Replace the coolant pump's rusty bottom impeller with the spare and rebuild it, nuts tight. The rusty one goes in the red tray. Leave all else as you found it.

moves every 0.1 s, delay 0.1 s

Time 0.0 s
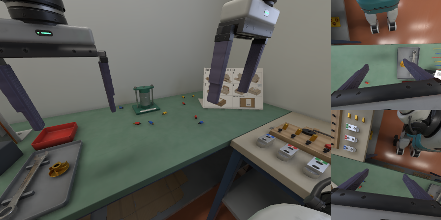C528 R541524318500600500417500444128e598484278 L450533305500600500417500444128e430485235

hold
R500498500 L500498500
R500494500e500494500 L500494500e500494500
R500488500e500487500 L500488500e500487500
R500483500e501482500 L500483500e500481500
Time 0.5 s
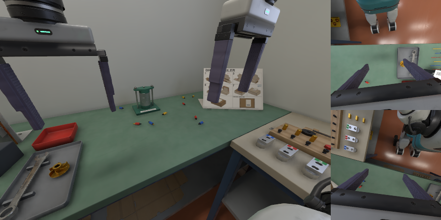C528 R541524318500600500417500444128e598484277 L450533305500600500417500444128e430485235

R500478500e500479500 L500478500e500480500
R500474500e498477500 L500474500e502479501
R500474500e498478500 L500475500e502479501
R500478500e499479500 L500478500e501480500
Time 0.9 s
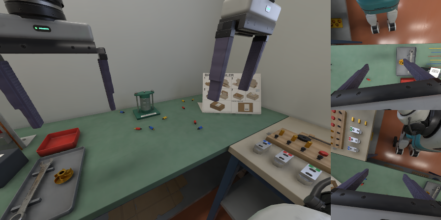C528 R541522318500600500417500444128e597484277 L450531305500600500417500444128e431486235

R500482500e500480500 L500481500e499480500
R500482500e501480500 L500481500e499480500
R500480500e500480500 L500480500e500480500
R500480500e500480500 L500481500e500480500
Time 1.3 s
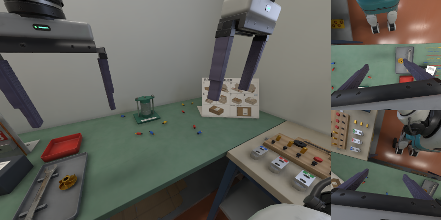C528 R541523318500600500417500444128e597484277 L450531305500600500417500444128e431486235

R500480500e500480500 L500481500e500480500
R500481500e500480500 L500480500e500480500
R500481500e500480500 L500480500e500480500
R500480500e500480500 L500480500e500480500
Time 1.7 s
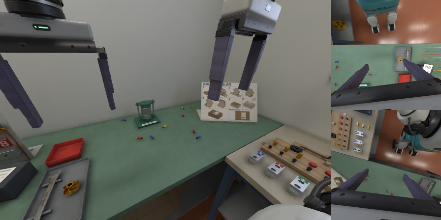C528 R541523318500600500417500444128e597484277 L450531305500600500417500444128e431486235

R500479500e500480500 L500480500e500480500
R500481500e500480500 L500481500e500480500
R500481500e501480500 L500481500e499480500
R500482500e501480501 L500482500e499480500
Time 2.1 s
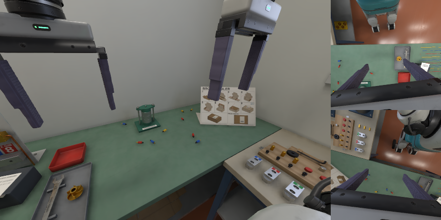C528 R541523318500600500417500444128e597484277 L450532305500600500417500444128e431486235

R500486500e502482501 L500486500e498480499
R500492500e502488500 L500492500e498486499
hold
R500499500 L500499500
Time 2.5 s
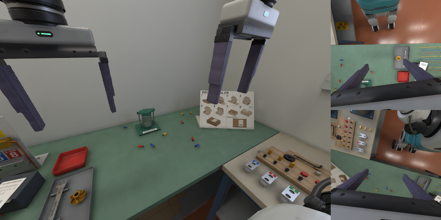C528 R541525318500600500417500444128e598484278 L450534305500600500417500444128e430485235

hold
hold
hold
L497505495
L494512489
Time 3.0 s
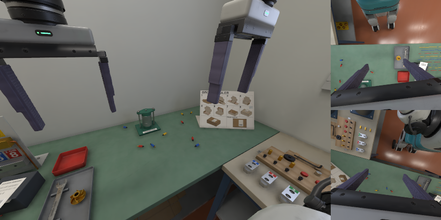C528 R541524318500600500417500444128e598484278 L450533305500600500417500444128e430485235

L489520481
L485527475
L482532470
L481534468e463507474
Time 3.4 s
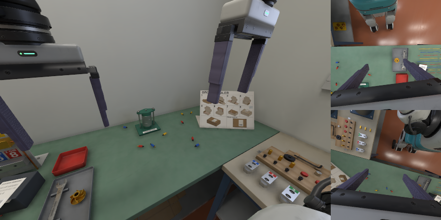C528 R541524318500600500417500444128e598484278 L446542297500600500417500444128e420483227

L481535468
L482536468
L482535468
L481535467e477510473
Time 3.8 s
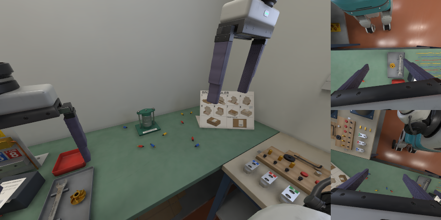C528 R541524318500600500417500444128e598484278 L438557283500600501417500444128e406487215

L481535467e479510473
L482534468e480512474
L483532470e482514476
L484529474e485514479
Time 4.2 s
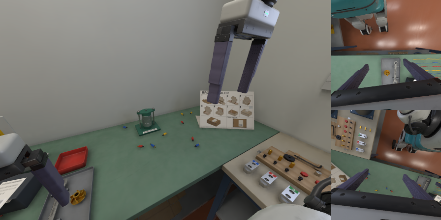C528 R541524318500600500417500444128e598484278 L430573269500600501417500444128e396492203

L488522481
L493514487
L497506494
hold
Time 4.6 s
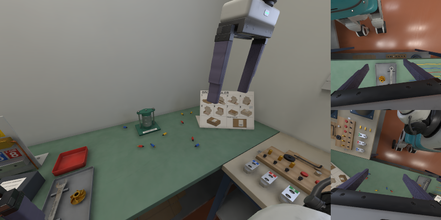C528 R541524318500600500417500444128e598484278 L425583260500600501417501444128e391497195

L500500500
hold
hold
B504500500
B517500500
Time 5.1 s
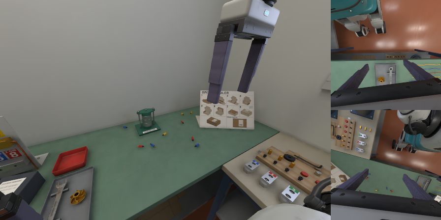C528 R541524318500600500417500444128e598484277 L424583260500600500417500444128e390497195

L499500501 B532500500
B543500500
B546500501
B539500501
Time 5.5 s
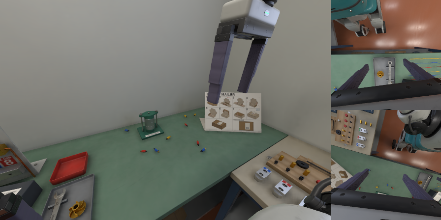C528 R541524318500600500417500444128e600484275 L424583259500600500417500444128e392497192

B524500500
B508500501
B499500508
B498500519
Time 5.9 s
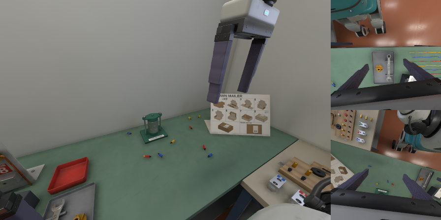C528 R541524318500600500417500444128e598483277 L424583259500600500417500444128e390497195

B499500531
L498501501 B500500541
R499500501 L499500499 B500500550
B501500558
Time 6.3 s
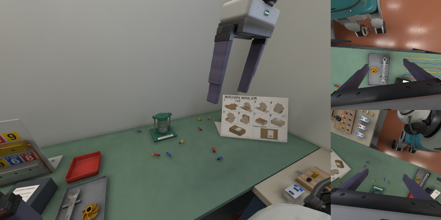C528 R541524318500600500417500444128e599484276 L424583259500600500417500444128e390497197

R499500500 B501500566
B500500571
B500500575
L500500499 B500500577
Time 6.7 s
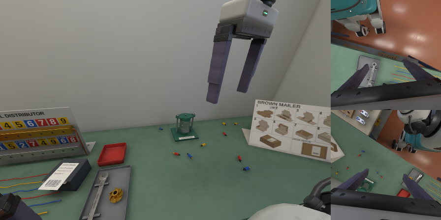C528 R540524318500600500417500444128e600483275 L424583259500600500417500444128e390497198

B500500578
B500500577
B500500574
B500500570
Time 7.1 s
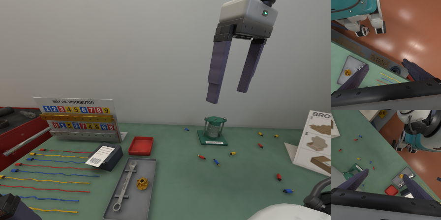C528 R540524318500600500417500444128e599483275 L424583259500600500417500444128e390497198

B500500564
B500500557
B500500548
B500500538
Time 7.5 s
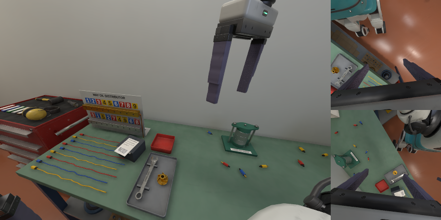C528 R540524318500600500417500444128e599483276 L424583259500600500417500444128e390497197

R501500500 B500500528
L501500501 B500500517
R501500499
hold
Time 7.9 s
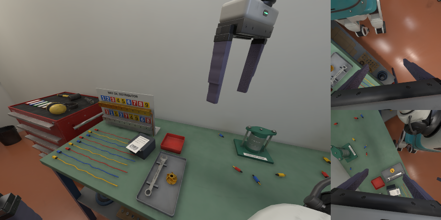C528 R541524318500600500417500444128e598483277 L424583259500600500417500444128e390497195

R501500500
hold
hold
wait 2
R501500501500502500500
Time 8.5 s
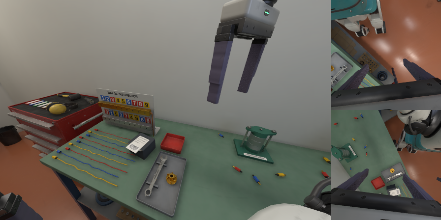C528 R541524318500600500417500444128e598484278 L424583259500600500417500444128e390497195

R502499503501504501500
R502498505501506501500
R504497507502508501500e503503502
R505497509502511502500e504505503
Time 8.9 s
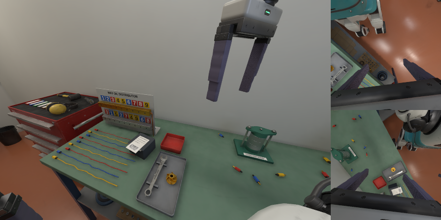C528 R542524319499600501413500450128e598484277 L424583259500600500417500444128e390497195

R506497510502514503500e505505502
R508496512502517502500e505504501
R509495513503519503500e505505502
R510495515503521504500e507507502
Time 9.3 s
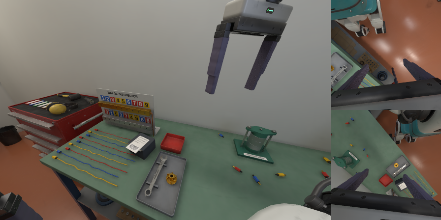C528 R545522324496600505404498471128e600486278 L424583259500600500417500444128e390497195

R512495517503523505500e507507502
R515494519503525505500e507507502
R516495519503528505500e508508503
R518495520502530506500e508509503
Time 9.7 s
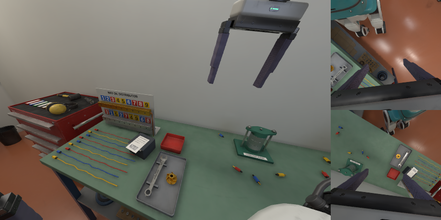C528 R550519332491599512401491507128e603489279 L424583259500600500417500444128e390497195

R520495521502532508500e508510503
R522496522502534508500e509511503
R523497522501535509500e509511504
R525498522500537510500e509511504
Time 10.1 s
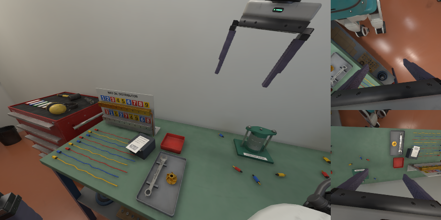C528 R559518341488597519418479553128e607493281 L424583259500600500417500444128e390497195

R527499523500539510500e508512504
R529501523499540511500e508513504
R531502522499541512500e508514504
R533504522498542512500e508514505
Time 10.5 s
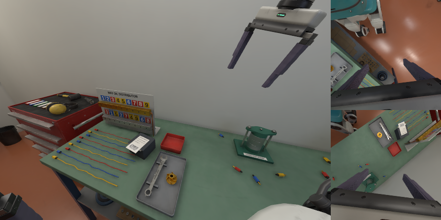C528 R571517351485595526466470589128e611499282 L424583259500600500417500444128e390497195

R534506521497543513500e508515506
R534508520497544513500e507515506
R535511519496545513500e507516506
R535513518495545514500e506516506
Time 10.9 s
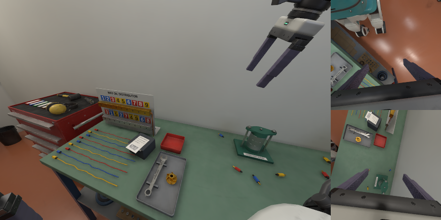C528 R586520360485594532534475591128e614505285 L424583259500600500417500444128e390497195

R536515516495545514500e506516506
R536517515495545514500e505516506
R535519513494546514500e504516507
R533522512493546514500e503516507
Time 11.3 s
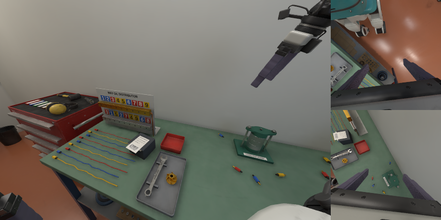C528 R602527368486593534587495548128e617512288 L424583259500600500417500444128e390497195

R532524511493545513500e503516507
R532526509493544512500e503516506
R530526507493543512500e502516507
R528527506493543511500e501516507
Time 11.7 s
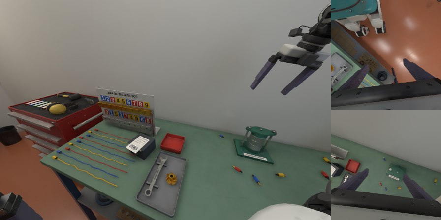C528 R616539372489594531597517482128e618520291 L424583259500600500417500444128e390497195

R526528504493542510500e501515507
R524529503493541509500e500515509
R522529502492540508500e498514508
R520528501492538508500e497513508
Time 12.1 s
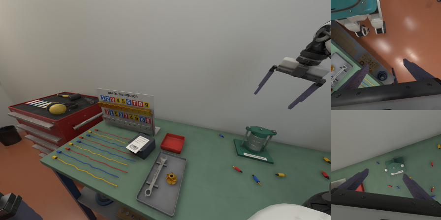C528 R627551374492596526563525427128e618527294 L424583259500600500417500444128e390497195

R518527499493537507500e498514508
R516527498493536505500
R515527498493534504500
R513525498494532504500
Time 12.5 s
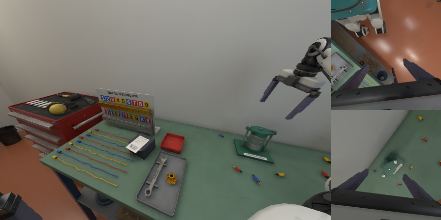C528 R635563373495598519512519403128e617532298 L424583259500600500417500444128e390497195

R511524497494530503500e498511506
R510522496494528502500e497511507
R508521497494525502500e496510506
R507520496495523501500e497507507
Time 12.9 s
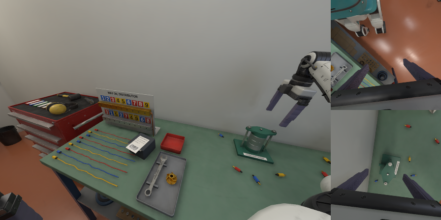C528 R639573372497599511468510406128e616537300 L424583259500600500417500444128e390497195

R506517496495522500500e497507504
R505515496496520500500
R504513497496517500500
R503512497497514500500
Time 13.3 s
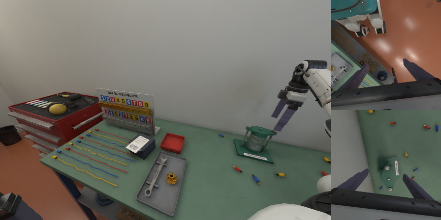C528 R642581371499600505439503421128e615540302 L424583259500600500417500444128e390497195

R502510497497512500500
R503508497497510499500
R502506498498507499500
R501504499499505500500
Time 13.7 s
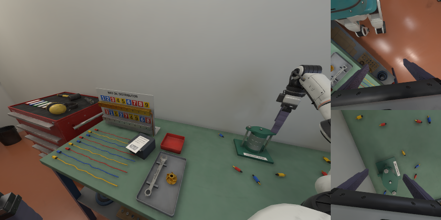C528 R643585370500600501427501432128e614541304 L424583259500600500417500444128e390497195

hold
R500501500500501500500
hold
hold
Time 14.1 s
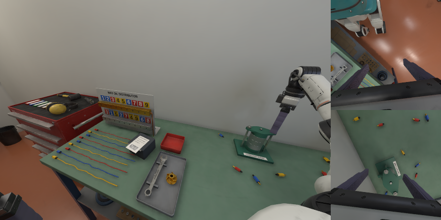C528 R643586369500600500424500435128e614542304 L424583259500600500417500444128e390497195

hold
R500500500500500500460
R500500500500500500460
R500500500500500500460
hold
R500500500500500500460
R500500500500500500460
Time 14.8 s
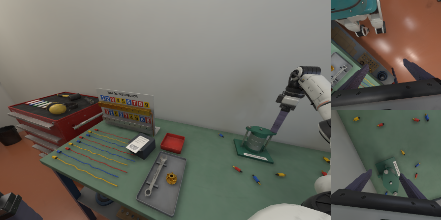C528 R643586369500600500424500435092e614542304 L424583259500600500417500444128e390497195

R500500500500500500460
R500500500500500500460
R500500500500500500465
hold
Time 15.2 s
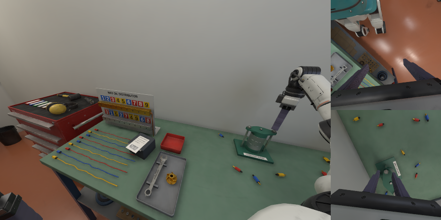C528 R643586369500600500424500435034e614542304 L424583259500600500417500444128e390497195

hold
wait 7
R501507500e505489493
R501513500500499500500e508480487
R501515499e507484489
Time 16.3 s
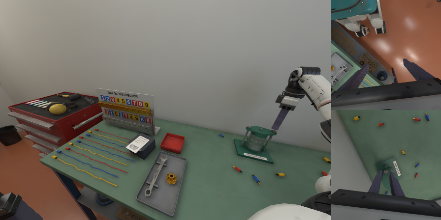C528 R643587369500600500424500435028e615540303 L424583259500600500417500444128e390497195

R500515499500500500472e504491493
R500512500
hold
R500503500
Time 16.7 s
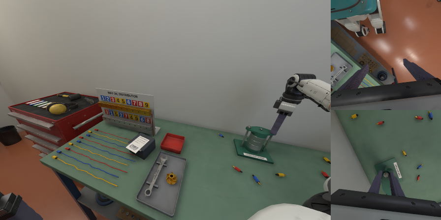C528 R643593369500600500425500434028e617535299 L424583259500600500417500444128e390497195

R501503501
hold
hold
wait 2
R501503500499477500500
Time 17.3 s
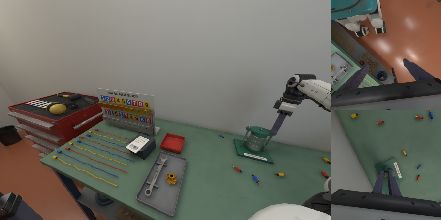C528 R643593369500600500425500434016e617535299 L424583259500600500417500444128e390497195

R501502500499453500500
R501502501500444500500
R501502501500444500500
R501502501500444500500
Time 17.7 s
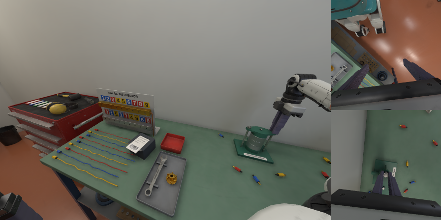C528 R643593369500600500479500402016e617535299 L424583259500600500417500444128e390497195

R501502501500444500500
R501502501500443500500
R501501501500443500500
R501501501500444500500
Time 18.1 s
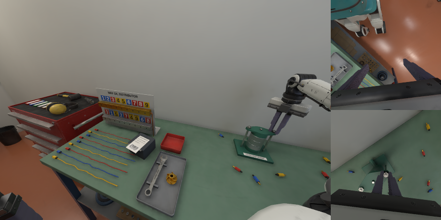C528 R643593369500600500559500419016e617534299 L424583259500600500417500444128e390497195

R501501502500444500500
R501501502500444500500
R500501502501444500500e501502500
R500501502501444500500
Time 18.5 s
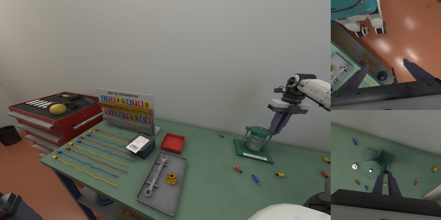C528 R643593369500600500599500489016e617534299 L424583259500600500417500444128e390497195

R500501502500444500500
R500500502500443500500
R500500502500443501500
R500500502500444501500
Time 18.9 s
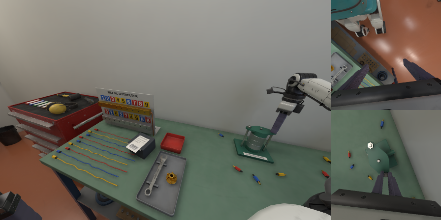C528 R643592369500600500574500567016e617534299 L424582259500600500417500444128e390497195

R500500501500444500500
R499500501501444500500
R499500501500444501500
R499500501500444501500
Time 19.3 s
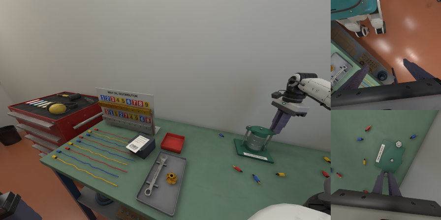C528 R643592369500600500500500600016e617534299 L424583259500600500417500444128e390497195

R499499501500444500500
R499499501500444500500
R499499501500448500511
R500499500500466500500e501504501
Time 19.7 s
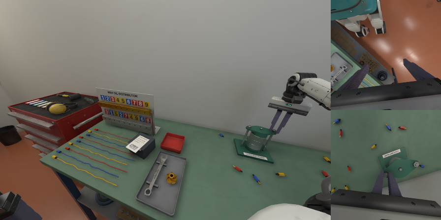C528 R643592369500600500425500567016e616534300 L424582259500600500417500444128e390497195

R500499500500485500500
R499499500500495500500
R500500500
hold
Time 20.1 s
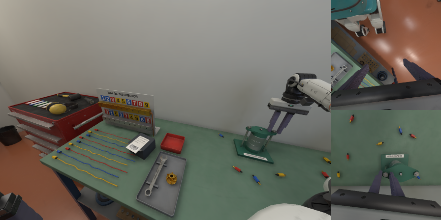C528 R643593369500600500412500547027e617536299 L424583259500600500417500444128e390497195

hold
hold
R500500499
hold
hold
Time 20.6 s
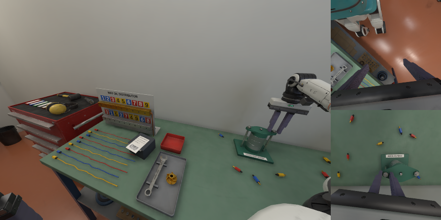C528 R643593369500600500412500548027e617536300 L424583259500600500417500444128e390497195

hold
R500500500500524500500
R500500500500548500500
R500500500500557500500
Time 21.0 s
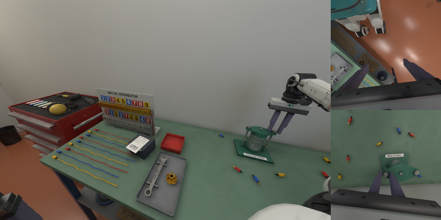C528 R643593369500600500420500560027e617536300 L424583259500600500417500444128e390497195

R500500500500558500500
R500500500500557500500
R500500500501557500500
R500500500501558500500
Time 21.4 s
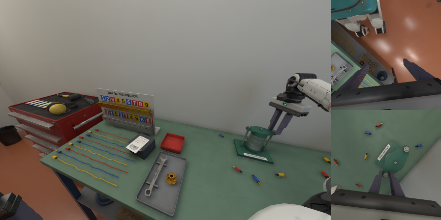C528 R643593369500600500493500600027e617536300 L424583259500600500417500444128e390497195

R500500500500558500500
R500500501500557500500
R500501501500557500500
R500500500500557500500
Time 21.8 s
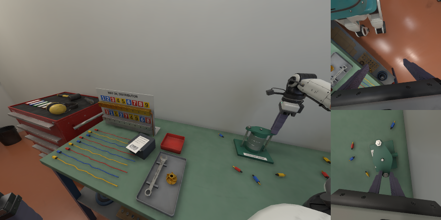C528 R643593369500600500572500570027e617535299 L424583259500600500417500444128e390497195

R500500500500557500500e500503500
R500500500500558500500
R500500501500558500500
R501499500500557499500
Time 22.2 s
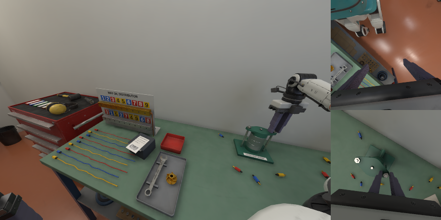C528 R643593369500600500600500491027e617535299 L424583259500600500417500444128e390497195

R500500500500557499500
R500500500500557500500
R500500500500557500500
R500500500500558500500
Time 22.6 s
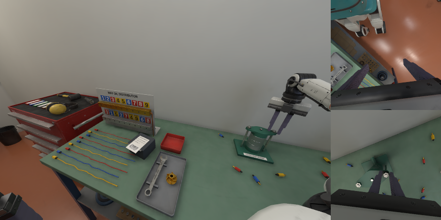C528 R643593369500600500558500418027e617535299 L424583259500600500417500444128e390497195

R500500500500558500500
R500500500500557500500e500503500
R500500500500557500500
R500500500500557499500
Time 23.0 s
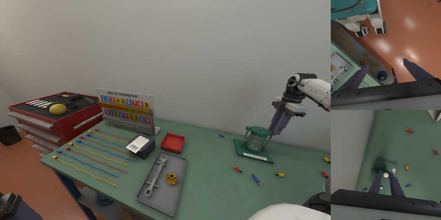C528 R643593369500600500475500403027e617536300 L424583259500600500417500444128e390497195

R500500499500554500473
R500500500500536500500
R500500500500516500500
hold
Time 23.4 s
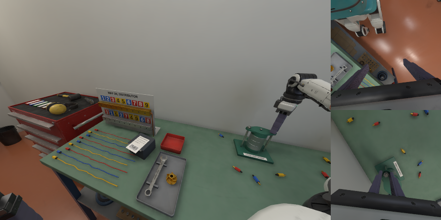C528 R643593369500600500417500445027e617535300 L424583259500600500417500444128e390497195

hold
R501499500500500500500
hold
hold
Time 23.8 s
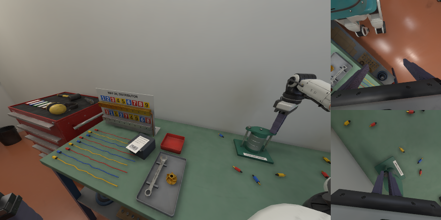C528 R643593369500600500414500448016e617535300 L424583259500600500417500444128e390497195

hold
R501499500500476500500
R501499500500452500500
R501499500500443500500
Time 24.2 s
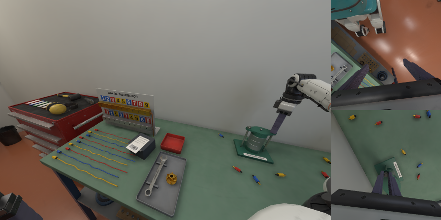C528 R643593369500600500429500429016e617536300 L424583259500600500417500444128e390497195

R501499500500442500500
R501499501501442500500
R501499501501442500500e501500499
R501499501501442500500
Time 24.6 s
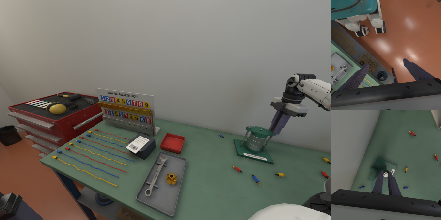C528 R643593369500600500507500400016e617535299 L424583259500600500417500444128e390497195

R501499501501442500500
R501499501500442500500
R501499502500441500500
R501499502501441500500
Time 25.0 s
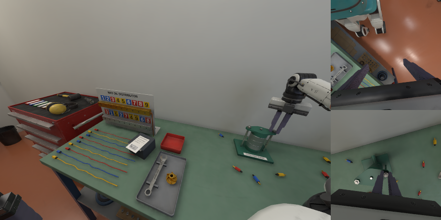C528 R643592369500600499581500441016e617535299 L424583259500600500417500444128e390497195

R501499502501442500500
R500499502501442500500
R500499502501442501500
R500499502501442501500
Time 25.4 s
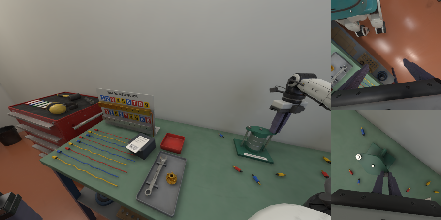C528 R643592369500600500597500523016e617534299 L424583259500600500417500444128e390497195

R500499502501442500500e501503501
R500499502500442500500
R499499502500441500500
R499499502501441501500
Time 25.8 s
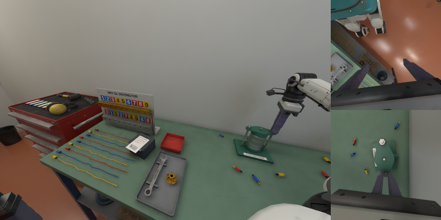C528 R643592369500600499546500589016e617535300 L424583259500600500417500444128e390497195

R499499501501442501500
R499499501500442501500
R499499501500442500500
R499499501500442500500
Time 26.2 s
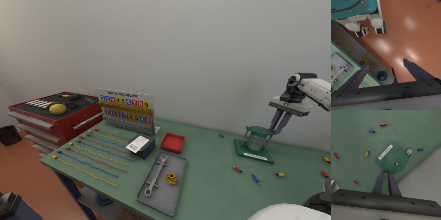C528 R643592369500600499461500592016e616535300 L424583259500600500417500444128e390497195

R499499501500446500511
R499499500500464500500
R499499500500484500500
hold
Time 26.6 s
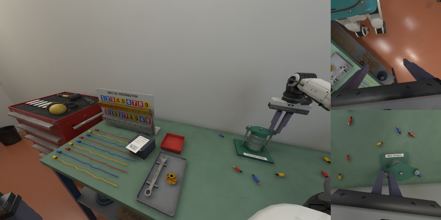C528 R643592369500600500413500550027e617535300 L424583259500600500417500444128e390497195

R500501500500499500500
hold
hold
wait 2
R500500500500524500500
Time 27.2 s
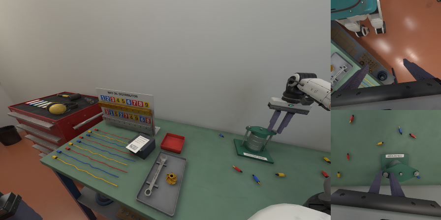C528 R643592369500600500412500548027e617535300 L424583259500600500417500444128e390497195

R500500500500548500500
R500500500500557500500e500503500
R500500500500558500500
R500500500500558500500
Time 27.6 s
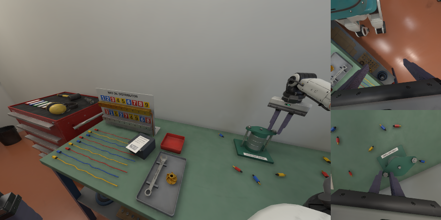C528 R643592369500600500452500588027e617535300 L424583259500600500417500444128e390497195

R500500500500557500500
R500499500500557500500
R501499500500557500500
R501500500500557500500
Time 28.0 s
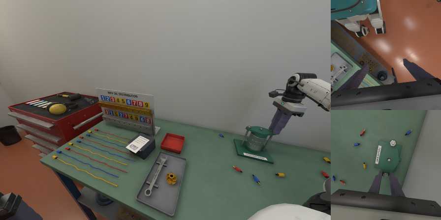C528 R643592369500600500536500593027e617535300 L424583259500600500417500444128e390497195

R500500500500558500500
R500500500500558499500
R500500500500557499500
R500500500500557500500e500501499
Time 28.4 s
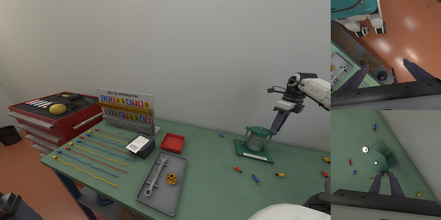C528 R643592369500600500595500533027e617535300 L424583259500600500417500444128e390497195

R500500500501557500500
R500500501500557500500
R500499500500558500500
R500501500500558500500e500502500
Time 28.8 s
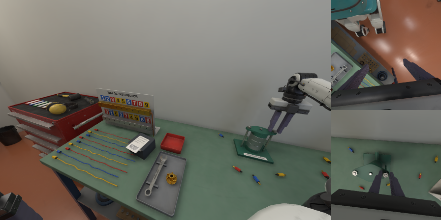C528 R643592369500600500586500450027e617535299 L424583259500600500417500444128e390497195

R500500500500557500500
R500501500500557500500
R500500500500558500500
R500500500500558500500
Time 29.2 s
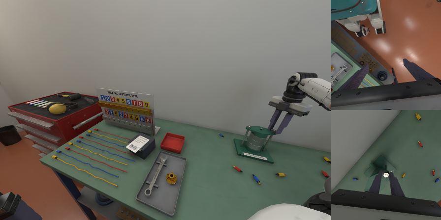C528 R643592369500600500517500402027e617535299 L424583259500600500417500444128e390497195

R500500500500557500500
R500500500500557500500e501505501
R500500500500554500473
R499500500500535500500
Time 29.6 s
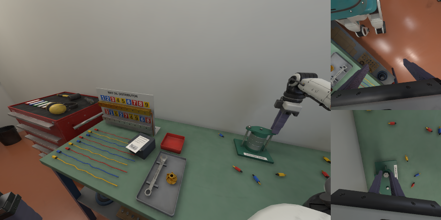C528 R644592369500600500436500423027e617535299 L424583259500600500417500444128e390497195

R500500499499516500500
hold
hold
hold
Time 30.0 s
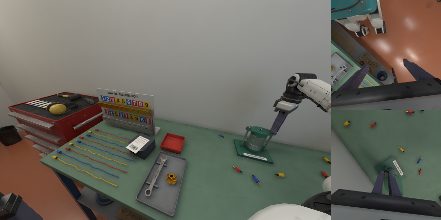C528 R643592369500600500414500449016e617537300 L424583259500600500417500444128e390497195

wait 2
R501500500500476500500
R501500500500452500500
R501500500500443500500
R501500500500442500500
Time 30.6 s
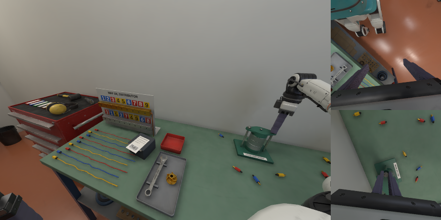C528 R643592369500600500437500423016e617537300 L424583259500600500417500444128e390497195

R501500501501442500500
R501500501501442500500
R501500501500442500500
R501500501500442500500
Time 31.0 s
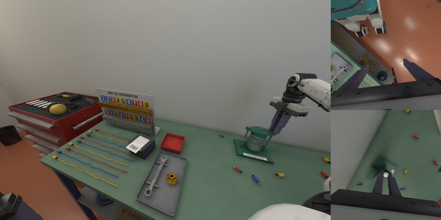C528 R643592369500600500517500402016e617536299 L424583259500600500417500444128e390497195

R501500501501442500500
R501500502501441500500
R501500502500441500500
R501500502501442500500
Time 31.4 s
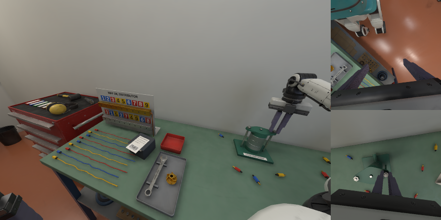C528 R643592369500600500586500450016e617535299 L424583259500600500417500444128e390497195

R500500502501442501500
R500500502500442501500
R500500502500442500500
R500500502501442500500e501501499
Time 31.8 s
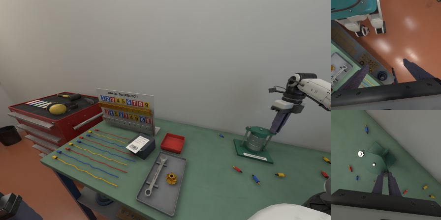C528 R643592369500600499594500533016e617535300 L424583259500600500417500444128e390497195

R500500502501442501500
R499500502500442501500
R499500502500442501500
R499500501501442501500
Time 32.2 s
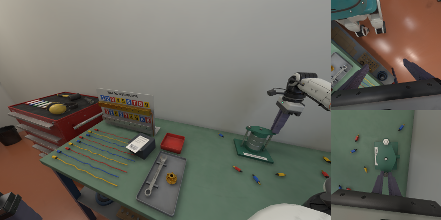C528 R643592369500600499536500593016e616535300 L424583259500600500417500444128e390497195

R499500501501442501500
R499500501500442500500
R499500501500443500500
R499500501500446501511
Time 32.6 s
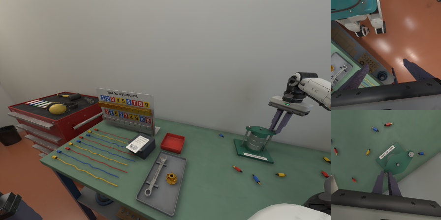C528 R643592369500600500452500588016e617535300 L424583259500600500417500444128e390497195

R499500500500464500500
R499500500500484500500
hold
hold
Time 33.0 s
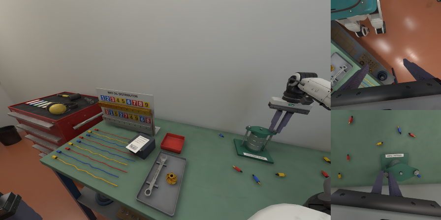C528 R643592369500600500413500550027e617534299 L424583259500600500417500444128e390497195

R501500500500500500500
hold
hold
hold
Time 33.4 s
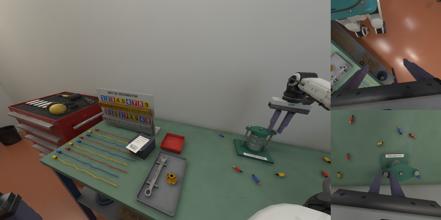C528 R643592369500600500413500549027e616535300 L424583259500600500417500444128e390497195

R500500500500524500500
R500500500500548500500e501504500
R500500500500557500500
R499500501500557500500
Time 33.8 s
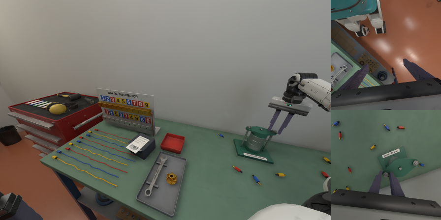C528 R643592369499600500443500582027e617536300 L424584259500600500417500444128e390498195

R500500500500557500500
R500500500500558500500
R500500499500558500500
R500500500500557500500
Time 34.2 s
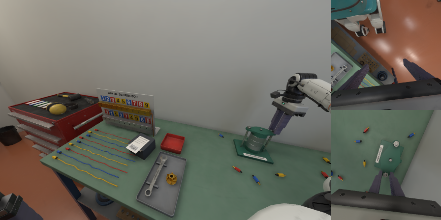C528 R643593369500600500527500596027e617536300 L424584259500600500417500444128e390497195

R500499500500557500500
R500500500500558500500
R501500500500558500500
R501500500500557500500
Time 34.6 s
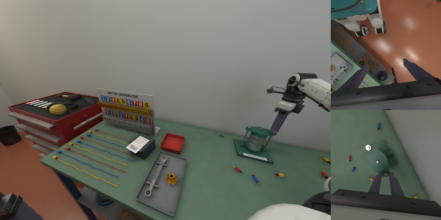C528 R643592369500600500591500542027e617535299 L424584259500600500417500444128e390497195

R500500501500557500500
R500500501500557499500
R500500500500557499500
R500499500500558500500e500503499
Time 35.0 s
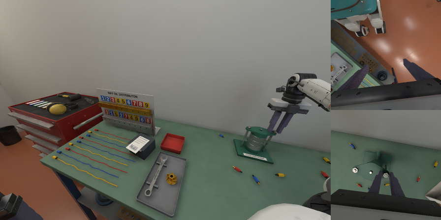C528 R643593369500600500591500459027e617535300 L424584259500600500417500444128e390497195

R500500500500558500500
R500501500500557500500
R500500500500557500500
R500499500500557500500
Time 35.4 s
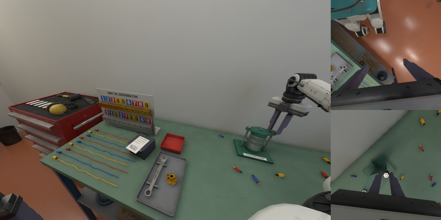C528 R643593369500600500527500404027e617536300 L424584259500600500417500444128e390497195

R500500499500557500500
R499501500500558500500
R500500500500558500500
R500500500500554500473
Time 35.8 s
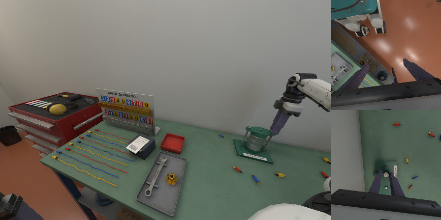C528 R643593369500600500444500417027e617536299 L424584259500600500417500444128e390497195

R500500500500535500500
R500500500500515500500
R500500500500505500500
hold
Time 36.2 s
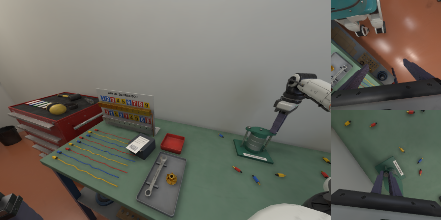C528 R643593369500600500414500449016e617536300 L424584259500600500417500444128e390497195

hold
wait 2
R500500500500476500500
R500500500500452500500
R501500500500443500500e500504501
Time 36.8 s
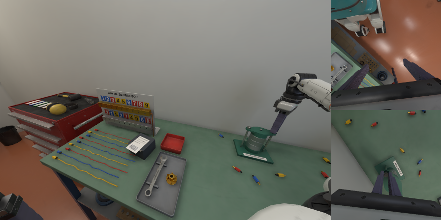C528 R643593369500600500422500438016e617535299 L424584259500600500417500444128e390497195

R501500500500442500500
R501500501500442500500
R501500501500443500500
R501500501500443500500
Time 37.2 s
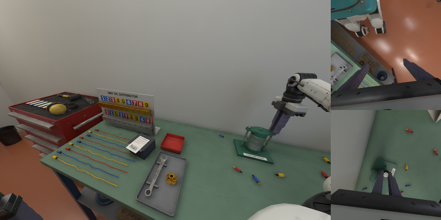C528 R643592369500600500497500400016e617536300 L424584259500600500417500444128e390497195

R501500501501443500500
R501500501501442500500
R501500501501442500500
R501500502500443500500
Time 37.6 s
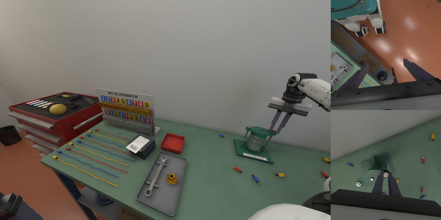C528 R643592369500600500574500433016e617535299 L424584259500600500417500444128e390497195

R500500502500443500500
R500500502501442500500
R500500502501442501500
R500500502500443501500
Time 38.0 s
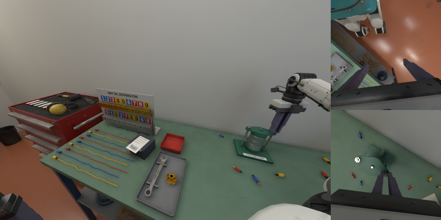C528 R643592369500600500599500513016e617535299 L424584259500600500417500444128e390497195

R500500502501443500500e501504501
R500500502501442501500
R499500501500442501500
R499500501500442500500
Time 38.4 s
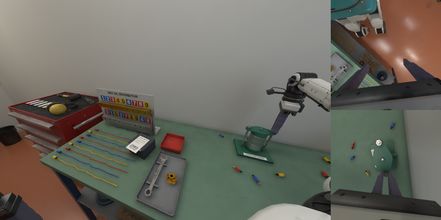C528 R643592369500600500554500584016e617536300 L424583259500600500417500444128e390497195

R499500501501442500500
R499500501500443501500
R499500501500443501500
R499500501500442500500
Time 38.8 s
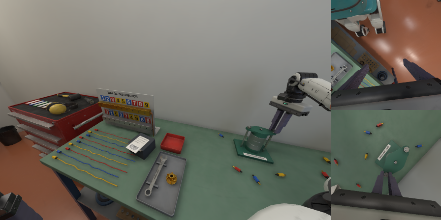C528 R643592369500600500471500596016e616536300 L424583259500600500417500444128e390497195

R499500501500446500511
R499500500500464500500
R500500500500484500500
R500500500
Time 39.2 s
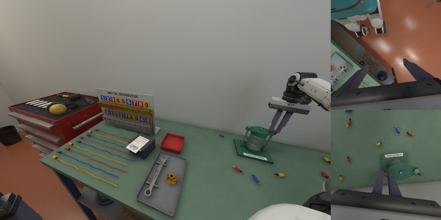C528 R643592369500600500415500552024e617535300 L424583259500600500417500444128e390497195

hold
R500500500
hold
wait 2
R500500500500524500500
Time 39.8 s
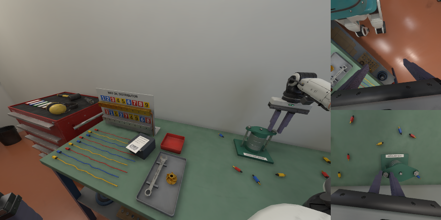C528 R643592369500600500413500549027e617535300 L424583259500600500417500444128e390497195

R500500500500548500500
R500500500500556500500
R500500500500557500500
R500500500500558500500
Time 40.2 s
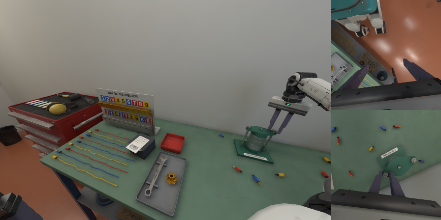C528 R643592369500600500452500588027e616535300 L424583259500600500417500444128e390497195

R500500500501557500500
R500500500501557500500e502500498
R500499500500558500500
R500500501500558500500
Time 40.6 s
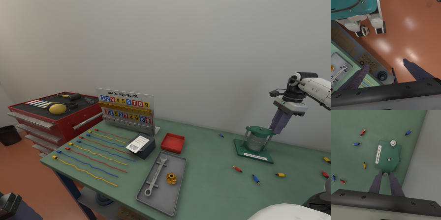C528 R643591369500600500536500593027e617535299 L424583259500600500417500444128e390497195

R501500500500557500500
R500500500500557500500
R500500500500557500500
R500500500500557500500
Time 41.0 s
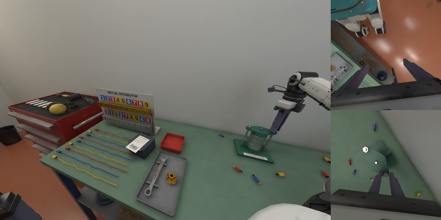C528 R643591369500600500594500533027e617535300 L424583259500600500417500444128e390497195

R500500500500558500500
R500500500500558500500
R500500500500557500500
R500500501500557500500
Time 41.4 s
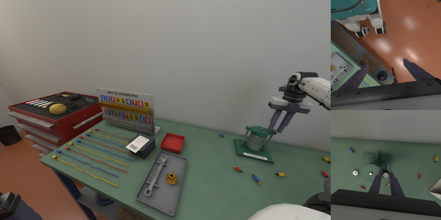C528 R643591369500600500586500449027e617534299 L424583259500600500417500444128e390497195

R500500500500557499500e501503501
R500500500500557499500
R500500500500557500500
R500501499500558500500
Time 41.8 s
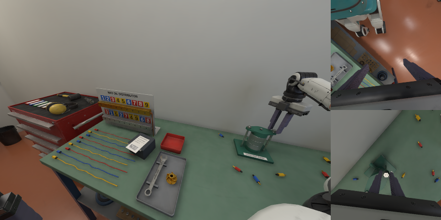C528 R643591369500600500518500402027e617535299 L424583259500600500417500444128e390497195

R500500500500558500500
R500499500500557500500
R500500500500554500473
R500500500500536500500
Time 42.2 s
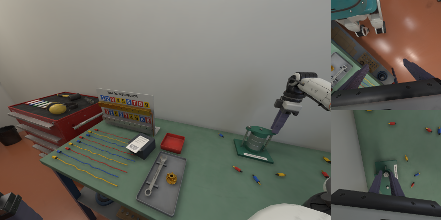C528 R643591369500600500436500423027e617535300 L424583259500600500417500444128e390497195

R500500500500516500500
hold
hold
hold
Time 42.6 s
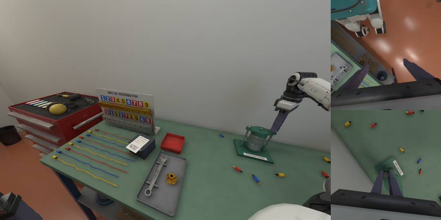C528 R643592369500600500414500449017e617535300 L424583259500600500417500444128e390497195

hold
hold
R500500500500475500500
R500500500500451500500
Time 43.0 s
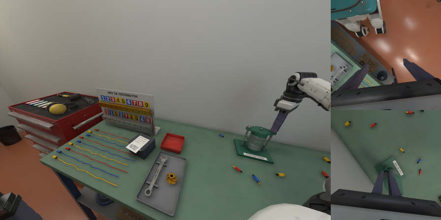C528 R643592369500600500417500445016e617535300 L424583259500600500417500444128e390497195

R501500500500442500500
R501500500500441500500
R501500501500441500500e500503500
R501500501500442500500
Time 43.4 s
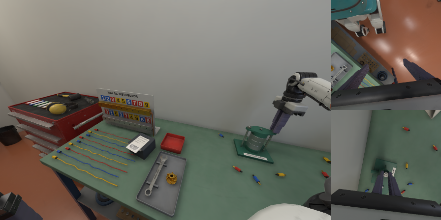C528 R643591369500600500489500401016e617535299 L424583259500600500417500444128e390497195

R501500501500442500500
R501500501500441500500
R501500501500441500500
R501500501500441500500
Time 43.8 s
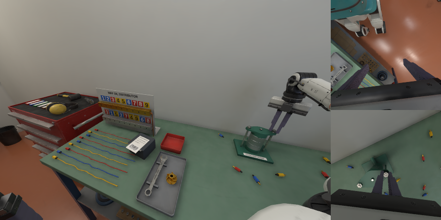C528 R643592369500600500570500428016e617535300 L424583259500600500417500444128e390497195

R501500502501441500500
R500500502501441500500
R500500502500441500500
R500500502500441501500
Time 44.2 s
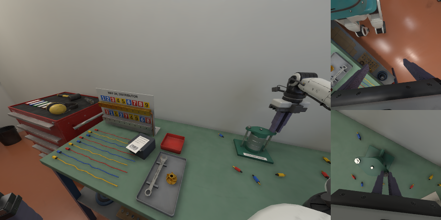C528 R643592369500600500600500509016e617534299 L424583259500600500417500444128e390497195

R500500502500441501500e498505502
R500500502501441500500
R500500502501442501500
R499500502500442501500
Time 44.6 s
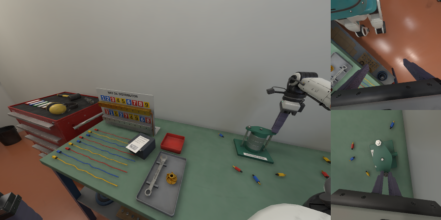C528 R643591369500600500556500583016e617535300 L424583259500600500417500444128e390497195

R499500501500441500500
R499500501501441500500
R499499501500441501500e499503501
R499498501500444501500
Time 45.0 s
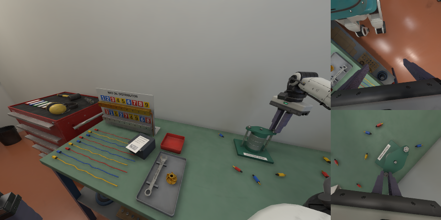C528 R643591369500600500472500596016e617534299 L424583259500600500417500444128e390497195

R499497500500463500500
R500498500500484500500
R500499500
hold
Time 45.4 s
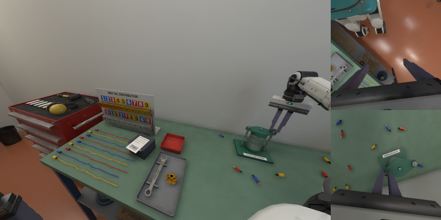C528 R643591369500600500432500573016e616535300 L424583259500600500417500444128e390497195

hold
R498492501
R494485502
R483487507500503500500e497492501
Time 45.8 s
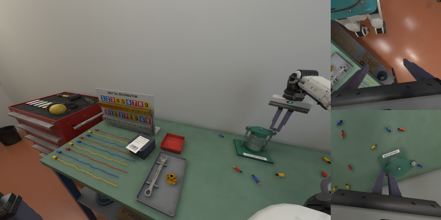C528 R643588369500600500432500573016e616536301 L424583259500600500417500444128e390497195

R471492512500507500500e496485502
R460497516500510500500e495485503
R453500519501511500500
R450502520501511501500
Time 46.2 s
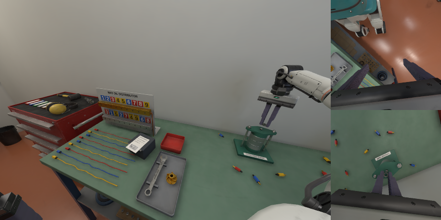C528 R629585374501600499441501581016e614531302 L424583259500600500417500444128e390497195

R449503518500511501500
R448506515500512501500
R448508513501512501500
R449511508501512501500
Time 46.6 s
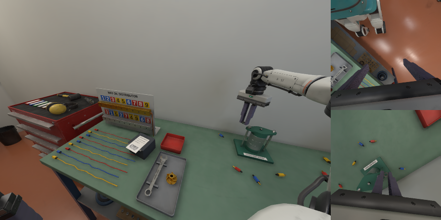C528 R607588381501600499456501590016e609524306 L424583259500600500417500444128e390497195

R449513504501511501500
R448514502501511501500
R448515501501512501500
R449516498500512501500
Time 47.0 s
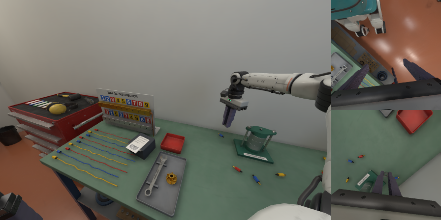C528 R584594383501600500472501596016e604520310 L424583259500600500417500444128e390497195

R450516495500511501500
R451516491501511501500
R451516487501512501500
R452516484501512501500
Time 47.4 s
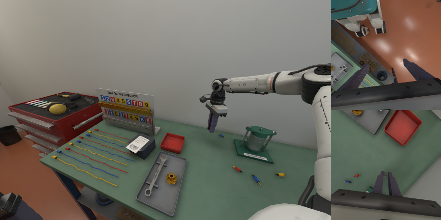C528 R562601379501600500489500599016e596516315 L424583259500600500417500444128e390497195

R453516482500511501500
R455516479500511501500e483495508
R456517476500512501500
R458517473500512501500
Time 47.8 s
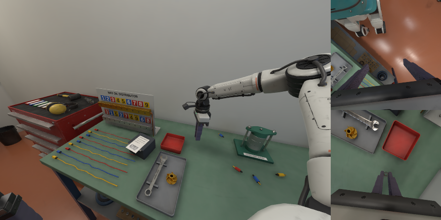C528 R542608371501600500506500600016e588512318 L424583259500600500417500444128e390497195

R460517470500511501500e481495507
R462518468500511501500e481497507
R464518466500511501500e476495507
R467516466500511501500e474493505
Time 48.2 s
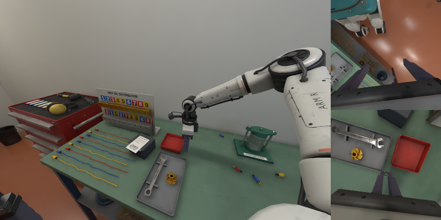C528 R525616357500600500523500597016e579509321 L424583259500600500417500444128e390497195

R471514469500510500500e478498506
R478511477500508500500e488505506
R486508485499505501500
R494504493
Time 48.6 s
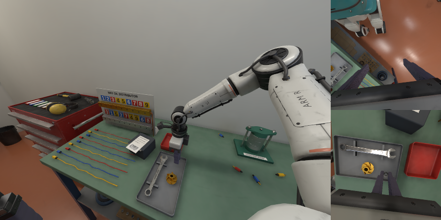C528 R513622345501600500536499593016e569508324 L424583259500600500417500444128e390497195

hold
R500500500
hold
hold
R500507500
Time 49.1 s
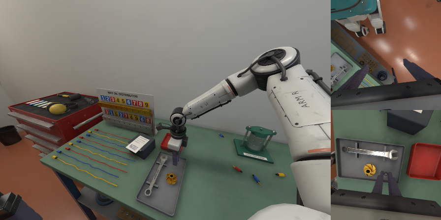C528 R512622344500600500536500593016e568509324 L424583259500600500417500444128e390497195

R501514500
R501517501
R500516501501501500500
R500513500
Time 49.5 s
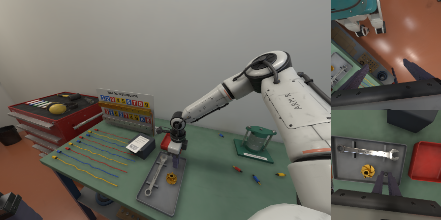C528 R513628344500600500537500593016e566511326 L424583259500600500417500444128e390497195

R500509500500500500511
hold
R499502500
hold
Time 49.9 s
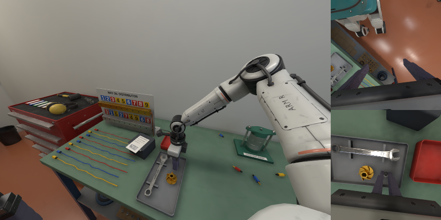C528 R513631344500600500537500593016e564513327 L424583259500600500417500444128e390497195

hold
hold
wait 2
R500494500
R500486500
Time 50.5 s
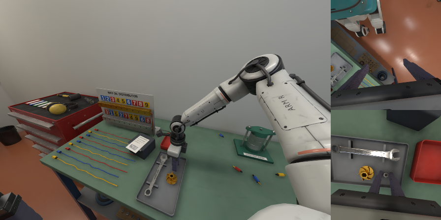C528 R512631344500600500537500593027e564513327 L424583259500600500417500444128e390497195

R500477500
R500470500
R500468500
R500469500
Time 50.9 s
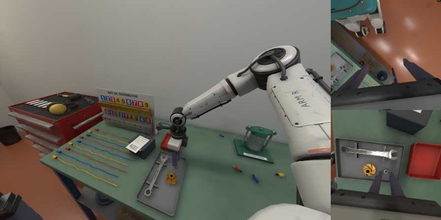C528 R512620344500600500537500593027e568508324 L424583259500600500417500444128e390497195

R500476500
R500485500
R500493500
hold
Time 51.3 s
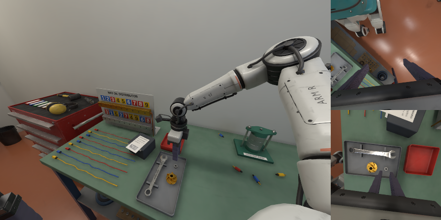C528 R512611344500600500537500593027e571504321 L424583259500600500417500444128e390497195

hold
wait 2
R502499502501501500500
R504497505501502499500
R507495508502505499500
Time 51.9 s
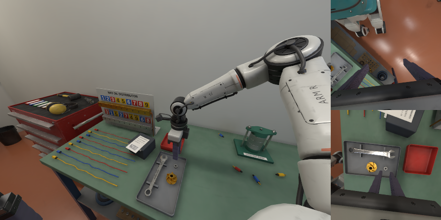C528 R513611345500600501538499593027e572504320 L424583259500600500417500444128e390497195

R510493512503507500500
R513490514503508500500
R516488517504511499500
R519486519505513499500
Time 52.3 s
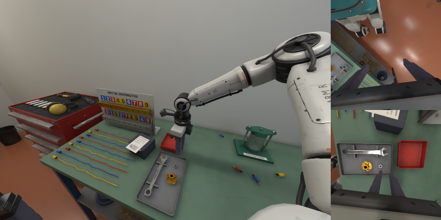C528 R518607350501600505548495588027e575502319 L424583259500600500417500444128e390497195

R523484521505515499500
R526482522505517500500
R529481522506518500500
R532479522506520500500
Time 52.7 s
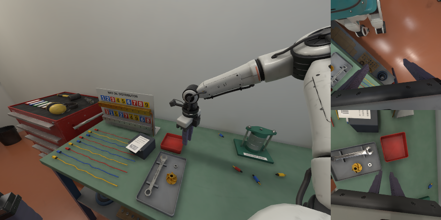C528 R528600359503599512567489573027e581500314 L424583259500600500417500444128e390497195

R535478522506522501500
R538478520506523502500
R541479518506524502500e523500484
R543479516506526503500e523502484
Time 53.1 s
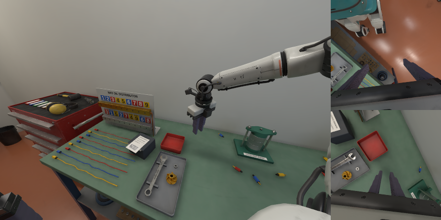C528 R544590369505598519588486545027e589498308 L424583259500600500417500444128e390497195

R544480513505528504500e522503483
R545483510505528504500e522505482
R545486507504529505500e522507483
R544489504503530506500e522510483
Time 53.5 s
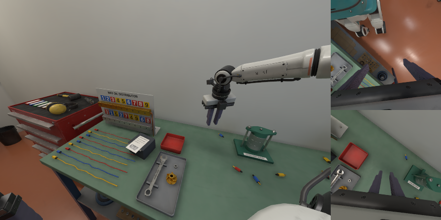C528 R563583374507597524600491504027e600500300 L424583259500600500417500444128e390497195

R543492502503530507500e521512484
R541496499502530507500e521515484
R538500497501529508500e520517486
R535505495500529508500e518520488
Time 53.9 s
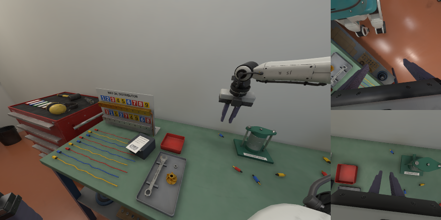C528 R581580374506597524591504460027e610506293 L424583259500600500417500444128e390497195

R531508493499529509500e516521490
R526511493498528509500e514522492
R521513493497528508500e512525496
R516515493496527508500e510526499
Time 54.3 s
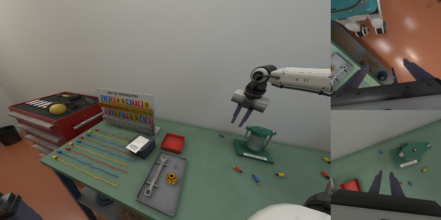C528 R594584372502598520565514425027e618515288 L424583259500600500417500444128e390497195

R512516494496525508500e508526501
R507517495496524508500e506524502
R503517497495524507500e503524506
R500515498494523506500e501522507
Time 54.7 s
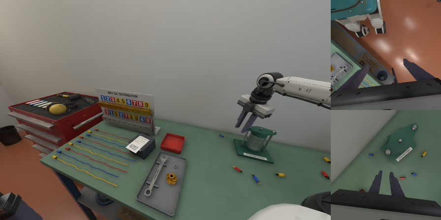C528 R598591370496599514529515406027e622527288 L424583259500600500417500444128e390497195

R496514499494521506500e500521507
R494512500495520505500e499520508
R492510501495519503500e497517510
R491507502494518502500e495514513
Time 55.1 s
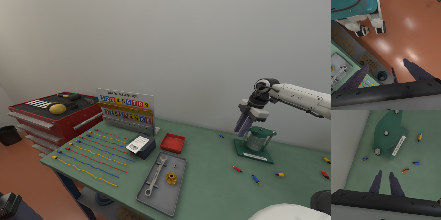C528 R597597369491599508497508400027e622536291 L424583259500600500417500444128e390497195

R490505504494517502500e494512514
R490502505495516501500e493508514
R490500505496515500500e494506512
R491497505497515500500e494504512
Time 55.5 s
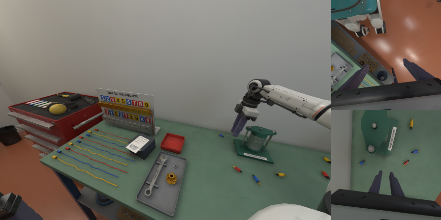C528 R592598371490599502472499404027e619541297 L424583259500600500417500444128e390497195

R492495505497514499500e492503512
R493494506497513499500
R494493506498513498500
R496491506498512498500
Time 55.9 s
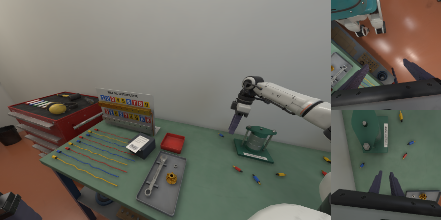C528 R589595374491600500452496412027e616542302 L424583259500600500417500444128e390497195

R497490505499511498500e493497509
R497490505499510497500e494496508
R498490504499510497500e495493506 Le501498501
R499490504500509498500e494494505
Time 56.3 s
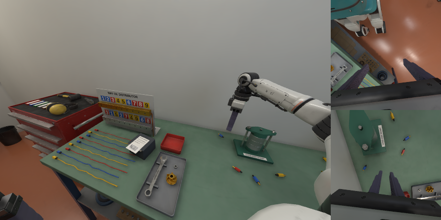C528 R587592376495600499438496422027e613542306 L424584259500600500417500444128e390497195

R500487504500510498500e495494504
R500488503500509498500e495494504
R500492502500506498500e496495502
R501494502500505498500e497495502
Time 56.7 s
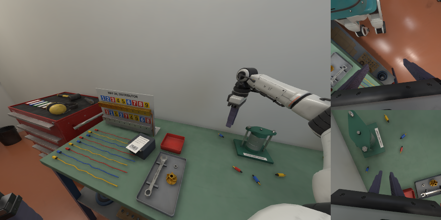C528 R587587377498600500428498430027e611539308 L424583259500600500417500444128e391497195

R501495502500504499500
R500496501500503499500
R500497501
hold
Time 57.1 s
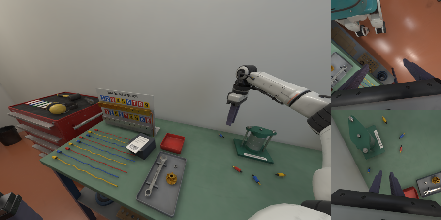C528 R588585378500600500424500434027e610538309 L424583259500600500417500444128e390497195

hold
R509500499
R519500499
R532500500
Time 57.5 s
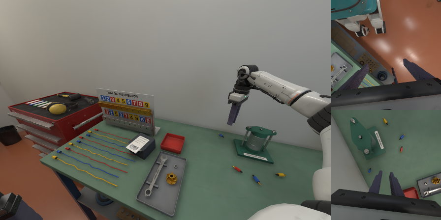C528 R590585378500600500425500434027e610538309 L424583259500600500417500444128e391497195

R543500501
R547501500
R545501500
R534500500
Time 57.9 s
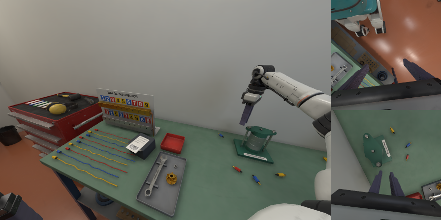C528 R608585378499600499425499434027e612539306 L424583259500600500417500444128e390497195

R522500500
R511500500
hold
hold
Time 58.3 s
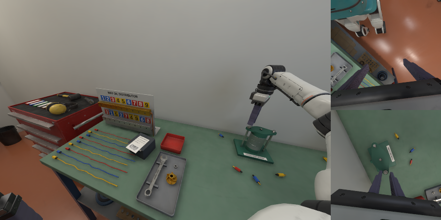C528 R617585378499600500425499434027e612539306 L424583259500600500417500444128e390497195

hold
hold
R501508501501500500500
R501516502
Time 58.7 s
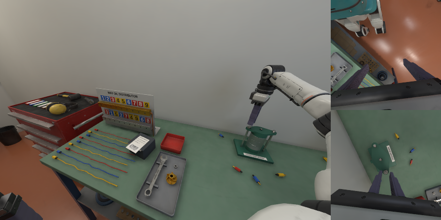C528 R617585378500600500425500434027e612539306 L424583259500600500417500444128e390497195

R501518501
R500515500500500500473
R500509500
hold
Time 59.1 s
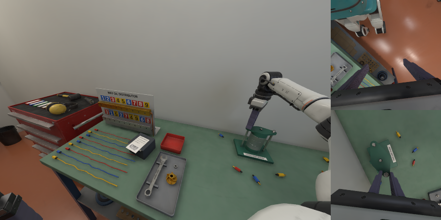C528 R617593378500600500425500434023e613541305 L424583259500600500417500444128e390497195

R501501501
hold
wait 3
R501501501500476500500
R501501501501451500500
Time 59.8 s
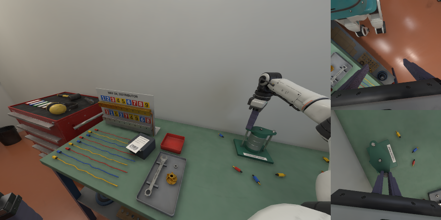C528 R617593378500600500425500434016e613541305 L424583259500600500417500444128e391497195

R501501501501441500500
R501501501501441500500
R501501501500441500500
R501501501500441500500
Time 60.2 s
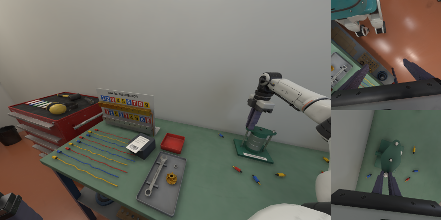C528 R617593378500600500495500400016e613541305 L424583259500600500417500444128e391497195

R501501501501440500500
R501501501501440500500
R501501501500441500500
R501501501500441501500
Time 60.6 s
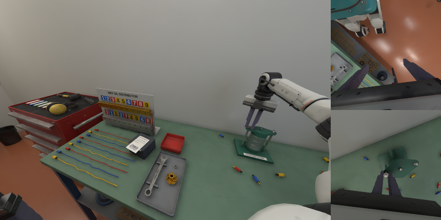C528 R617593378500600500574500433016e613541305 L424583259500600500417500444128e391497195

R501501501500441501500
R501501501500441500500
R501501501501441500500
R501501501501440501500
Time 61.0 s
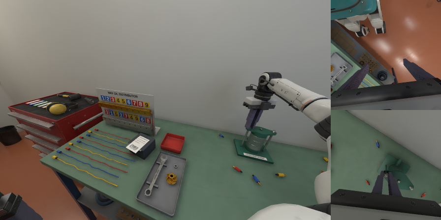C528 R617593378500600499599500515016e613541305 L424583259500600500417500444128e391497195

R501501501500440501500
R501501501500441500500
R501501501500441500500
R501501501500441500500
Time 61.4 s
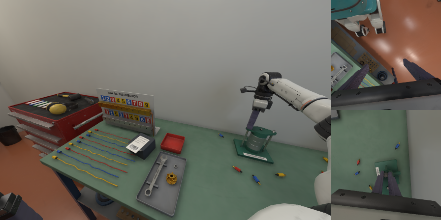C528 R617593378500600499550501586016e613541305 L424583259500600500417500444128e391497195

R501501501500441500500
R501501501500441500500
R501501501500441500500
R501501501500440500500
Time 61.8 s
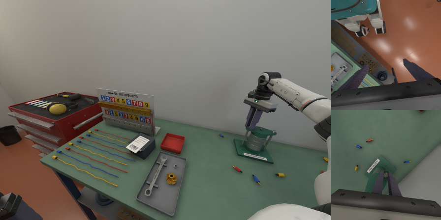C528 R617592378501600500465501594016e613541305 L424583259500600500417500444128e391497195

R501501501500440500500
R501501501500445500511
R501501501500463500500
R501501501500483500500
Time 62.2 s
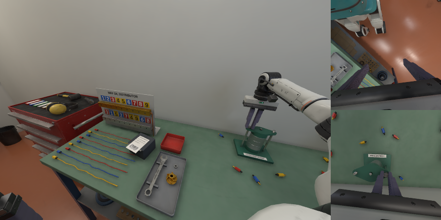C528 R617592378501600500406501534016e613541305 L424583259500600500417500444128e391497195

hold
hold
hold
hold
hold
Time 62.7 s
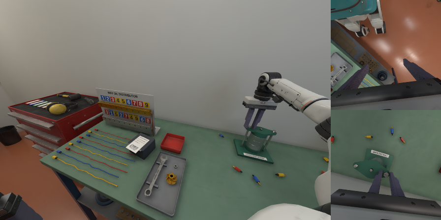C528 R617593378501600500402501520027e613541305 L424583259500600500417500444128e391497195

R500500500500524500500
R500500500500548500500
R500500500500556500500
R500500500500557500500
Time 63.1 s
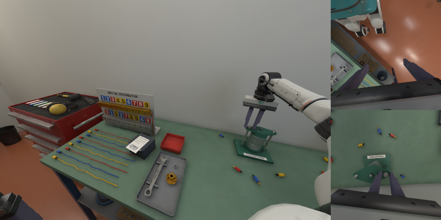C528 R617593378501600500421501561027e613541305 L424583259500600500417500444128e390497195

R500500500500558500500
R500500500500558500500
R499500500500557500500
R499500500500557500500
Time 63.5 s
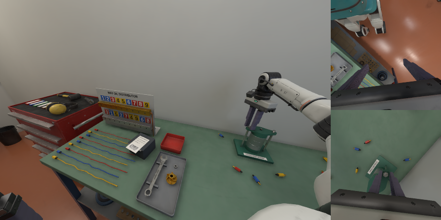C528 R617593378500600499495501600027e613541306 L424583259500600500417500444128e390497195

R500500500500557500500
R500500500500557500500
R500500500500558500500
R500500500500558500500
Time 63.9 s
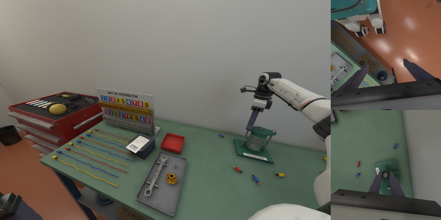C528 R617593378500600499573501569027e613542306 L424583259500600500417500444128e390497195

R500500500500557499500
R500500500500557499500
R500500500500557500500
R500500500500557500500
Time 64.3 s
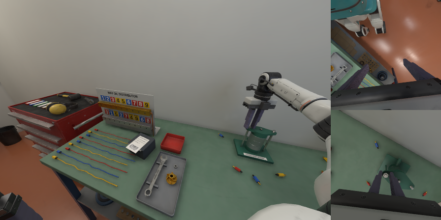C528 R617593378500600500599500489027e613542305 L424583259500600500417500444128e390497195

R500500500500558500500
R500500500500558499500
R500500500500557499500
R500500500500557500500
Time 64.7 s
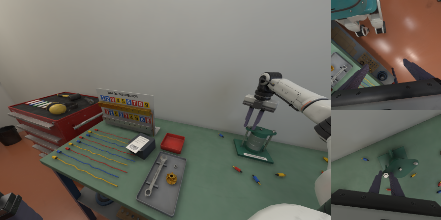C528 R617593378500600500556500417027e613542305 L424583259500600500417500444128e390497195

R500500500500557500500
R501500500500558500500
R500500500500558500500
R500500500500554500473
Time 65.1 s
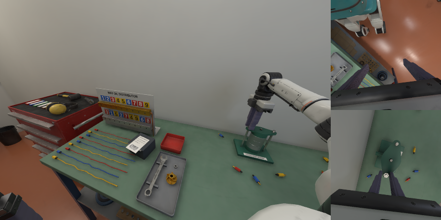C528 R617593378500600501473500404027e613542305 L424583259500600500417500444128e390497195

R500500500500535500500
R500500500500515500500
R500500500500505500500
hold
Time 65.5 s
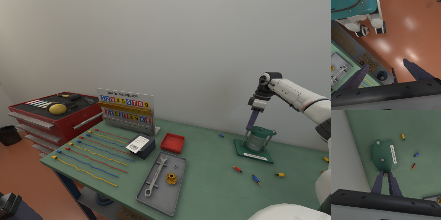C528 R617593378500600500434500425016e613542305 L424583259500600500417500444128e391497195

hold
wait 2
R501500501500475500500
R501500501500451500500
R501500501500443500500
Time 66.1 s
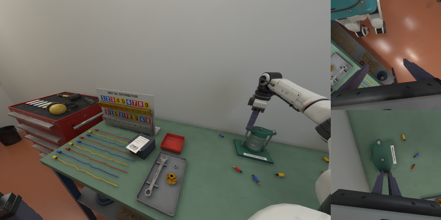C528 R617593378500600500445500417016e613542305 L424583259500600500417500444128e391497195

R501500501500442500500
R501500501501441500500
R501500501501441500500
R501500501500442500500
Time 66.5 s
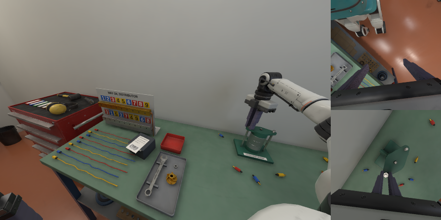C528 R617593378500600500527500404016e613542305 L424583259500600500417500444128e391497195

R501500501500442500500
R501500501501441500500
R501500501501441501500
R501500501500441501500
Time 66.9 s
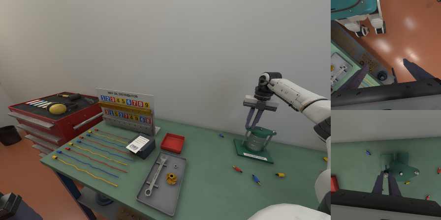C528 R617593378500600500591500458016e613542305 L424583259500600500417500444128e391497195

R501500501500442500500
R501500501500442500500
R501500501500441500500
R501500501500441500500
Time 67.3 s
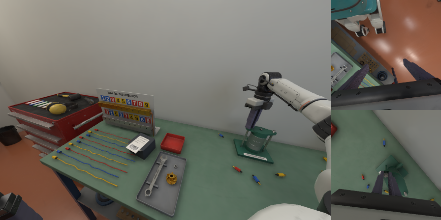C528 R617592378500600499591501542016e613542306 L424583259500600500417500444128e391497195

R501500501500442501500
R501500501500442501500
R501500501500441500500
R501500501500441500500
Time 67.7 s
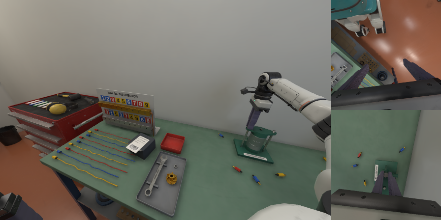C528 R617592378500600499526501596016e613542306 L424583259500600500417500444128e391497195

R501500501500441500500
R501500501500441500500
R501500501500442501500
R501500501500442501500
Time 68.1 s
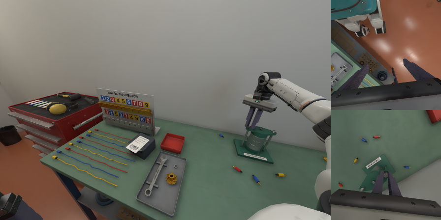C528 R617592378501600499443501582016e613542306 L424583259500600500417500444128e391497195

R501500501500445500511
R501500501501463500500
R501500501501483500500
hold
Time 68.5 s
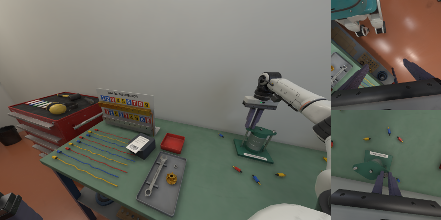C528 R617592378500600500403500523020e613542305 L424583259500600500417500444128e391497195

hold
hold
hold
hold
R500500500500523500500
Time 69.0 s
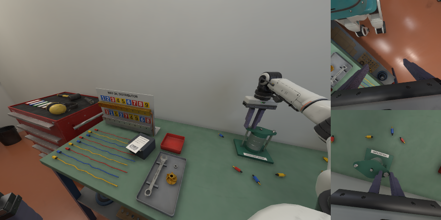C528 R617592378500600500402500519027e613542305 L424583259500600500417500444128e390497195

R500500500500548500500
R500500500500557500500
R500500500500557500500
R500501500500557500500
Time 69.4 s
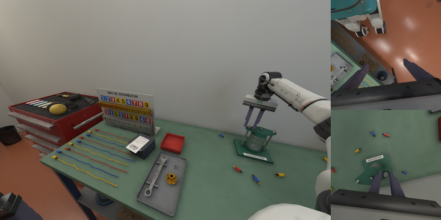C528 R617592378501600500435500576027e613542305 L424583259500600500417500444128e390497195

R499501500500557500500
R499500500500557500500
R500499500500558500500
R500500500500558500500
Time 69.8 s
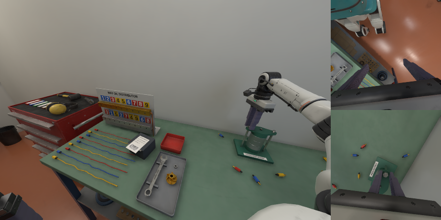C528 R617592378500600500515500599027e613542306 L424583259500600500417500444128e390497195

R500500500500557500500
R500500500500557500500
R500500500500557500500
R500500500500558500500
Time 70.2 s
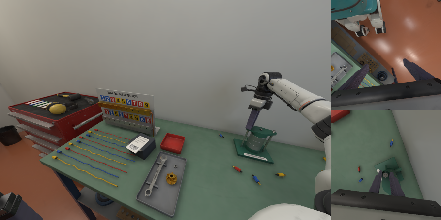C528 R617592378500600499585501552027e612543306 L424583259500600500417500444128e390497195

R500500500500558500500
R500500500500557500500
R500500500500557499500
R500500500500557499500
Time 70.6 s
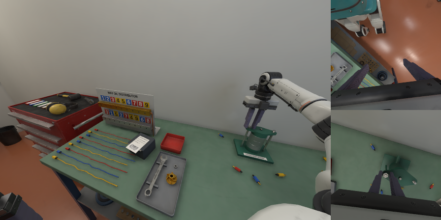C528 R617592378499600500595501469027e613543306 L424583259500600500417500444128e390497195

R500500500500557500500
R500500500500558500500
R500500500500558500500
R500500500500557499500
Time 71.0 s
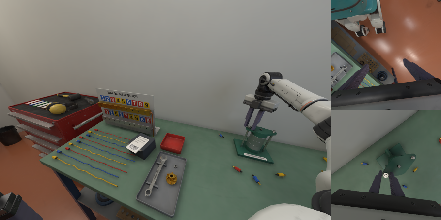C528 R617593378499600500538500407027e613543305 L424583259500600500417500444128e390497195

R500500500500557499500
R500500500500557500500
R501500500500554500473
R501500500500536500500
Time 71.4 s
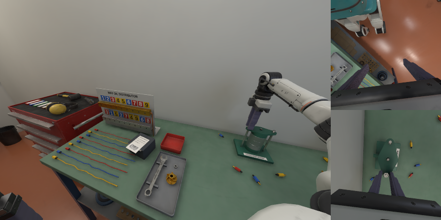C528 R617592378500600501455501411027e613542305 L424583259500600500417500444128e390497195

R499500500500516500500
hold
hold
hold
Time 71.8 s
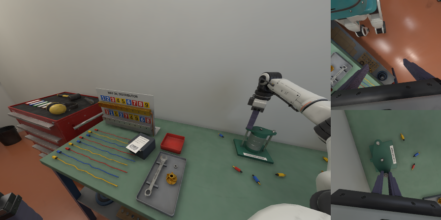C528 R617592378500600500435500424016e613543305 L424583259500600500417500444128e390497195

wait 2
R500500502500476500500
R500500502500452500500
R500500501501442501500
R500500501501441501500
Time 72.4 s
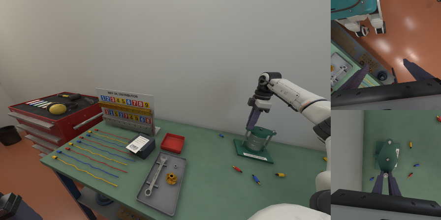C528 R617592378500600500474500403016e613543305 L424583259500600500417500444128e391497195

R500500501500442500500
R500500501500443500500
R500500501500443500500
R500500501500442500500
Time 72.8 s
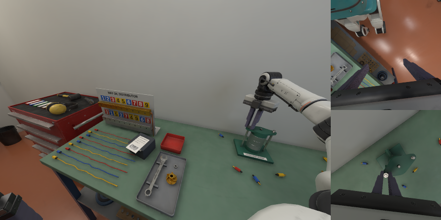C528 R617592378500600500557500418016e613543305 L424583259500600500417500444128e391497195

R500500501500442501500
R500500500500443501500
R500500500500443501500
R501500500500443501500
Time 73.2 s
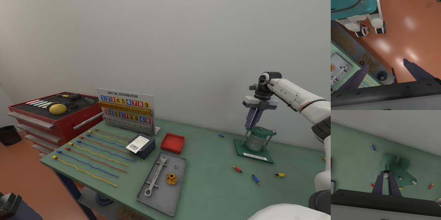C528 R617592378500600500600500491016e613543306 L424583259500600500417500444128e391497195

R501500500500443501500
R501500500500442500500
R501500500500442500500
R501500500500443501500
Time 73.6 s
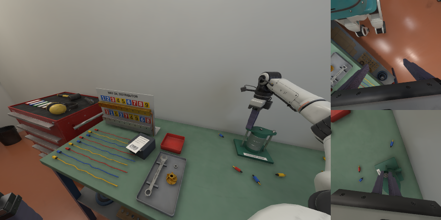C528 R617592378500600499571500570016e612543306 L424583259500600500417500444128e391497195

R501500500500443501500
R501500501500443500500
R502500501500443500500
R502500501500443500500
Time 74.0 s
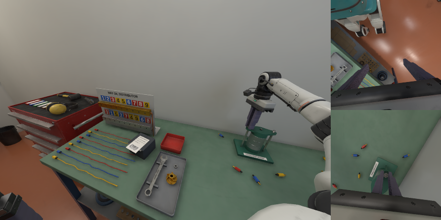C528 R617592378500600499493501600016e612543306 L424583259500600500417500444128e391497195

R502500501500443500500
R502500501501443500500
R502500501501443500500
R501500501500446500511
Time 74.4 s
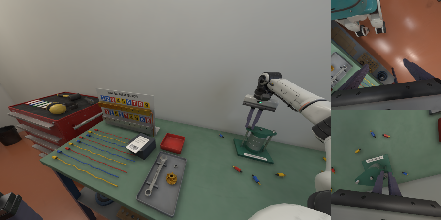C528 R617592378500600500420500560016e613543306 L424583259500600500417500444128e391497195

R501500502500464500500
R501500502501484500500
hold
hold
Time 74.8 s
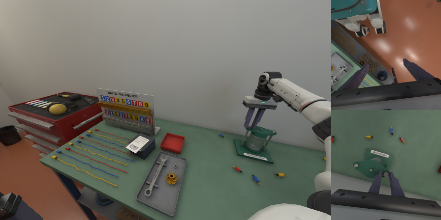C528 R617592378500600500402500519027e613543305 L424583259500600500417500444128e390497195

hold
hold
hold
R500500500500524500500
R500500500500548500500
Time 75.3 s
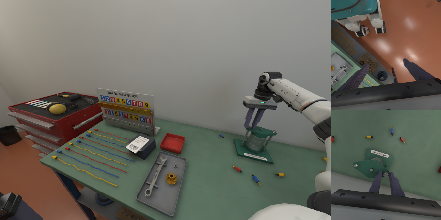C528 R617592378500600500403500524027e613543305 L424583259500600500417500444128e390497195

R500500500500556500500
R500500499500557500500
R500500499500558500500
R500500500500558500500
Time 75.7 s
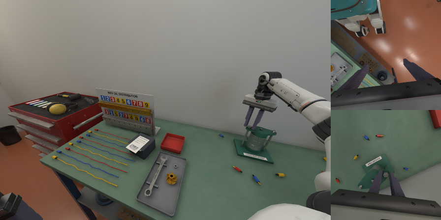C528 R617592378501600500453500588027e613543305 L424583259500600500417500444128e390497195

R500500501500557500500
R500500500500557500500
R500500500500557500500
R500500500500557500500
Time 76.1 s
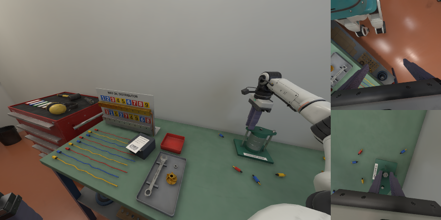C528 R617592378500600499537500593027e612543306 L424583259500600500417500444128e390497195

R500500500500558500500
R500500500500558500500
R500500500500557500500
R500500500500557500500
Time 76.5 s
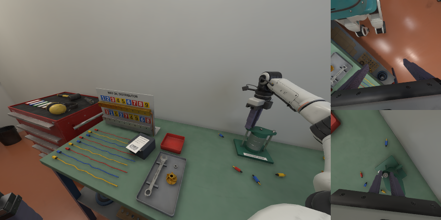C528 R617592378500600499595501532027e612544306 L424583259500600500417500444128e390497195

R500500500500557500500
R500500500500557500500
R500500500500558499500
R500500500500558499500
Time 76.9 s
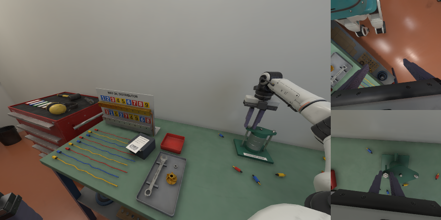C528 R617592378499600500586501449027e612543306 L424583259500600500417500444128e390497195

R500500500500557500500
R500500500500557500500
R500500500500557500500
R500500500500557499500
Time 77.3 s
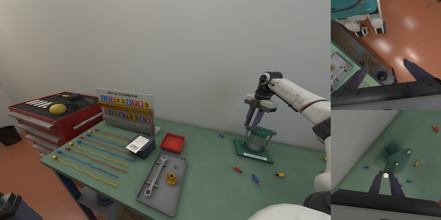C528 R617592378500600500517500401027e613543305 L424583259500600500417500444128e390497195

R500500500500558500500
R500500500500554500473
R500500500500536500500
R500500500500516500500
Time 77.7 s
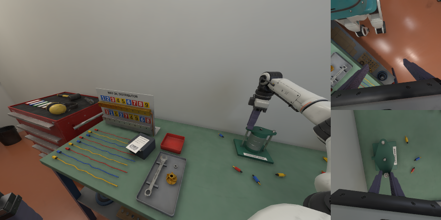C528 R617592378500600501440501420027e613543305 L424583259500600500417500444128e390497195

R500500500
hold
hold
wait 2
R501500501500476500500
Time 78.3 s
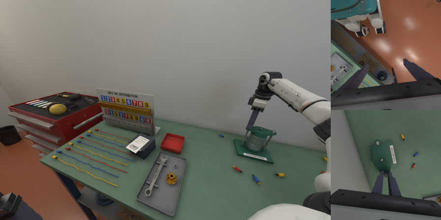C528 R617592378500600500434500425016e613543305 L424583259500600500417500444128e391497195

R501500501500452500500
R501500501500442500500
R501500501500441500500
R501500501501442500500
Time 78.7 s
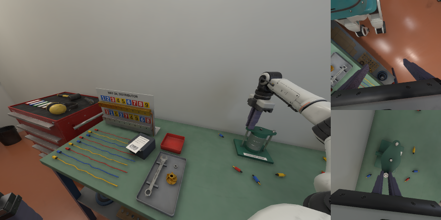C528 R617592378500600500495500400016e613543306 L424583259500600500417500444128e391497195

R501500501501442500500
R501500501500441500500
R501500501500442500500
R501500501500442501500
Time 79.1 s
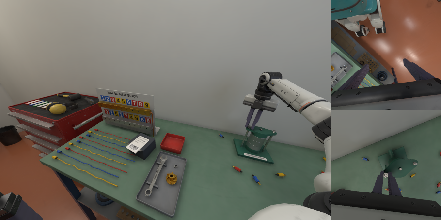C528 R617592378500600500573500432016e613543306 L424583259500600500417500444128e391497195

R501500501500442501500
R501500501500443500500
R501500501501443500500
R501500501501442501500
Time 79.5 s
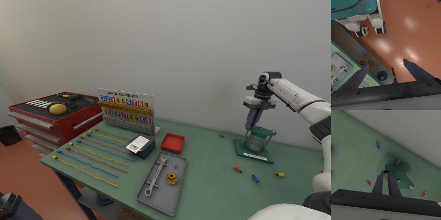C528 R617592378500600499599500511016e612544306 L424583259500600500417500444128e391497195

R501500501500442500500
R501500501500442500500
R501500501500442500500
R501500501500443500500
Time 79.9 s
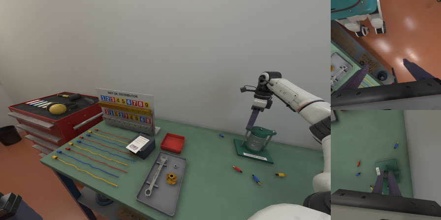C528 R617592378500600499555501583016e612544306 L424583259500600500417500444128e391497195

R501500501500443501500
R501500501500442501500
R501500501500442500500
R501500501501442500500
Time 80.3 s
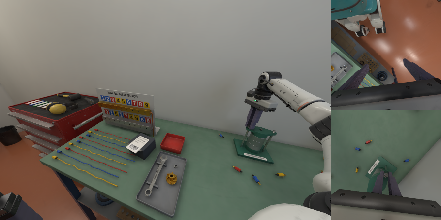C528 R617592378500600499472501596016e612544306 L424583259500600500417500444128e391497195

R501500501501443500500
R501500501500443500500
R501500501500446500511
R501500501500464500500
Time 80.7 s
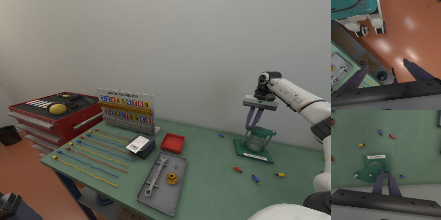C528 R617592378500600499409501542016e612544306 L424583259500600500417500444128e391497195

R501500501500484500500
R501500501501495500500
hold
R500500500500500500500
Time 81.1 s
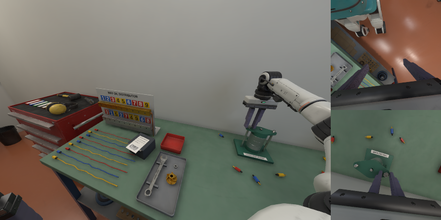C528 R617592378501600500402501519027e613543306 L424583259500600500417500444128e390497195

hold
hold
hold
R500500500500524500500
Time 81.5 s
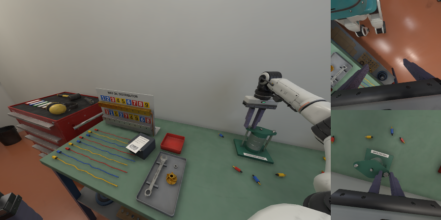C528 R617592378500600500402500519027e613543306 L424583259500600500417500444128e390497195

R500500500500548500500
R500500500500557500500
R500500500500557500500
R500500499500557500500
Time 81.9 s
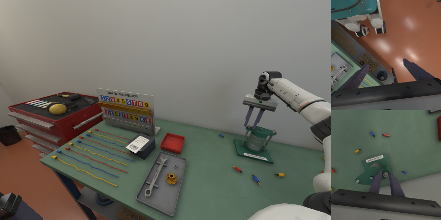C528 R617592378500600500436500576027e612544306 L424583259500600500417500444128e390497195

R500500499500558500500
R500500500500558500500
R500500500500557500500
R500500500500557500500
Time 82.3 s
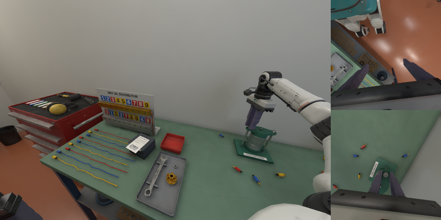C528 R617592378500600500517500599027e612544306 L424583259500600500417500444128e390497195

R500500500500557500500
R500500500500558500500
R500500501500558500500
R500500501500557500500
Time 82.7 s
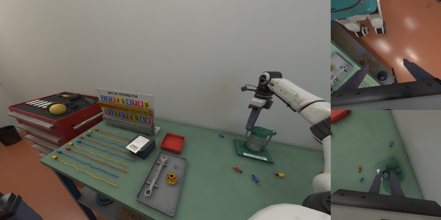C528 R617592378500600500586501551027e612544306 L424583259500600500417500444128e390497195

R500500500500557500500
R500500500500557500500
R500500500500557500500
R500500500500558499500
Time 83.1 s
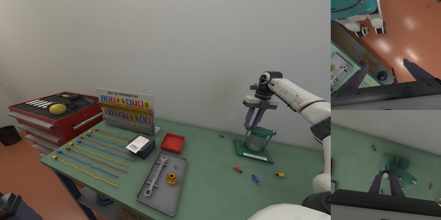C528 R617592378499600500595501468027e612544306 L424583259500600500417500444128e390497195

R500499500500558499500
R500499500500557500500
R500500500500557500500
R500501500500557500500
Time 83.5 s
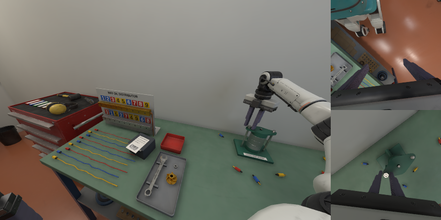C528 R617592378500600500537501407027e613544306 L424583259500600500417500444128e390497195

R500500500500557500500
R500500500500558500500
R500500500500554500473
R500500500500535500500
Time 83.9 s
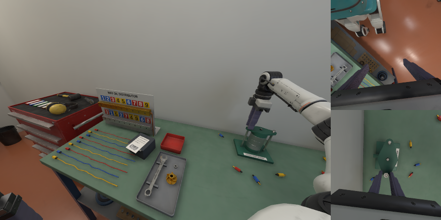C528 R617592378500600501454501411027e613544305 L424583259500600500417500444128e390497195

R500500500500516500500
hold
hold
hold
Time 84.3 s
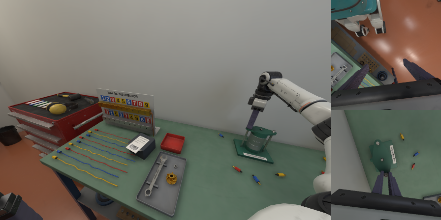C528 R617592378500600500434500425016e613544306 L424583259500600500417500444128e390497195

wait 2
R501500501500477500500
R501500501500454500500
R501500501500445500500
R501500501500444500500
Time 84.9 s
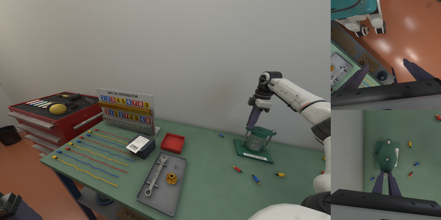C528 R617592378500600500471500404016e613544306 L424583259500600500417500444128e391497195

R501500501500444500500
R501500501500443500500
R501500501500443501500
R501500501500444501500
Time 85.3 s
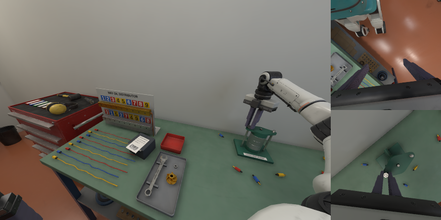C528 R617592378500600500552500415016e613544306 L424583259500600500417500444128e391497195

R501500501501444500500
R501500501501444500500
R501500501500444500500
R501500501500444500500
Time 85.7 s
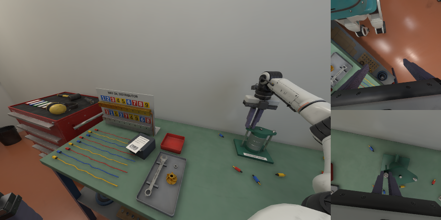C528 R617592378500600500598500481016e612544306 L424583259500600500417500444128e391497195

R501500501500444501500
R501500501500444501500
R501500501500444500500
R501500501501444500500
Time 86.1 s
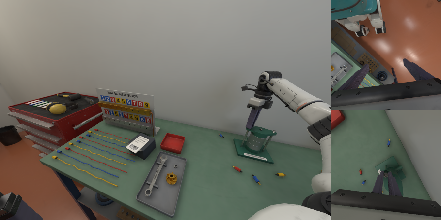C528 R617592378500600499580501560016e612545307 L424583259500600500417500444128e391497195

R501500501501444501500
R501500501500445500500
R501500501500445500500
R501500501500444500500
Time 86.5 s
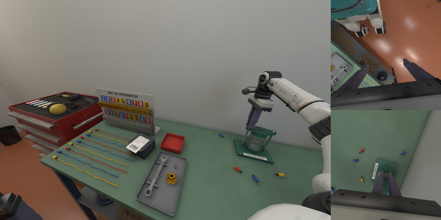C528 R617592378500600499510501599016e612544307 L424583259500600500417500444128e391497195

R501499501500444500500
R501498501500448500500
R501497501500465500500
R501498501500484500500
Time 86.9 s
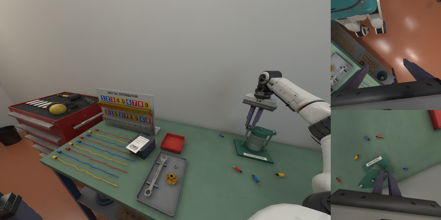C528 R617591378500600499438501578016e612544307 L424583259500600500417500444128e391497195

R501499501501495500500
hold
hold
hold
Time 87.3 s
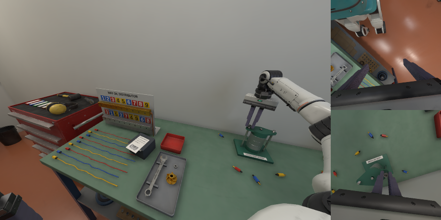C528 R617591378500600500432500573016e612544306 L424583259500600500417500444128e391497195

R498492501
R493486501500499500500
R478490502500494500500
R464499504500489500500
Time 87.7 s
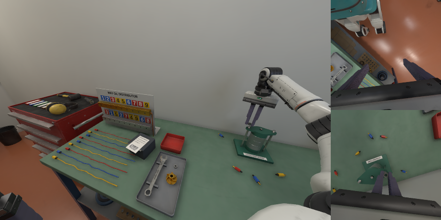C528 R615587379500600500431500572016e611545308 L424583259500600500417500444128e390497195

R453507505499486500500
R447511505499484500500
R445512505500484500500
R445512504500485501500
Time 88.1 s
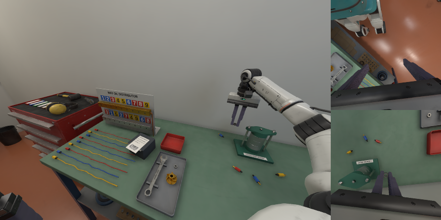C528 R594590380501600500416501555016e607548311 L424583259500600500417500444128e390497195

R445512501500484501500
R445512498500484501500e486508511
R446513493500484501500e490505507
R447513488500484501500e489506508
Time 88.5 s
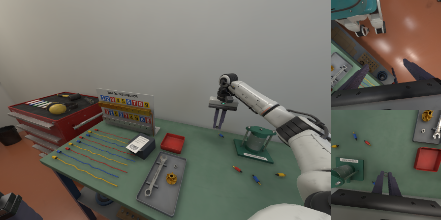C528 R570595380501600500406501534016e601553316 L424583259500600500417500444128e391497195

R448512485500485501500e489504508
R448512483499485501500
R449512480500484500500
R450513477500484500500e486505508
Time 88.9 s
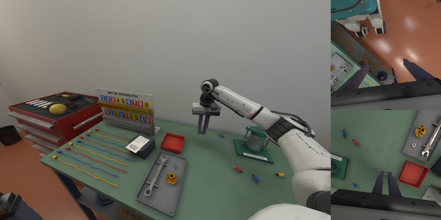C528 R547600373501600500401501510016e596555320 L424583259500600500417500444128e391497195

R453513474499484501500e487503507
R455513470499484501500
R458514466500484501500
R460514463500485501500e485507506
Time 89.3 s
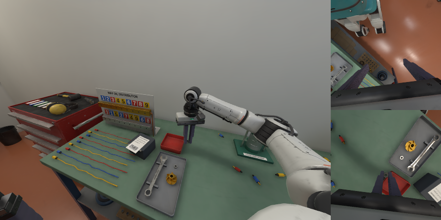C528 R526607361501600501401501486016e589559323 L424583259500600500417500444128e390497195

R463513461499485500500e486505506
R464513459499484500500e484507506
R468514456499484501500
R473514454499484500500
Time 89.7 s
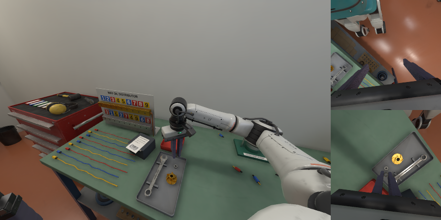C528 R510613343501600501407501462016e582562326 L424583259500600500417500444128e391497195

R478514451500484500500
R481514450500484500500e486507503
R484514451499485501500e486504503
R486512455499487501500e483506503
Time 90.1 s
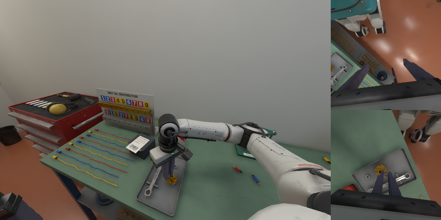C528 R501619321501600502419501441016e575566327 L424583259500600500417500444128e390497195

R490510466499490500500
R494506478499493500500
R497503489
hold
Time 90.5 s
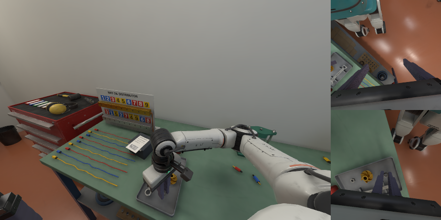C528 R497622308500600501428501431016e569569328 L424583259500600500417500444128e391497195

hold
hold
hold
R500507500
R501514500
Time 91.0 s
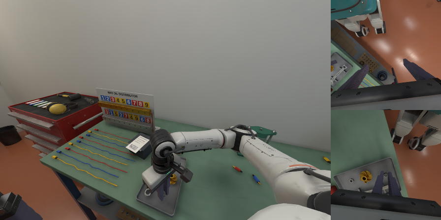C528 R497622308500600500428500431016e568569328 L424583259500600500417500444128e390497195

R501517500
R500517500
R500513500
R500508500500500500511
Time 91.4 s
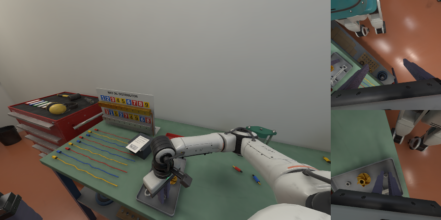C528 R497629308500600500428500431016e569572326 L424583259500600500417500444128e390497195

R500504500
R500502500
hold
hold
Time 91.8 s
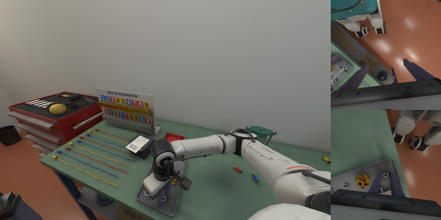C528 R497632308500600500428500431027e570572326 L424583259500600500417500444128e390497195

hold
hold
R500492500
R500481501
R501468506500501500500
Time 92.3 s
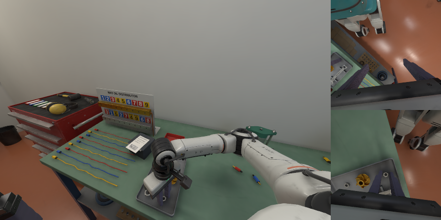C528 R497629308500600500428500431027e570572326 L424583259500600500417500444128e390497195

R504461513500503500540e502477507
R509466528500512499540e511476505
R514476542500522499540
R517484549499525500540
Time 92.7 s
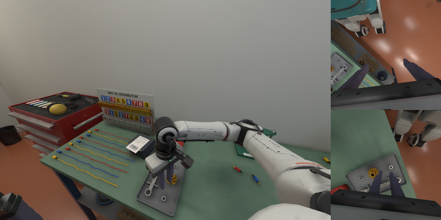C528 R500615317500600500419501441028e571564329 L424583259500600500417500444128e391497195

R518488550500524500540
R521489549501524500536
R524489548501525500500
R529489545500525500500
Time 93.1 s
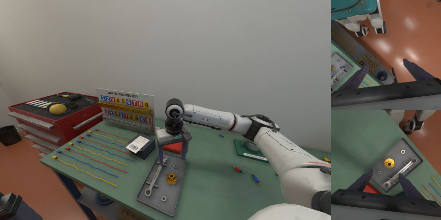C528 R508609338500600500403500475095e580559327 L424583259500600500417500444128e391497195

R533489542500524500500
R537489539501524499500
R539490537501524499500
R541490535501524499500
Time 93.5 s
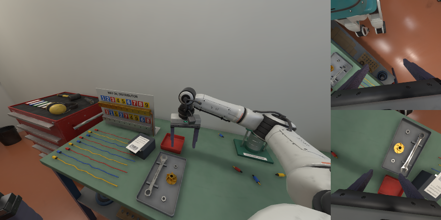C528 R523604357500600499401500512095e588555325 L424583259500600500417500444128e390497195

R542490533501524499500
R544490530501524500500
R547490526501524500500
R550490521501524500500
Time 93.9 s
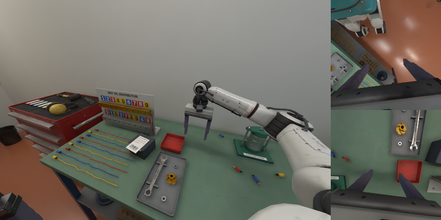C528 R542600371500600499412500547095e594552321 L424583259500600500417500444128e390497195

R551490517500524499500
R551491514500524499500
R551491513500523499500
R553491511501524499500
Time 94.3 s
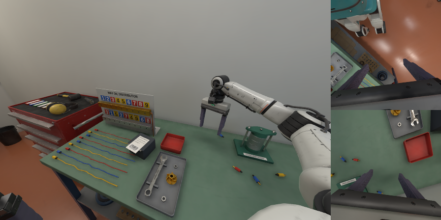C528 R564596378500600499435500576095e601548317 L424583259500600500417500444128e390497195

R553491509501524499500
R554491504500524500500
R554491499500524500500
R553490495501524499500
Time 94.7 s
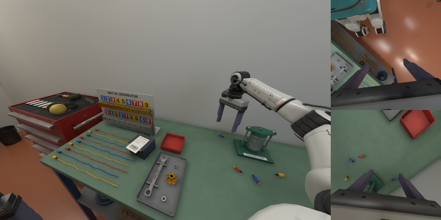C528 R588592381499600499467501594095e606546313 L424583259500600500417500444128e390497195

R553490491500524499500
R553491489500524499500
R552492489500523499500
R550492490500522500500
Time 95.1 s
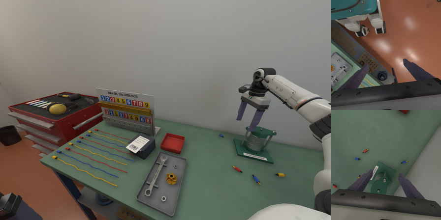C528 R611588378500600500503500600095e612543307 L424583259500600500417500444128e390497195

R545492491500520500500
R534494493500515499500
R522497496500510499500
R510499499500505499500
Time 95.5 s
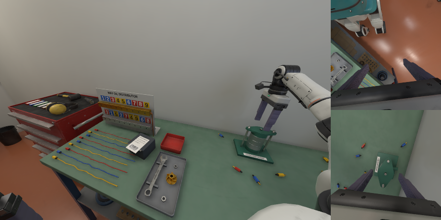C528 R629585374499600500529501596095e613541305 L424583259500600500417500444128e390497195

hold
R500500500
hold
hold
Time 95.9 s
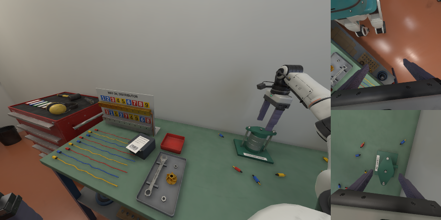C528 R631585374500600500532501595095e613541305 L424583259500600500417500444128e390497195

hold
R500508500
R499518499500501499500
R500530499
R500541499501500500500
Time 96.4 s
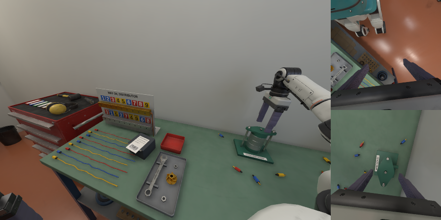C528 R630589374500600500532500595095e615541303 L424583259500600500417500444128e390497195

R500548500
R501549500
R500544500
R500536500
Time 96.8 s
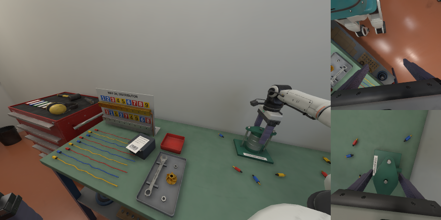C528 R630609374501600500532500595095e617540299 L424583259500600500417500444128e390497195

R500525500
R500516500500500500460
R500508500500500500460
R500503500500500500460
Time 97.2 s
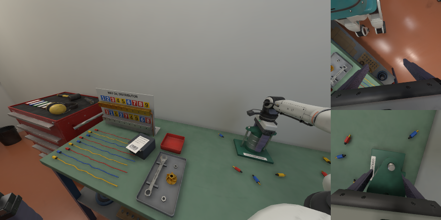C528 R630621373500600500533500595095e617542300 L424583259500600500417500444128e390497195

hold
R500500500500500500460
R500500500500500500490
R500500500500500500490
R500500500500500500490
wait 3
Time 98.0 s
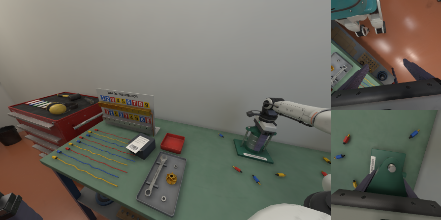C528 R630622373500600500533500595072e617542300 L424583259500600500417500444128e390497195

R500497500
R500494500
R500491501
R500489500
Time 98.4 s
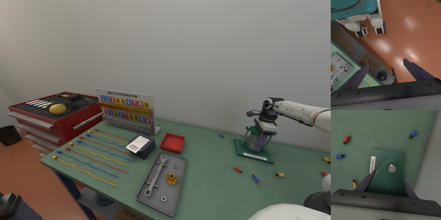C528 R630621373500600500532500595072e616541300 L424583259500600500417500444128e390497195

R500488500
hold
hold
hold
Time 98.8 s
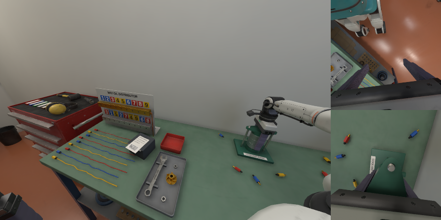C528 R630621373500600500533500595072e616541299 L424583259500600500417500444128e390497194

hold
hold
R499482500
R499472500
R499461500
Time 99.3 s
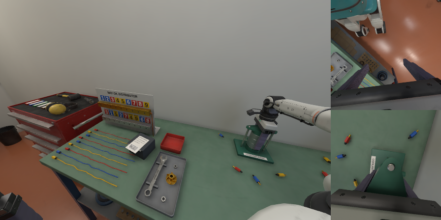C528 R630618373501600500533500595072e616541299 L424583259500600500417500444128e390497194

R499448499
R499445499
R499448499
R499452498
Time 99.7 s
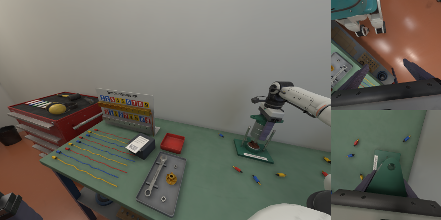C528 R630600373500600499533500595072e617540299 L424583259500600500417500444128e390497194

R498455499
R498462499
R497472498
R498482498
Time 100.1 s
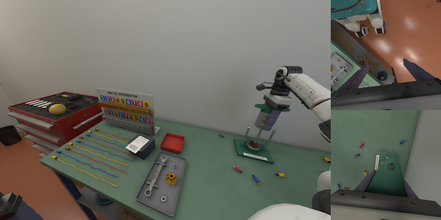C528 R630585373500600500533500594072e614541303 L424583259500600500417500444128e390497194

hold
hold
hold
hold
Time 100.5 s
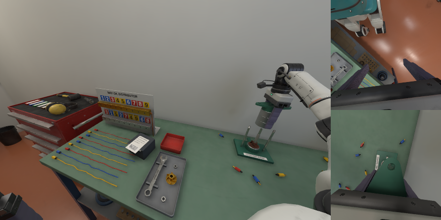C528 R630584373500600500533500594072e613541304 L424583259500600500417500444128e390497194

hold
R498492497
R497492496
R497492496
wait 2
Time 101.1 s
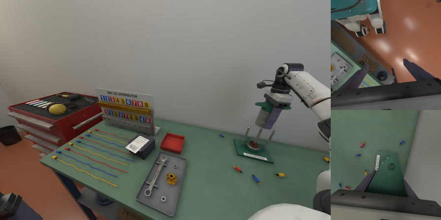C528 R630584373500600500533500595072e613541304 L424583259500600500417500444128e390497194

R490492499
R479491502
R467491505
R457492508
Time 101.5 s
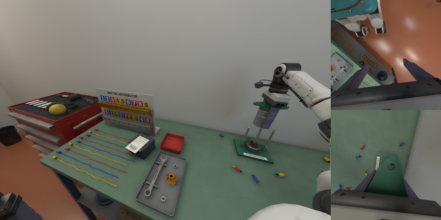C528 R626583374500600500533500594072e613541304 L424583259500600500417500444128e390497194

R452493509
R452495509
R454502509
R457511508
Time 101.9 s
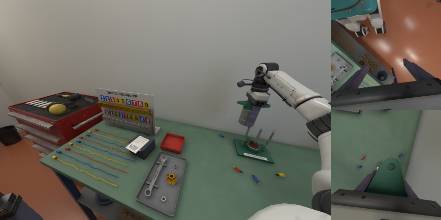C528 R607584378501600500533500594072e610543308 L424583259500600500417500444128e390497194

R465522506
R475531504
R483537503
R488538502
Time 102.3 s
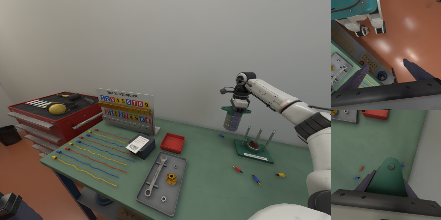C528 R591596381501600500532500595072e608547310 L424583259500600500417500444128e390497194

R490536501
R492532501
R495526500
R497521500
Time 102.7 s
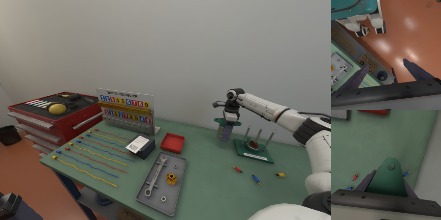C528 R586615382500600499532500595072e607550310 L424583259500600500417500444128e390497194

R498518499
R499516499
R500509499
R500503499
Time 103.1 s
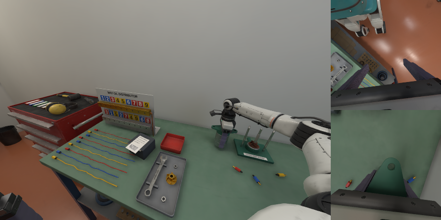C528 R585628383500600500533500595072e606553310 L424583259500600500417500444128e390497194

R500499499
R500505499500500500523
R500503499
hold
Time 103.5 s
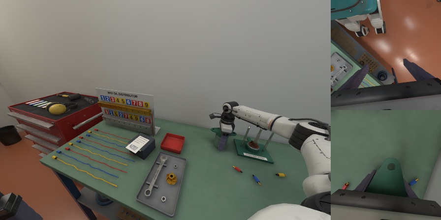C528 R586631383500600500533500594072e606554311 L424583259500600500417500444128e390497195

hold
hold
hold
hold
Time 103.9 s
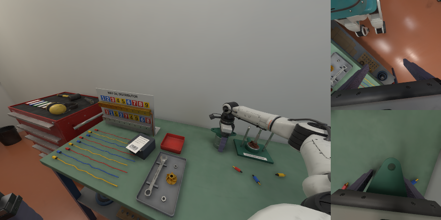C528 R586632383500600500533500595095e606555311 L424584259500600500417500444128e390497195

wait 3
R500500500
hold
R501501502
R502501502
hold
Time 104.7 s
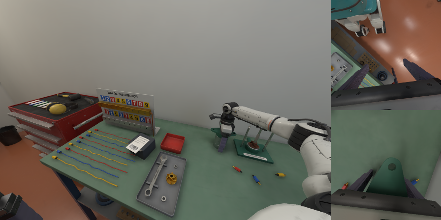C528 R586632383500600500533500595095e606555312 L424583259500600500417500444128e390497195

hold
R500491500
R500480500
R500465500
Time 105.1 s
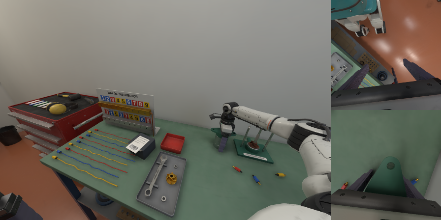C528 R586631384500600500533500595095e606555312 L424583259500600500417500444128e390497195

R500454500
R499448500
R500447500
R505450499
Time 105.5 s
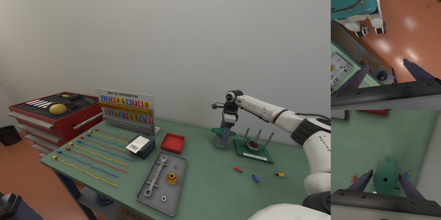C528 R586612384500600500532500595095e607551311 L424583259500600500417500444128e390497195

R511457497500498500460
R523466494500492500460
R534473492500486500460
R539481491500485500460
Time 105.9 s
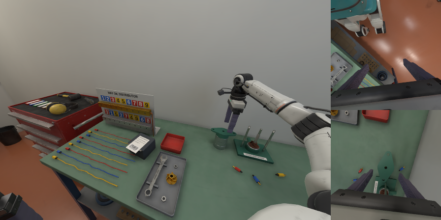C528 R592593382500600501528499596094e607547311 L424583259500600500417500444128e391497195

R540487490500487499473
R541491490500486499500
R543494490500484500500
R546496489499484500500
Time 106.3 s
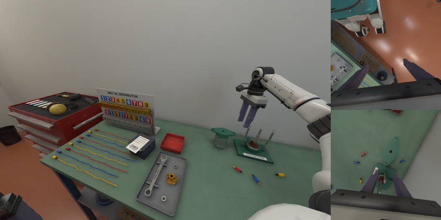C528 R609587378500600501506499600045e612543307 L424583259500600500417500444128e390497195

R545497489500485499500
R534498492500488499500
R523499494500492499500
R511500498500496500500
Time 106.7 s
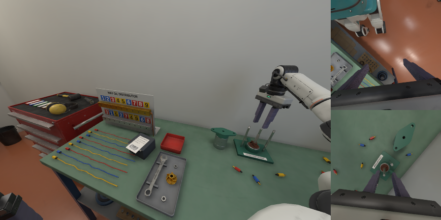C528 R627585374500600500484500599045e614541304 L424583259500600500417500444128e390497195

hold
hold
hold
hold
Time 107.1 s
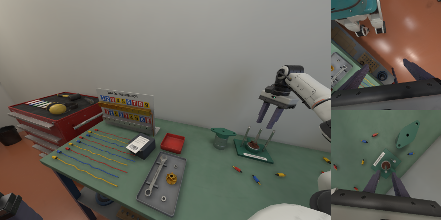C528 R630585373500600500481499598045e614541304 L424583259500600500417500444128e390497195

R500507500
R500516500
R500527501
R500536501
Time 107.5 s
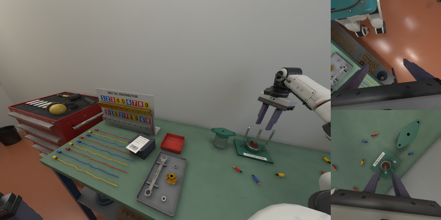C528 R630589373500600500481500598045e615541302 L424583259500600500417500444128e390497195

R499543500
R500544500500500500500
R500538500
R500531500
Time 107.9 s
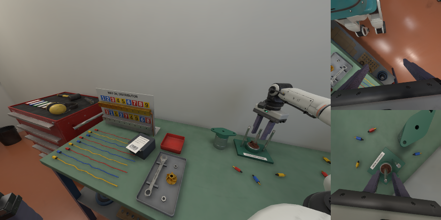C528 R630606374500600500481500598045e617539300 L424583259500600500417500444128e390497195

R501522500
R501514500500500500460
R500507500500500499460
R499503500500500500460
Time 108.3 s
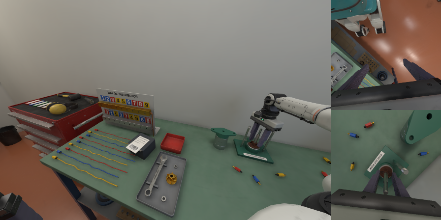C528 R630617374500600500481500598045e617541300 L424583259500600500417500444128e390497195

hold
hold
R500500500500500500477
hold
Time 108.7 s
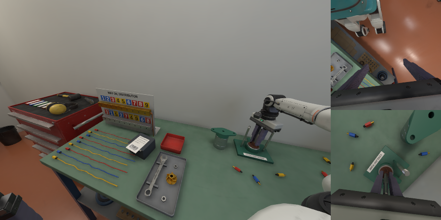C528 R630618374500600500481500598020e617541300 L424583259500600500417500444128e390497195

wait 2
R500490500
R500480500
R500468500
R500459500
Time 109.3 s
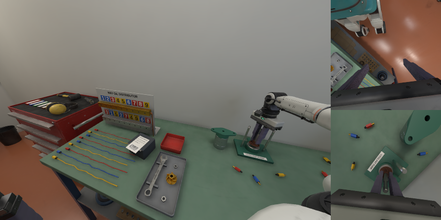C528 R630614373500600500481500598020e617540300 L424583259500600500417500444128e390497195

R500455500
R499455500
R499455501
R497457502
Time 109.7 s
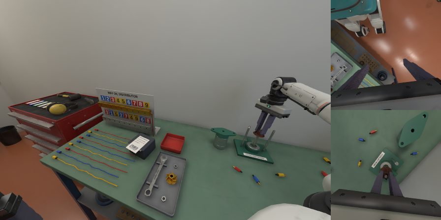C528 R630595374500600500481500598020e616540301 L424583259500600500417500444128e390497195

R488468506
R475481512e484501519 Le500500500
R463493518e484499517
R454500522e481502518
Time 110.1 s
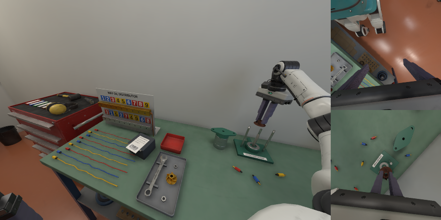C528 R625580376500600500481500598020e610542309 L424583259500600500417500444128e390497195

R449505522e482505518
R447507520e482505517
R447508516
R447509513
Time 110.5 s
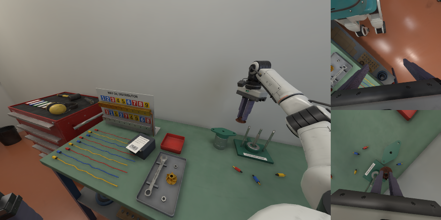C528 R603582385501600500481500598020e602544316 L424583259500600500417500444128e390497195

R446510511
R446511510
R447511510
R447512509
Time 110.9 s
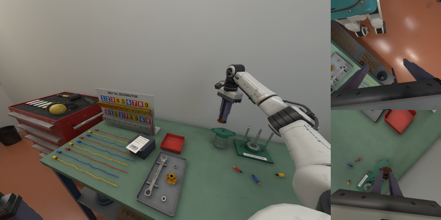C528 R580586390501600500481500598020e594547322 L424583259500600500417500444128e390497195

R447514506e477504513
R447516503e479504510
R448517500
R449520496
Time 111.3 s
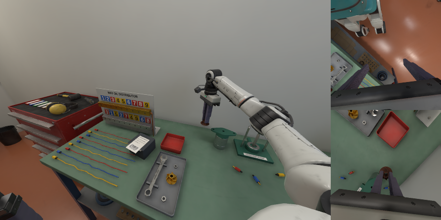C528 R556592393501600500481500598020e583550327 L424583259500600500417500444128e391497195

R450522493
R451522491
R451523488
R452522486
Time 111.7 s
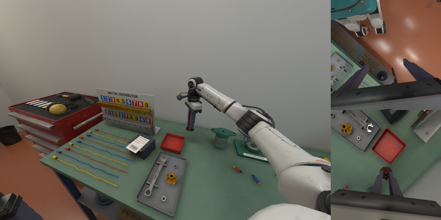C528 R534602390501600500481500598020e574555330 L424583259500600500417500444128e390497195

R454521486
R459519487
R469515490
R480509494
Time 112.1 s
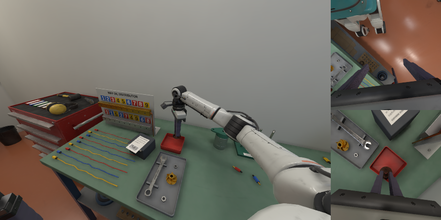C528 R514611384501600500481500598020e565560331 L424583259500600500417500444128e391497195

R490504497
hold
hold
hold
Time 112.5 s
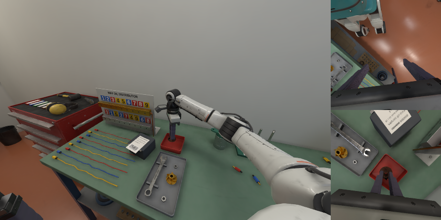C528 R509614382500600500481500598020e562562331 L424583259500600500417500444128e390497195

hold
R501508498
R501518497
R501524496499500500500
R501524496
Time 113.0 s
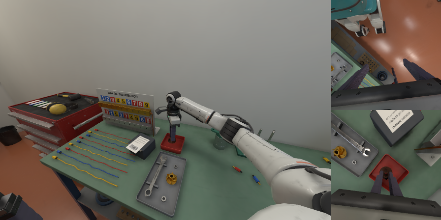C528 R509618381500600500481500598020e563563330 L424583259500600500417500444128e390497195

R501519497
R500512499500500500525
hold
R499502500
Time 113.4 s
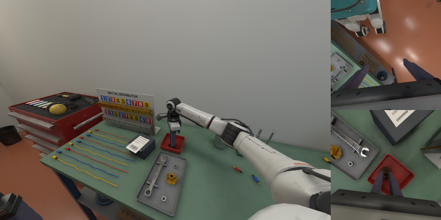C528 R509626380500600499481501598020e564567329 L424583259500600500417500444128e390497195

hold
hold
hold
hold
R500493499
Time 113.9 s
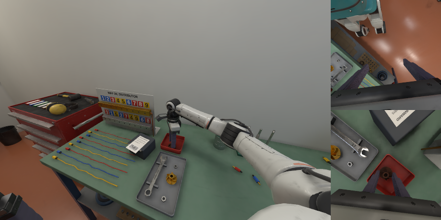C528 R509626380500600499481501598046e564567329 L424583259500600500417500444128e390497195

R500484497
R499476488
R499475476
R499482464
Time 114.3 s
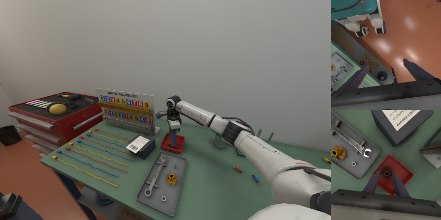C528 R509620378500600499481501598045e565565330 L424583259500600500417500444128e390497195

R497492455e521500495
R496497450e520499495
R497499449e517500495
R497499449499501500500e515496496
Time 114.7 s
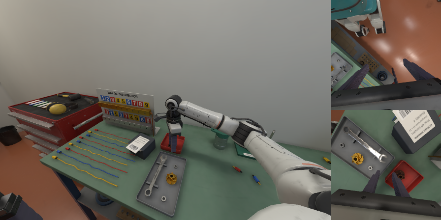C528 R508615359500600500481500598045e574564328 L424583259500600500417500444128e390497195

R497499450e511495497
R497499453
R497499458
R497500468
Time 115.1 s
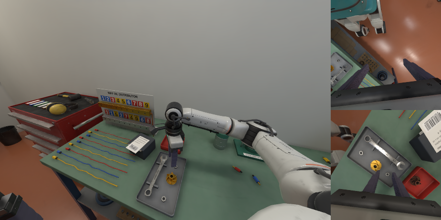C528 R507615338500600500482500598045e579564326 L424584259500600500417500444128e390497195

R498500480
R499500490
hold
hold
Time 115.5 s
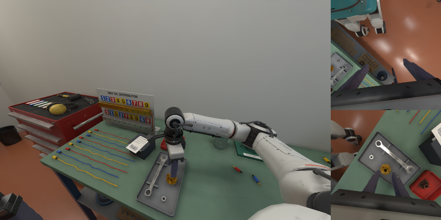C528 R506615328500600500482500598045e579565326 L424584259500600500417500444128e390497195

hold
hold
R500507499
R500515499
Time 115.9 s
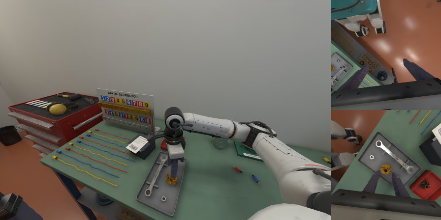C528 R506615328500600499482501598045e579565326 L424584259500600500417500444128e390497195

R500521499501500500500
R500522499
R500519499
R500514500500500500460
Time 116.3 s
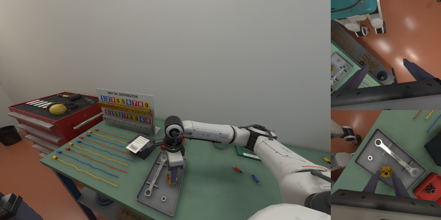C528 R506624327500600500482500598045e580567325 L424584259500600500417500444128e390497195

R499508500500500500460
R500503501500500500460
R500500501500500500460
R500500500500500500479
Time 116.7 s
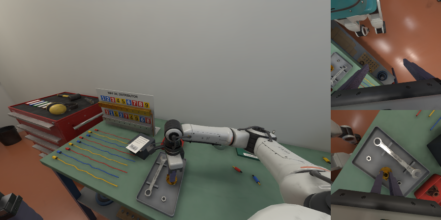C528 R506627328500600500482500598021e580569324 L424584259500600500417500444128e390497195

hold
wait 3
R500491500
R500480501
R503467505
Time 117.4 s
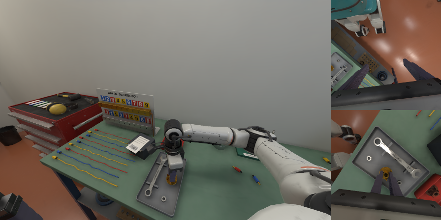C528 R506625327500600500482500598021e580568324 L424584259500600500417500444128e390497195

R507460510e503478506
R515464523e511473503
R523473536
R527480542
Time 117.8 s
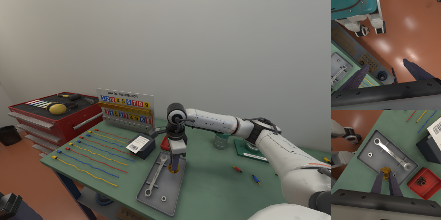C528 R509610333500600500482500598021e582560326 L424584259500600500417500444128e391497195

R529484543
R532486542
R536486539
R539486536
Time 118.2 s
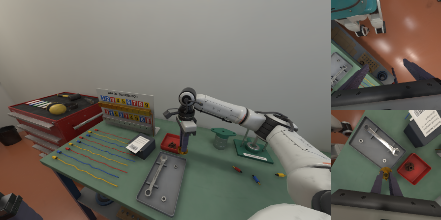C528 R522603351500600499482501598021e589555324 L424584259500600500417500444128e390497195

R542487533
R544487530
R545486527
R547486524
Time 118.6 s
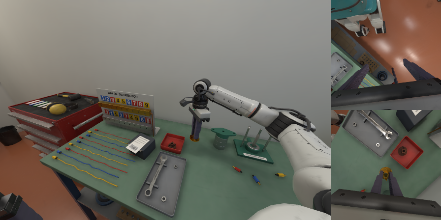C528 R540597366500600499482501598021e596551320 L424584259500600500417500444128e390497195

R549487520
R550487514
R551487510501499500500
R553487507
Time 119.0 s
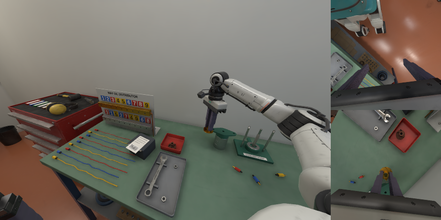C528 R561591375500600500482500598021e602547316 L424584259500600500417500444128e390497195

R553487505
R553488505
R553488505
R553489503
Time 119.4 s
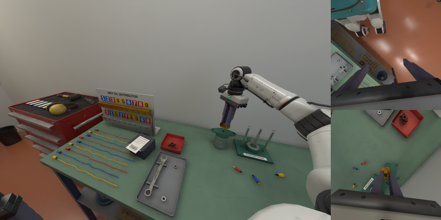C528 R585586378499600500481500598021e607544311 L424584259500600500417500444128e390497195

R554491500
R554495497
R553498493
R550501490
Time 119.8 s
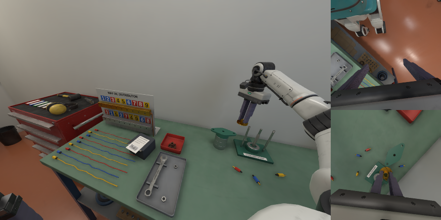C528 R608582379499600500481500598021e610542309 L424584259500600500417500444128e390497195

R545503489
R534504490
R522503493
R510501497
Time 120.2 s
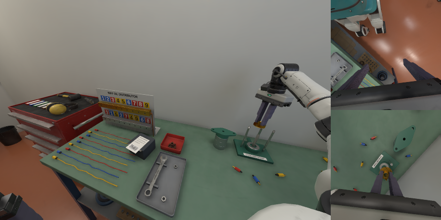C528 R627584374499600500481500598021e613541305 L424584259500600500417500444128e390497195

hold
hold
hold
hold
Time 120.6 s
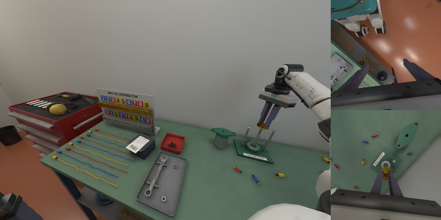C528 R630584374500600500481500598021e614541304 L424584259500600500417500444128e390497195

R500501500
R500503499
R500504499
R500505499
R500505500
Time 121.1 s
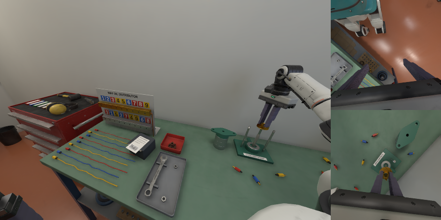C528 R630585373500600500481500598021e614541304 L424584259500600500417500444128e390497195

R500505500
R500505500
R500505500
R500505500
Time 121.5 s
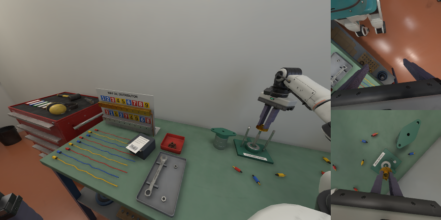C528 R630588373500600500481500598021e615541303 L424584259500600500417500444128e390497195

R500505500
R500505500
R500505500
R500505500
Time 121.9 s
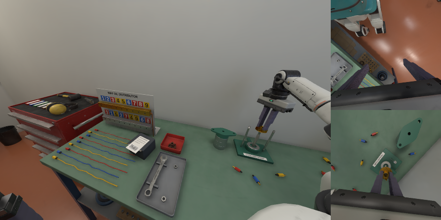C528 R630590374500600500481500598021e615541302 L424584259500600500417500444128e390497195

R499505500
R499505500
R500506499
R500506499
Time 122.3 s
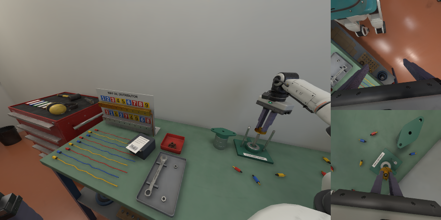C528 R630593374500600500481500598021e616541301 L424584259500600500417500444128e390497195

R501505500
R500504500
R500505500
R500505500
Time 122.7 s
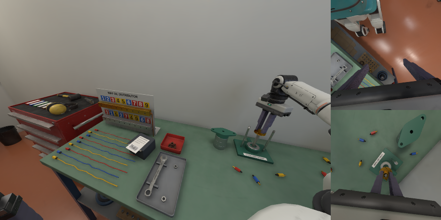C528 R630595373500600500481500598021e616541300 L424584259500600500417500444128e390497195

R500505500
R500504500
hold
hold
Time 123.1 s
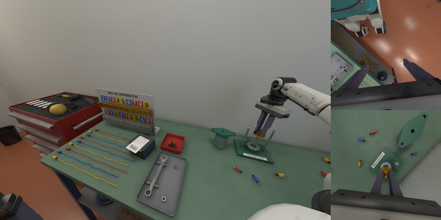C528 R630598373500600500481500598021e617540300 L424584259500600500417500444128e390497195

hold
R500509500
R500520500
R501529500
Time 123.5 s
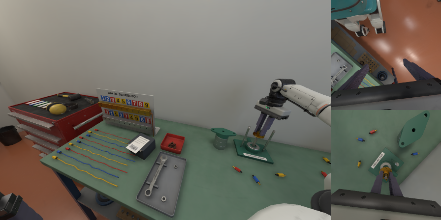C528 R630600373500600500481500598021e617540300 L424584259500600500417500444128e390497195

R501534500
R501530500
R501522500
R501515500
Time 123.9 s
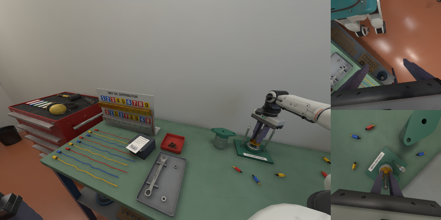C528 R630614373500600500481500598021e617541299 L424584259500600500417500444128e390497195

R501511500500500499525
R501506500
R501502500
hold
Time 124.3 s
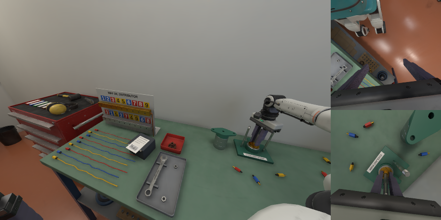C528 R630618373500600500481500598021e617541300 L424584259500600500417500444128e390497195

hold
hold
hold
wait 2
R499492500
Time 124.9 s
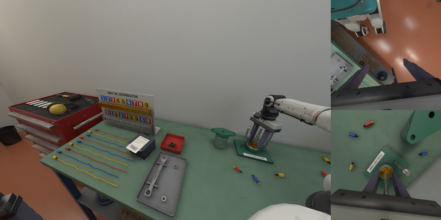C528 R630618373500600500481500598046e617541300 L424584259500600500417500444128e390497195

R499482500
R500468500
R500458500
R500452500
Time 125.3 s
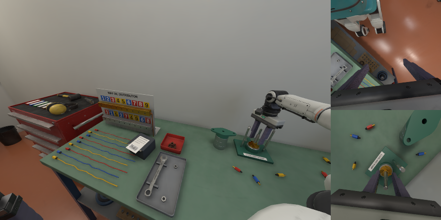C528 R630610373500600500481500598046e617540299 L424584259500600500417500444128e390497195

R499452500
R497460500
R492471502499502500540
R481484505499506500540
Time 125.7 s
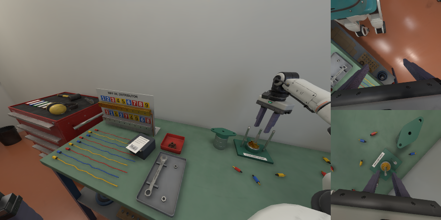C528 R629590374500600501481499598046e616540301 L424584259500600500417500444128e390497195

R470495508500511500540
R459501510500514500540
R452504511500516500526
R449508512500517500500
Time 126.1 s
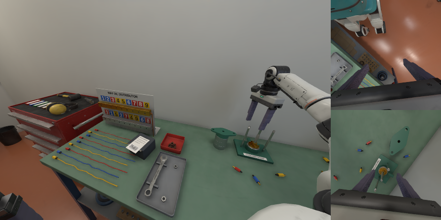C528 R617586377500600500496500600087e613542305 L424584259500600500417500444128e390497195

R450512512500517500500e489504513 Le500501500
R454514511500516501500
R459514510500515501500
R470513507500511501500
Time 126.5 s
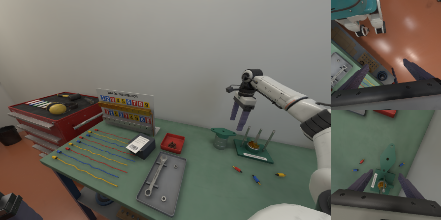C528 R596590381501600500521500598095e608544310 L424583259500600500417500444128e390497195

R481509505500507501500
R491504502500504500500
hold
hold
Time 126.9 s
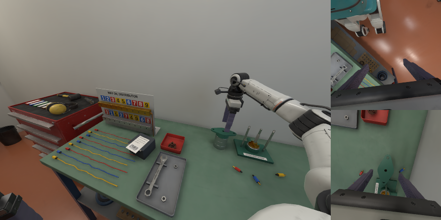C528 R586594384500600500533500594095e605546313 L424583259500600500417500444128e390497195

hold
hold
R500508500500500501500
R500518501
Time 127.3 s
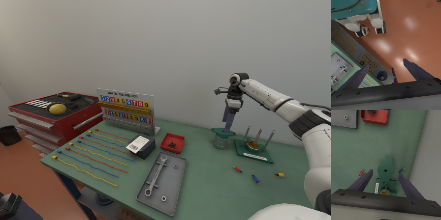C528 R586595384500600500533500594095e605546313 L424583259500600500417500444128e390497195

R501532501
R501542500
R500548499
R500550500
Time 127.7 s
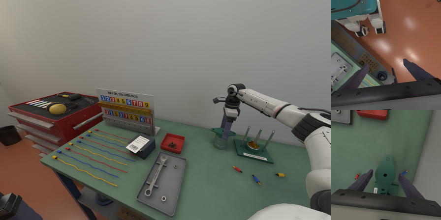C528 R586610384500600500533500594095e607547312 L424583259500600500417500444128e390497195

R500545500
R500537500
R500526500
R501517500501500500460
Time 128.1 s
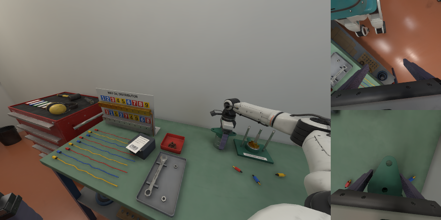C528 R586628384500600499533501594095e606551312 L424583259500600500417500444128e390497195

R500508500501500500460
R500503500500499500460
R500500500500500500460
R501500501500500500490
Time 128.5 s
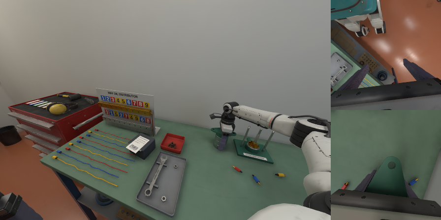C528 R586632384499600500532500595072e606552312 L424583259500600500417500444128e391497195

R501500501500500500490
R501500501500500500490
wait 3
R501491501
R501481501
R501463501
R499447501
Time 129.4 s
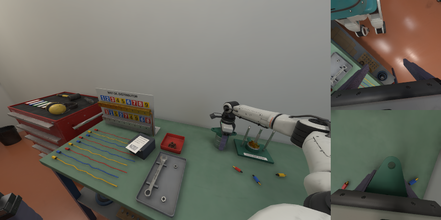C528 R586630382500600499532501595072e606551311 L424583259500600500417500444128e390497194

R502435499
R505437498
R510442497
R513446496
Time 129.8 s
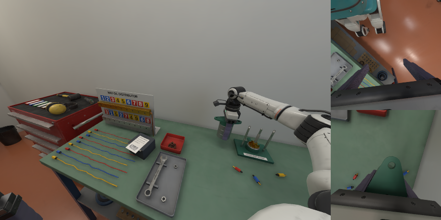C528 R588608383500600500533500595072e607547310 L424583259500600500417500444128e390497194

R518448495
R523453493
R531462490
R539472488
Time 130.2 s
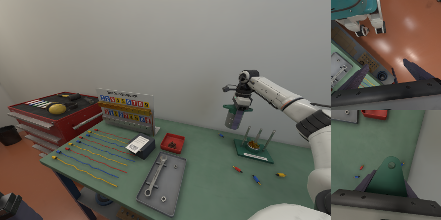C528 R596589381500600500533500595072e608544310 L424583259500600500417500444128e390497194

R544483487
R545490487
R544494488
R541494489
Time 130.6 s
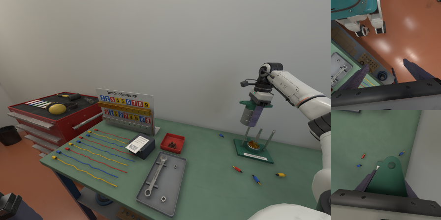C528 R615583377499600500533501595072e611542306 L424583259500600500417500444128e390497194

R531493490
R519493493
R508493496
hold
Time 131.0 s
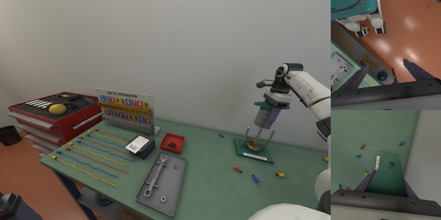C528 R630584373499600500533501594072e613541304 L424583259500600500417500444128e390497194

hold
hold
hold
hold
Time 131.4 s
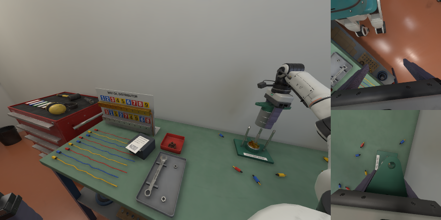C528 R630584373500600500533500595072e613541304 L424583259500600500417500444128e390497194

hold
R497492497
R496491496
hold
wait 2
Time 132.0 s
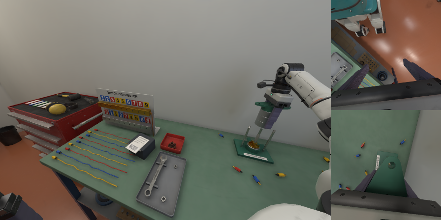C528 R630583373500600500533500595072e613541304 L424583259500600500417500444128e390497194

R500500497
R501508496501500500500
R501514496
R499516497
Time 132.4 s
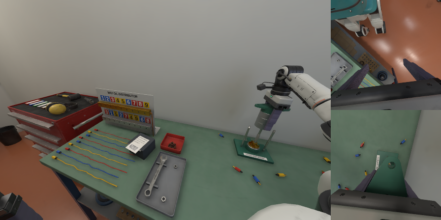C528 R630587373500600500533500595072e615541302 L424583259500600500417500444128e390497194

R498518498
R499518498
R500518498
R500518498
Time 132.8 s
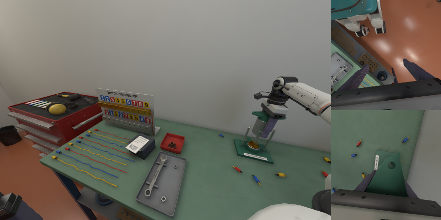C528 R630598372500600500533500595072e617540298 L424583259500600500417500444128e390497194

R499518498
R499517498
R499513498
R499509499
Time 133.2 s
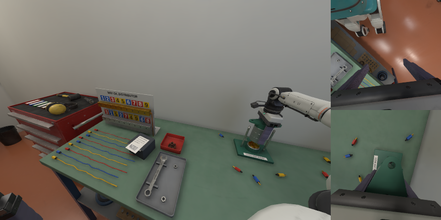C528 R630610372499600500533500595072e617540298 L424583259500600500417500444128e390497194

R499501499
hold
hold
hold
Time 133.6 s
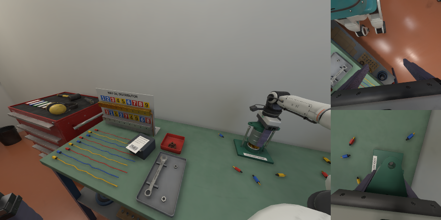C528 R630613373499600501533500594072e618540298 L424584259500600500417500444128e390497195

hold
R500501498
R500504498
R500506498
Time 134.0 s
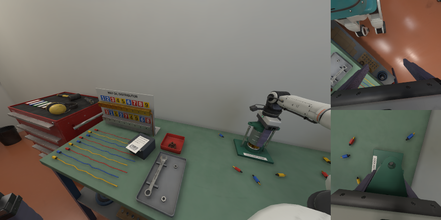C528 R630613373499600501533500594072e618540298 L424583259500600500417500444128e390497195

R500508498
R500492500500500500500
R500496499
hold
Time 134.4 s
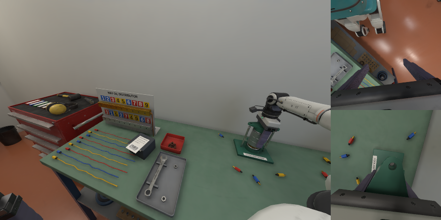C528 R630614372499600500533500595072e617540298 L424583259500600500417500444128e390497195

hold
hold
hold
R500490499500499499500
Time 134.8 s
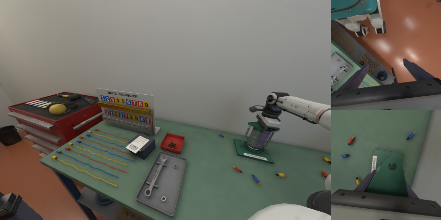C528 R630615373499600500533500594072e617541299 L424583259500600500417500444128e390497194

R500492499
R500495500501500499500
R500498499
R499500499
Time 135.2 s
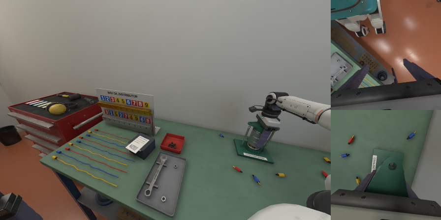C528 R631615373500600500532500595072e617541299 L424583259500600500417500444128e390497195

R499502499
R500493500
R500493499
hold
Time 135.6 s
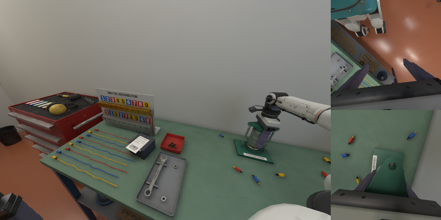C528 R631615373500600500532500595072e617541299 L424583259500600500417500444128e390497194

hold
hold
hold
R499494499
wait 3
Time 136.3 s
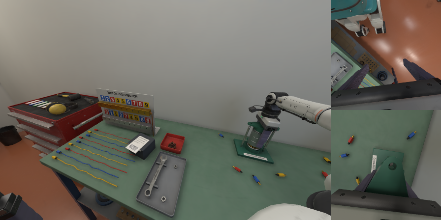C528 R631615373500600500532500595072e617541299 L424583259500600500417500444128e390497194

R500494499
hold
R500495498
R499495498
hold
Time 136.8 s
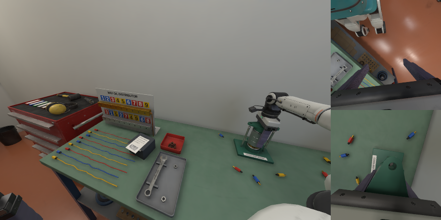C528 R631615373501600500532500595072e617541299 L424583259500600500417500444128e390497194

R498494498
R498494499
R499495500
R499495501
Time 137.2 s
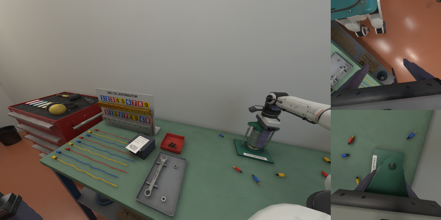C528 R630615373500600500532500595072e617540298 L424583259500600500417500444128e390497194

R499494501
R499494500
R500494499
R500494498
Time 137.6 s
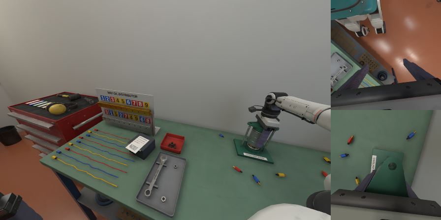C528 R631615373500600500532500595072e617541299 L424583259500600500417500444128e390497194

R499495498
hold
R500495499
hold
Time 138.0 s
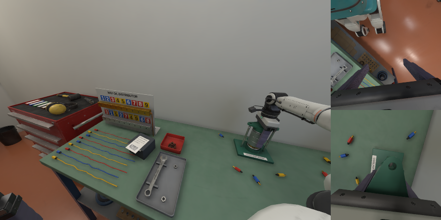C528 R631615373500600500532500595072e617541299 L424583259500600500417500444128e390497194

hold
R500494499500500500500
hold
R499495499
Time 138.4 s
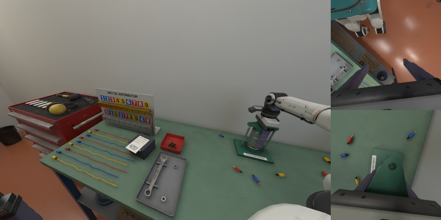C528 R631616373500600499532501595072e616541300 L424583259500600500417500444128e390497194

hold
R499493499
R499494499
R499495499
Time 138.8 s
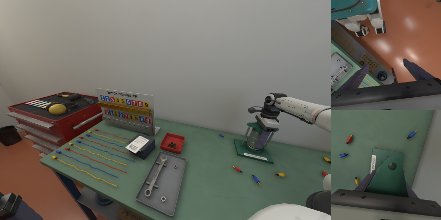C528 R631617373500600499532501595072e616541300 L424583259500600500417500444128e390497194

R499495499
R499495499501500499500
R499496499
hold
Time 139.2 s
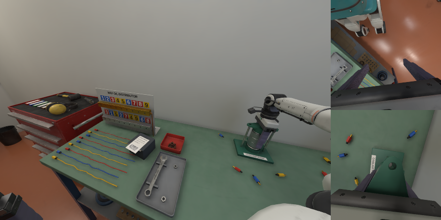C528 R631617373501600499532500595072e616541300 L424583259500600500417500444128e390497194

R499496499500499500500
R499495499
R499495499501500501500
hold
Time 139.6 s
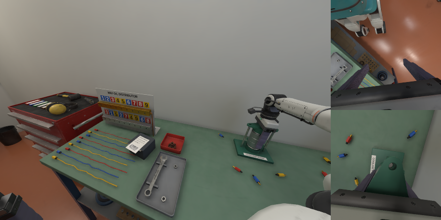C528 R631617373501600500533500595072e617541300 L424583259500600500417500444128e390497194

hold
R501493499
R500493499
R500494500501500500500
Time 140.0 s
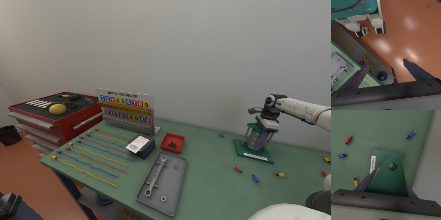C528 R631618373500600500533500594072e617541299 L424583259500600500417500444128e390497194

hold
R500494499501501500500
R499495499
R499495499501500500500
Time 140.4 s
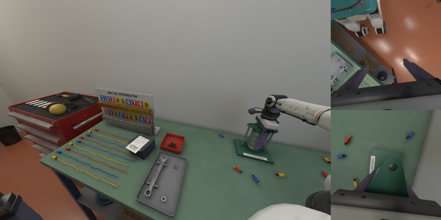C528 R631618373500600502533498594072e617541299 L424583259500600500417500444128e390497194

R499495499502500500500
R500495499
R500495498
R500495499
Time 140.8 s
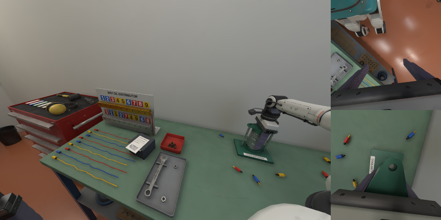C528 R630619374500600503533497594072e618540298 L424583259500600500417500444128e390497194

hold
R500495500501500500500
R500495500501499500500
R500495500500499500500
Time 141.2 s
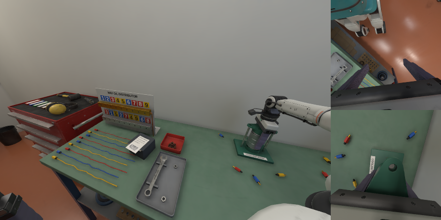C528 R630619374500600502532498595072e618540298 L424583259500600500417500444128e390497194

R499494500
R499494500501499500500
hold
R499494500500500500500
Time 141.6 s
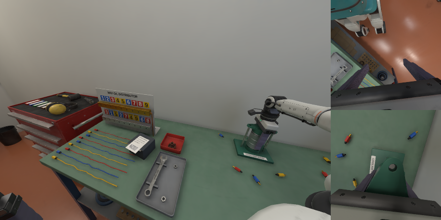C528 R630619373500600501531499595072e617541299 L424583259500600500417500444128e390497194

R499495500
R499492499
hold
hold
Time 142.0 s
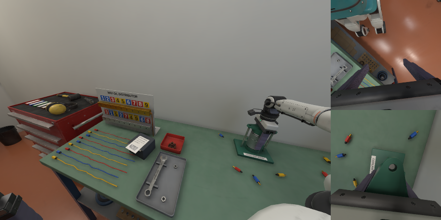C528 R630619373500600501531499595072e617541299 L424583259500600500417500444128e390497194

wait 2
R499497500501500500523
hold
R499495500
hold
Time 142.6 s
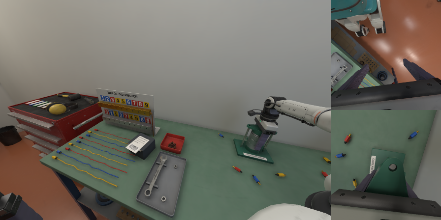C528 R630620373500600501531499595072e617541299 L424583259500600500417500444128e390497195

R500494499
hold
hold
hold
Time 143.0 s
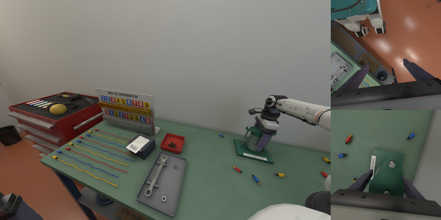C528 R631618374500600502531498595095e618541299 L424584259500600500417500444128e390497195

R499500499
hold
hold
hold
hold
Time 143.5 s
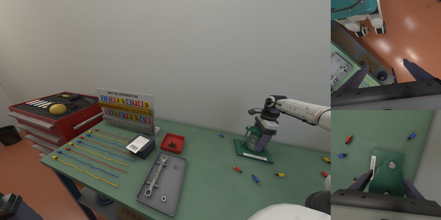C528 R630618374500600502531498595095e618541299 L424583259500600500417500444128e390497195

R501500500
R502501502
hold
hold
hold
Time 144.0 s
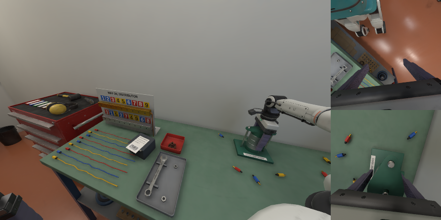C528 R631619374500600502531498595095e617541300 L424583259500600500417500444128e390497195

R500491500
R500480500
R500466500
R500455500499500500500
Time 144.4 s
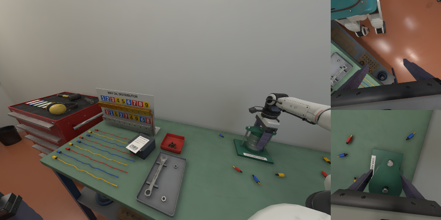C528 R631614374500600502531498595095e617540299 L424583259500600500417500444128e390497195

R500449500
R498449501499499500500
R491458502499496500500
R481471505499492500460
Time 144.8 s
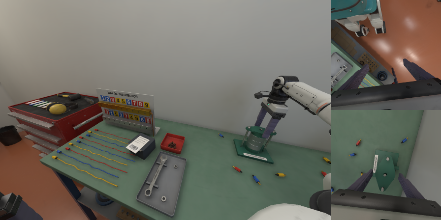C528 R631593374500600501530499595095e616541301 L424583259500600500417500444128e390497195

R467487511500485499460
R455499514500480499460
R449505514499477500500
R446507513499476501500
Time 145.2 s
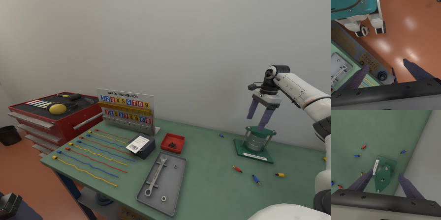C528 R618586378501600501510499599095e612542306 L424583259500600500417500444128e390497195

R446508511500476501500
R447510507500477501500
R446511503500477501460
R446512499500477500460
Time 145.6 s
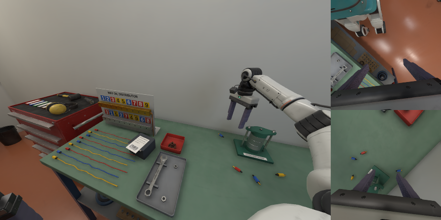C528 R594589382500600500474500597067e607546312 L424583259500600500417500444128e390497195

R447512495500476500500
R447513491500476501500e493504506
R448513488500476501500
R448512487500476501500
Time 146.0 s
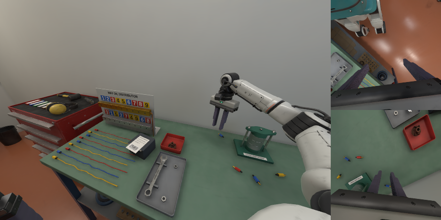C528 R571595380500600501442500581027e603549315 L424583259500600500417500444128e390497195

R448512486499477501500
R449512484499477501500
R451512481500476501500
R453513477500476500500
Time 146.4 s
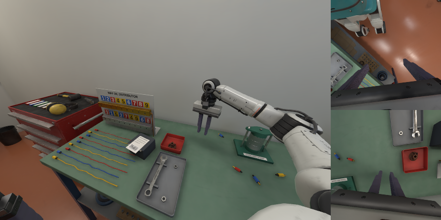C528 R548600374500600500417500555027e597552319 L424584259500600500417500444128e390497195

R455513471499476500500
R457513468499476501500
R459513466500476501500
R461514464500477501500
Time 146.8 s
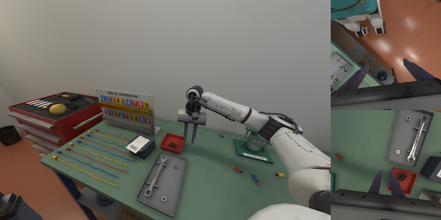C528 R528606361500600500402500521027e590557323 L424584259500600500417500444128e390497195

R463514462499477500500
R466514460499476500500
R471514457500476500500
R475514454500476501500
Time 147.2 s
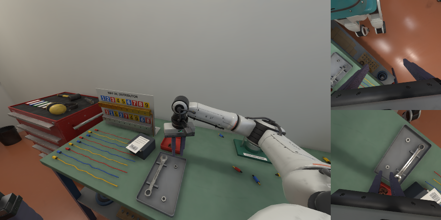C528 R512612345500600500401500485027e583561325 L424584259500600500417500444128e390497195

R479514451499476501500
R482514451499477500500
R484514453499478500500
R486513456499480500500
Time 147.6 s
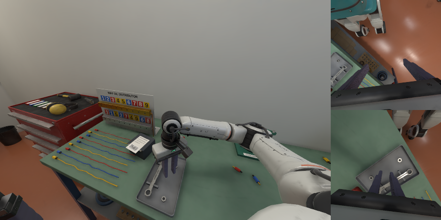C528 R502618324500600500413500451027e576567326 L424584259500600500417500444128e390497195

R490509467499485500500
R493506479500490500500
R497503490
R499501497499499500500
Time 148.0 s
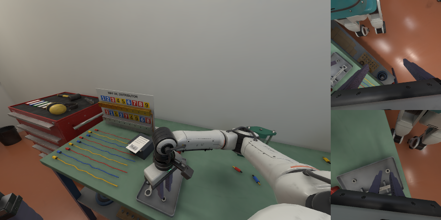C528 R498622309500600500427500432027e569571327 L424584259500600500417500444128e390497195

hold
hold
hold
R500506500
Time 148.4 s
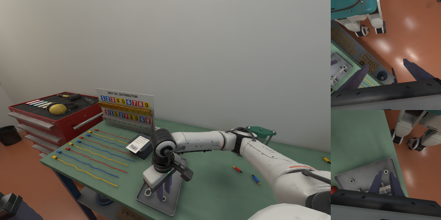C528 R498623308500600499428500431027e569571327 L424584259500600500417500444128e390497195

R500513500
R500516500501500500500
R499516500
R499514500
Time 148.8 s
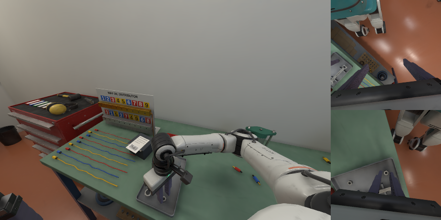C528 R498627308500600500428500431027e569573326 L424584259500600500417500444128e390497195

R500511500500500501473
R500506500
hold
hold
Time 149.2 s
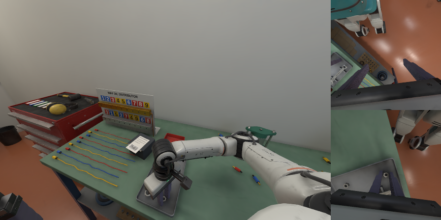C528 R497632308499600500428499431016e570575325 L424584259500600500417500444128e390497195

hold
hold
R500492500
R500481501
R502468506e499482508
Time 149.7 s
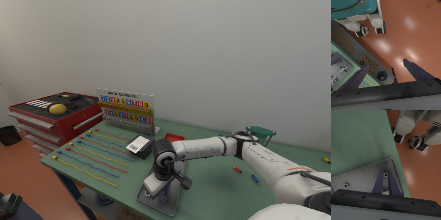C528 R497631308499600500428500431016e570574325 L424584259500600500417500444128e390497195

R504461513500501499500e501471511
R509466526500505499500e509472507
R513475540500510500500e518478501
R516483548500511500500
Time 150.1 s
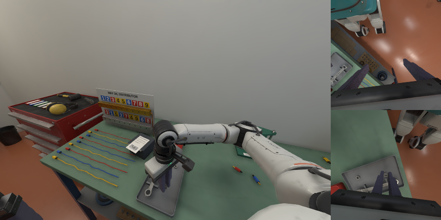C528 R499616314500600501426500433016e572564329 L424583259500600500417500444128e391497195

R518487550500511500500
R521488548500511500500
R524488546501511500500
R529488544501511500500
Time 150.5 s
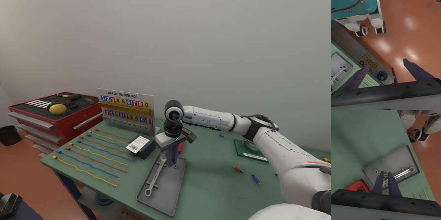C528 R507610335499600499415499447016e580558327 L424584259500600500417500444128e390497195

R533488542501511500500
R535489539501511499500
R537489537501510499500
R539489535501510500500
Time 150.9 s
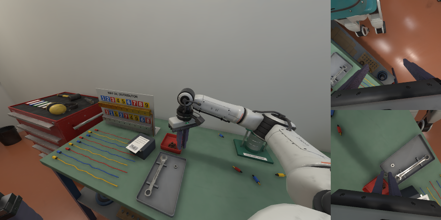C528 R521604354499600500408499462016e588554324 L424584259500600500417500444128e390497195

R542489532500511500500
R545489528500511499500
R547489525501511499500
R548489522501511500500
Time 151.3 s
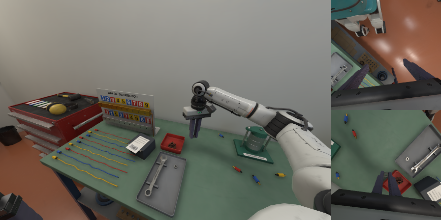C528 R539599368499600499403499477016e595551321 L424584259500600500417500444128e390497195

R549489519501511500500
R550490517500510499500
R550490515500510499500
R551490512500511499500
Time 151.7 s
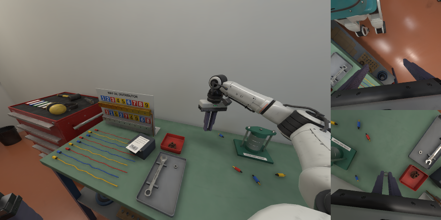C528 R560595377499600500400499493016e601548317 L424584259500600500417500444128e390497195

R552490509501511499500
R553490505501511499500
R553490501500511500500
R553492498500511500500
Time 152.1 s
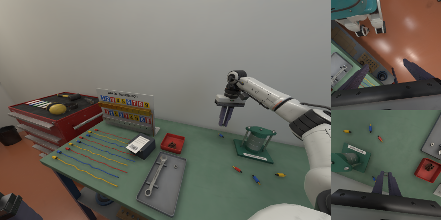C528 R583590381500600500400500510016e606545313 L424584259500600500417500444128e390497195

R553494497500511499500
R551497495500510499500
R545500494500508499500
R534501494500506499500
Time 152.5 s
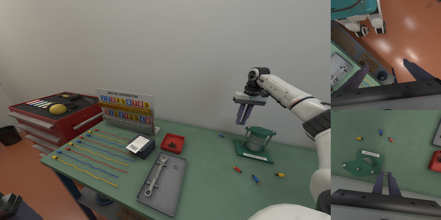C528 R606588380499600500403499526016e610543308 L424584259500600500417500444128e390497195

R522501496500505499500
R510501498
R503501499
hold
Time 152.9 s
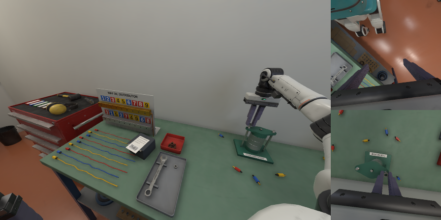C528 R617588378500600500405500533016e612542306 L424584259500600500417500444128e390497195

hold
hold
R499503500
R499507500
R500508500
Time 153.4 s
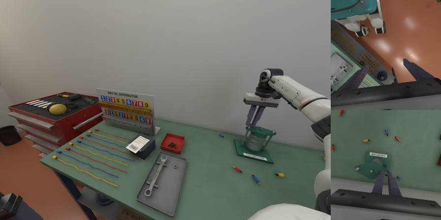C528 R617589378500600500405500533016e612542306 L424584259500600500417500444128e390497195

R500507500
R500505500
hold
hold
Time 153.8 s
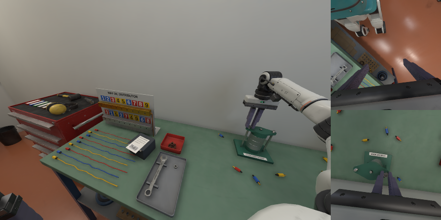C528 R617592378500600500405500533016e613542305 L424584259500600500417500444128e390497195

R499501500500524500500
R499501500500549500500
R500501500500558500500
R500501500500558500500
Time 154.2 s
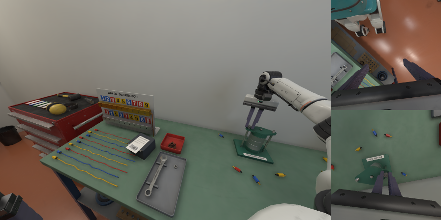C528 R617592378500600500430500571016e613542305 L424584259500600500417500444128e390497195

R500501500500558500500
R499501500500558500500
R499501500500558500500
R499501500500558500500
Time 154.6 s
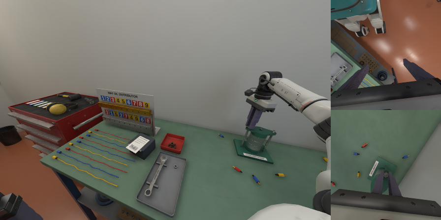C528 R617592378500600500510500599016e613542305 L424584259500600500417500444128e390497195

R500500500500558499500
R500500500500558499500
R499500500500558500500
R499500500500558500500
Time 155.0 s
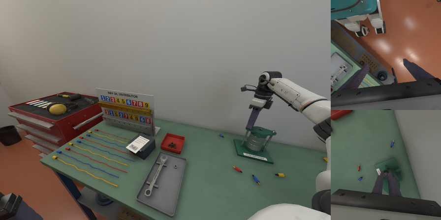C528 R617592378500600500583500556016e613542305 L424584259500600500417500444128e390497195

R500500500500558500500
R500500500500558500500
R500500500500558499500
R500500500500558499500
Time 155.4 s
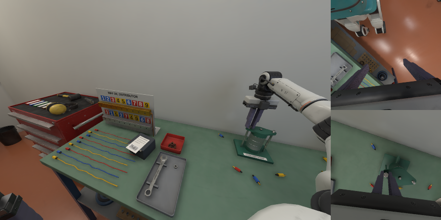C528 R617592378500600500596500472016e613543305 L424584259500600500417500444128e390497195

R500500500500558500500
R500500500500558499500
R500500500500558499500
R500500500500558500500
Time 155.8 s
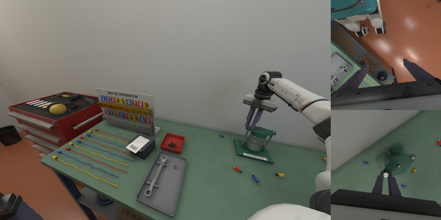C528 R617592378500600500540500408016e613543305 L424584259500600500417500444128e390497195

R500500500500558500500
R500500500500558500500
R500500500500557500500
R500500500500558500500
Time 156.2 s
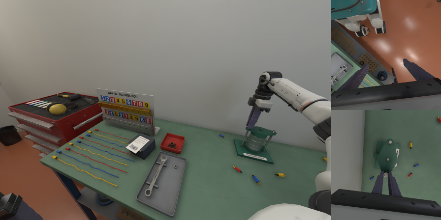C528 R617592378500600500456500410016e613543305 L424584259500600500417500444128e390497195

R500500500500558500500
R500500500500555500511
R500500500500536500500
R500499500500516500500
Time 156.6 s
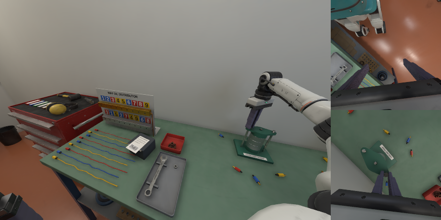C528 R617592378500600500404500471018e613543305 L424584259500600500417500444128e390497195

hold
hold
hold
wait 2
R500501500500476500500
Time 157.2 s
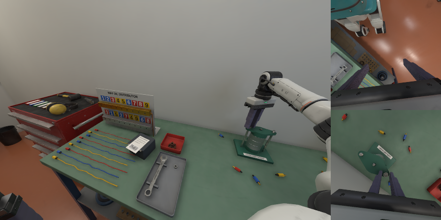C528 R617592378500600500403500478027e613543305 L424584259500600500417500444128e390497195

R500501500500452500500
R500500500500444500500
R500500500500443500500
R500500500500442500500
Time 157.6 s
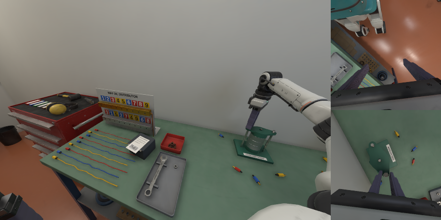C528 R617592378499600500429500429027e613543305 L424584259500600500417500444128e390497195

R500500500500442500500
R500500500500443500500
R500500500500443500500
R500500500500443500500
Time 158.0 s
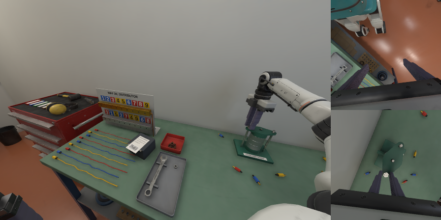C528 R617592378500600500509500400027e613543306 L424584259500600500417500444128e390497195

R500500500500443500500
R500499500500442500500
R500499500500442500500
R500500500500443500500
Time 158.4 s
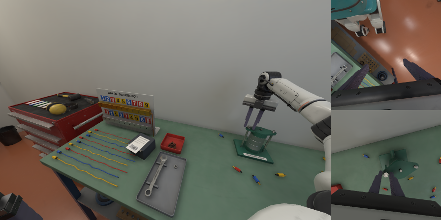C528 R617592378500600499582499442027e612543306 L424584259500600500417500444128e390497195

R501500500500443501500
R500500500500443501500
R500500500500443500500
R500500500500442500500
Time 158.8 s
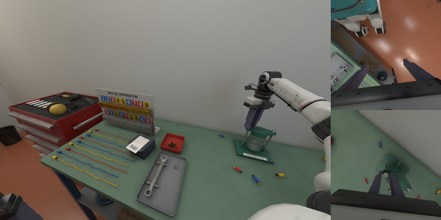C528 R617592378500600500597500524027e613543306 L424584259500600500417500444128e390497195

R500500500500442500500
R500500500500443500500
R500500500500443500500
R500500500500443501500
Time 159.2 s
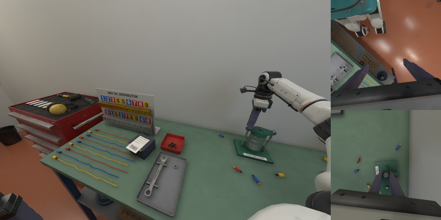C528 R617592378501600500544499590027e613543305 L424584259500600500417500444128e390497195

R500500500500443501500
R500500500500443500500
R500500500500446500473
R500500500500464500500
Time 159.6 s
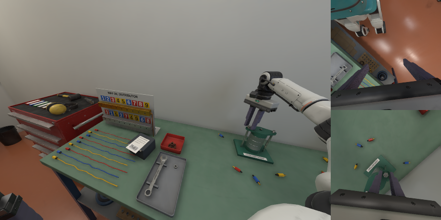C528 R617592378500600501461499592027e613543305 L424584259500600500417500444128e390497195

R500501500500484500500
hold
R500500500
hold
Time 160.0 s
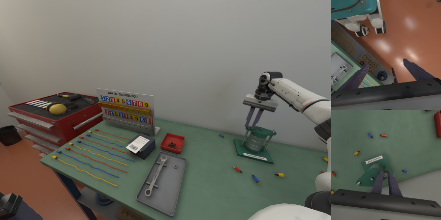C528 R617592378500600501432499573017e613543305 L424584259500600500417500444128e390497195

R500500500500500500500
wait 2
R500500500500524500500
R500500500500548500500
R500500500500556500500
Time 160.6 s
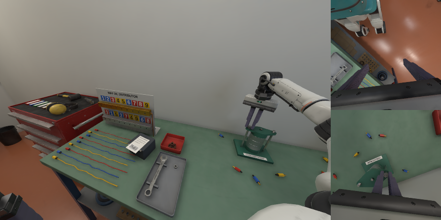C528 R617592378500600501443499582016e613543305 L424584259500600500417500444128e390497195

R500500500500557500500
R500500500500557500500
R500500500500557500500
R500500500499558500500
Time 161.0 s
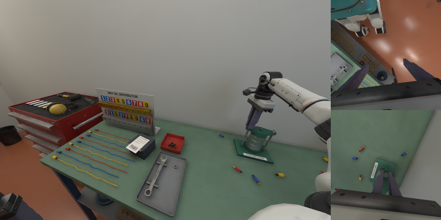C528 R617592378500600501525499597016e613543305 L424584259500600500417500444128e390497195

R500500500499558500500
R500500500500557500500
R500500500500557500500
R500500500500557499500
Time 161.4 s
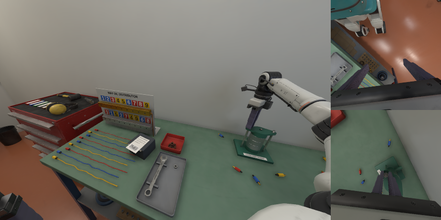C528 R617592378500600500590500544016e613543305 L424584259500600500417500444128e390497195

R500500500500557499500
R500500500500558500500
R500500500500558500500
R500500500500557499500
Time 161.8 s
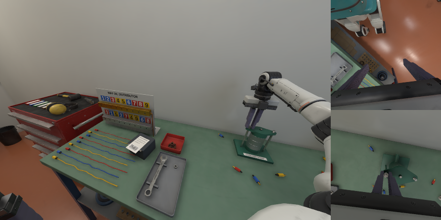C528 R617592378500600500592500460016e613543306 L424584259500600500417500444128e390497195

R500500500500557499500
R500500500500557500500
R500500500500557500500
R500500500500558500500
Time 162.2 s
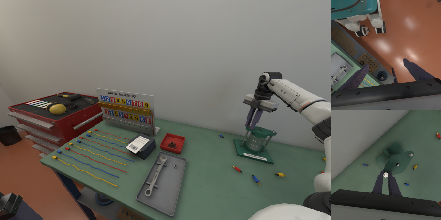C528 R617592378500600500529500404016e613543306 L424584259500600500417500444128e390497195

R500500500500558500500
R500500500500557500500
R500500500500557500500
R500500500500557500500
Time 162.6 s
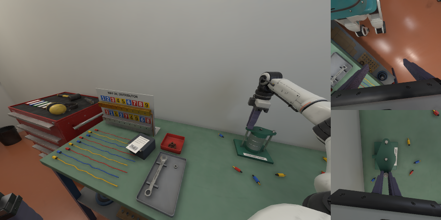C528 R617592378499600500446500416016e613543305 L424584259500600500417500444128e390497195

R500500500500554500511
R500500500499536500500
R500500500499516500500
hold
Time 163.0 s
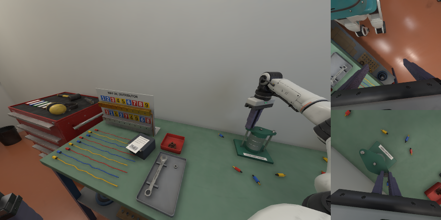C528 R617592378499600500404500473016e613543305 L424584259500600500417500444128e390497195

hold
hold
hold
R499500500500476500500
R499500500500452500500
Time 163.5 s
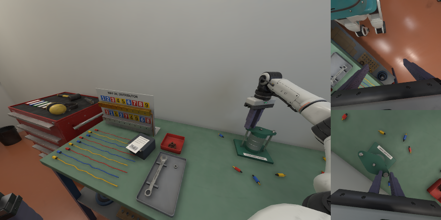C528 R617592378500600500403500477027e613544306 L424584259500600500417500444128e390497195

R500500500500443500500
R500499500500443500500
R500499500500443500500
R500500500500443501500
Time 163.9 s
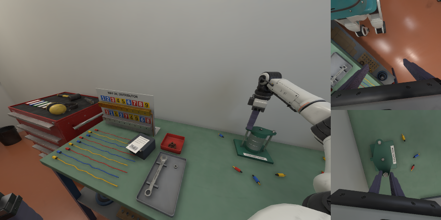C528 R617592378500600500447500415027e613544306 L424584259500600500417500444128e390497195

R500500500500443501500
R500500500500442500500
R500500500501442500500
R501500500500443500500
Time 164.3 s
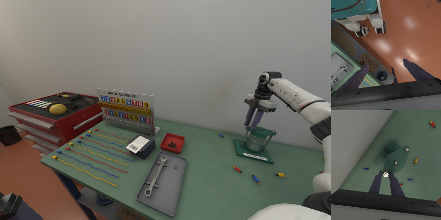C528 R617592378500600499530499405027e612544306 L424584259500600500417500444128e390497195

R501500500500443500500
R500500501500443500500
R500500500500443500500
R500500500500442500500
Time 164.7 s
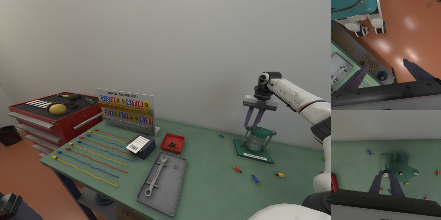C528 R617592378500600500592499461027e612544306 L424584259500600500417500444128e390497195

R500500500500442500500
R500500500500443501500
R500500500500443501500
R500500500500443500500
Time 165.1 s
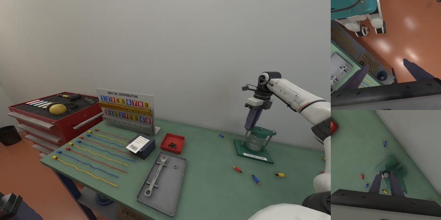C528 R617592378500600500589500545027e613544306 L424584259500600500417500444128e390497195

R500500500500442500500
R500500500500442500500
R500500500500443500500
R500500500500443500500
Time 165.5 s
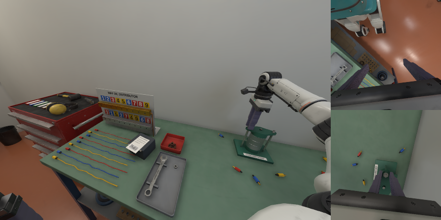C528 R617592378500600500523500597027e613543305 L424584259500600500417500444128e390497195

R500500500500443500500
R500500500500446500473
R500500500499464500500
R500500500499484500500
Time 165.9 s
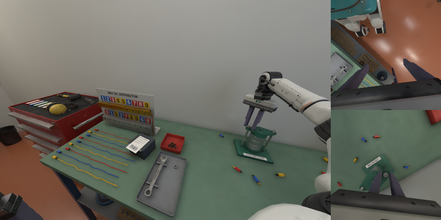C528 R617592378500600501443499582027e613543305 L424584259500600500417500444128e390497195

hold
hold
hold
hold
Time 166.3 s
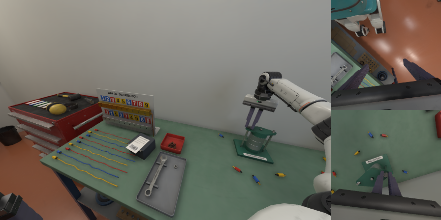C528 R617592378500600500432500573016e613544306 L424584259500600500417500444128e390497195

hold
R500500500501524500500
R500500500501548500500
R500500500500557500500
R500500500500558500500
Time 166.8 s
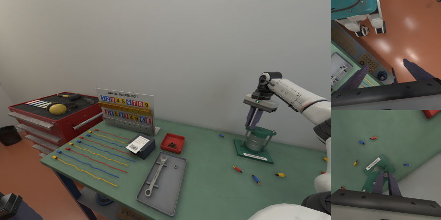C528 R617592378500600500471500596016e613543305 L424584259500600500417500444128e390497195

R500500500500558500500
R500500500500557500500
R500500500500557500500
R500500500500558500500
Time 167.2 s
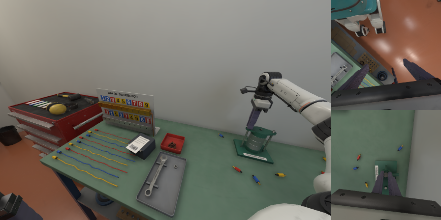C528 R617592378500600500554500584016e613544305 L424584259500600500417500444128e390497195

R500500500500558499500
R500500500500557499500
R500500500500557500500
R500500500500558500500
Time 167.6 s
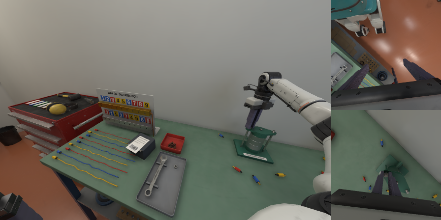C528 R617592378500600500599500513016e613544306 L424584259500600500417500444128e390497195

R500500500500558499500
R500500500500558499500
R500500500500558500500
R500500500500557500500
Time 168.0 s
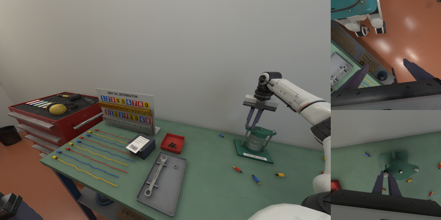C528 R617592378500600500573500432016e612544306 L424584259500600500417500444128e390497195

R500500500500557499500
R500500500500558500500
R500500500500558500500
R500500500500558500500
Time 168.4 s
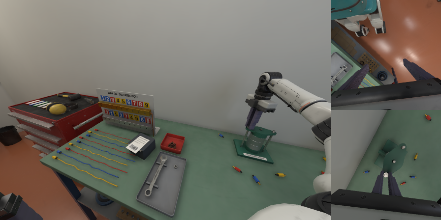C528 R617592378499600500496500400016e613544305 L424584259500600500417500444128e390497195

R500500500500558500500
R500500500499557500500
R500500500499557500500
R500500500500554500511
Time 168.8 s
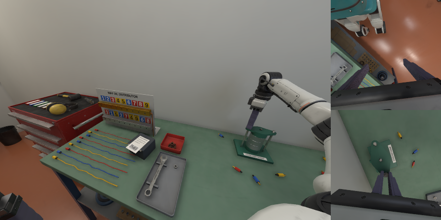C528 R617592378499600500421500439016e613544306 L424584259500600500417500444128e390497195

R500500500500536500500
R500500500500516500500
R500500500500505500500
hold
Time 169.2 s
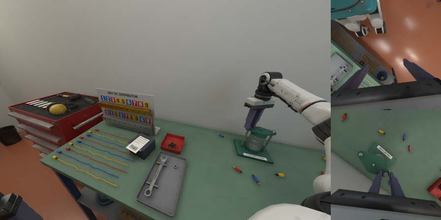C528 R617592378499600500402500479027e613544305 L424584259500600500417500444128e390497195

hold
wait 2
R499500500500476500500
R499500500500452500500
R500500500500443500500
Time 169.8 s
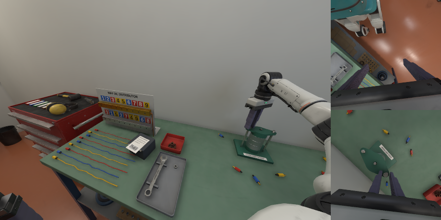C528 R617592378499600500410500456027e613544305 L424584259500600500417500444128e390497195

R501500500500443500500
R500500500500442500500
R500500500500442500500
R500500500500443500500
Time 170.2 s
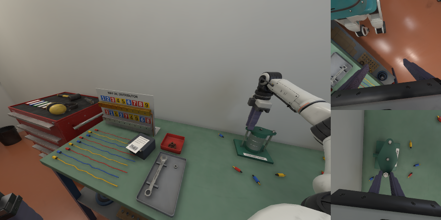C528 R617593378500600500475500403027e613544306 L424584259500600500417500444128e390497195

R500500500500443500500
R500500500500442500500
R500500500500442500500
R500500500500443500500
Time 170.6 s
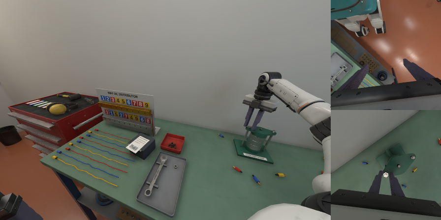C528 R617593378500600499558499418027e612544306 L424584259500600500417500444128e390497195

R500500500500443500500
R500500500500443501500
R500500500500443501500
R500500500500443500500
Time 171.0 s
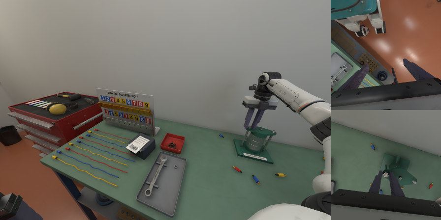C528 R617593378500600499600500491027e612544306 L424584259500600500417500444128e390497195

R501500500500442500500
R501500500500442500500
R500500500500443500500
R500500500500443500500
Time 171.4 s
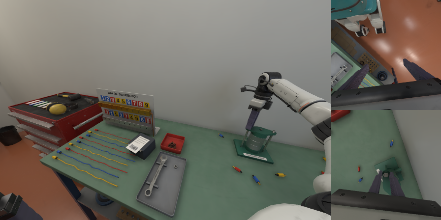C528 R617593378501600500571500570027e613544305 L424584259500600500417500444128e390497195

R500500500500443501500
R500500500500443501500
R500500500500442500500
R500500500500442500500
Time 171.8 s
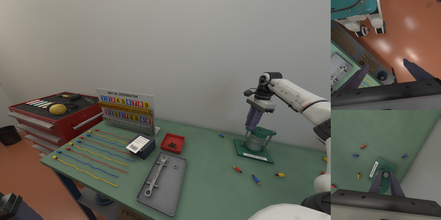C528 R617593378500600500493500600027e613543305 L424584259500600500417500444128e390497195

R500500500500446500473
R499500501500465500500
R500500500500485500500
R500500500500495500500
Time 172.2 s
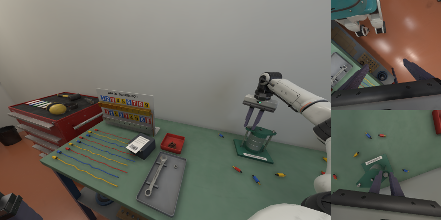C528 R617593378500600500435500576017e613543305 L424584259500600500417500444128e390497195

hold
hold
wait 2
R500500500500524500500
R500500500500548500500
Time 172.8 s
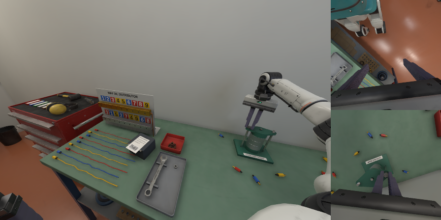C528 R617593378500600500433500574016e613543305 L424584259500600500417500444128e390497195

R500500500500557500500
R500500500500557500500
R500500500500557500500
R500500500500557500500
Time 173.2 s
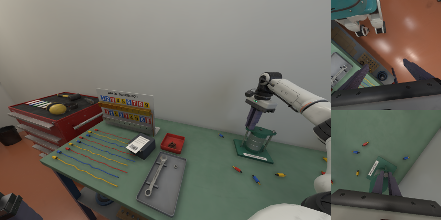C528 R617593378500600500505500600016e613543305 L424584259500600500417500444128e390497195

R500500500500558500500
R500500500500558500500
R500500500500557500500
R500500500500557500500
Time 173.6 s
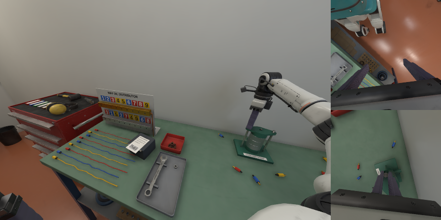C528 R617593378500600500579500561016e613544305 L424584259500600500417500444128e390497195

R500500500500557500500
R500500500499557500500
R500500500499557500500
R500500500500558499500
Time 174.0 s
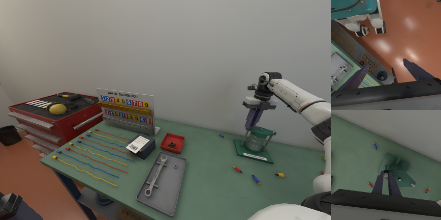C528 R617593378500600500598500480016e612544306 L424584259500600500417500444128e390497195

R500500500500558499500
R500500500500557500500
R499500500500557500500
R499500500500557500500
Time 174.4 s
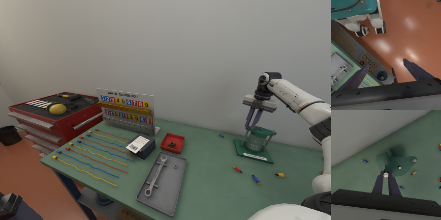C528 R617593378500600500548500412016e612545306 L424584259500600500417500444128e390497195

R499500500500557500500
R500500500500557499500
R500500500500557499500
R500500500500557500500
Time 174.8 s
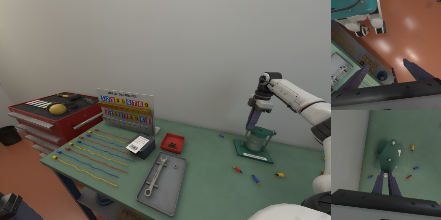C528 R617593378500600500465500406016e613544306 L424584259500600500417500444128e390497195

R499500500500558500500
R499500500500554500511
R499500500500535500500
R500500500500516500500
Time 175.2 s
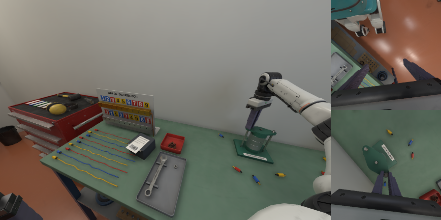C528 R617593378500600500407500464016e613544305 L424584259500600500417500444128e390497195

hold
R500500500
hold
hold
hold
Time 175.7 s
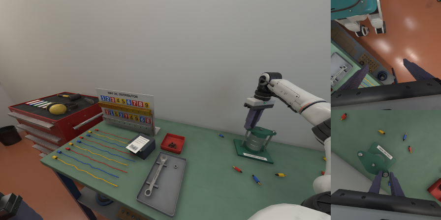C528 R617593378500600500402500478027e613544305 L424584259500600500417500444128e390497195

hold
R500500500500477500500
R500500500500454500500
R500500500500446500500
R500500500500445500500
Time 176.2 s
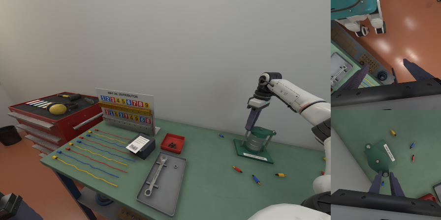C528 R617593378500600500421500438027e613544305 L424584259500600500417500444128e390497195

R500500500500445500500
R500500500500445500500
R500500500500445500500
R500500500500445500500
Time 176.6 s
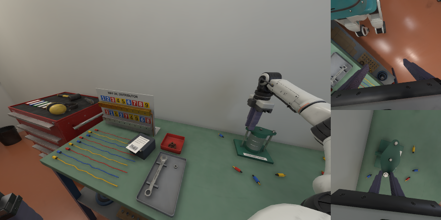C528 R617593378500600500492500400027e613544306 L424584259500600500417500444128e390497195

R501500500500445500500
R501500500500445500500
R500500500500445500500
R500500500500445500500
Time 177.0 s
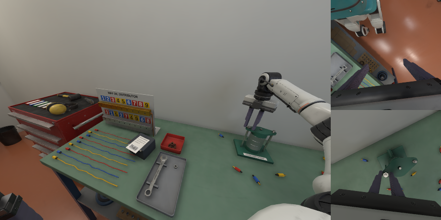C528 R617593378500600500568500427027e613544306 L424584259500600500417500444128e390497195

R500500500500445500500
R500500500500445500500
R500500500500445500500
R500500501500446501500
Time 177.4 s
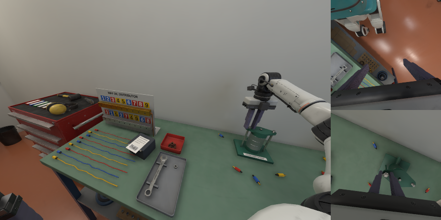C528 R617593378501600500600499501027e613544305 L424584259500600500417500444128e390497195

R500500501500446501500
R500500500500445500500
R500500500500445500500
R500500500500448500473
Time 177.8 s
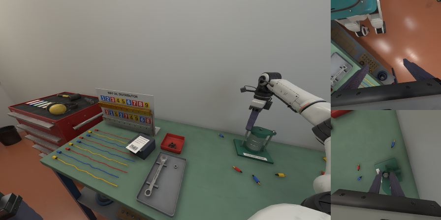C528 R617593378501600500567500574027e613544305 L424584259500600500417500444128e390497195

R500500500500466500500
R500500500500485500500
R500500500500495500500
hold
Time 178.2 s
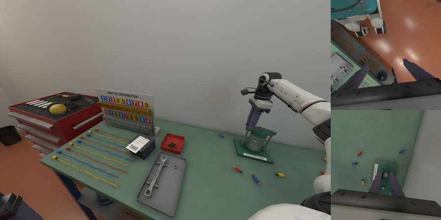C528 R617593378500600500530500595027e613544305 L424584259500600500417500444128e390497195

hold
hold
hold
hold
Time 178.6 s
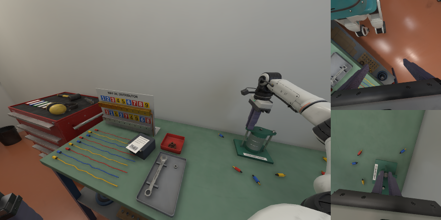C528 R617593378500600500529500596016e613544305 L424584259500600500417500444128e390497195

hold
R500500500500523500500
R500500500500547500500
R500500500500555500500
R500500500500555500500
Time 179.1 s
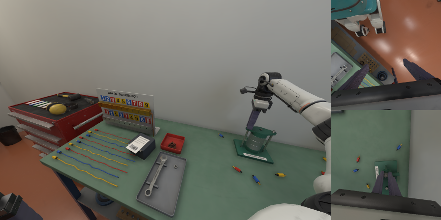C528 R617593378500600500560500580016e613544305 L424584259500600500417500444128e390497195

R500500500500555500500
R500500500500556500500
R500500500500556500500
R500500500500555500500
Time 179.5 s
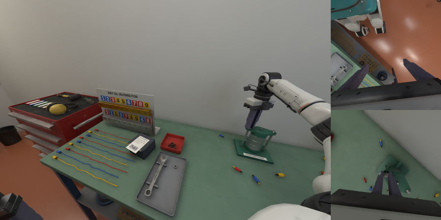C528 R617593378500600500600500509016e613544306 L424584259500600500417500444128e390497195

R500500500500555499500
R500500500500555499500
R500500500500555500500
R499500500500556500500
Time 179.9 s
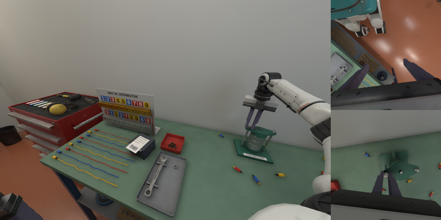C528 R617593378500600500574500433016e613544306 L424584259500600500417500444128e390497195

R499500500500556500500
R499500500500555500500
R499500500500555500500
R499500500500555500500
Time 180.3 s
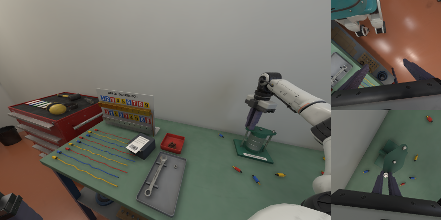C528 R617593378500600500499500400016e613544306 L424584259500600500417500444128e390497195

R499500500500556500500
R499500500500552500500
R499500500500534500500
R499500500500515500511
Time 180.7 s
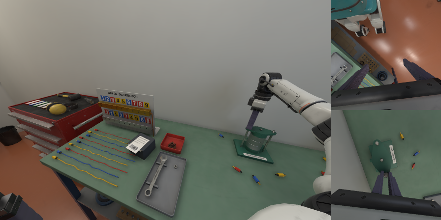C528 R617593378500600500427500432016e613544305 L424584259500600500417500444128e390497195

R499500500500505500500
hold
hold
hold
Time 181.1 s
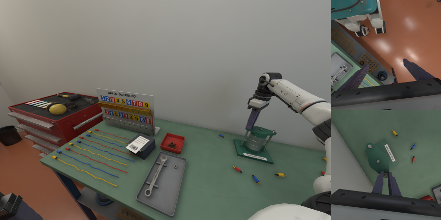C528 R617593378499600500418500443024e613544305 L424584259500600500417500444128e390497195

hold
hold
hold
R500491500
R499483501
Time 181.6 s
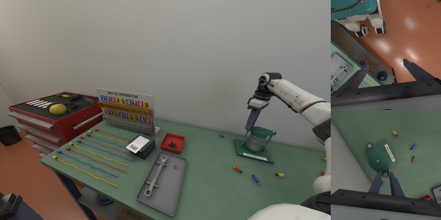C528 R617593378500600500418500443027e613544305 L424584259500600500417500444128e390497195

R494482502500496500500
R487487503500489500500
R476495505499479500500
R465503507499469500500
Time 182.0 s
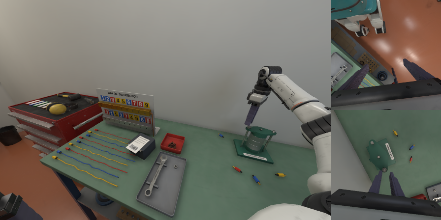C528 R613586379499600500425500434027e610547309 L424584259500600500417500444128e390497195

R458509508500462500500
R455512506500458500500
R452514504500457500500e493505506
R450516502500456500500e494503505
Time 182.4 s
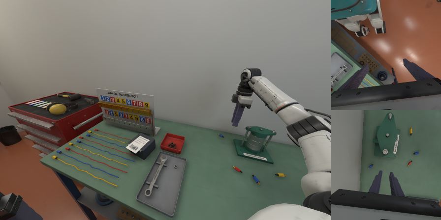C528 R594590382500600500475500403027e605551313 L424584259500600500417500444128e390497195

R449517498500453501500e493507505
R448518495500450501500
R448518492500450501500
R449518490499451501500
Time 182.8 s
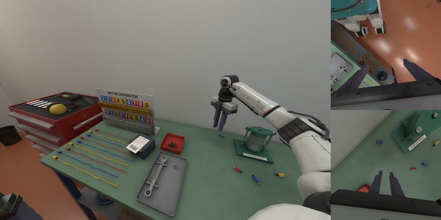C528 R571597380501600500546500411027e602554316 L424584259500600500417500444128e390497195

R449518487499451501500
R450518484500451501500
R452518480500451501500
R453518477500451501500
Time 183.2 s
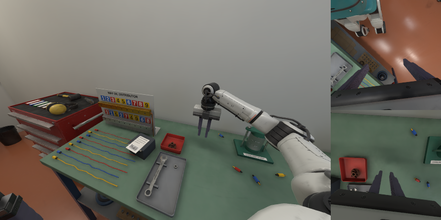C528 R549605374501600500594499466027e596559319 L424584259500600500417500444128e390497195

R455519474500452501500
R456519471499452501500
R459519468499451500500
R461519466500451500500
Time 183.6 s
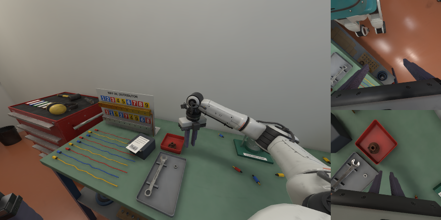C528 R530614362501600500592499538027e591564321 L424584259500600500417500444128e390497195

R465518465500454501500
R469517467499458501500
R477513475499468501500
R485508484499480501500
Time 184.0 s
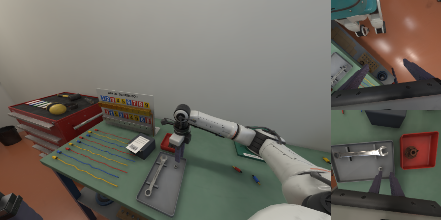C528 R515621347501600501548499587027e585569322 L424584259500600500417500444128e390497195

R493504492499490500500
hold
hold
hold
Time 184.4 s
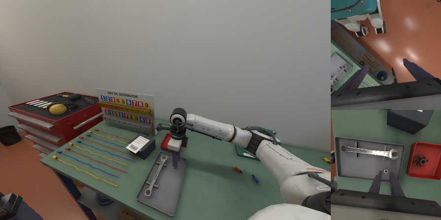C528 R512623344501600500536500593027e583571322 L424584259500600500417500444128e390497195

hold
R499506500
R499512500
R499516501500500501500
R499516501
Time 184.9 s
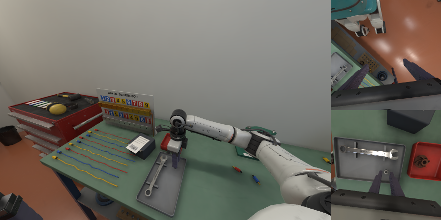C528 R512625344501600500536500593027e583571322 L424584259500600500417500444128e390497195

R500514500
R500510500501500500473
R500506500
R500503500
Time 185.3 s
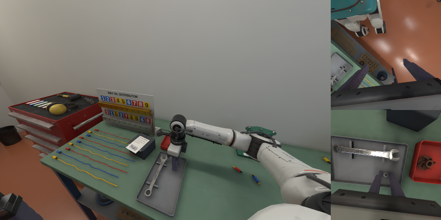C528 R512631344500600500537500593027e583573321 L424584259500600500417500444128e390497195

hold
hold
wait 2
R500492500
R501482501
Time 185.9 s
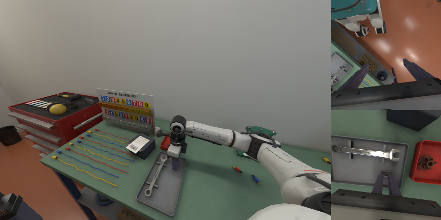C528 R512632344500600500537500593016e583573321 L424584259500600500417500444128e390497195

R504468504
R509459510500499500500e504480506
R520463520499497500500e511474504
R530473530499495500500
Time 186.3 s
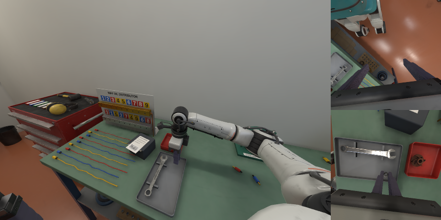C528 R514619346500600501536499593016e584568323 L424584259500600500417500444128e390497195

R536480535500494500500
R538483536500494500500
R540484534500494500500
R542485531501494500500
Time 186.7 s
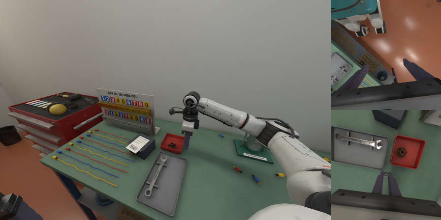C528 R528609361499600500528501596016e591560322 L424584259500600500417500444128e390497195

R545485527501494499500
R547485524501494499500
R548485522501494500500
R549485520500494500500
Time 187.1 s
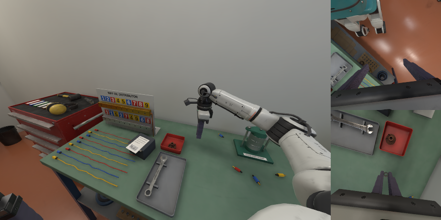C528 R548603373499600500519500598016e597555319 L424584259500600500417500444128e390497195

R550485516500494499500
R551486513501494499500
R551486509501494499500
R552486505500494499500
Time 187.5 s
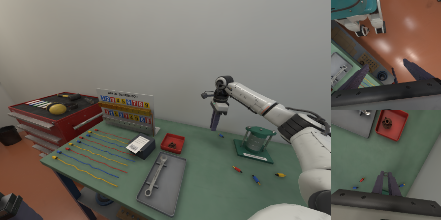C528 R570596381499600500510500599016e602550316 L424584259500600500417500444128e390497195

R553486502500494500500
R553486500500494500500
R553488498500493499500
R553491495500493499500
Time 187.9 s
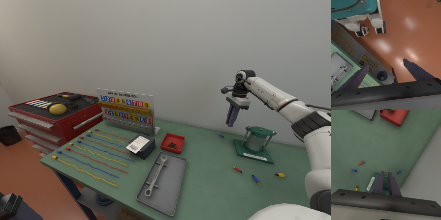C528 R593590382499600500501500600016e607546312 L424584259500600500417500444128e390497195

R553494491500494499500
R553497487501494499500
R552499484501494499500
R551501482500494500500
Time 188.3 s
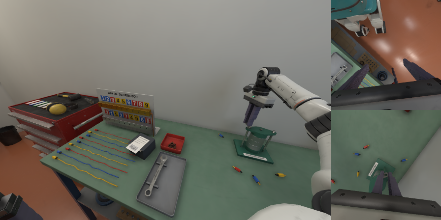C528 R616587378499600500491500600016e611543307 L424584259500600500417500444128e390497195

R548502482500494500500
R544502483500495499500
R533502487500496499500
R521501492
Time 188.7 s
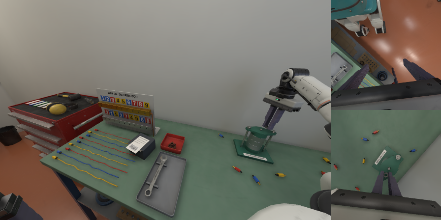C528 R637588371499600500483500599016e616540302 L424584259500600500417500444128e390497195

R511500497
hold
hold
R499500500500499500500
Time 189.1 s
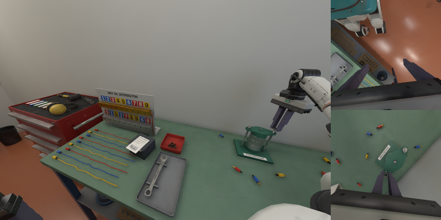C528 R643588369499600500481500598016e616540302 L424584259500600500417500444128e390497195

hold
R500500500500500500500
hold
hold
R500504500
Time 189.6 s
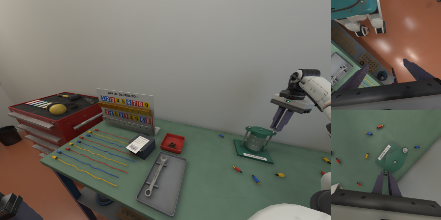C528 R643588369500600500480500598016e616540302 L424584259500600500417500444128e390497195

R500507500
R500508499
R500508499
R500505500
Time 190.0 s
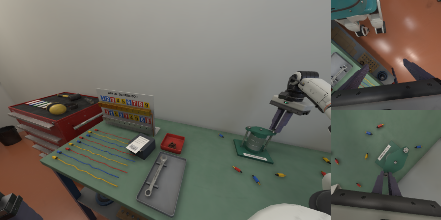C528 R643591369500600500480500598016e616540300 L424584259500600500417500444128e390497195

hold
R499501499499500500500
hold
hold
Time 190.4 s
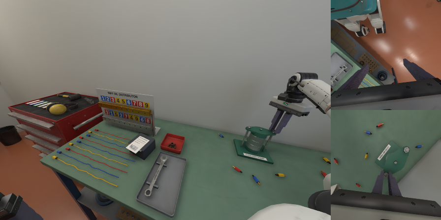C528 R643592369500600500481500598016e617539300 L424584259500600500417500444128e390497195

R500501500499522500500
R500501500499545500500
R500501500500555500500
R499501500500555500500
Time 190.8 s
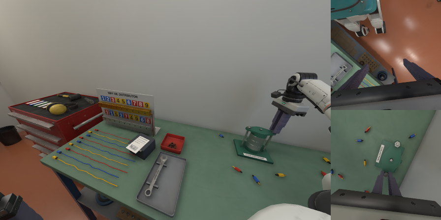C528 R643592369500600500523500597016e616540301 L424584259500600500417500444128e390497195

R500501500500555500500
R499501500500555500500
R500501500500555500500
R500501500500554500500
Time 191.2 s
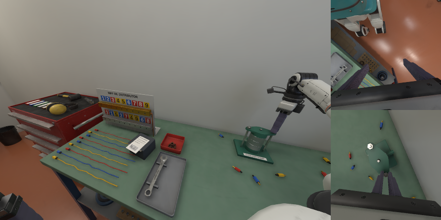C528 R643592369500600500588500548016e617539300 L424584259500600500417500444128e390497195

R500501500500554500500
R500501500500555500500
R500501500500555500500
R500501500500555500500
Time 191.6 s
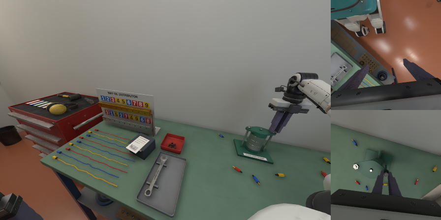C528 R643592369500600500595500468016e617539300 L424584259500600500417500444128e390497195

R500501500500555500500e500503501
R500501500500555500500
R500501500499555500500
R500501500499554500500
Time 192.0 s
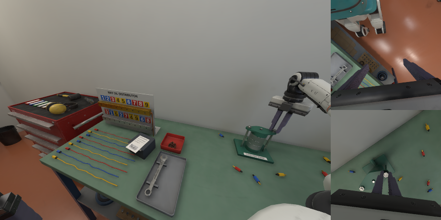C528 R643591369500600501541501409016e617539300 L424583259500600500417500444128e391497195

R500501500500554500500
R500500500500555500500
R500500500500555500500
R500500500500555500500
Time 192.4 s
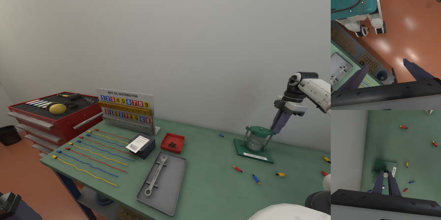C528 R643591369500600500461500408016e617539300 L424583259500600500417500444128e390497195

R500500500499555500500
R500500500500555500500
R500500500500555500500
R500500500500551500511
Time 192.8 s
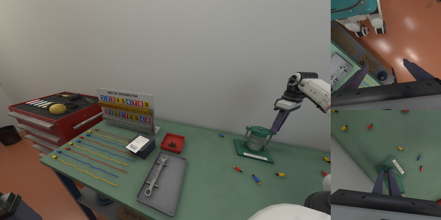C528 R643591369500600500406500466016e617539300 L424583259500600500417500444128e391497195

R500500500500534500500
R500500500500515500500
R500500499500505500500
hold
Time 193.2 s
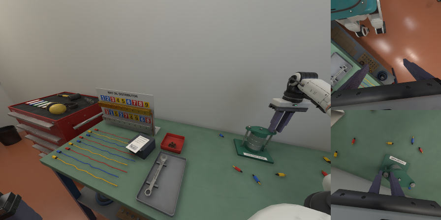C528 R643591369500600500400500509027e617539300 L424583259500600500417500444128e390497195

R500500500
hold
hold
hold
R500500500500476500500
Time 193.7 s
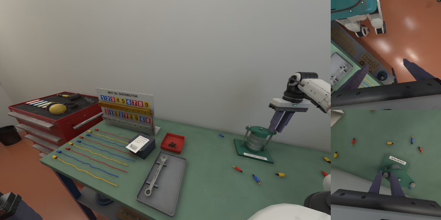C528 R643591369500600500400500509027e617539300 L424583259500600500417500444128e391497195

R500500500500452500500
R500500500500443500500
R500500500500442500500
R500500500500442500500
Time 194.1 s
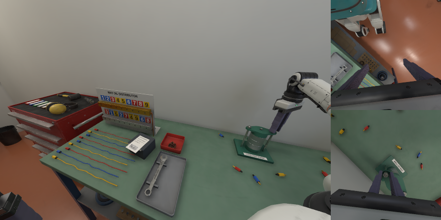C528 R643591369500600500411500454027e617538300 L424583259500600500417500444128e390497195

R500500500500443500500
R500500500500443500500
R500500500500443500500
R501500500500443500500
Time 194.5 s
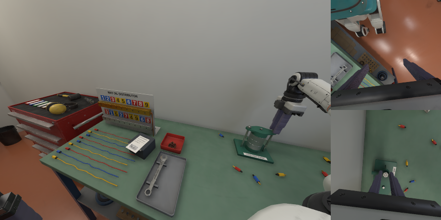C528 R643591369500600500478500402027e617538300 L424583259500600500417500444128e390497195

R501500500500442500500
R500500500500442500500
R500500501500443500500
R500499501500443500500
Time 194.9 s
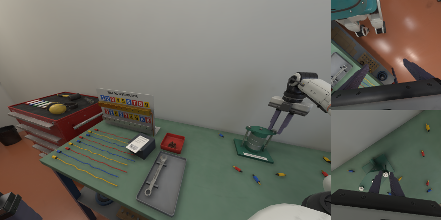C528 R643592369500600500560500420027e617538300 L424583259500600500417500444128e390497195

R500500500500443500500
R500500500500443501500
R500500500500442501500
R499501500500442500500e501501500
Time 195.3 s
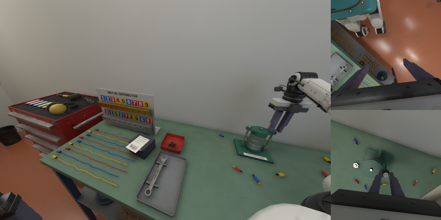C528 R643591369500600500600500493027e617538300 L424583259500600500417500444128e390497195

R500500500500443500500
R500499500500443500500
R500500499500442500500
R500500499500442500500
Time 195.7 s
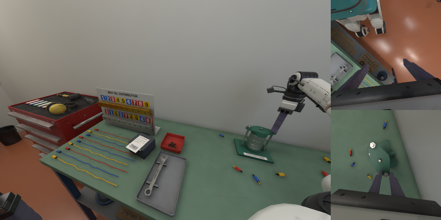C528 R643591369500600500570500572027e617538300 L424583259500600500417500444128e391497195

R500500500500443500500
R500500501500443500500
R500500500500446500473
R500501499499465500500
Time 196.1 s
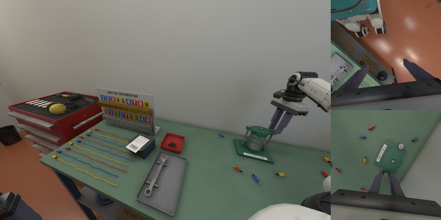C528 R643591369500600500490500599027e617537300 L424583259500600500417500444128e391497195

R500500499499485500500
R499500500500495501500
R500500500
hold
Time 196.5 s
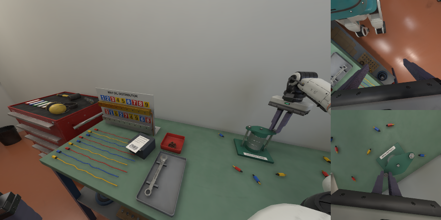C528 R643591369500600500457500590016e617537300 L424583259500600500417500444128e391497195

hold
hold
hold
R500500500500524500500
R500500500500548500500
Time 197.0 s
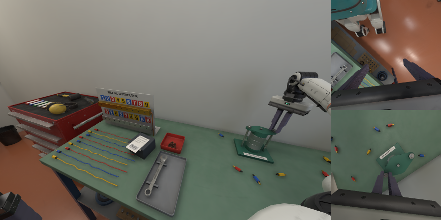C528 R643591369500600500461500592016e617538300 L424583259500600500417500444128e391497195

R500500500500557500500
R500500500500558500500
R500500500500558500500
R500500500500557500500
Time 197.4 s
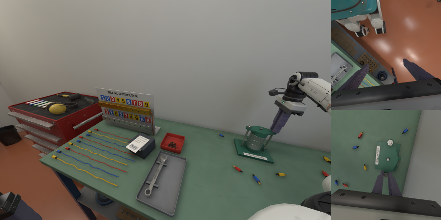C528 R643591369500600500544500590016e617537300 L424583259500600500417500444128e391497195

R500500499500557500500
R500500499500558500500
R500500499499558500500
R500500499499557500500
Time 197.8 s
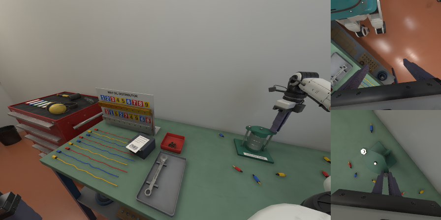C528 R643591369500600501597500524016e617537299 L424583259500600500417500444128e391497195

R500500499500557500500
R500500499500558500500
R499500499499558500500e500505501
R499500499499557500500
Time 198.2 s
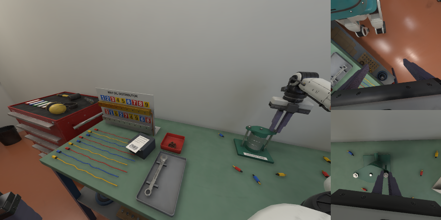C528 R643591369500600501581501442016e617536299 L424583259500600500417500444128e391497195

R499500499500557500500
R499500499500558500500
R499500499499558500500
R499500500500557500500
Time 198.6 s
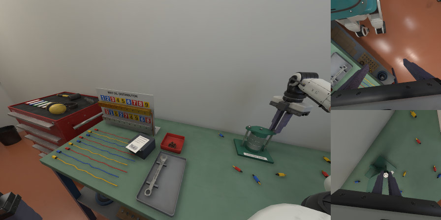C528 R643591369500600501508501400016e617537299 L424583259500600500417500444128e390497195

R499500500500557500500
R499500500500558500500
R499500500500558500500
R499500500500557500500
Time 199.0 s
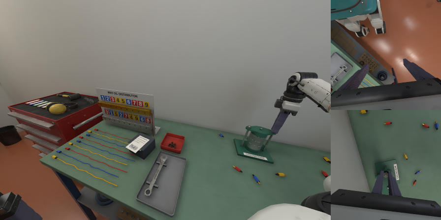C528 R643592369501600500429501429016e617537299 L424583259500600500417500444128e390497195

R499500500500557500500
R500500500500554500511
R500500500500536500500
R500500500500516500500
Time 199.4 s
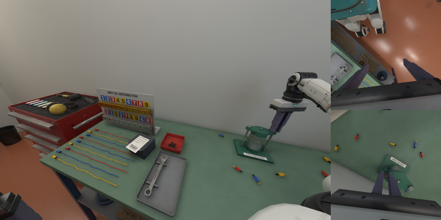C528 R643592369500600500400500502016e617538300 L424583259500600500417500444128e390497195

hold
R500500500500501500500
hold
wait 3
R500500500500476500500
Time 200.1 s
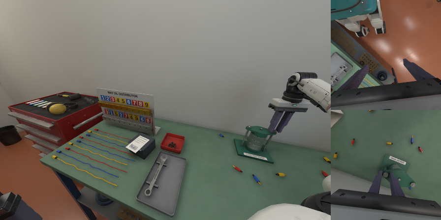C528 R643592369500600500400500510027e617538300 L424583259500600500417500444128e391497195

R500500500500452500500
R500500500500443500500
R500500500500443500500
R500500500500443500500e501502500
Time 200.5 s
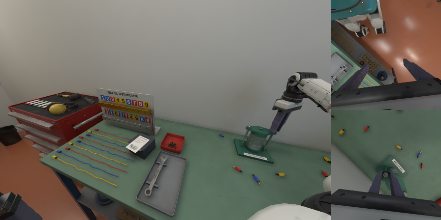C528 R643592369500600500411500455027e617537300 L424583259500600500417500444128e391497195

R500500500500442500500
R500500500500442500500
R500500500500443500500
R500500500500443500500
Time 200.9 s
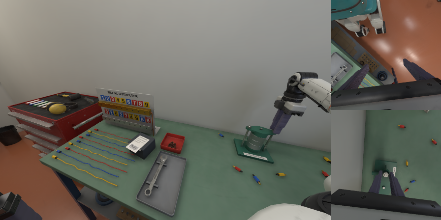C528 R643591369500600500477500403027e617537299 L424583259500600500417500444128e391497195

R500500501500442500500
R500500501500442500500
R500501500500443500500
R500500500500443500500
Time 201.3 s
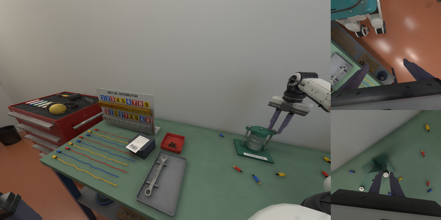C528 R643591369500600500559500420027e617537299 L424583259500600500417500444128e391497195

R500499500500443500500
R500500500500443500500
R500500500500442500500
R500500500500442500500
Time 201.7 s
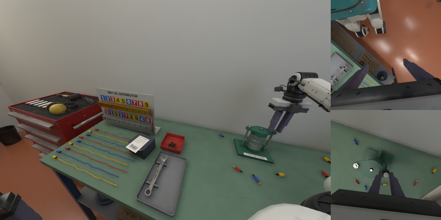C528 R643592369500600500600500492027e617536299 L424583259500600500417500444128e391497195

R500500500500443500500e499505504
R500500500499443500500
R500501499499443500500
R500500500500443500500
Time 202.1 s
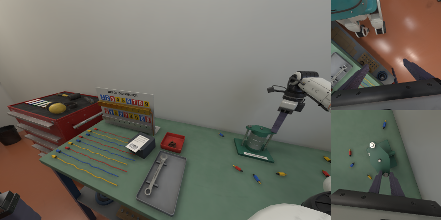C528 R643590369500600500570500571027e617537300 L424582259500600500417500444128e391497194

R500499500500442500500
R500500500500442500500
R500501500500446501473
R500500499500465500500
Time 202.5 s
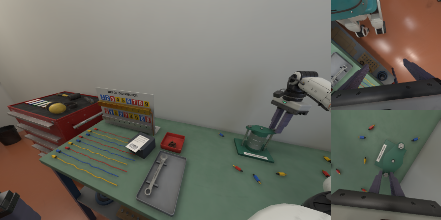C528 R643590369500600500491500600027e617536300 L424582259500600500417500444128e391497194

R500500499500485500500
R500499500500495500500
hold
hold
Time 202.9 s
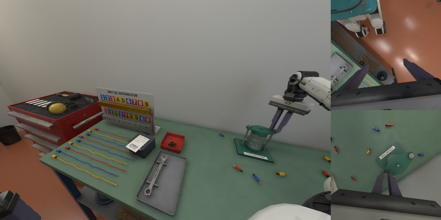C528 R643590369500600500458500591016e617536299 L424582259500600500417500444128e391497194

hold
hold
R500501500500524500500
R500501500500548500500
R500501500499557500500
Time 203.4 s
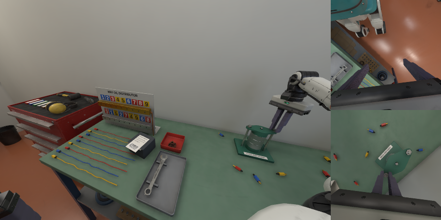C528 R643590369500600500482500598016e617535299 L424582259500600500417500444128e391497194

R500501500499557500500
R500501500500557500500
R500501499500558500500
R500501499500558500500
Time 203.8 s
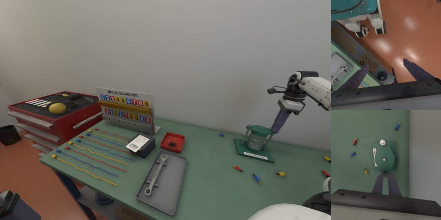C528 R643590369500600500563500578016e617536300 L424582259500600500417500444128e391497194

R500501499500557500500
R500501499500557500500
R500501499499557500500e499505502
R500501499499557500500
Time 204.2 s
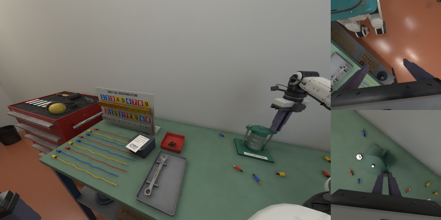C528 R643590369500600501600500503016e617535299 L424582259500600500417500444128e391497194

R499501499500558500500
R499501499500558500500
R499501499500557501500
R499501499500557501500
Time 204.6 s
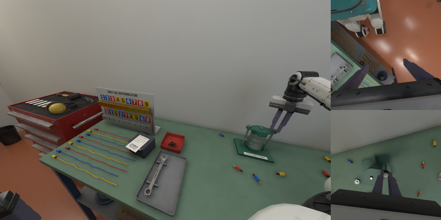C528 R643591369500600501567500425016e617535299 L424582259500600500417500444128e391497194

R499501499499557501500
R499501499499557501500
R499501500500557500500e500503501
R499501500500557500500
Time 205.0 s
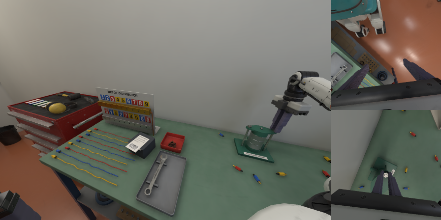C528 R643591369500600500487500401016e617535299 L424582259500600500417500444128e391497194

R499501500500558500500
R499501500500558500500
R499501500500557500500
R499501500500557500500
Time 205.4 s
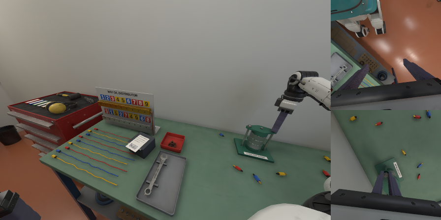C528 R643590369501600500416501446016e617535299 L424581259500600500417500444128e391497194

R499501500500554500511
R500501500500536500500
R500500500500516500500
hold
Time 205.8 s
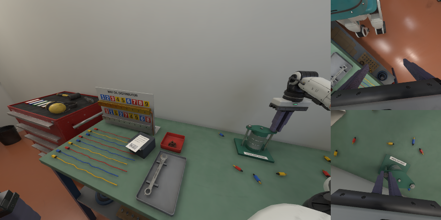C528 R643590369501600500400501507016e617535299 L424581259500600500417500444128e391497194

hold
hold
hold
hold
hold
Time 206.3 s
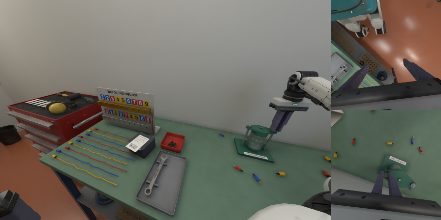C528 R643590369500600500400500509026e617535299 L424581259500600500417500444128e391497194

hold
R500500500500476500500
R500500500500452500500
R500500501500444500500e500503501
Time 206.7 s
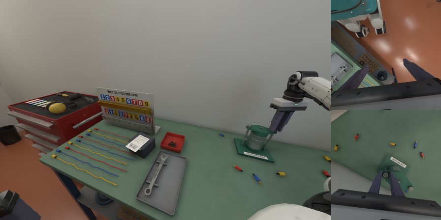C528 R643590369500600500401500484027e617535299 L424581259500600500417500444128e391497194

R500500501500443500500
R500501500500442500500
R500500499500442500500
R500499500500443500500
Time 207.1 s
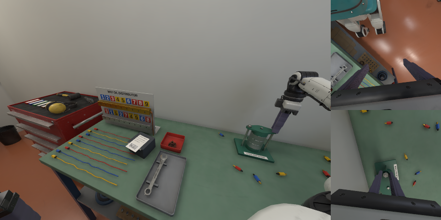C528 R643591369500600500448500415027e617535299 L424581259500600500417500444128e391497194

R500500501500443500500
R500501501500443500500
R500500500500442500500
R500499500500442500500
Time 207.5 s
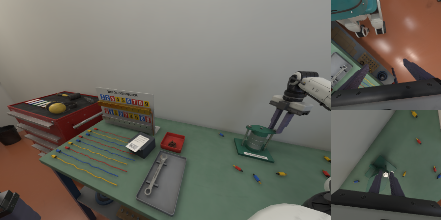C528 R643591369500600500531500405027e617535299 L424581259500600500417500444128e391497194

R500500500500443500500e500503502
R500501500500443500500
R500500500500443500500
R500499500500443500500
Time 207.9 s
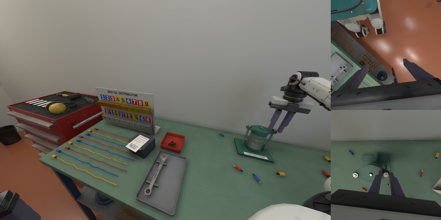C528 R643591369500600500592500462027e617535299 L424581259500600500417500444128e391497194

R500500500500442500500
R500501500500442500500
R500500500500443500500
R500500500500443500500
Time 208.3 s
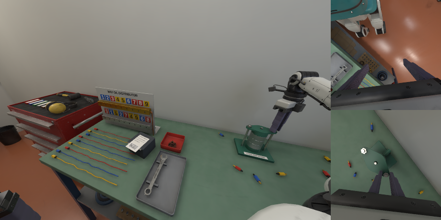C528 R643591369500600500589500546027e617535299 L424581259500600500417500444128e391497194

R500500500500443500500
R500500500499443500500e498505502
R500500500499442500500
R500501500500442500500
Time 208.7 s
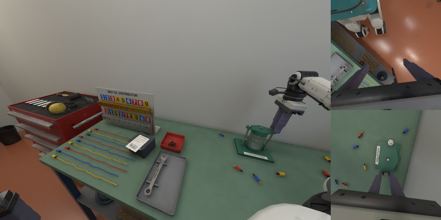C528 R643590369500600500523500597027e617535300 L424581259500600500417500444128e391496194

R500500499500446500473
R500499499500465500500
R500500500500485500500
R500500500500495500500
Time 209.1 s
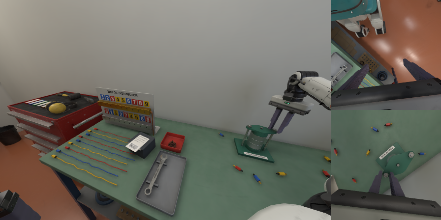C528 R643590369500600500460500592027e617535299 L424581259500600500417500444128e391496194

R500500500
hold
hold
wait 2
R500500500500524500500
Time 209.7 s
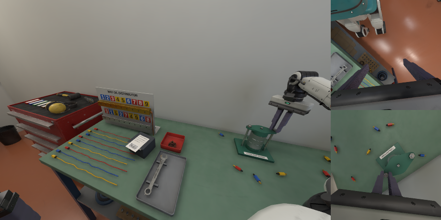C528 R643590369500600500458500591016e617535299 L424581259500600500417500444128e391496194

R500500500500548500500
R500500500500557500500e500504502
R500500500500558500500
R500500500500557500500
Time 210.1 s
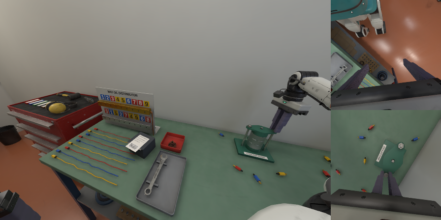C528 R643590369500600500513500599016e617535299 L424581259500600500417500444128e391496194

R500500500500557500500
R500500499500558500500
R500500499500558500500
R500500499500557500500
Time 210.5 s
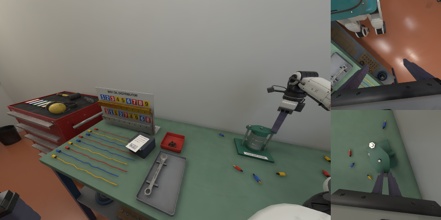C528 R643591369500600500584500554016e617535299 L424581259500600500417500444128e391497194

R500500499500557500500
R500500499500557500500
R500500499500557500500e501504501
R499500499500558500500
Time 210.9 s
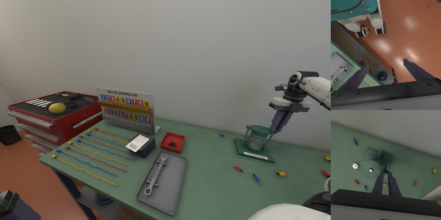C528 R643591369500600500596500471016e617535299 L424581259500600500417500444128e391497194

R499500499500558500500
R499500499500557500500
R499500499500557501500
R499500500500557501500
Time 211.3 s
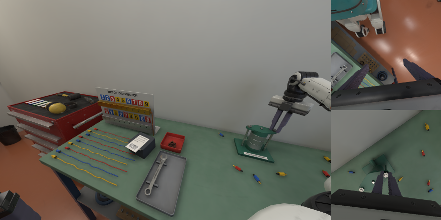C528 R643591369501600500540500408016e617536299 L424582259500600500417500444128e391497194

R499500500500557500500
R499500500500557500500
R499500500500558500500
R499500500500558500500
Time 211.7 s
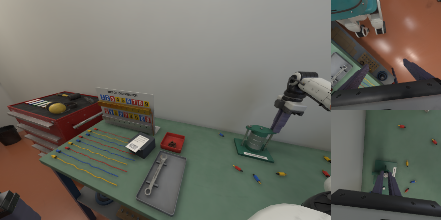C528 R643591369500600500456500410016e617536299 L424582259500600500417500444128e391497194

R500500500500557500500
R500500500500557500500
R500500500500554500511
R500500500500536500500
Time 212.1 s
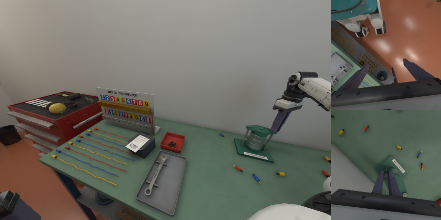C528 R643591369500600500403500475016e617536300 L424582259500600500417500444128e391497194

R500500500500516500500
hold
hold
hold
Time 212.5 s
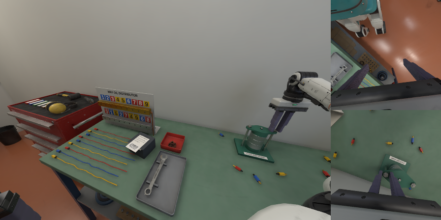C528 R643591369500600500400500509027e617536300 L424582259500600500417500444128e391497194

hold
R500500500500476500500
R500500500500452500500
R500500500500443500500e501502499
R500500500500443500500
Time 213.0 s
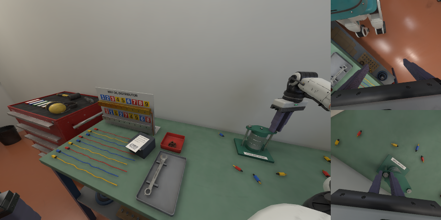C528 R643591369500600500403500474027e617536300 L424582259500600500417500444128e391497194

R500500501500443500500
R500500500500443500500
R500500500500442500500
R500500500500442500500
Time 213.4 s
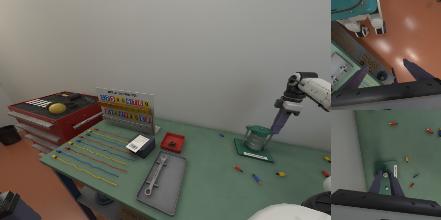C528 R643591369500600500457500410027e617536299 L424582259500600500417500444128e391497194

R500500500500443500500
R500500500500443500500
R500499500500443500500
R500500500500443500500
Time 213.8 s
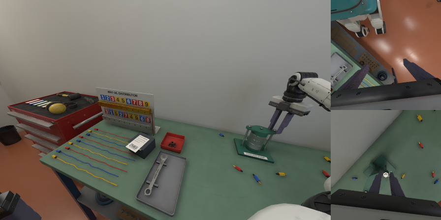C528 R643591369500600500541500409027e617535299 L424582259500600500417500444128e391497194

R500500500500442500500
R500500500500442501500
R500500500500443501500
R500501500500443500500e500504502
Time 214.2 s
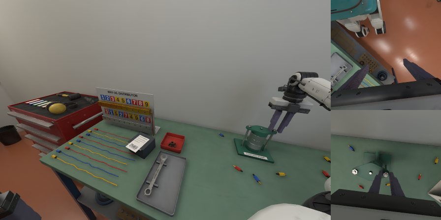C528 R643591369500600500596500473027e617535299 L424582259500600500417500444128e391497194

R500500500500443500500
R500500500500443500500
R500500500500442500500
R500500500500442500500
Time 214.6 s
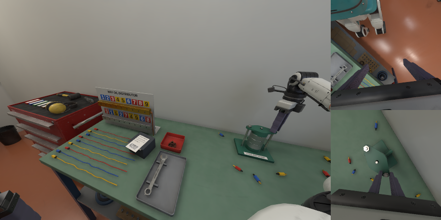C528 R643591369500600500584500555027e617536299 L424582259500600500417500444128e391497194

R500500500500443500500
R500500500500443500500
R500500500500443500500
R500499500500446500473
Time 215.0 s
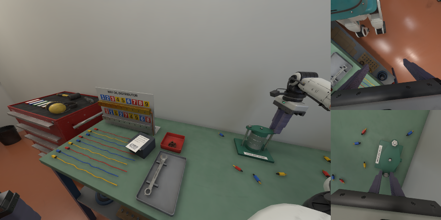C528 R643591369500600500512500599027e617535299 L424582259500600500417500444128e391497194

R500500500500464500500
R500500500500484500500
hold
hold
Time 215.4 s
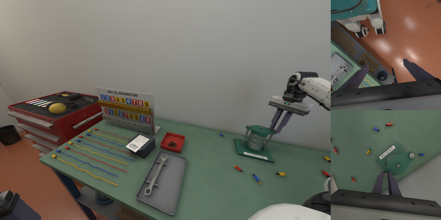C528 R643591369500600500458500591017e617535299 L424582259500600500417500444128e391497194

hold
hold
R500500500500523500500
R500500500500545500500
R500500500500553500500e500504501
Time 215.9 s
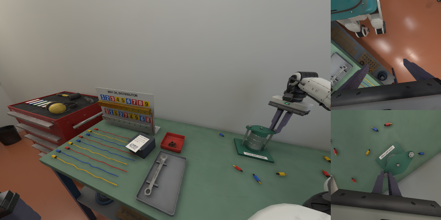C528 R643591369500600500470500596016e617535299 L424582259500600500417500444128e391497194

R500500500500554500500
R500500500500554500500
R500500500500554500500
R500500500500554500500
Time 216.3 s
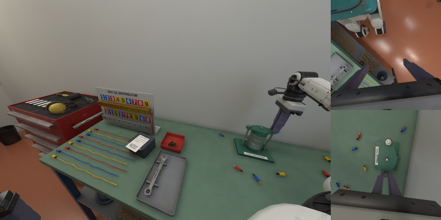C528 R643591369500600500549500587016e617536300 L424582259500600500417500444128e391497194

R500500500500554500500
R500500500500554500500
R500500500500554500500
R500500499500554500500
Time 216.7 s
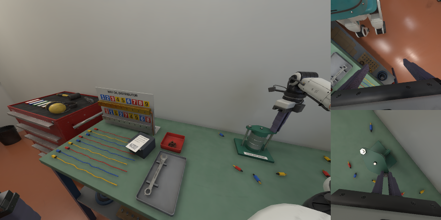C528 R643591369500600500597500525016e617536300 L424582259500600500417500444128e391497194

R500500499500554500500
R500500500500554500500
R499500500500554500500
R499500500500554500500e501504500
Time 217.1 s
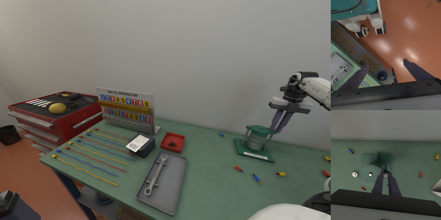C528 R643591369500600500584500446016e617535299 L424582259500600500417500444128e391497194

R500500499500554500500
R499500500500554500500
R500500500500554500500
R499500500500554500500
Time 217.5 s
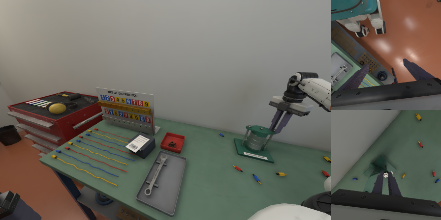C528 R643592369500600500519500402016e617536299 L424582259500600500417500444128e391497194

R499500500500554500500
R499500500500554500500
R500500500500551500500
R500500500500534500500
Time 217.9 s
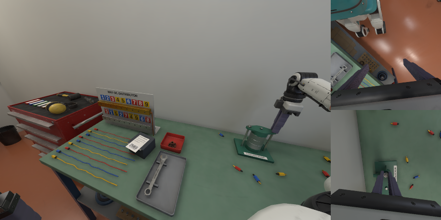C528 R643592369500600500442500419016e617536299 L424582259500600500417500444128e391497194

R500500500500516500511
R500500500500506500500
hold
hold
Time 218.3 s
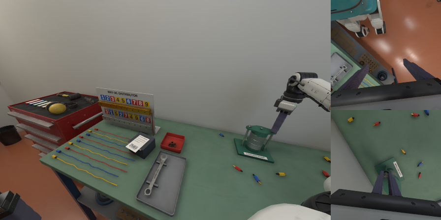C528 R643592369500600500419500441016e617536299 L424582259500600500417500444128e391497194

hold
hold
R499491500
R496483501500499500500
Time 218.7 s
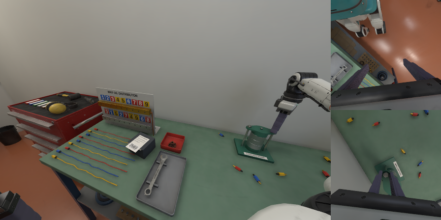C528 R643591369500600500419500442027e617536299 L424582259500600500417500444128e391497194

R486483505500495500500e491517515
R475487511500490500509e486525520
R462493517500486500500e485523520
R453498520500483500500e486515518
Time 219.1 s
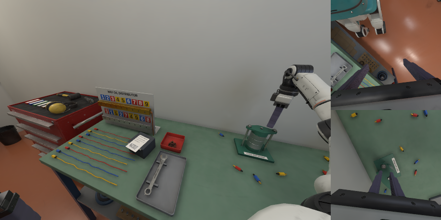C528 R635584372500600501425500434027e614542304 L424581259500600500417500444128e391497194

R450502520499481500500e486508517
R449504520499481500500e485505516
R448505517500481500500e488505512
R447506513500480501500e489506510
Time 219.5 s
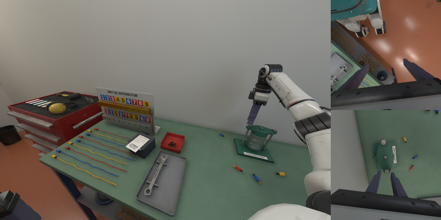C528 R613585381501600500446500416036e607547311 L424582259500600500417500444128e391497194

R447507509500481501500
R447508506500481501500
R447510503500481501500e491506507
R446510501500481501500e492502506
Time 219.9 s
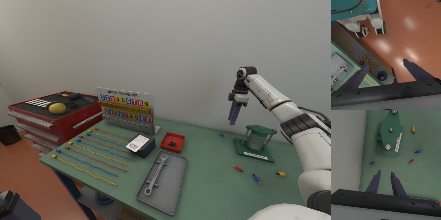C528 R590588384501600500474500404036e602550316 L424582259500600500417500444128e391497194

R446510500500481501500e489501509
R446510501500481501500e484503512
R446510499500481501500e483503512
R447510496500481501500e484503510
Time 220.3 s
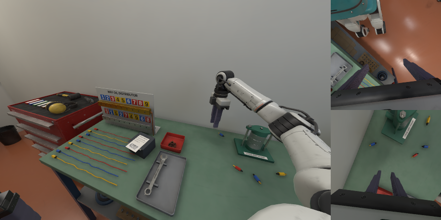C528 R566592384501600500503500400036e597551320 L424582259500600500417500444128e391497194

R448510491500481501500e485503509
R448510487500481501500e485505508
R450511483500481500500e486504507
R451511479500482500500e487500507
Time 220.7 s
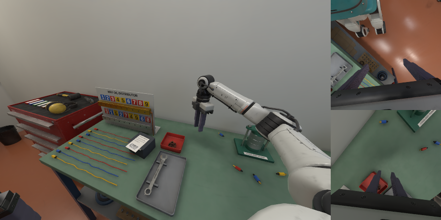C528 R543597379500600500531500405036e590553324 L424582259500600500417500444128e391497194

R452510477500482501500
R453510476499481501500
R454511473499481501500
R456511470500481500500e484501506
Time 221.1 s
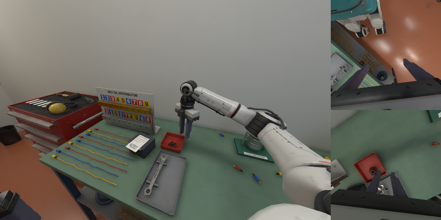C528 R522601369500600500557500418036e583555327 L424582259500600500417500444128e391497194

R459512467500481500500
R462511464500481501500
R464512461499481501500
R466511459499481500500
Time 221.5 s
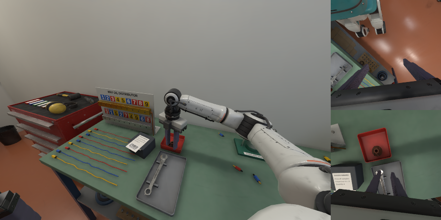C528 R505607353500600501578500438036e575557329 L424582259500600500417500444128e391497194

R468510460499482500500
R471510464500484501500
R479508474500488501500e484499503
R486505483499492500500e491494503
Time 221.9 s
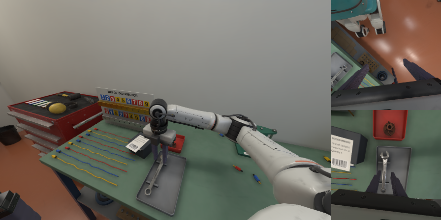C528 R492611337500600501592500460036e566561331 L424582259500600500417500444128e391497194

R493501492e496494502
R498500498
hold
hold
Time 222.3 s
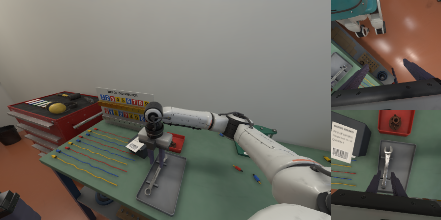C528 R489612334500600500593500464036e563559332 L424582259500600500417500444128e391497194

R500500500
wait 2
R500506500e502499499 Le499495502
R500514500500499500500
R501522501
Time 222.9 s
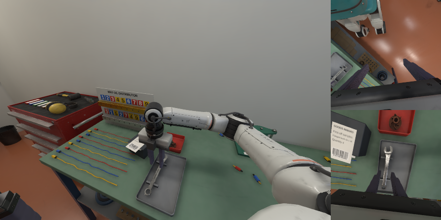C528 R489614334500600500593500464036e563559331 L424582259500600500417500444128e391497195

R501527500500499500500
R501525500
R500520500501499501500
R500515500
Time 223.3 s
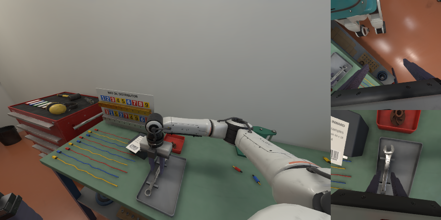C528 R489625334500600500594500466036e564564330 L424583259500600500417500444128e390497195

R500511500500500500464
R500507500
hold
hold
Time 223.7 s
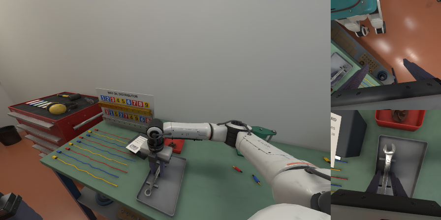C528 R489630334500600500594500466035e564566329 L424583259500600500417500444128e390497195

hold
hold
hold
R500492500
R500482500
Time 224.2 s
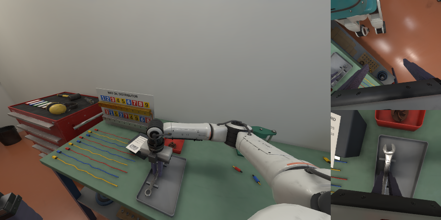C528 R489630334500600500594500466017e565566329 L424583259500600500417500444128e390497195

R499469500
R500460500
R504454502
R510453505500497500500e507474504
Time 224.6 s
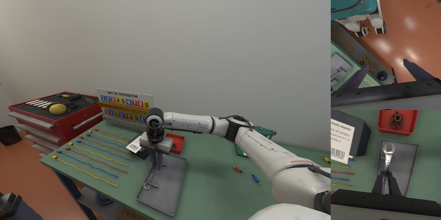C528 R489615334500600500594501466017e564561331 L424583259500600500417500444128e391497195

R522460510500485500500e520471501
R534470514500474500500e531478496
R541478517499469500500e535486492
R544482519500469500500
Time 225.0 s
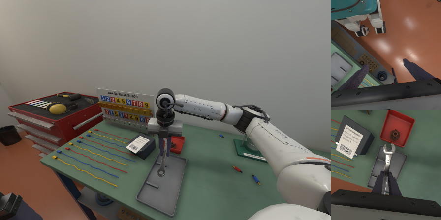C528 R501600339499600500600501493017e572551331 L424584259500600500417500444128e390497195

R544484519500470499500
R544484519500470499500
R544483520500469500500
R544483519500470500500
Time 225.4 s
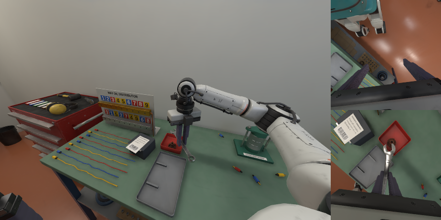C528 R520593348499600500593501538017e587547326 L424583259500600500417500444128e390497195

R541485517500472500500
R536487516501475500500
R527489512501481499500
R517493508500488499500
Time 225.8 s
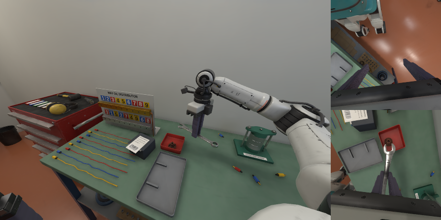C528 R537586355499600500571501571017e598545319 L424583259500600500417500444128e390497195

R508497504500494500500
R502499501500498500500
hold
hold
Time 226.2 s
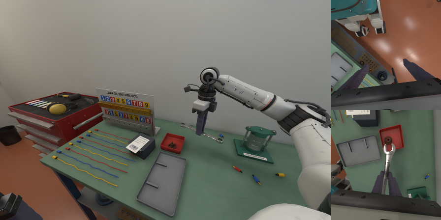C528 R540585356500600499565501576017e599544318 L424583259500600500417500444128e390497195

hold
B500500496
R500499500 B500500484
B500500468
R502500500 L501500501 B500500453
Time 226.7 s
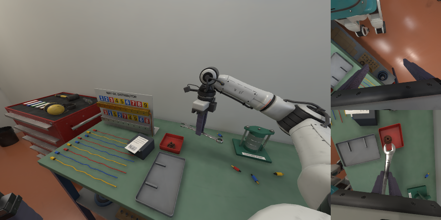C528 R540585356500600499565500576017e599544318 L424583259500600500417500444128e391497195

B500500442
R501500500 B500500434
B500500432
B500500435
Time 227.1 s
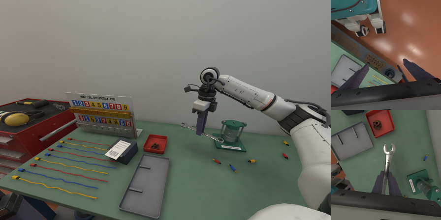C528 R540585356500600500565501576017e600544318 L424583260500600500417500444128e391497195

B500500442
B500500453
B500500467
B500500484
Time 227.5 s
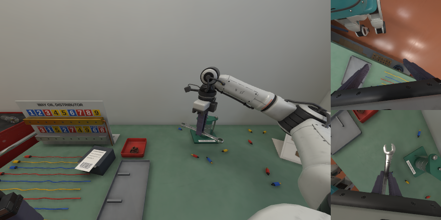C528 R540585356499600500565501576017e600544318 L424583260500600500417500444128e390497195

R498499500 L499500499
hold
hold
hold
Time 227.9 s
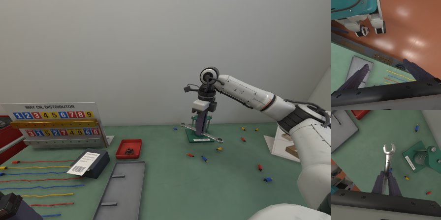C528 R540585356500600499565501576017e599544318 L424583259500600500417500444128e391497195

R507501507
R514502515
R523503526
R531504535501500500500
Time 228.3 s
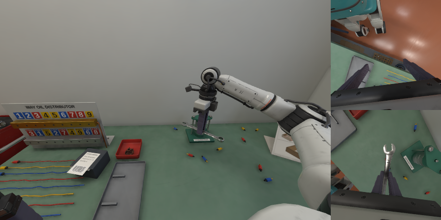C528 R543586360500600499565501576017e600544318 L424583259500600500417500444128e390497195

R536506540
R537506541
R536505540
R533505537
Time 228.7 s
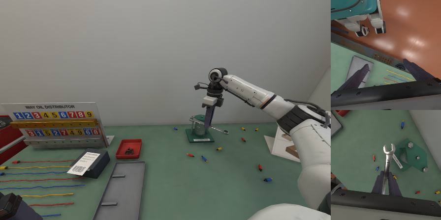C528 R557588376499600499565501576017e599544318 L424583259500600500417500444128e390497195

R525504528
R516502518
R508500509
hold
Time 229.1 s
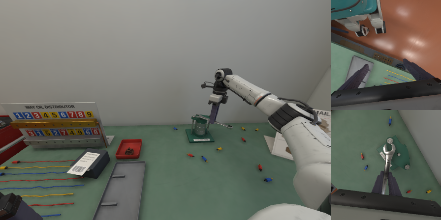C528 R568590388499600500565501576017e595544321 L424583259500600500417500444128e390497195

hold
hold
hold
R498500497500503500500
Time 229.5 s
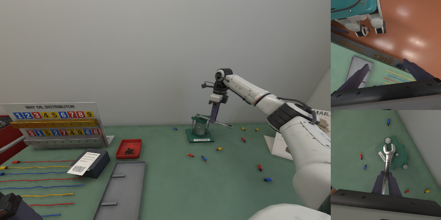C528 R569590389500600500565500576017e594544322 L424583259500600500417500444128e390497195

R495499495500506500500
R494499494500507500500
R495499495500506500500
R497500497
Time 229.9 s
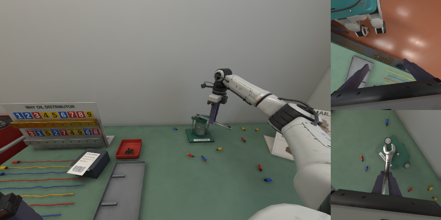C528 R567590387500600500571500571017e595544321 L424583259500600500417500444128e390497195

R499500499499501500500
hold
hold
hold
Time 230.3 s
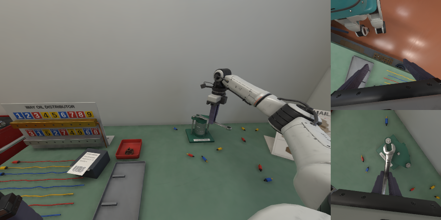C528 R567590387500600499572500569017e595545321 L424583259500600500417500444128e390497195

R499500500
R499503500501501500500
R499505500
R499505500
R498505501
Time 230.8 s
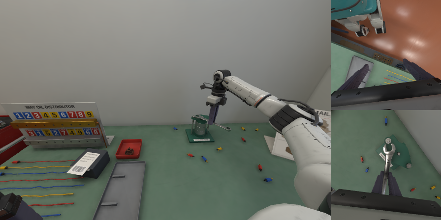C528 R566591387500600500573500569017e596545321 L424583259500600500417500444128e390497195

R497504501
R496503502
R495501502
R495500503
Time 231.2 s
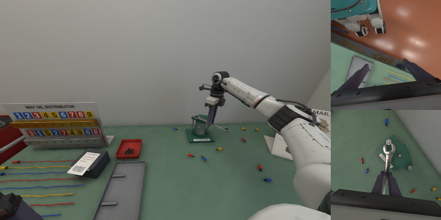C528 R565593388500600500573500568017e595545321 L424583259500600500417500444128e390497195

R495499503
R495499503
R495500502
R495500503
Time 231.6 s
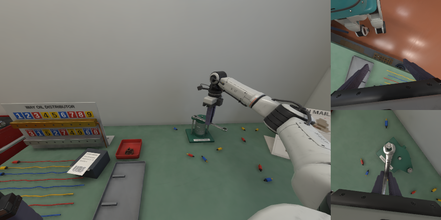C528 R563593389500600500573500568017e593546323 L424583259500600500417500444128e390497195

R495499503
R496499502
hold
hold
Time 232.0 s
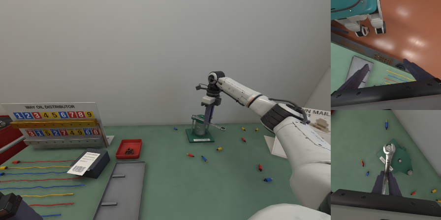C528 R561593390500600500573500568017e591546324 L424583259500600500417500444128e390497195

R496500498500504501500
R493500495500509501500
R491499493500513500500
R488499492500516500500
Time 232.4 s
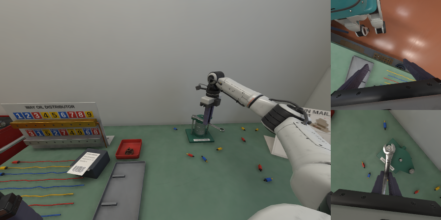C528 R560593389500600500579500562017e591546323 L424583259500600500417500444128e390497195

R487499493500517500500
R486499493500517500500
R485500494501518500500
R485500495501518501500
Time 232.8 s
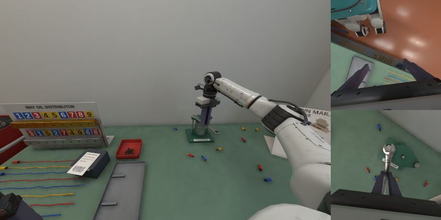C528 R555593385501600500592499540017e592546323 L424583259500600500417500444128e390497195

R485499496500518501500
R485499497500518501500
R484499498500518500500e495499502
R484500499500518500500e494497503
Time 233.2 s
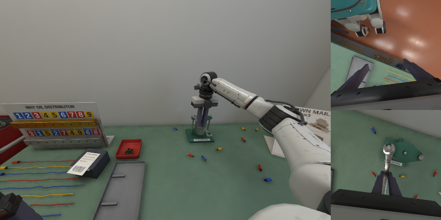C528 R549593384500600500599499515017e590547324 L424583259500600500417500444128e390497195

R484500500500518500500e492499504
R484500500500518501500
R483500502500519501500
R483500503500519500500
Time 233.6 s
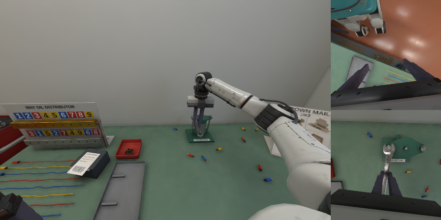C528 R543593383501600500599499490017e587547326 L424584259500600500417500444128e390497195

R484500504501519500500
R484501505501519501500
R484500506500519501500
R484500506500519501500
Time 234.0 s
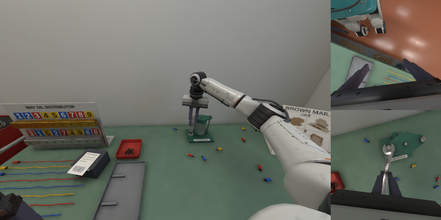C528 R537593385501600500594499465017e583547328 L424584259500600500417500444128e390497195

R486501506500516501500
R489500505500513501500
R492500504
hold
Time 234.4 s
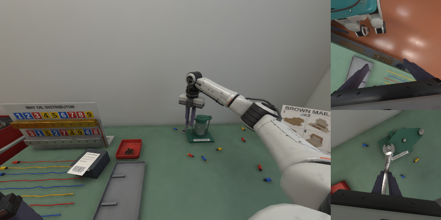C528 R534593386501600500586499449017e578547330 L424583259500600500417500444128e390497195

hold
R499500499500498501500
R501500495500494501500
R500499488500495501500
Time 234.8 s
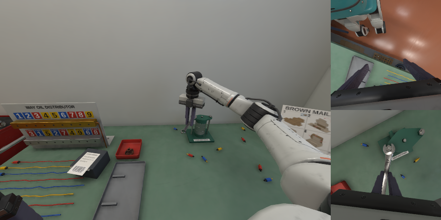C528 R534593386501600500587499450017e578547329 L424584259500600500417500444128e390497195

R498496483
R500489485500497500500
R507485491500494500500e509492497
R522489499500486500500e517488493
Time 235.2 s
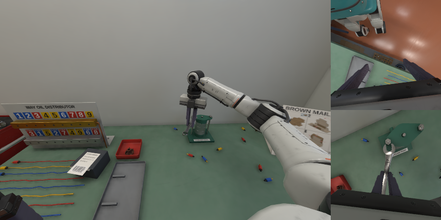C528 R534590380500600501590500455017e583547328 L424584259500600500417500444128e390497195

R537496503500478500500
R548500506500474500500
R553501508500471500500
R554501508500469500500
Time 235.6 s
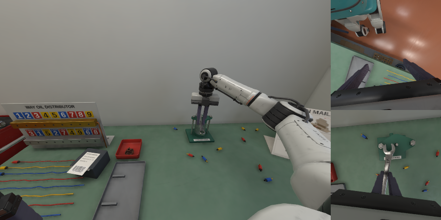C528 R551589381500600501599500488017e591544323 L424583259500600500417500444128e390497195

R554501507500468500500
R555501507500468500500
R554501508500469499500
R551501508501470499500
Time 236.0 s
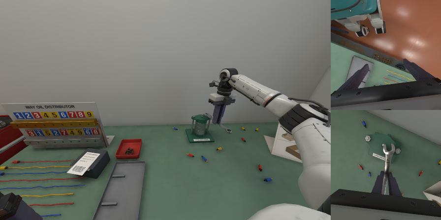C528 R575589385499600500594501535017e600543318 L424583259500600500417500444128e390497195

R546500507501472500500
R535500505500479500500
R522500503500487499500
R510500501500493499500
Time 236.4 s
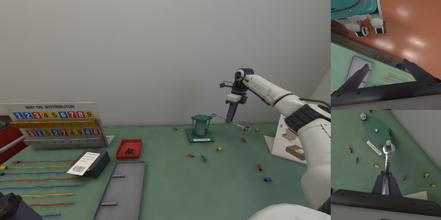C528 R593590388499600500576501565017e602542316 L424583259500600500417500444128e390497195

hold
R500499500
hold
hold
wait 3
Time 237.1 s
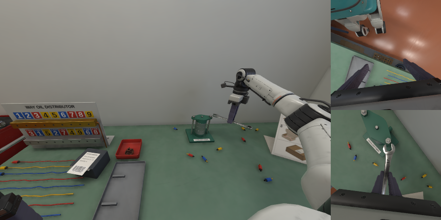C528 R594590388500600500573500568017e602542316 L424583259500600500417500444128e390497195

R499500500
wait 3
R500501500
R500503500
R500504501
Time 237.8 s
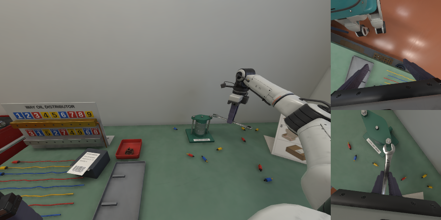C528 R594590388500600500573500568017e602542316 L424583259500600500417500444128e390497195

R499504501500499500500
R499504501
R499504501
R498503502
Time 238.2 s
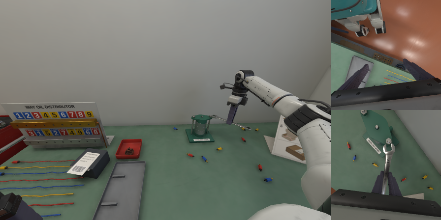C528 R594592388500600500573500569017e602543316 L424583259500600500417500444128e390497195

R496502502
R496501502
R495500503
R494500503
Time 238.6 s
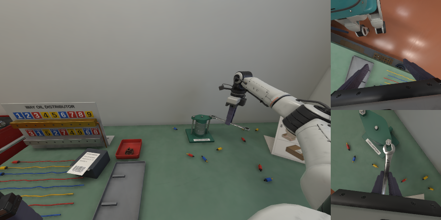C528 R593593389500600500573500568017e602543316 L424583259500600500417500444128e390497195

R493499504
R494500504
R495499503
R495499502
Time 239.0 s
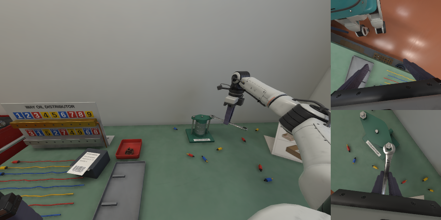C528 R591593391500600500573500568017e600543318 L424583259500600500417500444128e390497195

R496499502
R496499502
hold
hold
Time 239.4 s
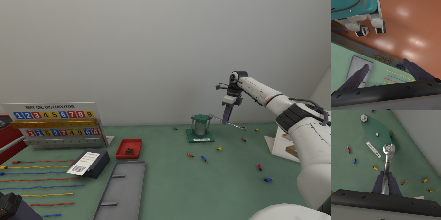C528 R589593392500600500573500568017e598543319 L424583259500600500417500444128e390497195

R496500498500504500500
R493500495500509500500
R490500493500513500500
R487499492500517500500
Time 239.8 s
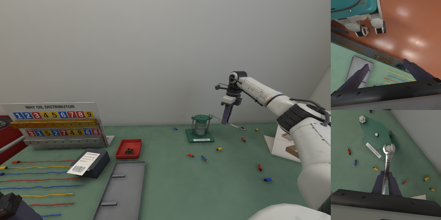C528 R588593391500600500577499564017e599543318 L424583259500600500417500444128e390497195

R485499492500519500500
R484499492500520501500
R483499493500520501500
R483499494500519501500
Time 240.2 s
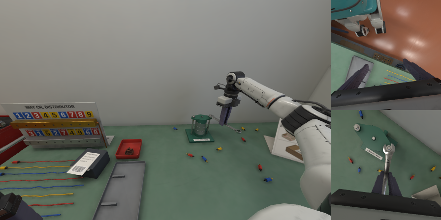C528 R583593387501600501591499542017e601544316 L424583259500600500417500444128e390497195

R482499496500519501500
R482499497500520501500
R481499498500520501500
R481499499500520501500
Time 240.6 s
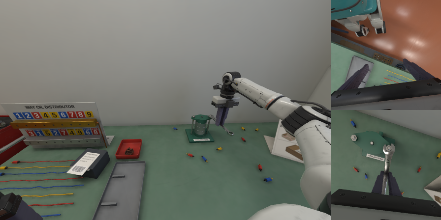C528 R577593385501600500599499516017e601544317 L424583259500600500417500444128e390497195

R481499500500520501500
R481499502500520501500
R481499503500520501500
R482500504500520501500
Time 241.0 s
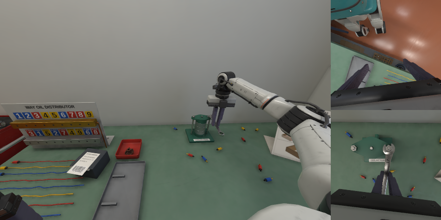C528 R571593385501600500599499488017e599545318 L424583259500600500417500444128e390497195

R484500504501517501500e494497506
R487500504501513501500
R491499503500508501500
hold
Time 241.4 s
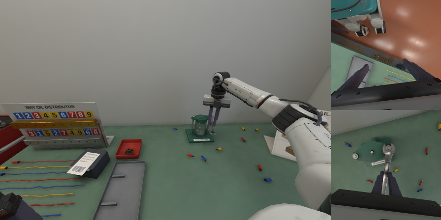C528 R566593386501600500594499467017e597544320 L424583259500600500417500444128e390497195

hold
R497500501501500501500
R499500500501497501500
R501499498500496501500
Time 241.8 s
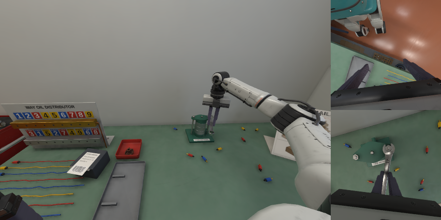C528 R566593386501600500594499467017e596544320 L424583259500600500417500444128e390497195

R502499496500495501500
R501498489
R498496483500498500500
R494489482
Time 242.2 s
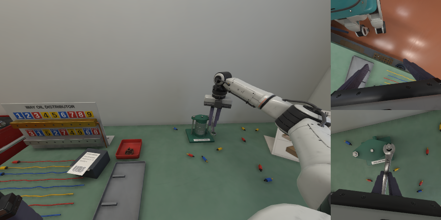C528 R567593383500600500596500471017e599544318 L424583259500600500417500444128e390497195

R488484485500498501500
R476488484500498500500
R463495480499497500500
R456499477499496500500
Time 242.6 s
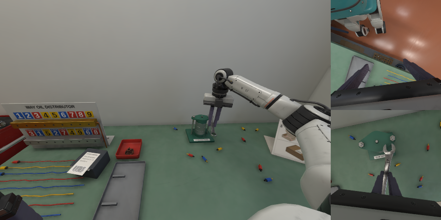C528 R561588376500600501596500474017e601544317 L424583259500600500417500444128e390497195

R453500477499496500500
R452500476500497500500
R451499476500497501500
R451499476499496501500
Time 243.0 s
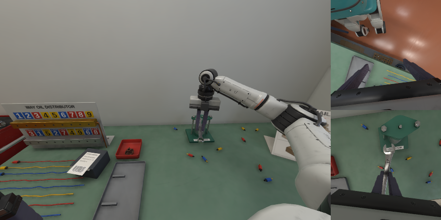C528 R541588366501600501598499479017e596545321 L424583259500600500417500444128e390497195

R451499476499496500500e475497515
R452499476500496500500e474492514
R452499476500496501500e472493514
R452500477500496501500e469490512 Le500500501
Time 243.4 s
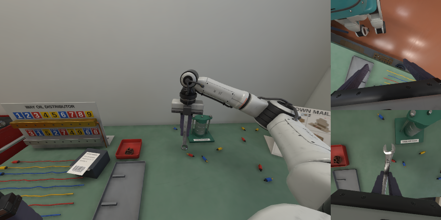C528 R520588355501600500599499485017e585544327 L424583259500600500417500444128e391497195

R452500476500496500500e465492512
R451499476500496501500e464490510
R451499476500496501500e462487508
R452499477500497501500e460489506
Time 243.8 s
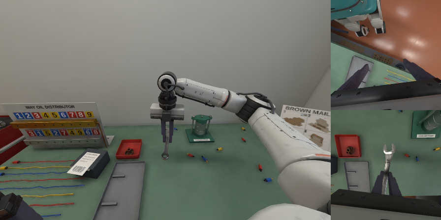C528 R499588344501600500600499491017e570540332 L424584259500600500417500444128e390497195

R452499476500497500500
R452499476500496500500
R452499476500496501500
R452500476500496501500
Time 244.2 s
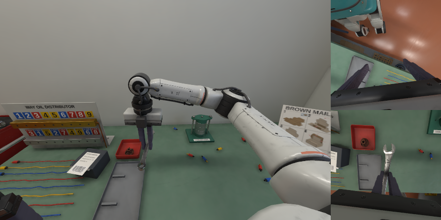C528 R477588334501600500600499496017e550536333 L424583259500600500417500444128e390497195

R452500477500496501500
R452499477500496501500
R454500477500497501500
R462508481500497501500
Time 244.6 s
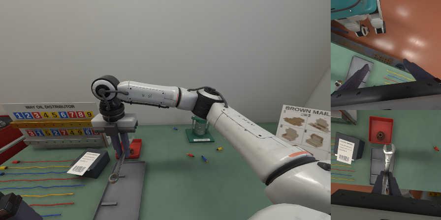C528 R456588323501600500600499502017e530535330 L424583259500600500417500444128e390497195

R472519486
R485532493500499500500
R495542498
R500546500
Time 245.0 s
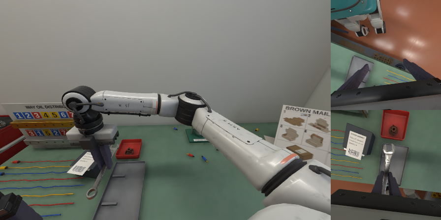C528 R444596317501600500600499505017e517538325 L424583259500600500417500444128e390497195

R501543501
R501533500
R501521500
R500509500
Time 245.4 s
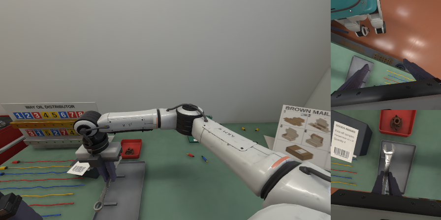C528 R444614317501600500600499505017e518548325 L424583259500600500417500444128e390497195

R500502500
R500500500
hold
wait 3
R500505500
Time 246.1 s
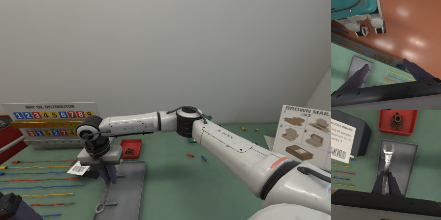C528 R444617317500600500600500505017e518549325 L424583259500600500417500444128e390497195

R500513500
R500521499
R500524499501500501500
R500520500
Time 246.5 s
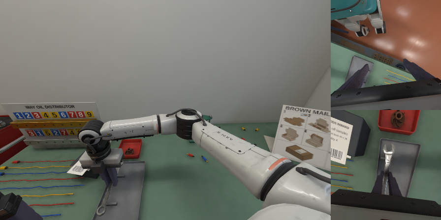C528 R444622317501600500600499505017e518552325 L424583259500600500417500444128e390497195

R501515500
R501510500
R500507500500501500519
R500504500
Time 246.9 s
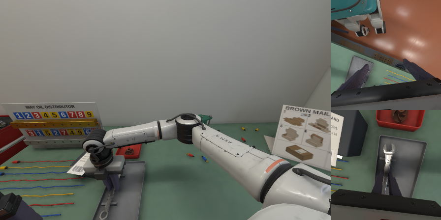C528 R444629316500600501600500505017e519555325 L424583259500600500417500444128e390497195

hold
hold
R500500500
hold
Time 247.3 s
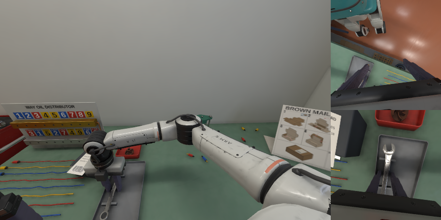C528 R444630317500600501600500504036e519556325 L424583259500600500417500444128e390497195

hold
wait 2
R500491500
R500481500
R499467500
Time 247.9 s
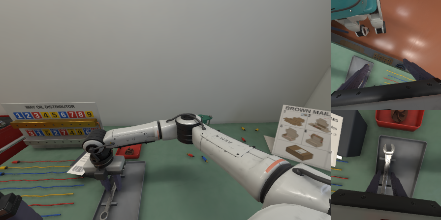C528 R444628317500600501600500504036e519555325 L424583259500600500417500444128e390497195

R500456500
R501449499
R503449495499499500540
R510454484499499500540
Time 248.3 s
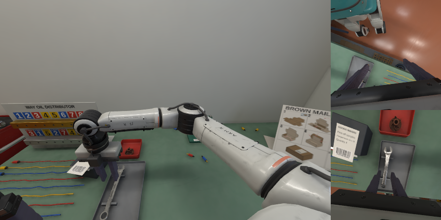C528 R444608316499600501600501505036e519546326 L424583259500600500417500444128e390497195

R517462473500500499540
R521474465500500499540
R522484464500500499538
R518491471
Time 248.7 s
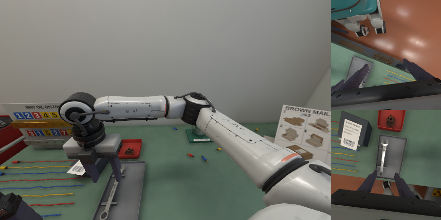C528 R452594304499600501600501505074e522538327 L424583259500600500417500444128e390497195

R512495481
R506498491
hold
hold
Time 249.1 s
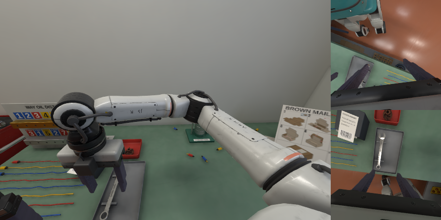C528 R456591297500600501600500505080e524537328 L424583259500600500417500444128e390497195

hold
hold
hold
hold
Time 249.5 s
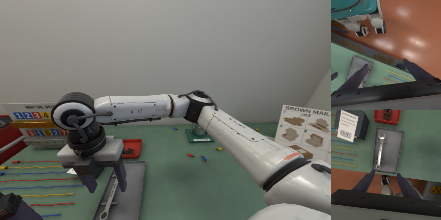C528 R456591297500600501600500505080e523537328 L424583259500600500417500444128e390497195

hold
hold
hold
hold
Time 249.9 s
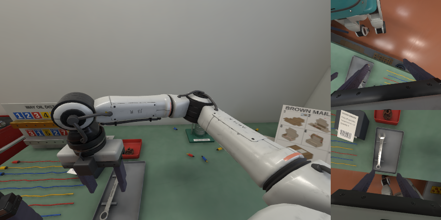C528 R456592297500600501600500505080e523537328 L424583259500600500417500444128e390497195

done
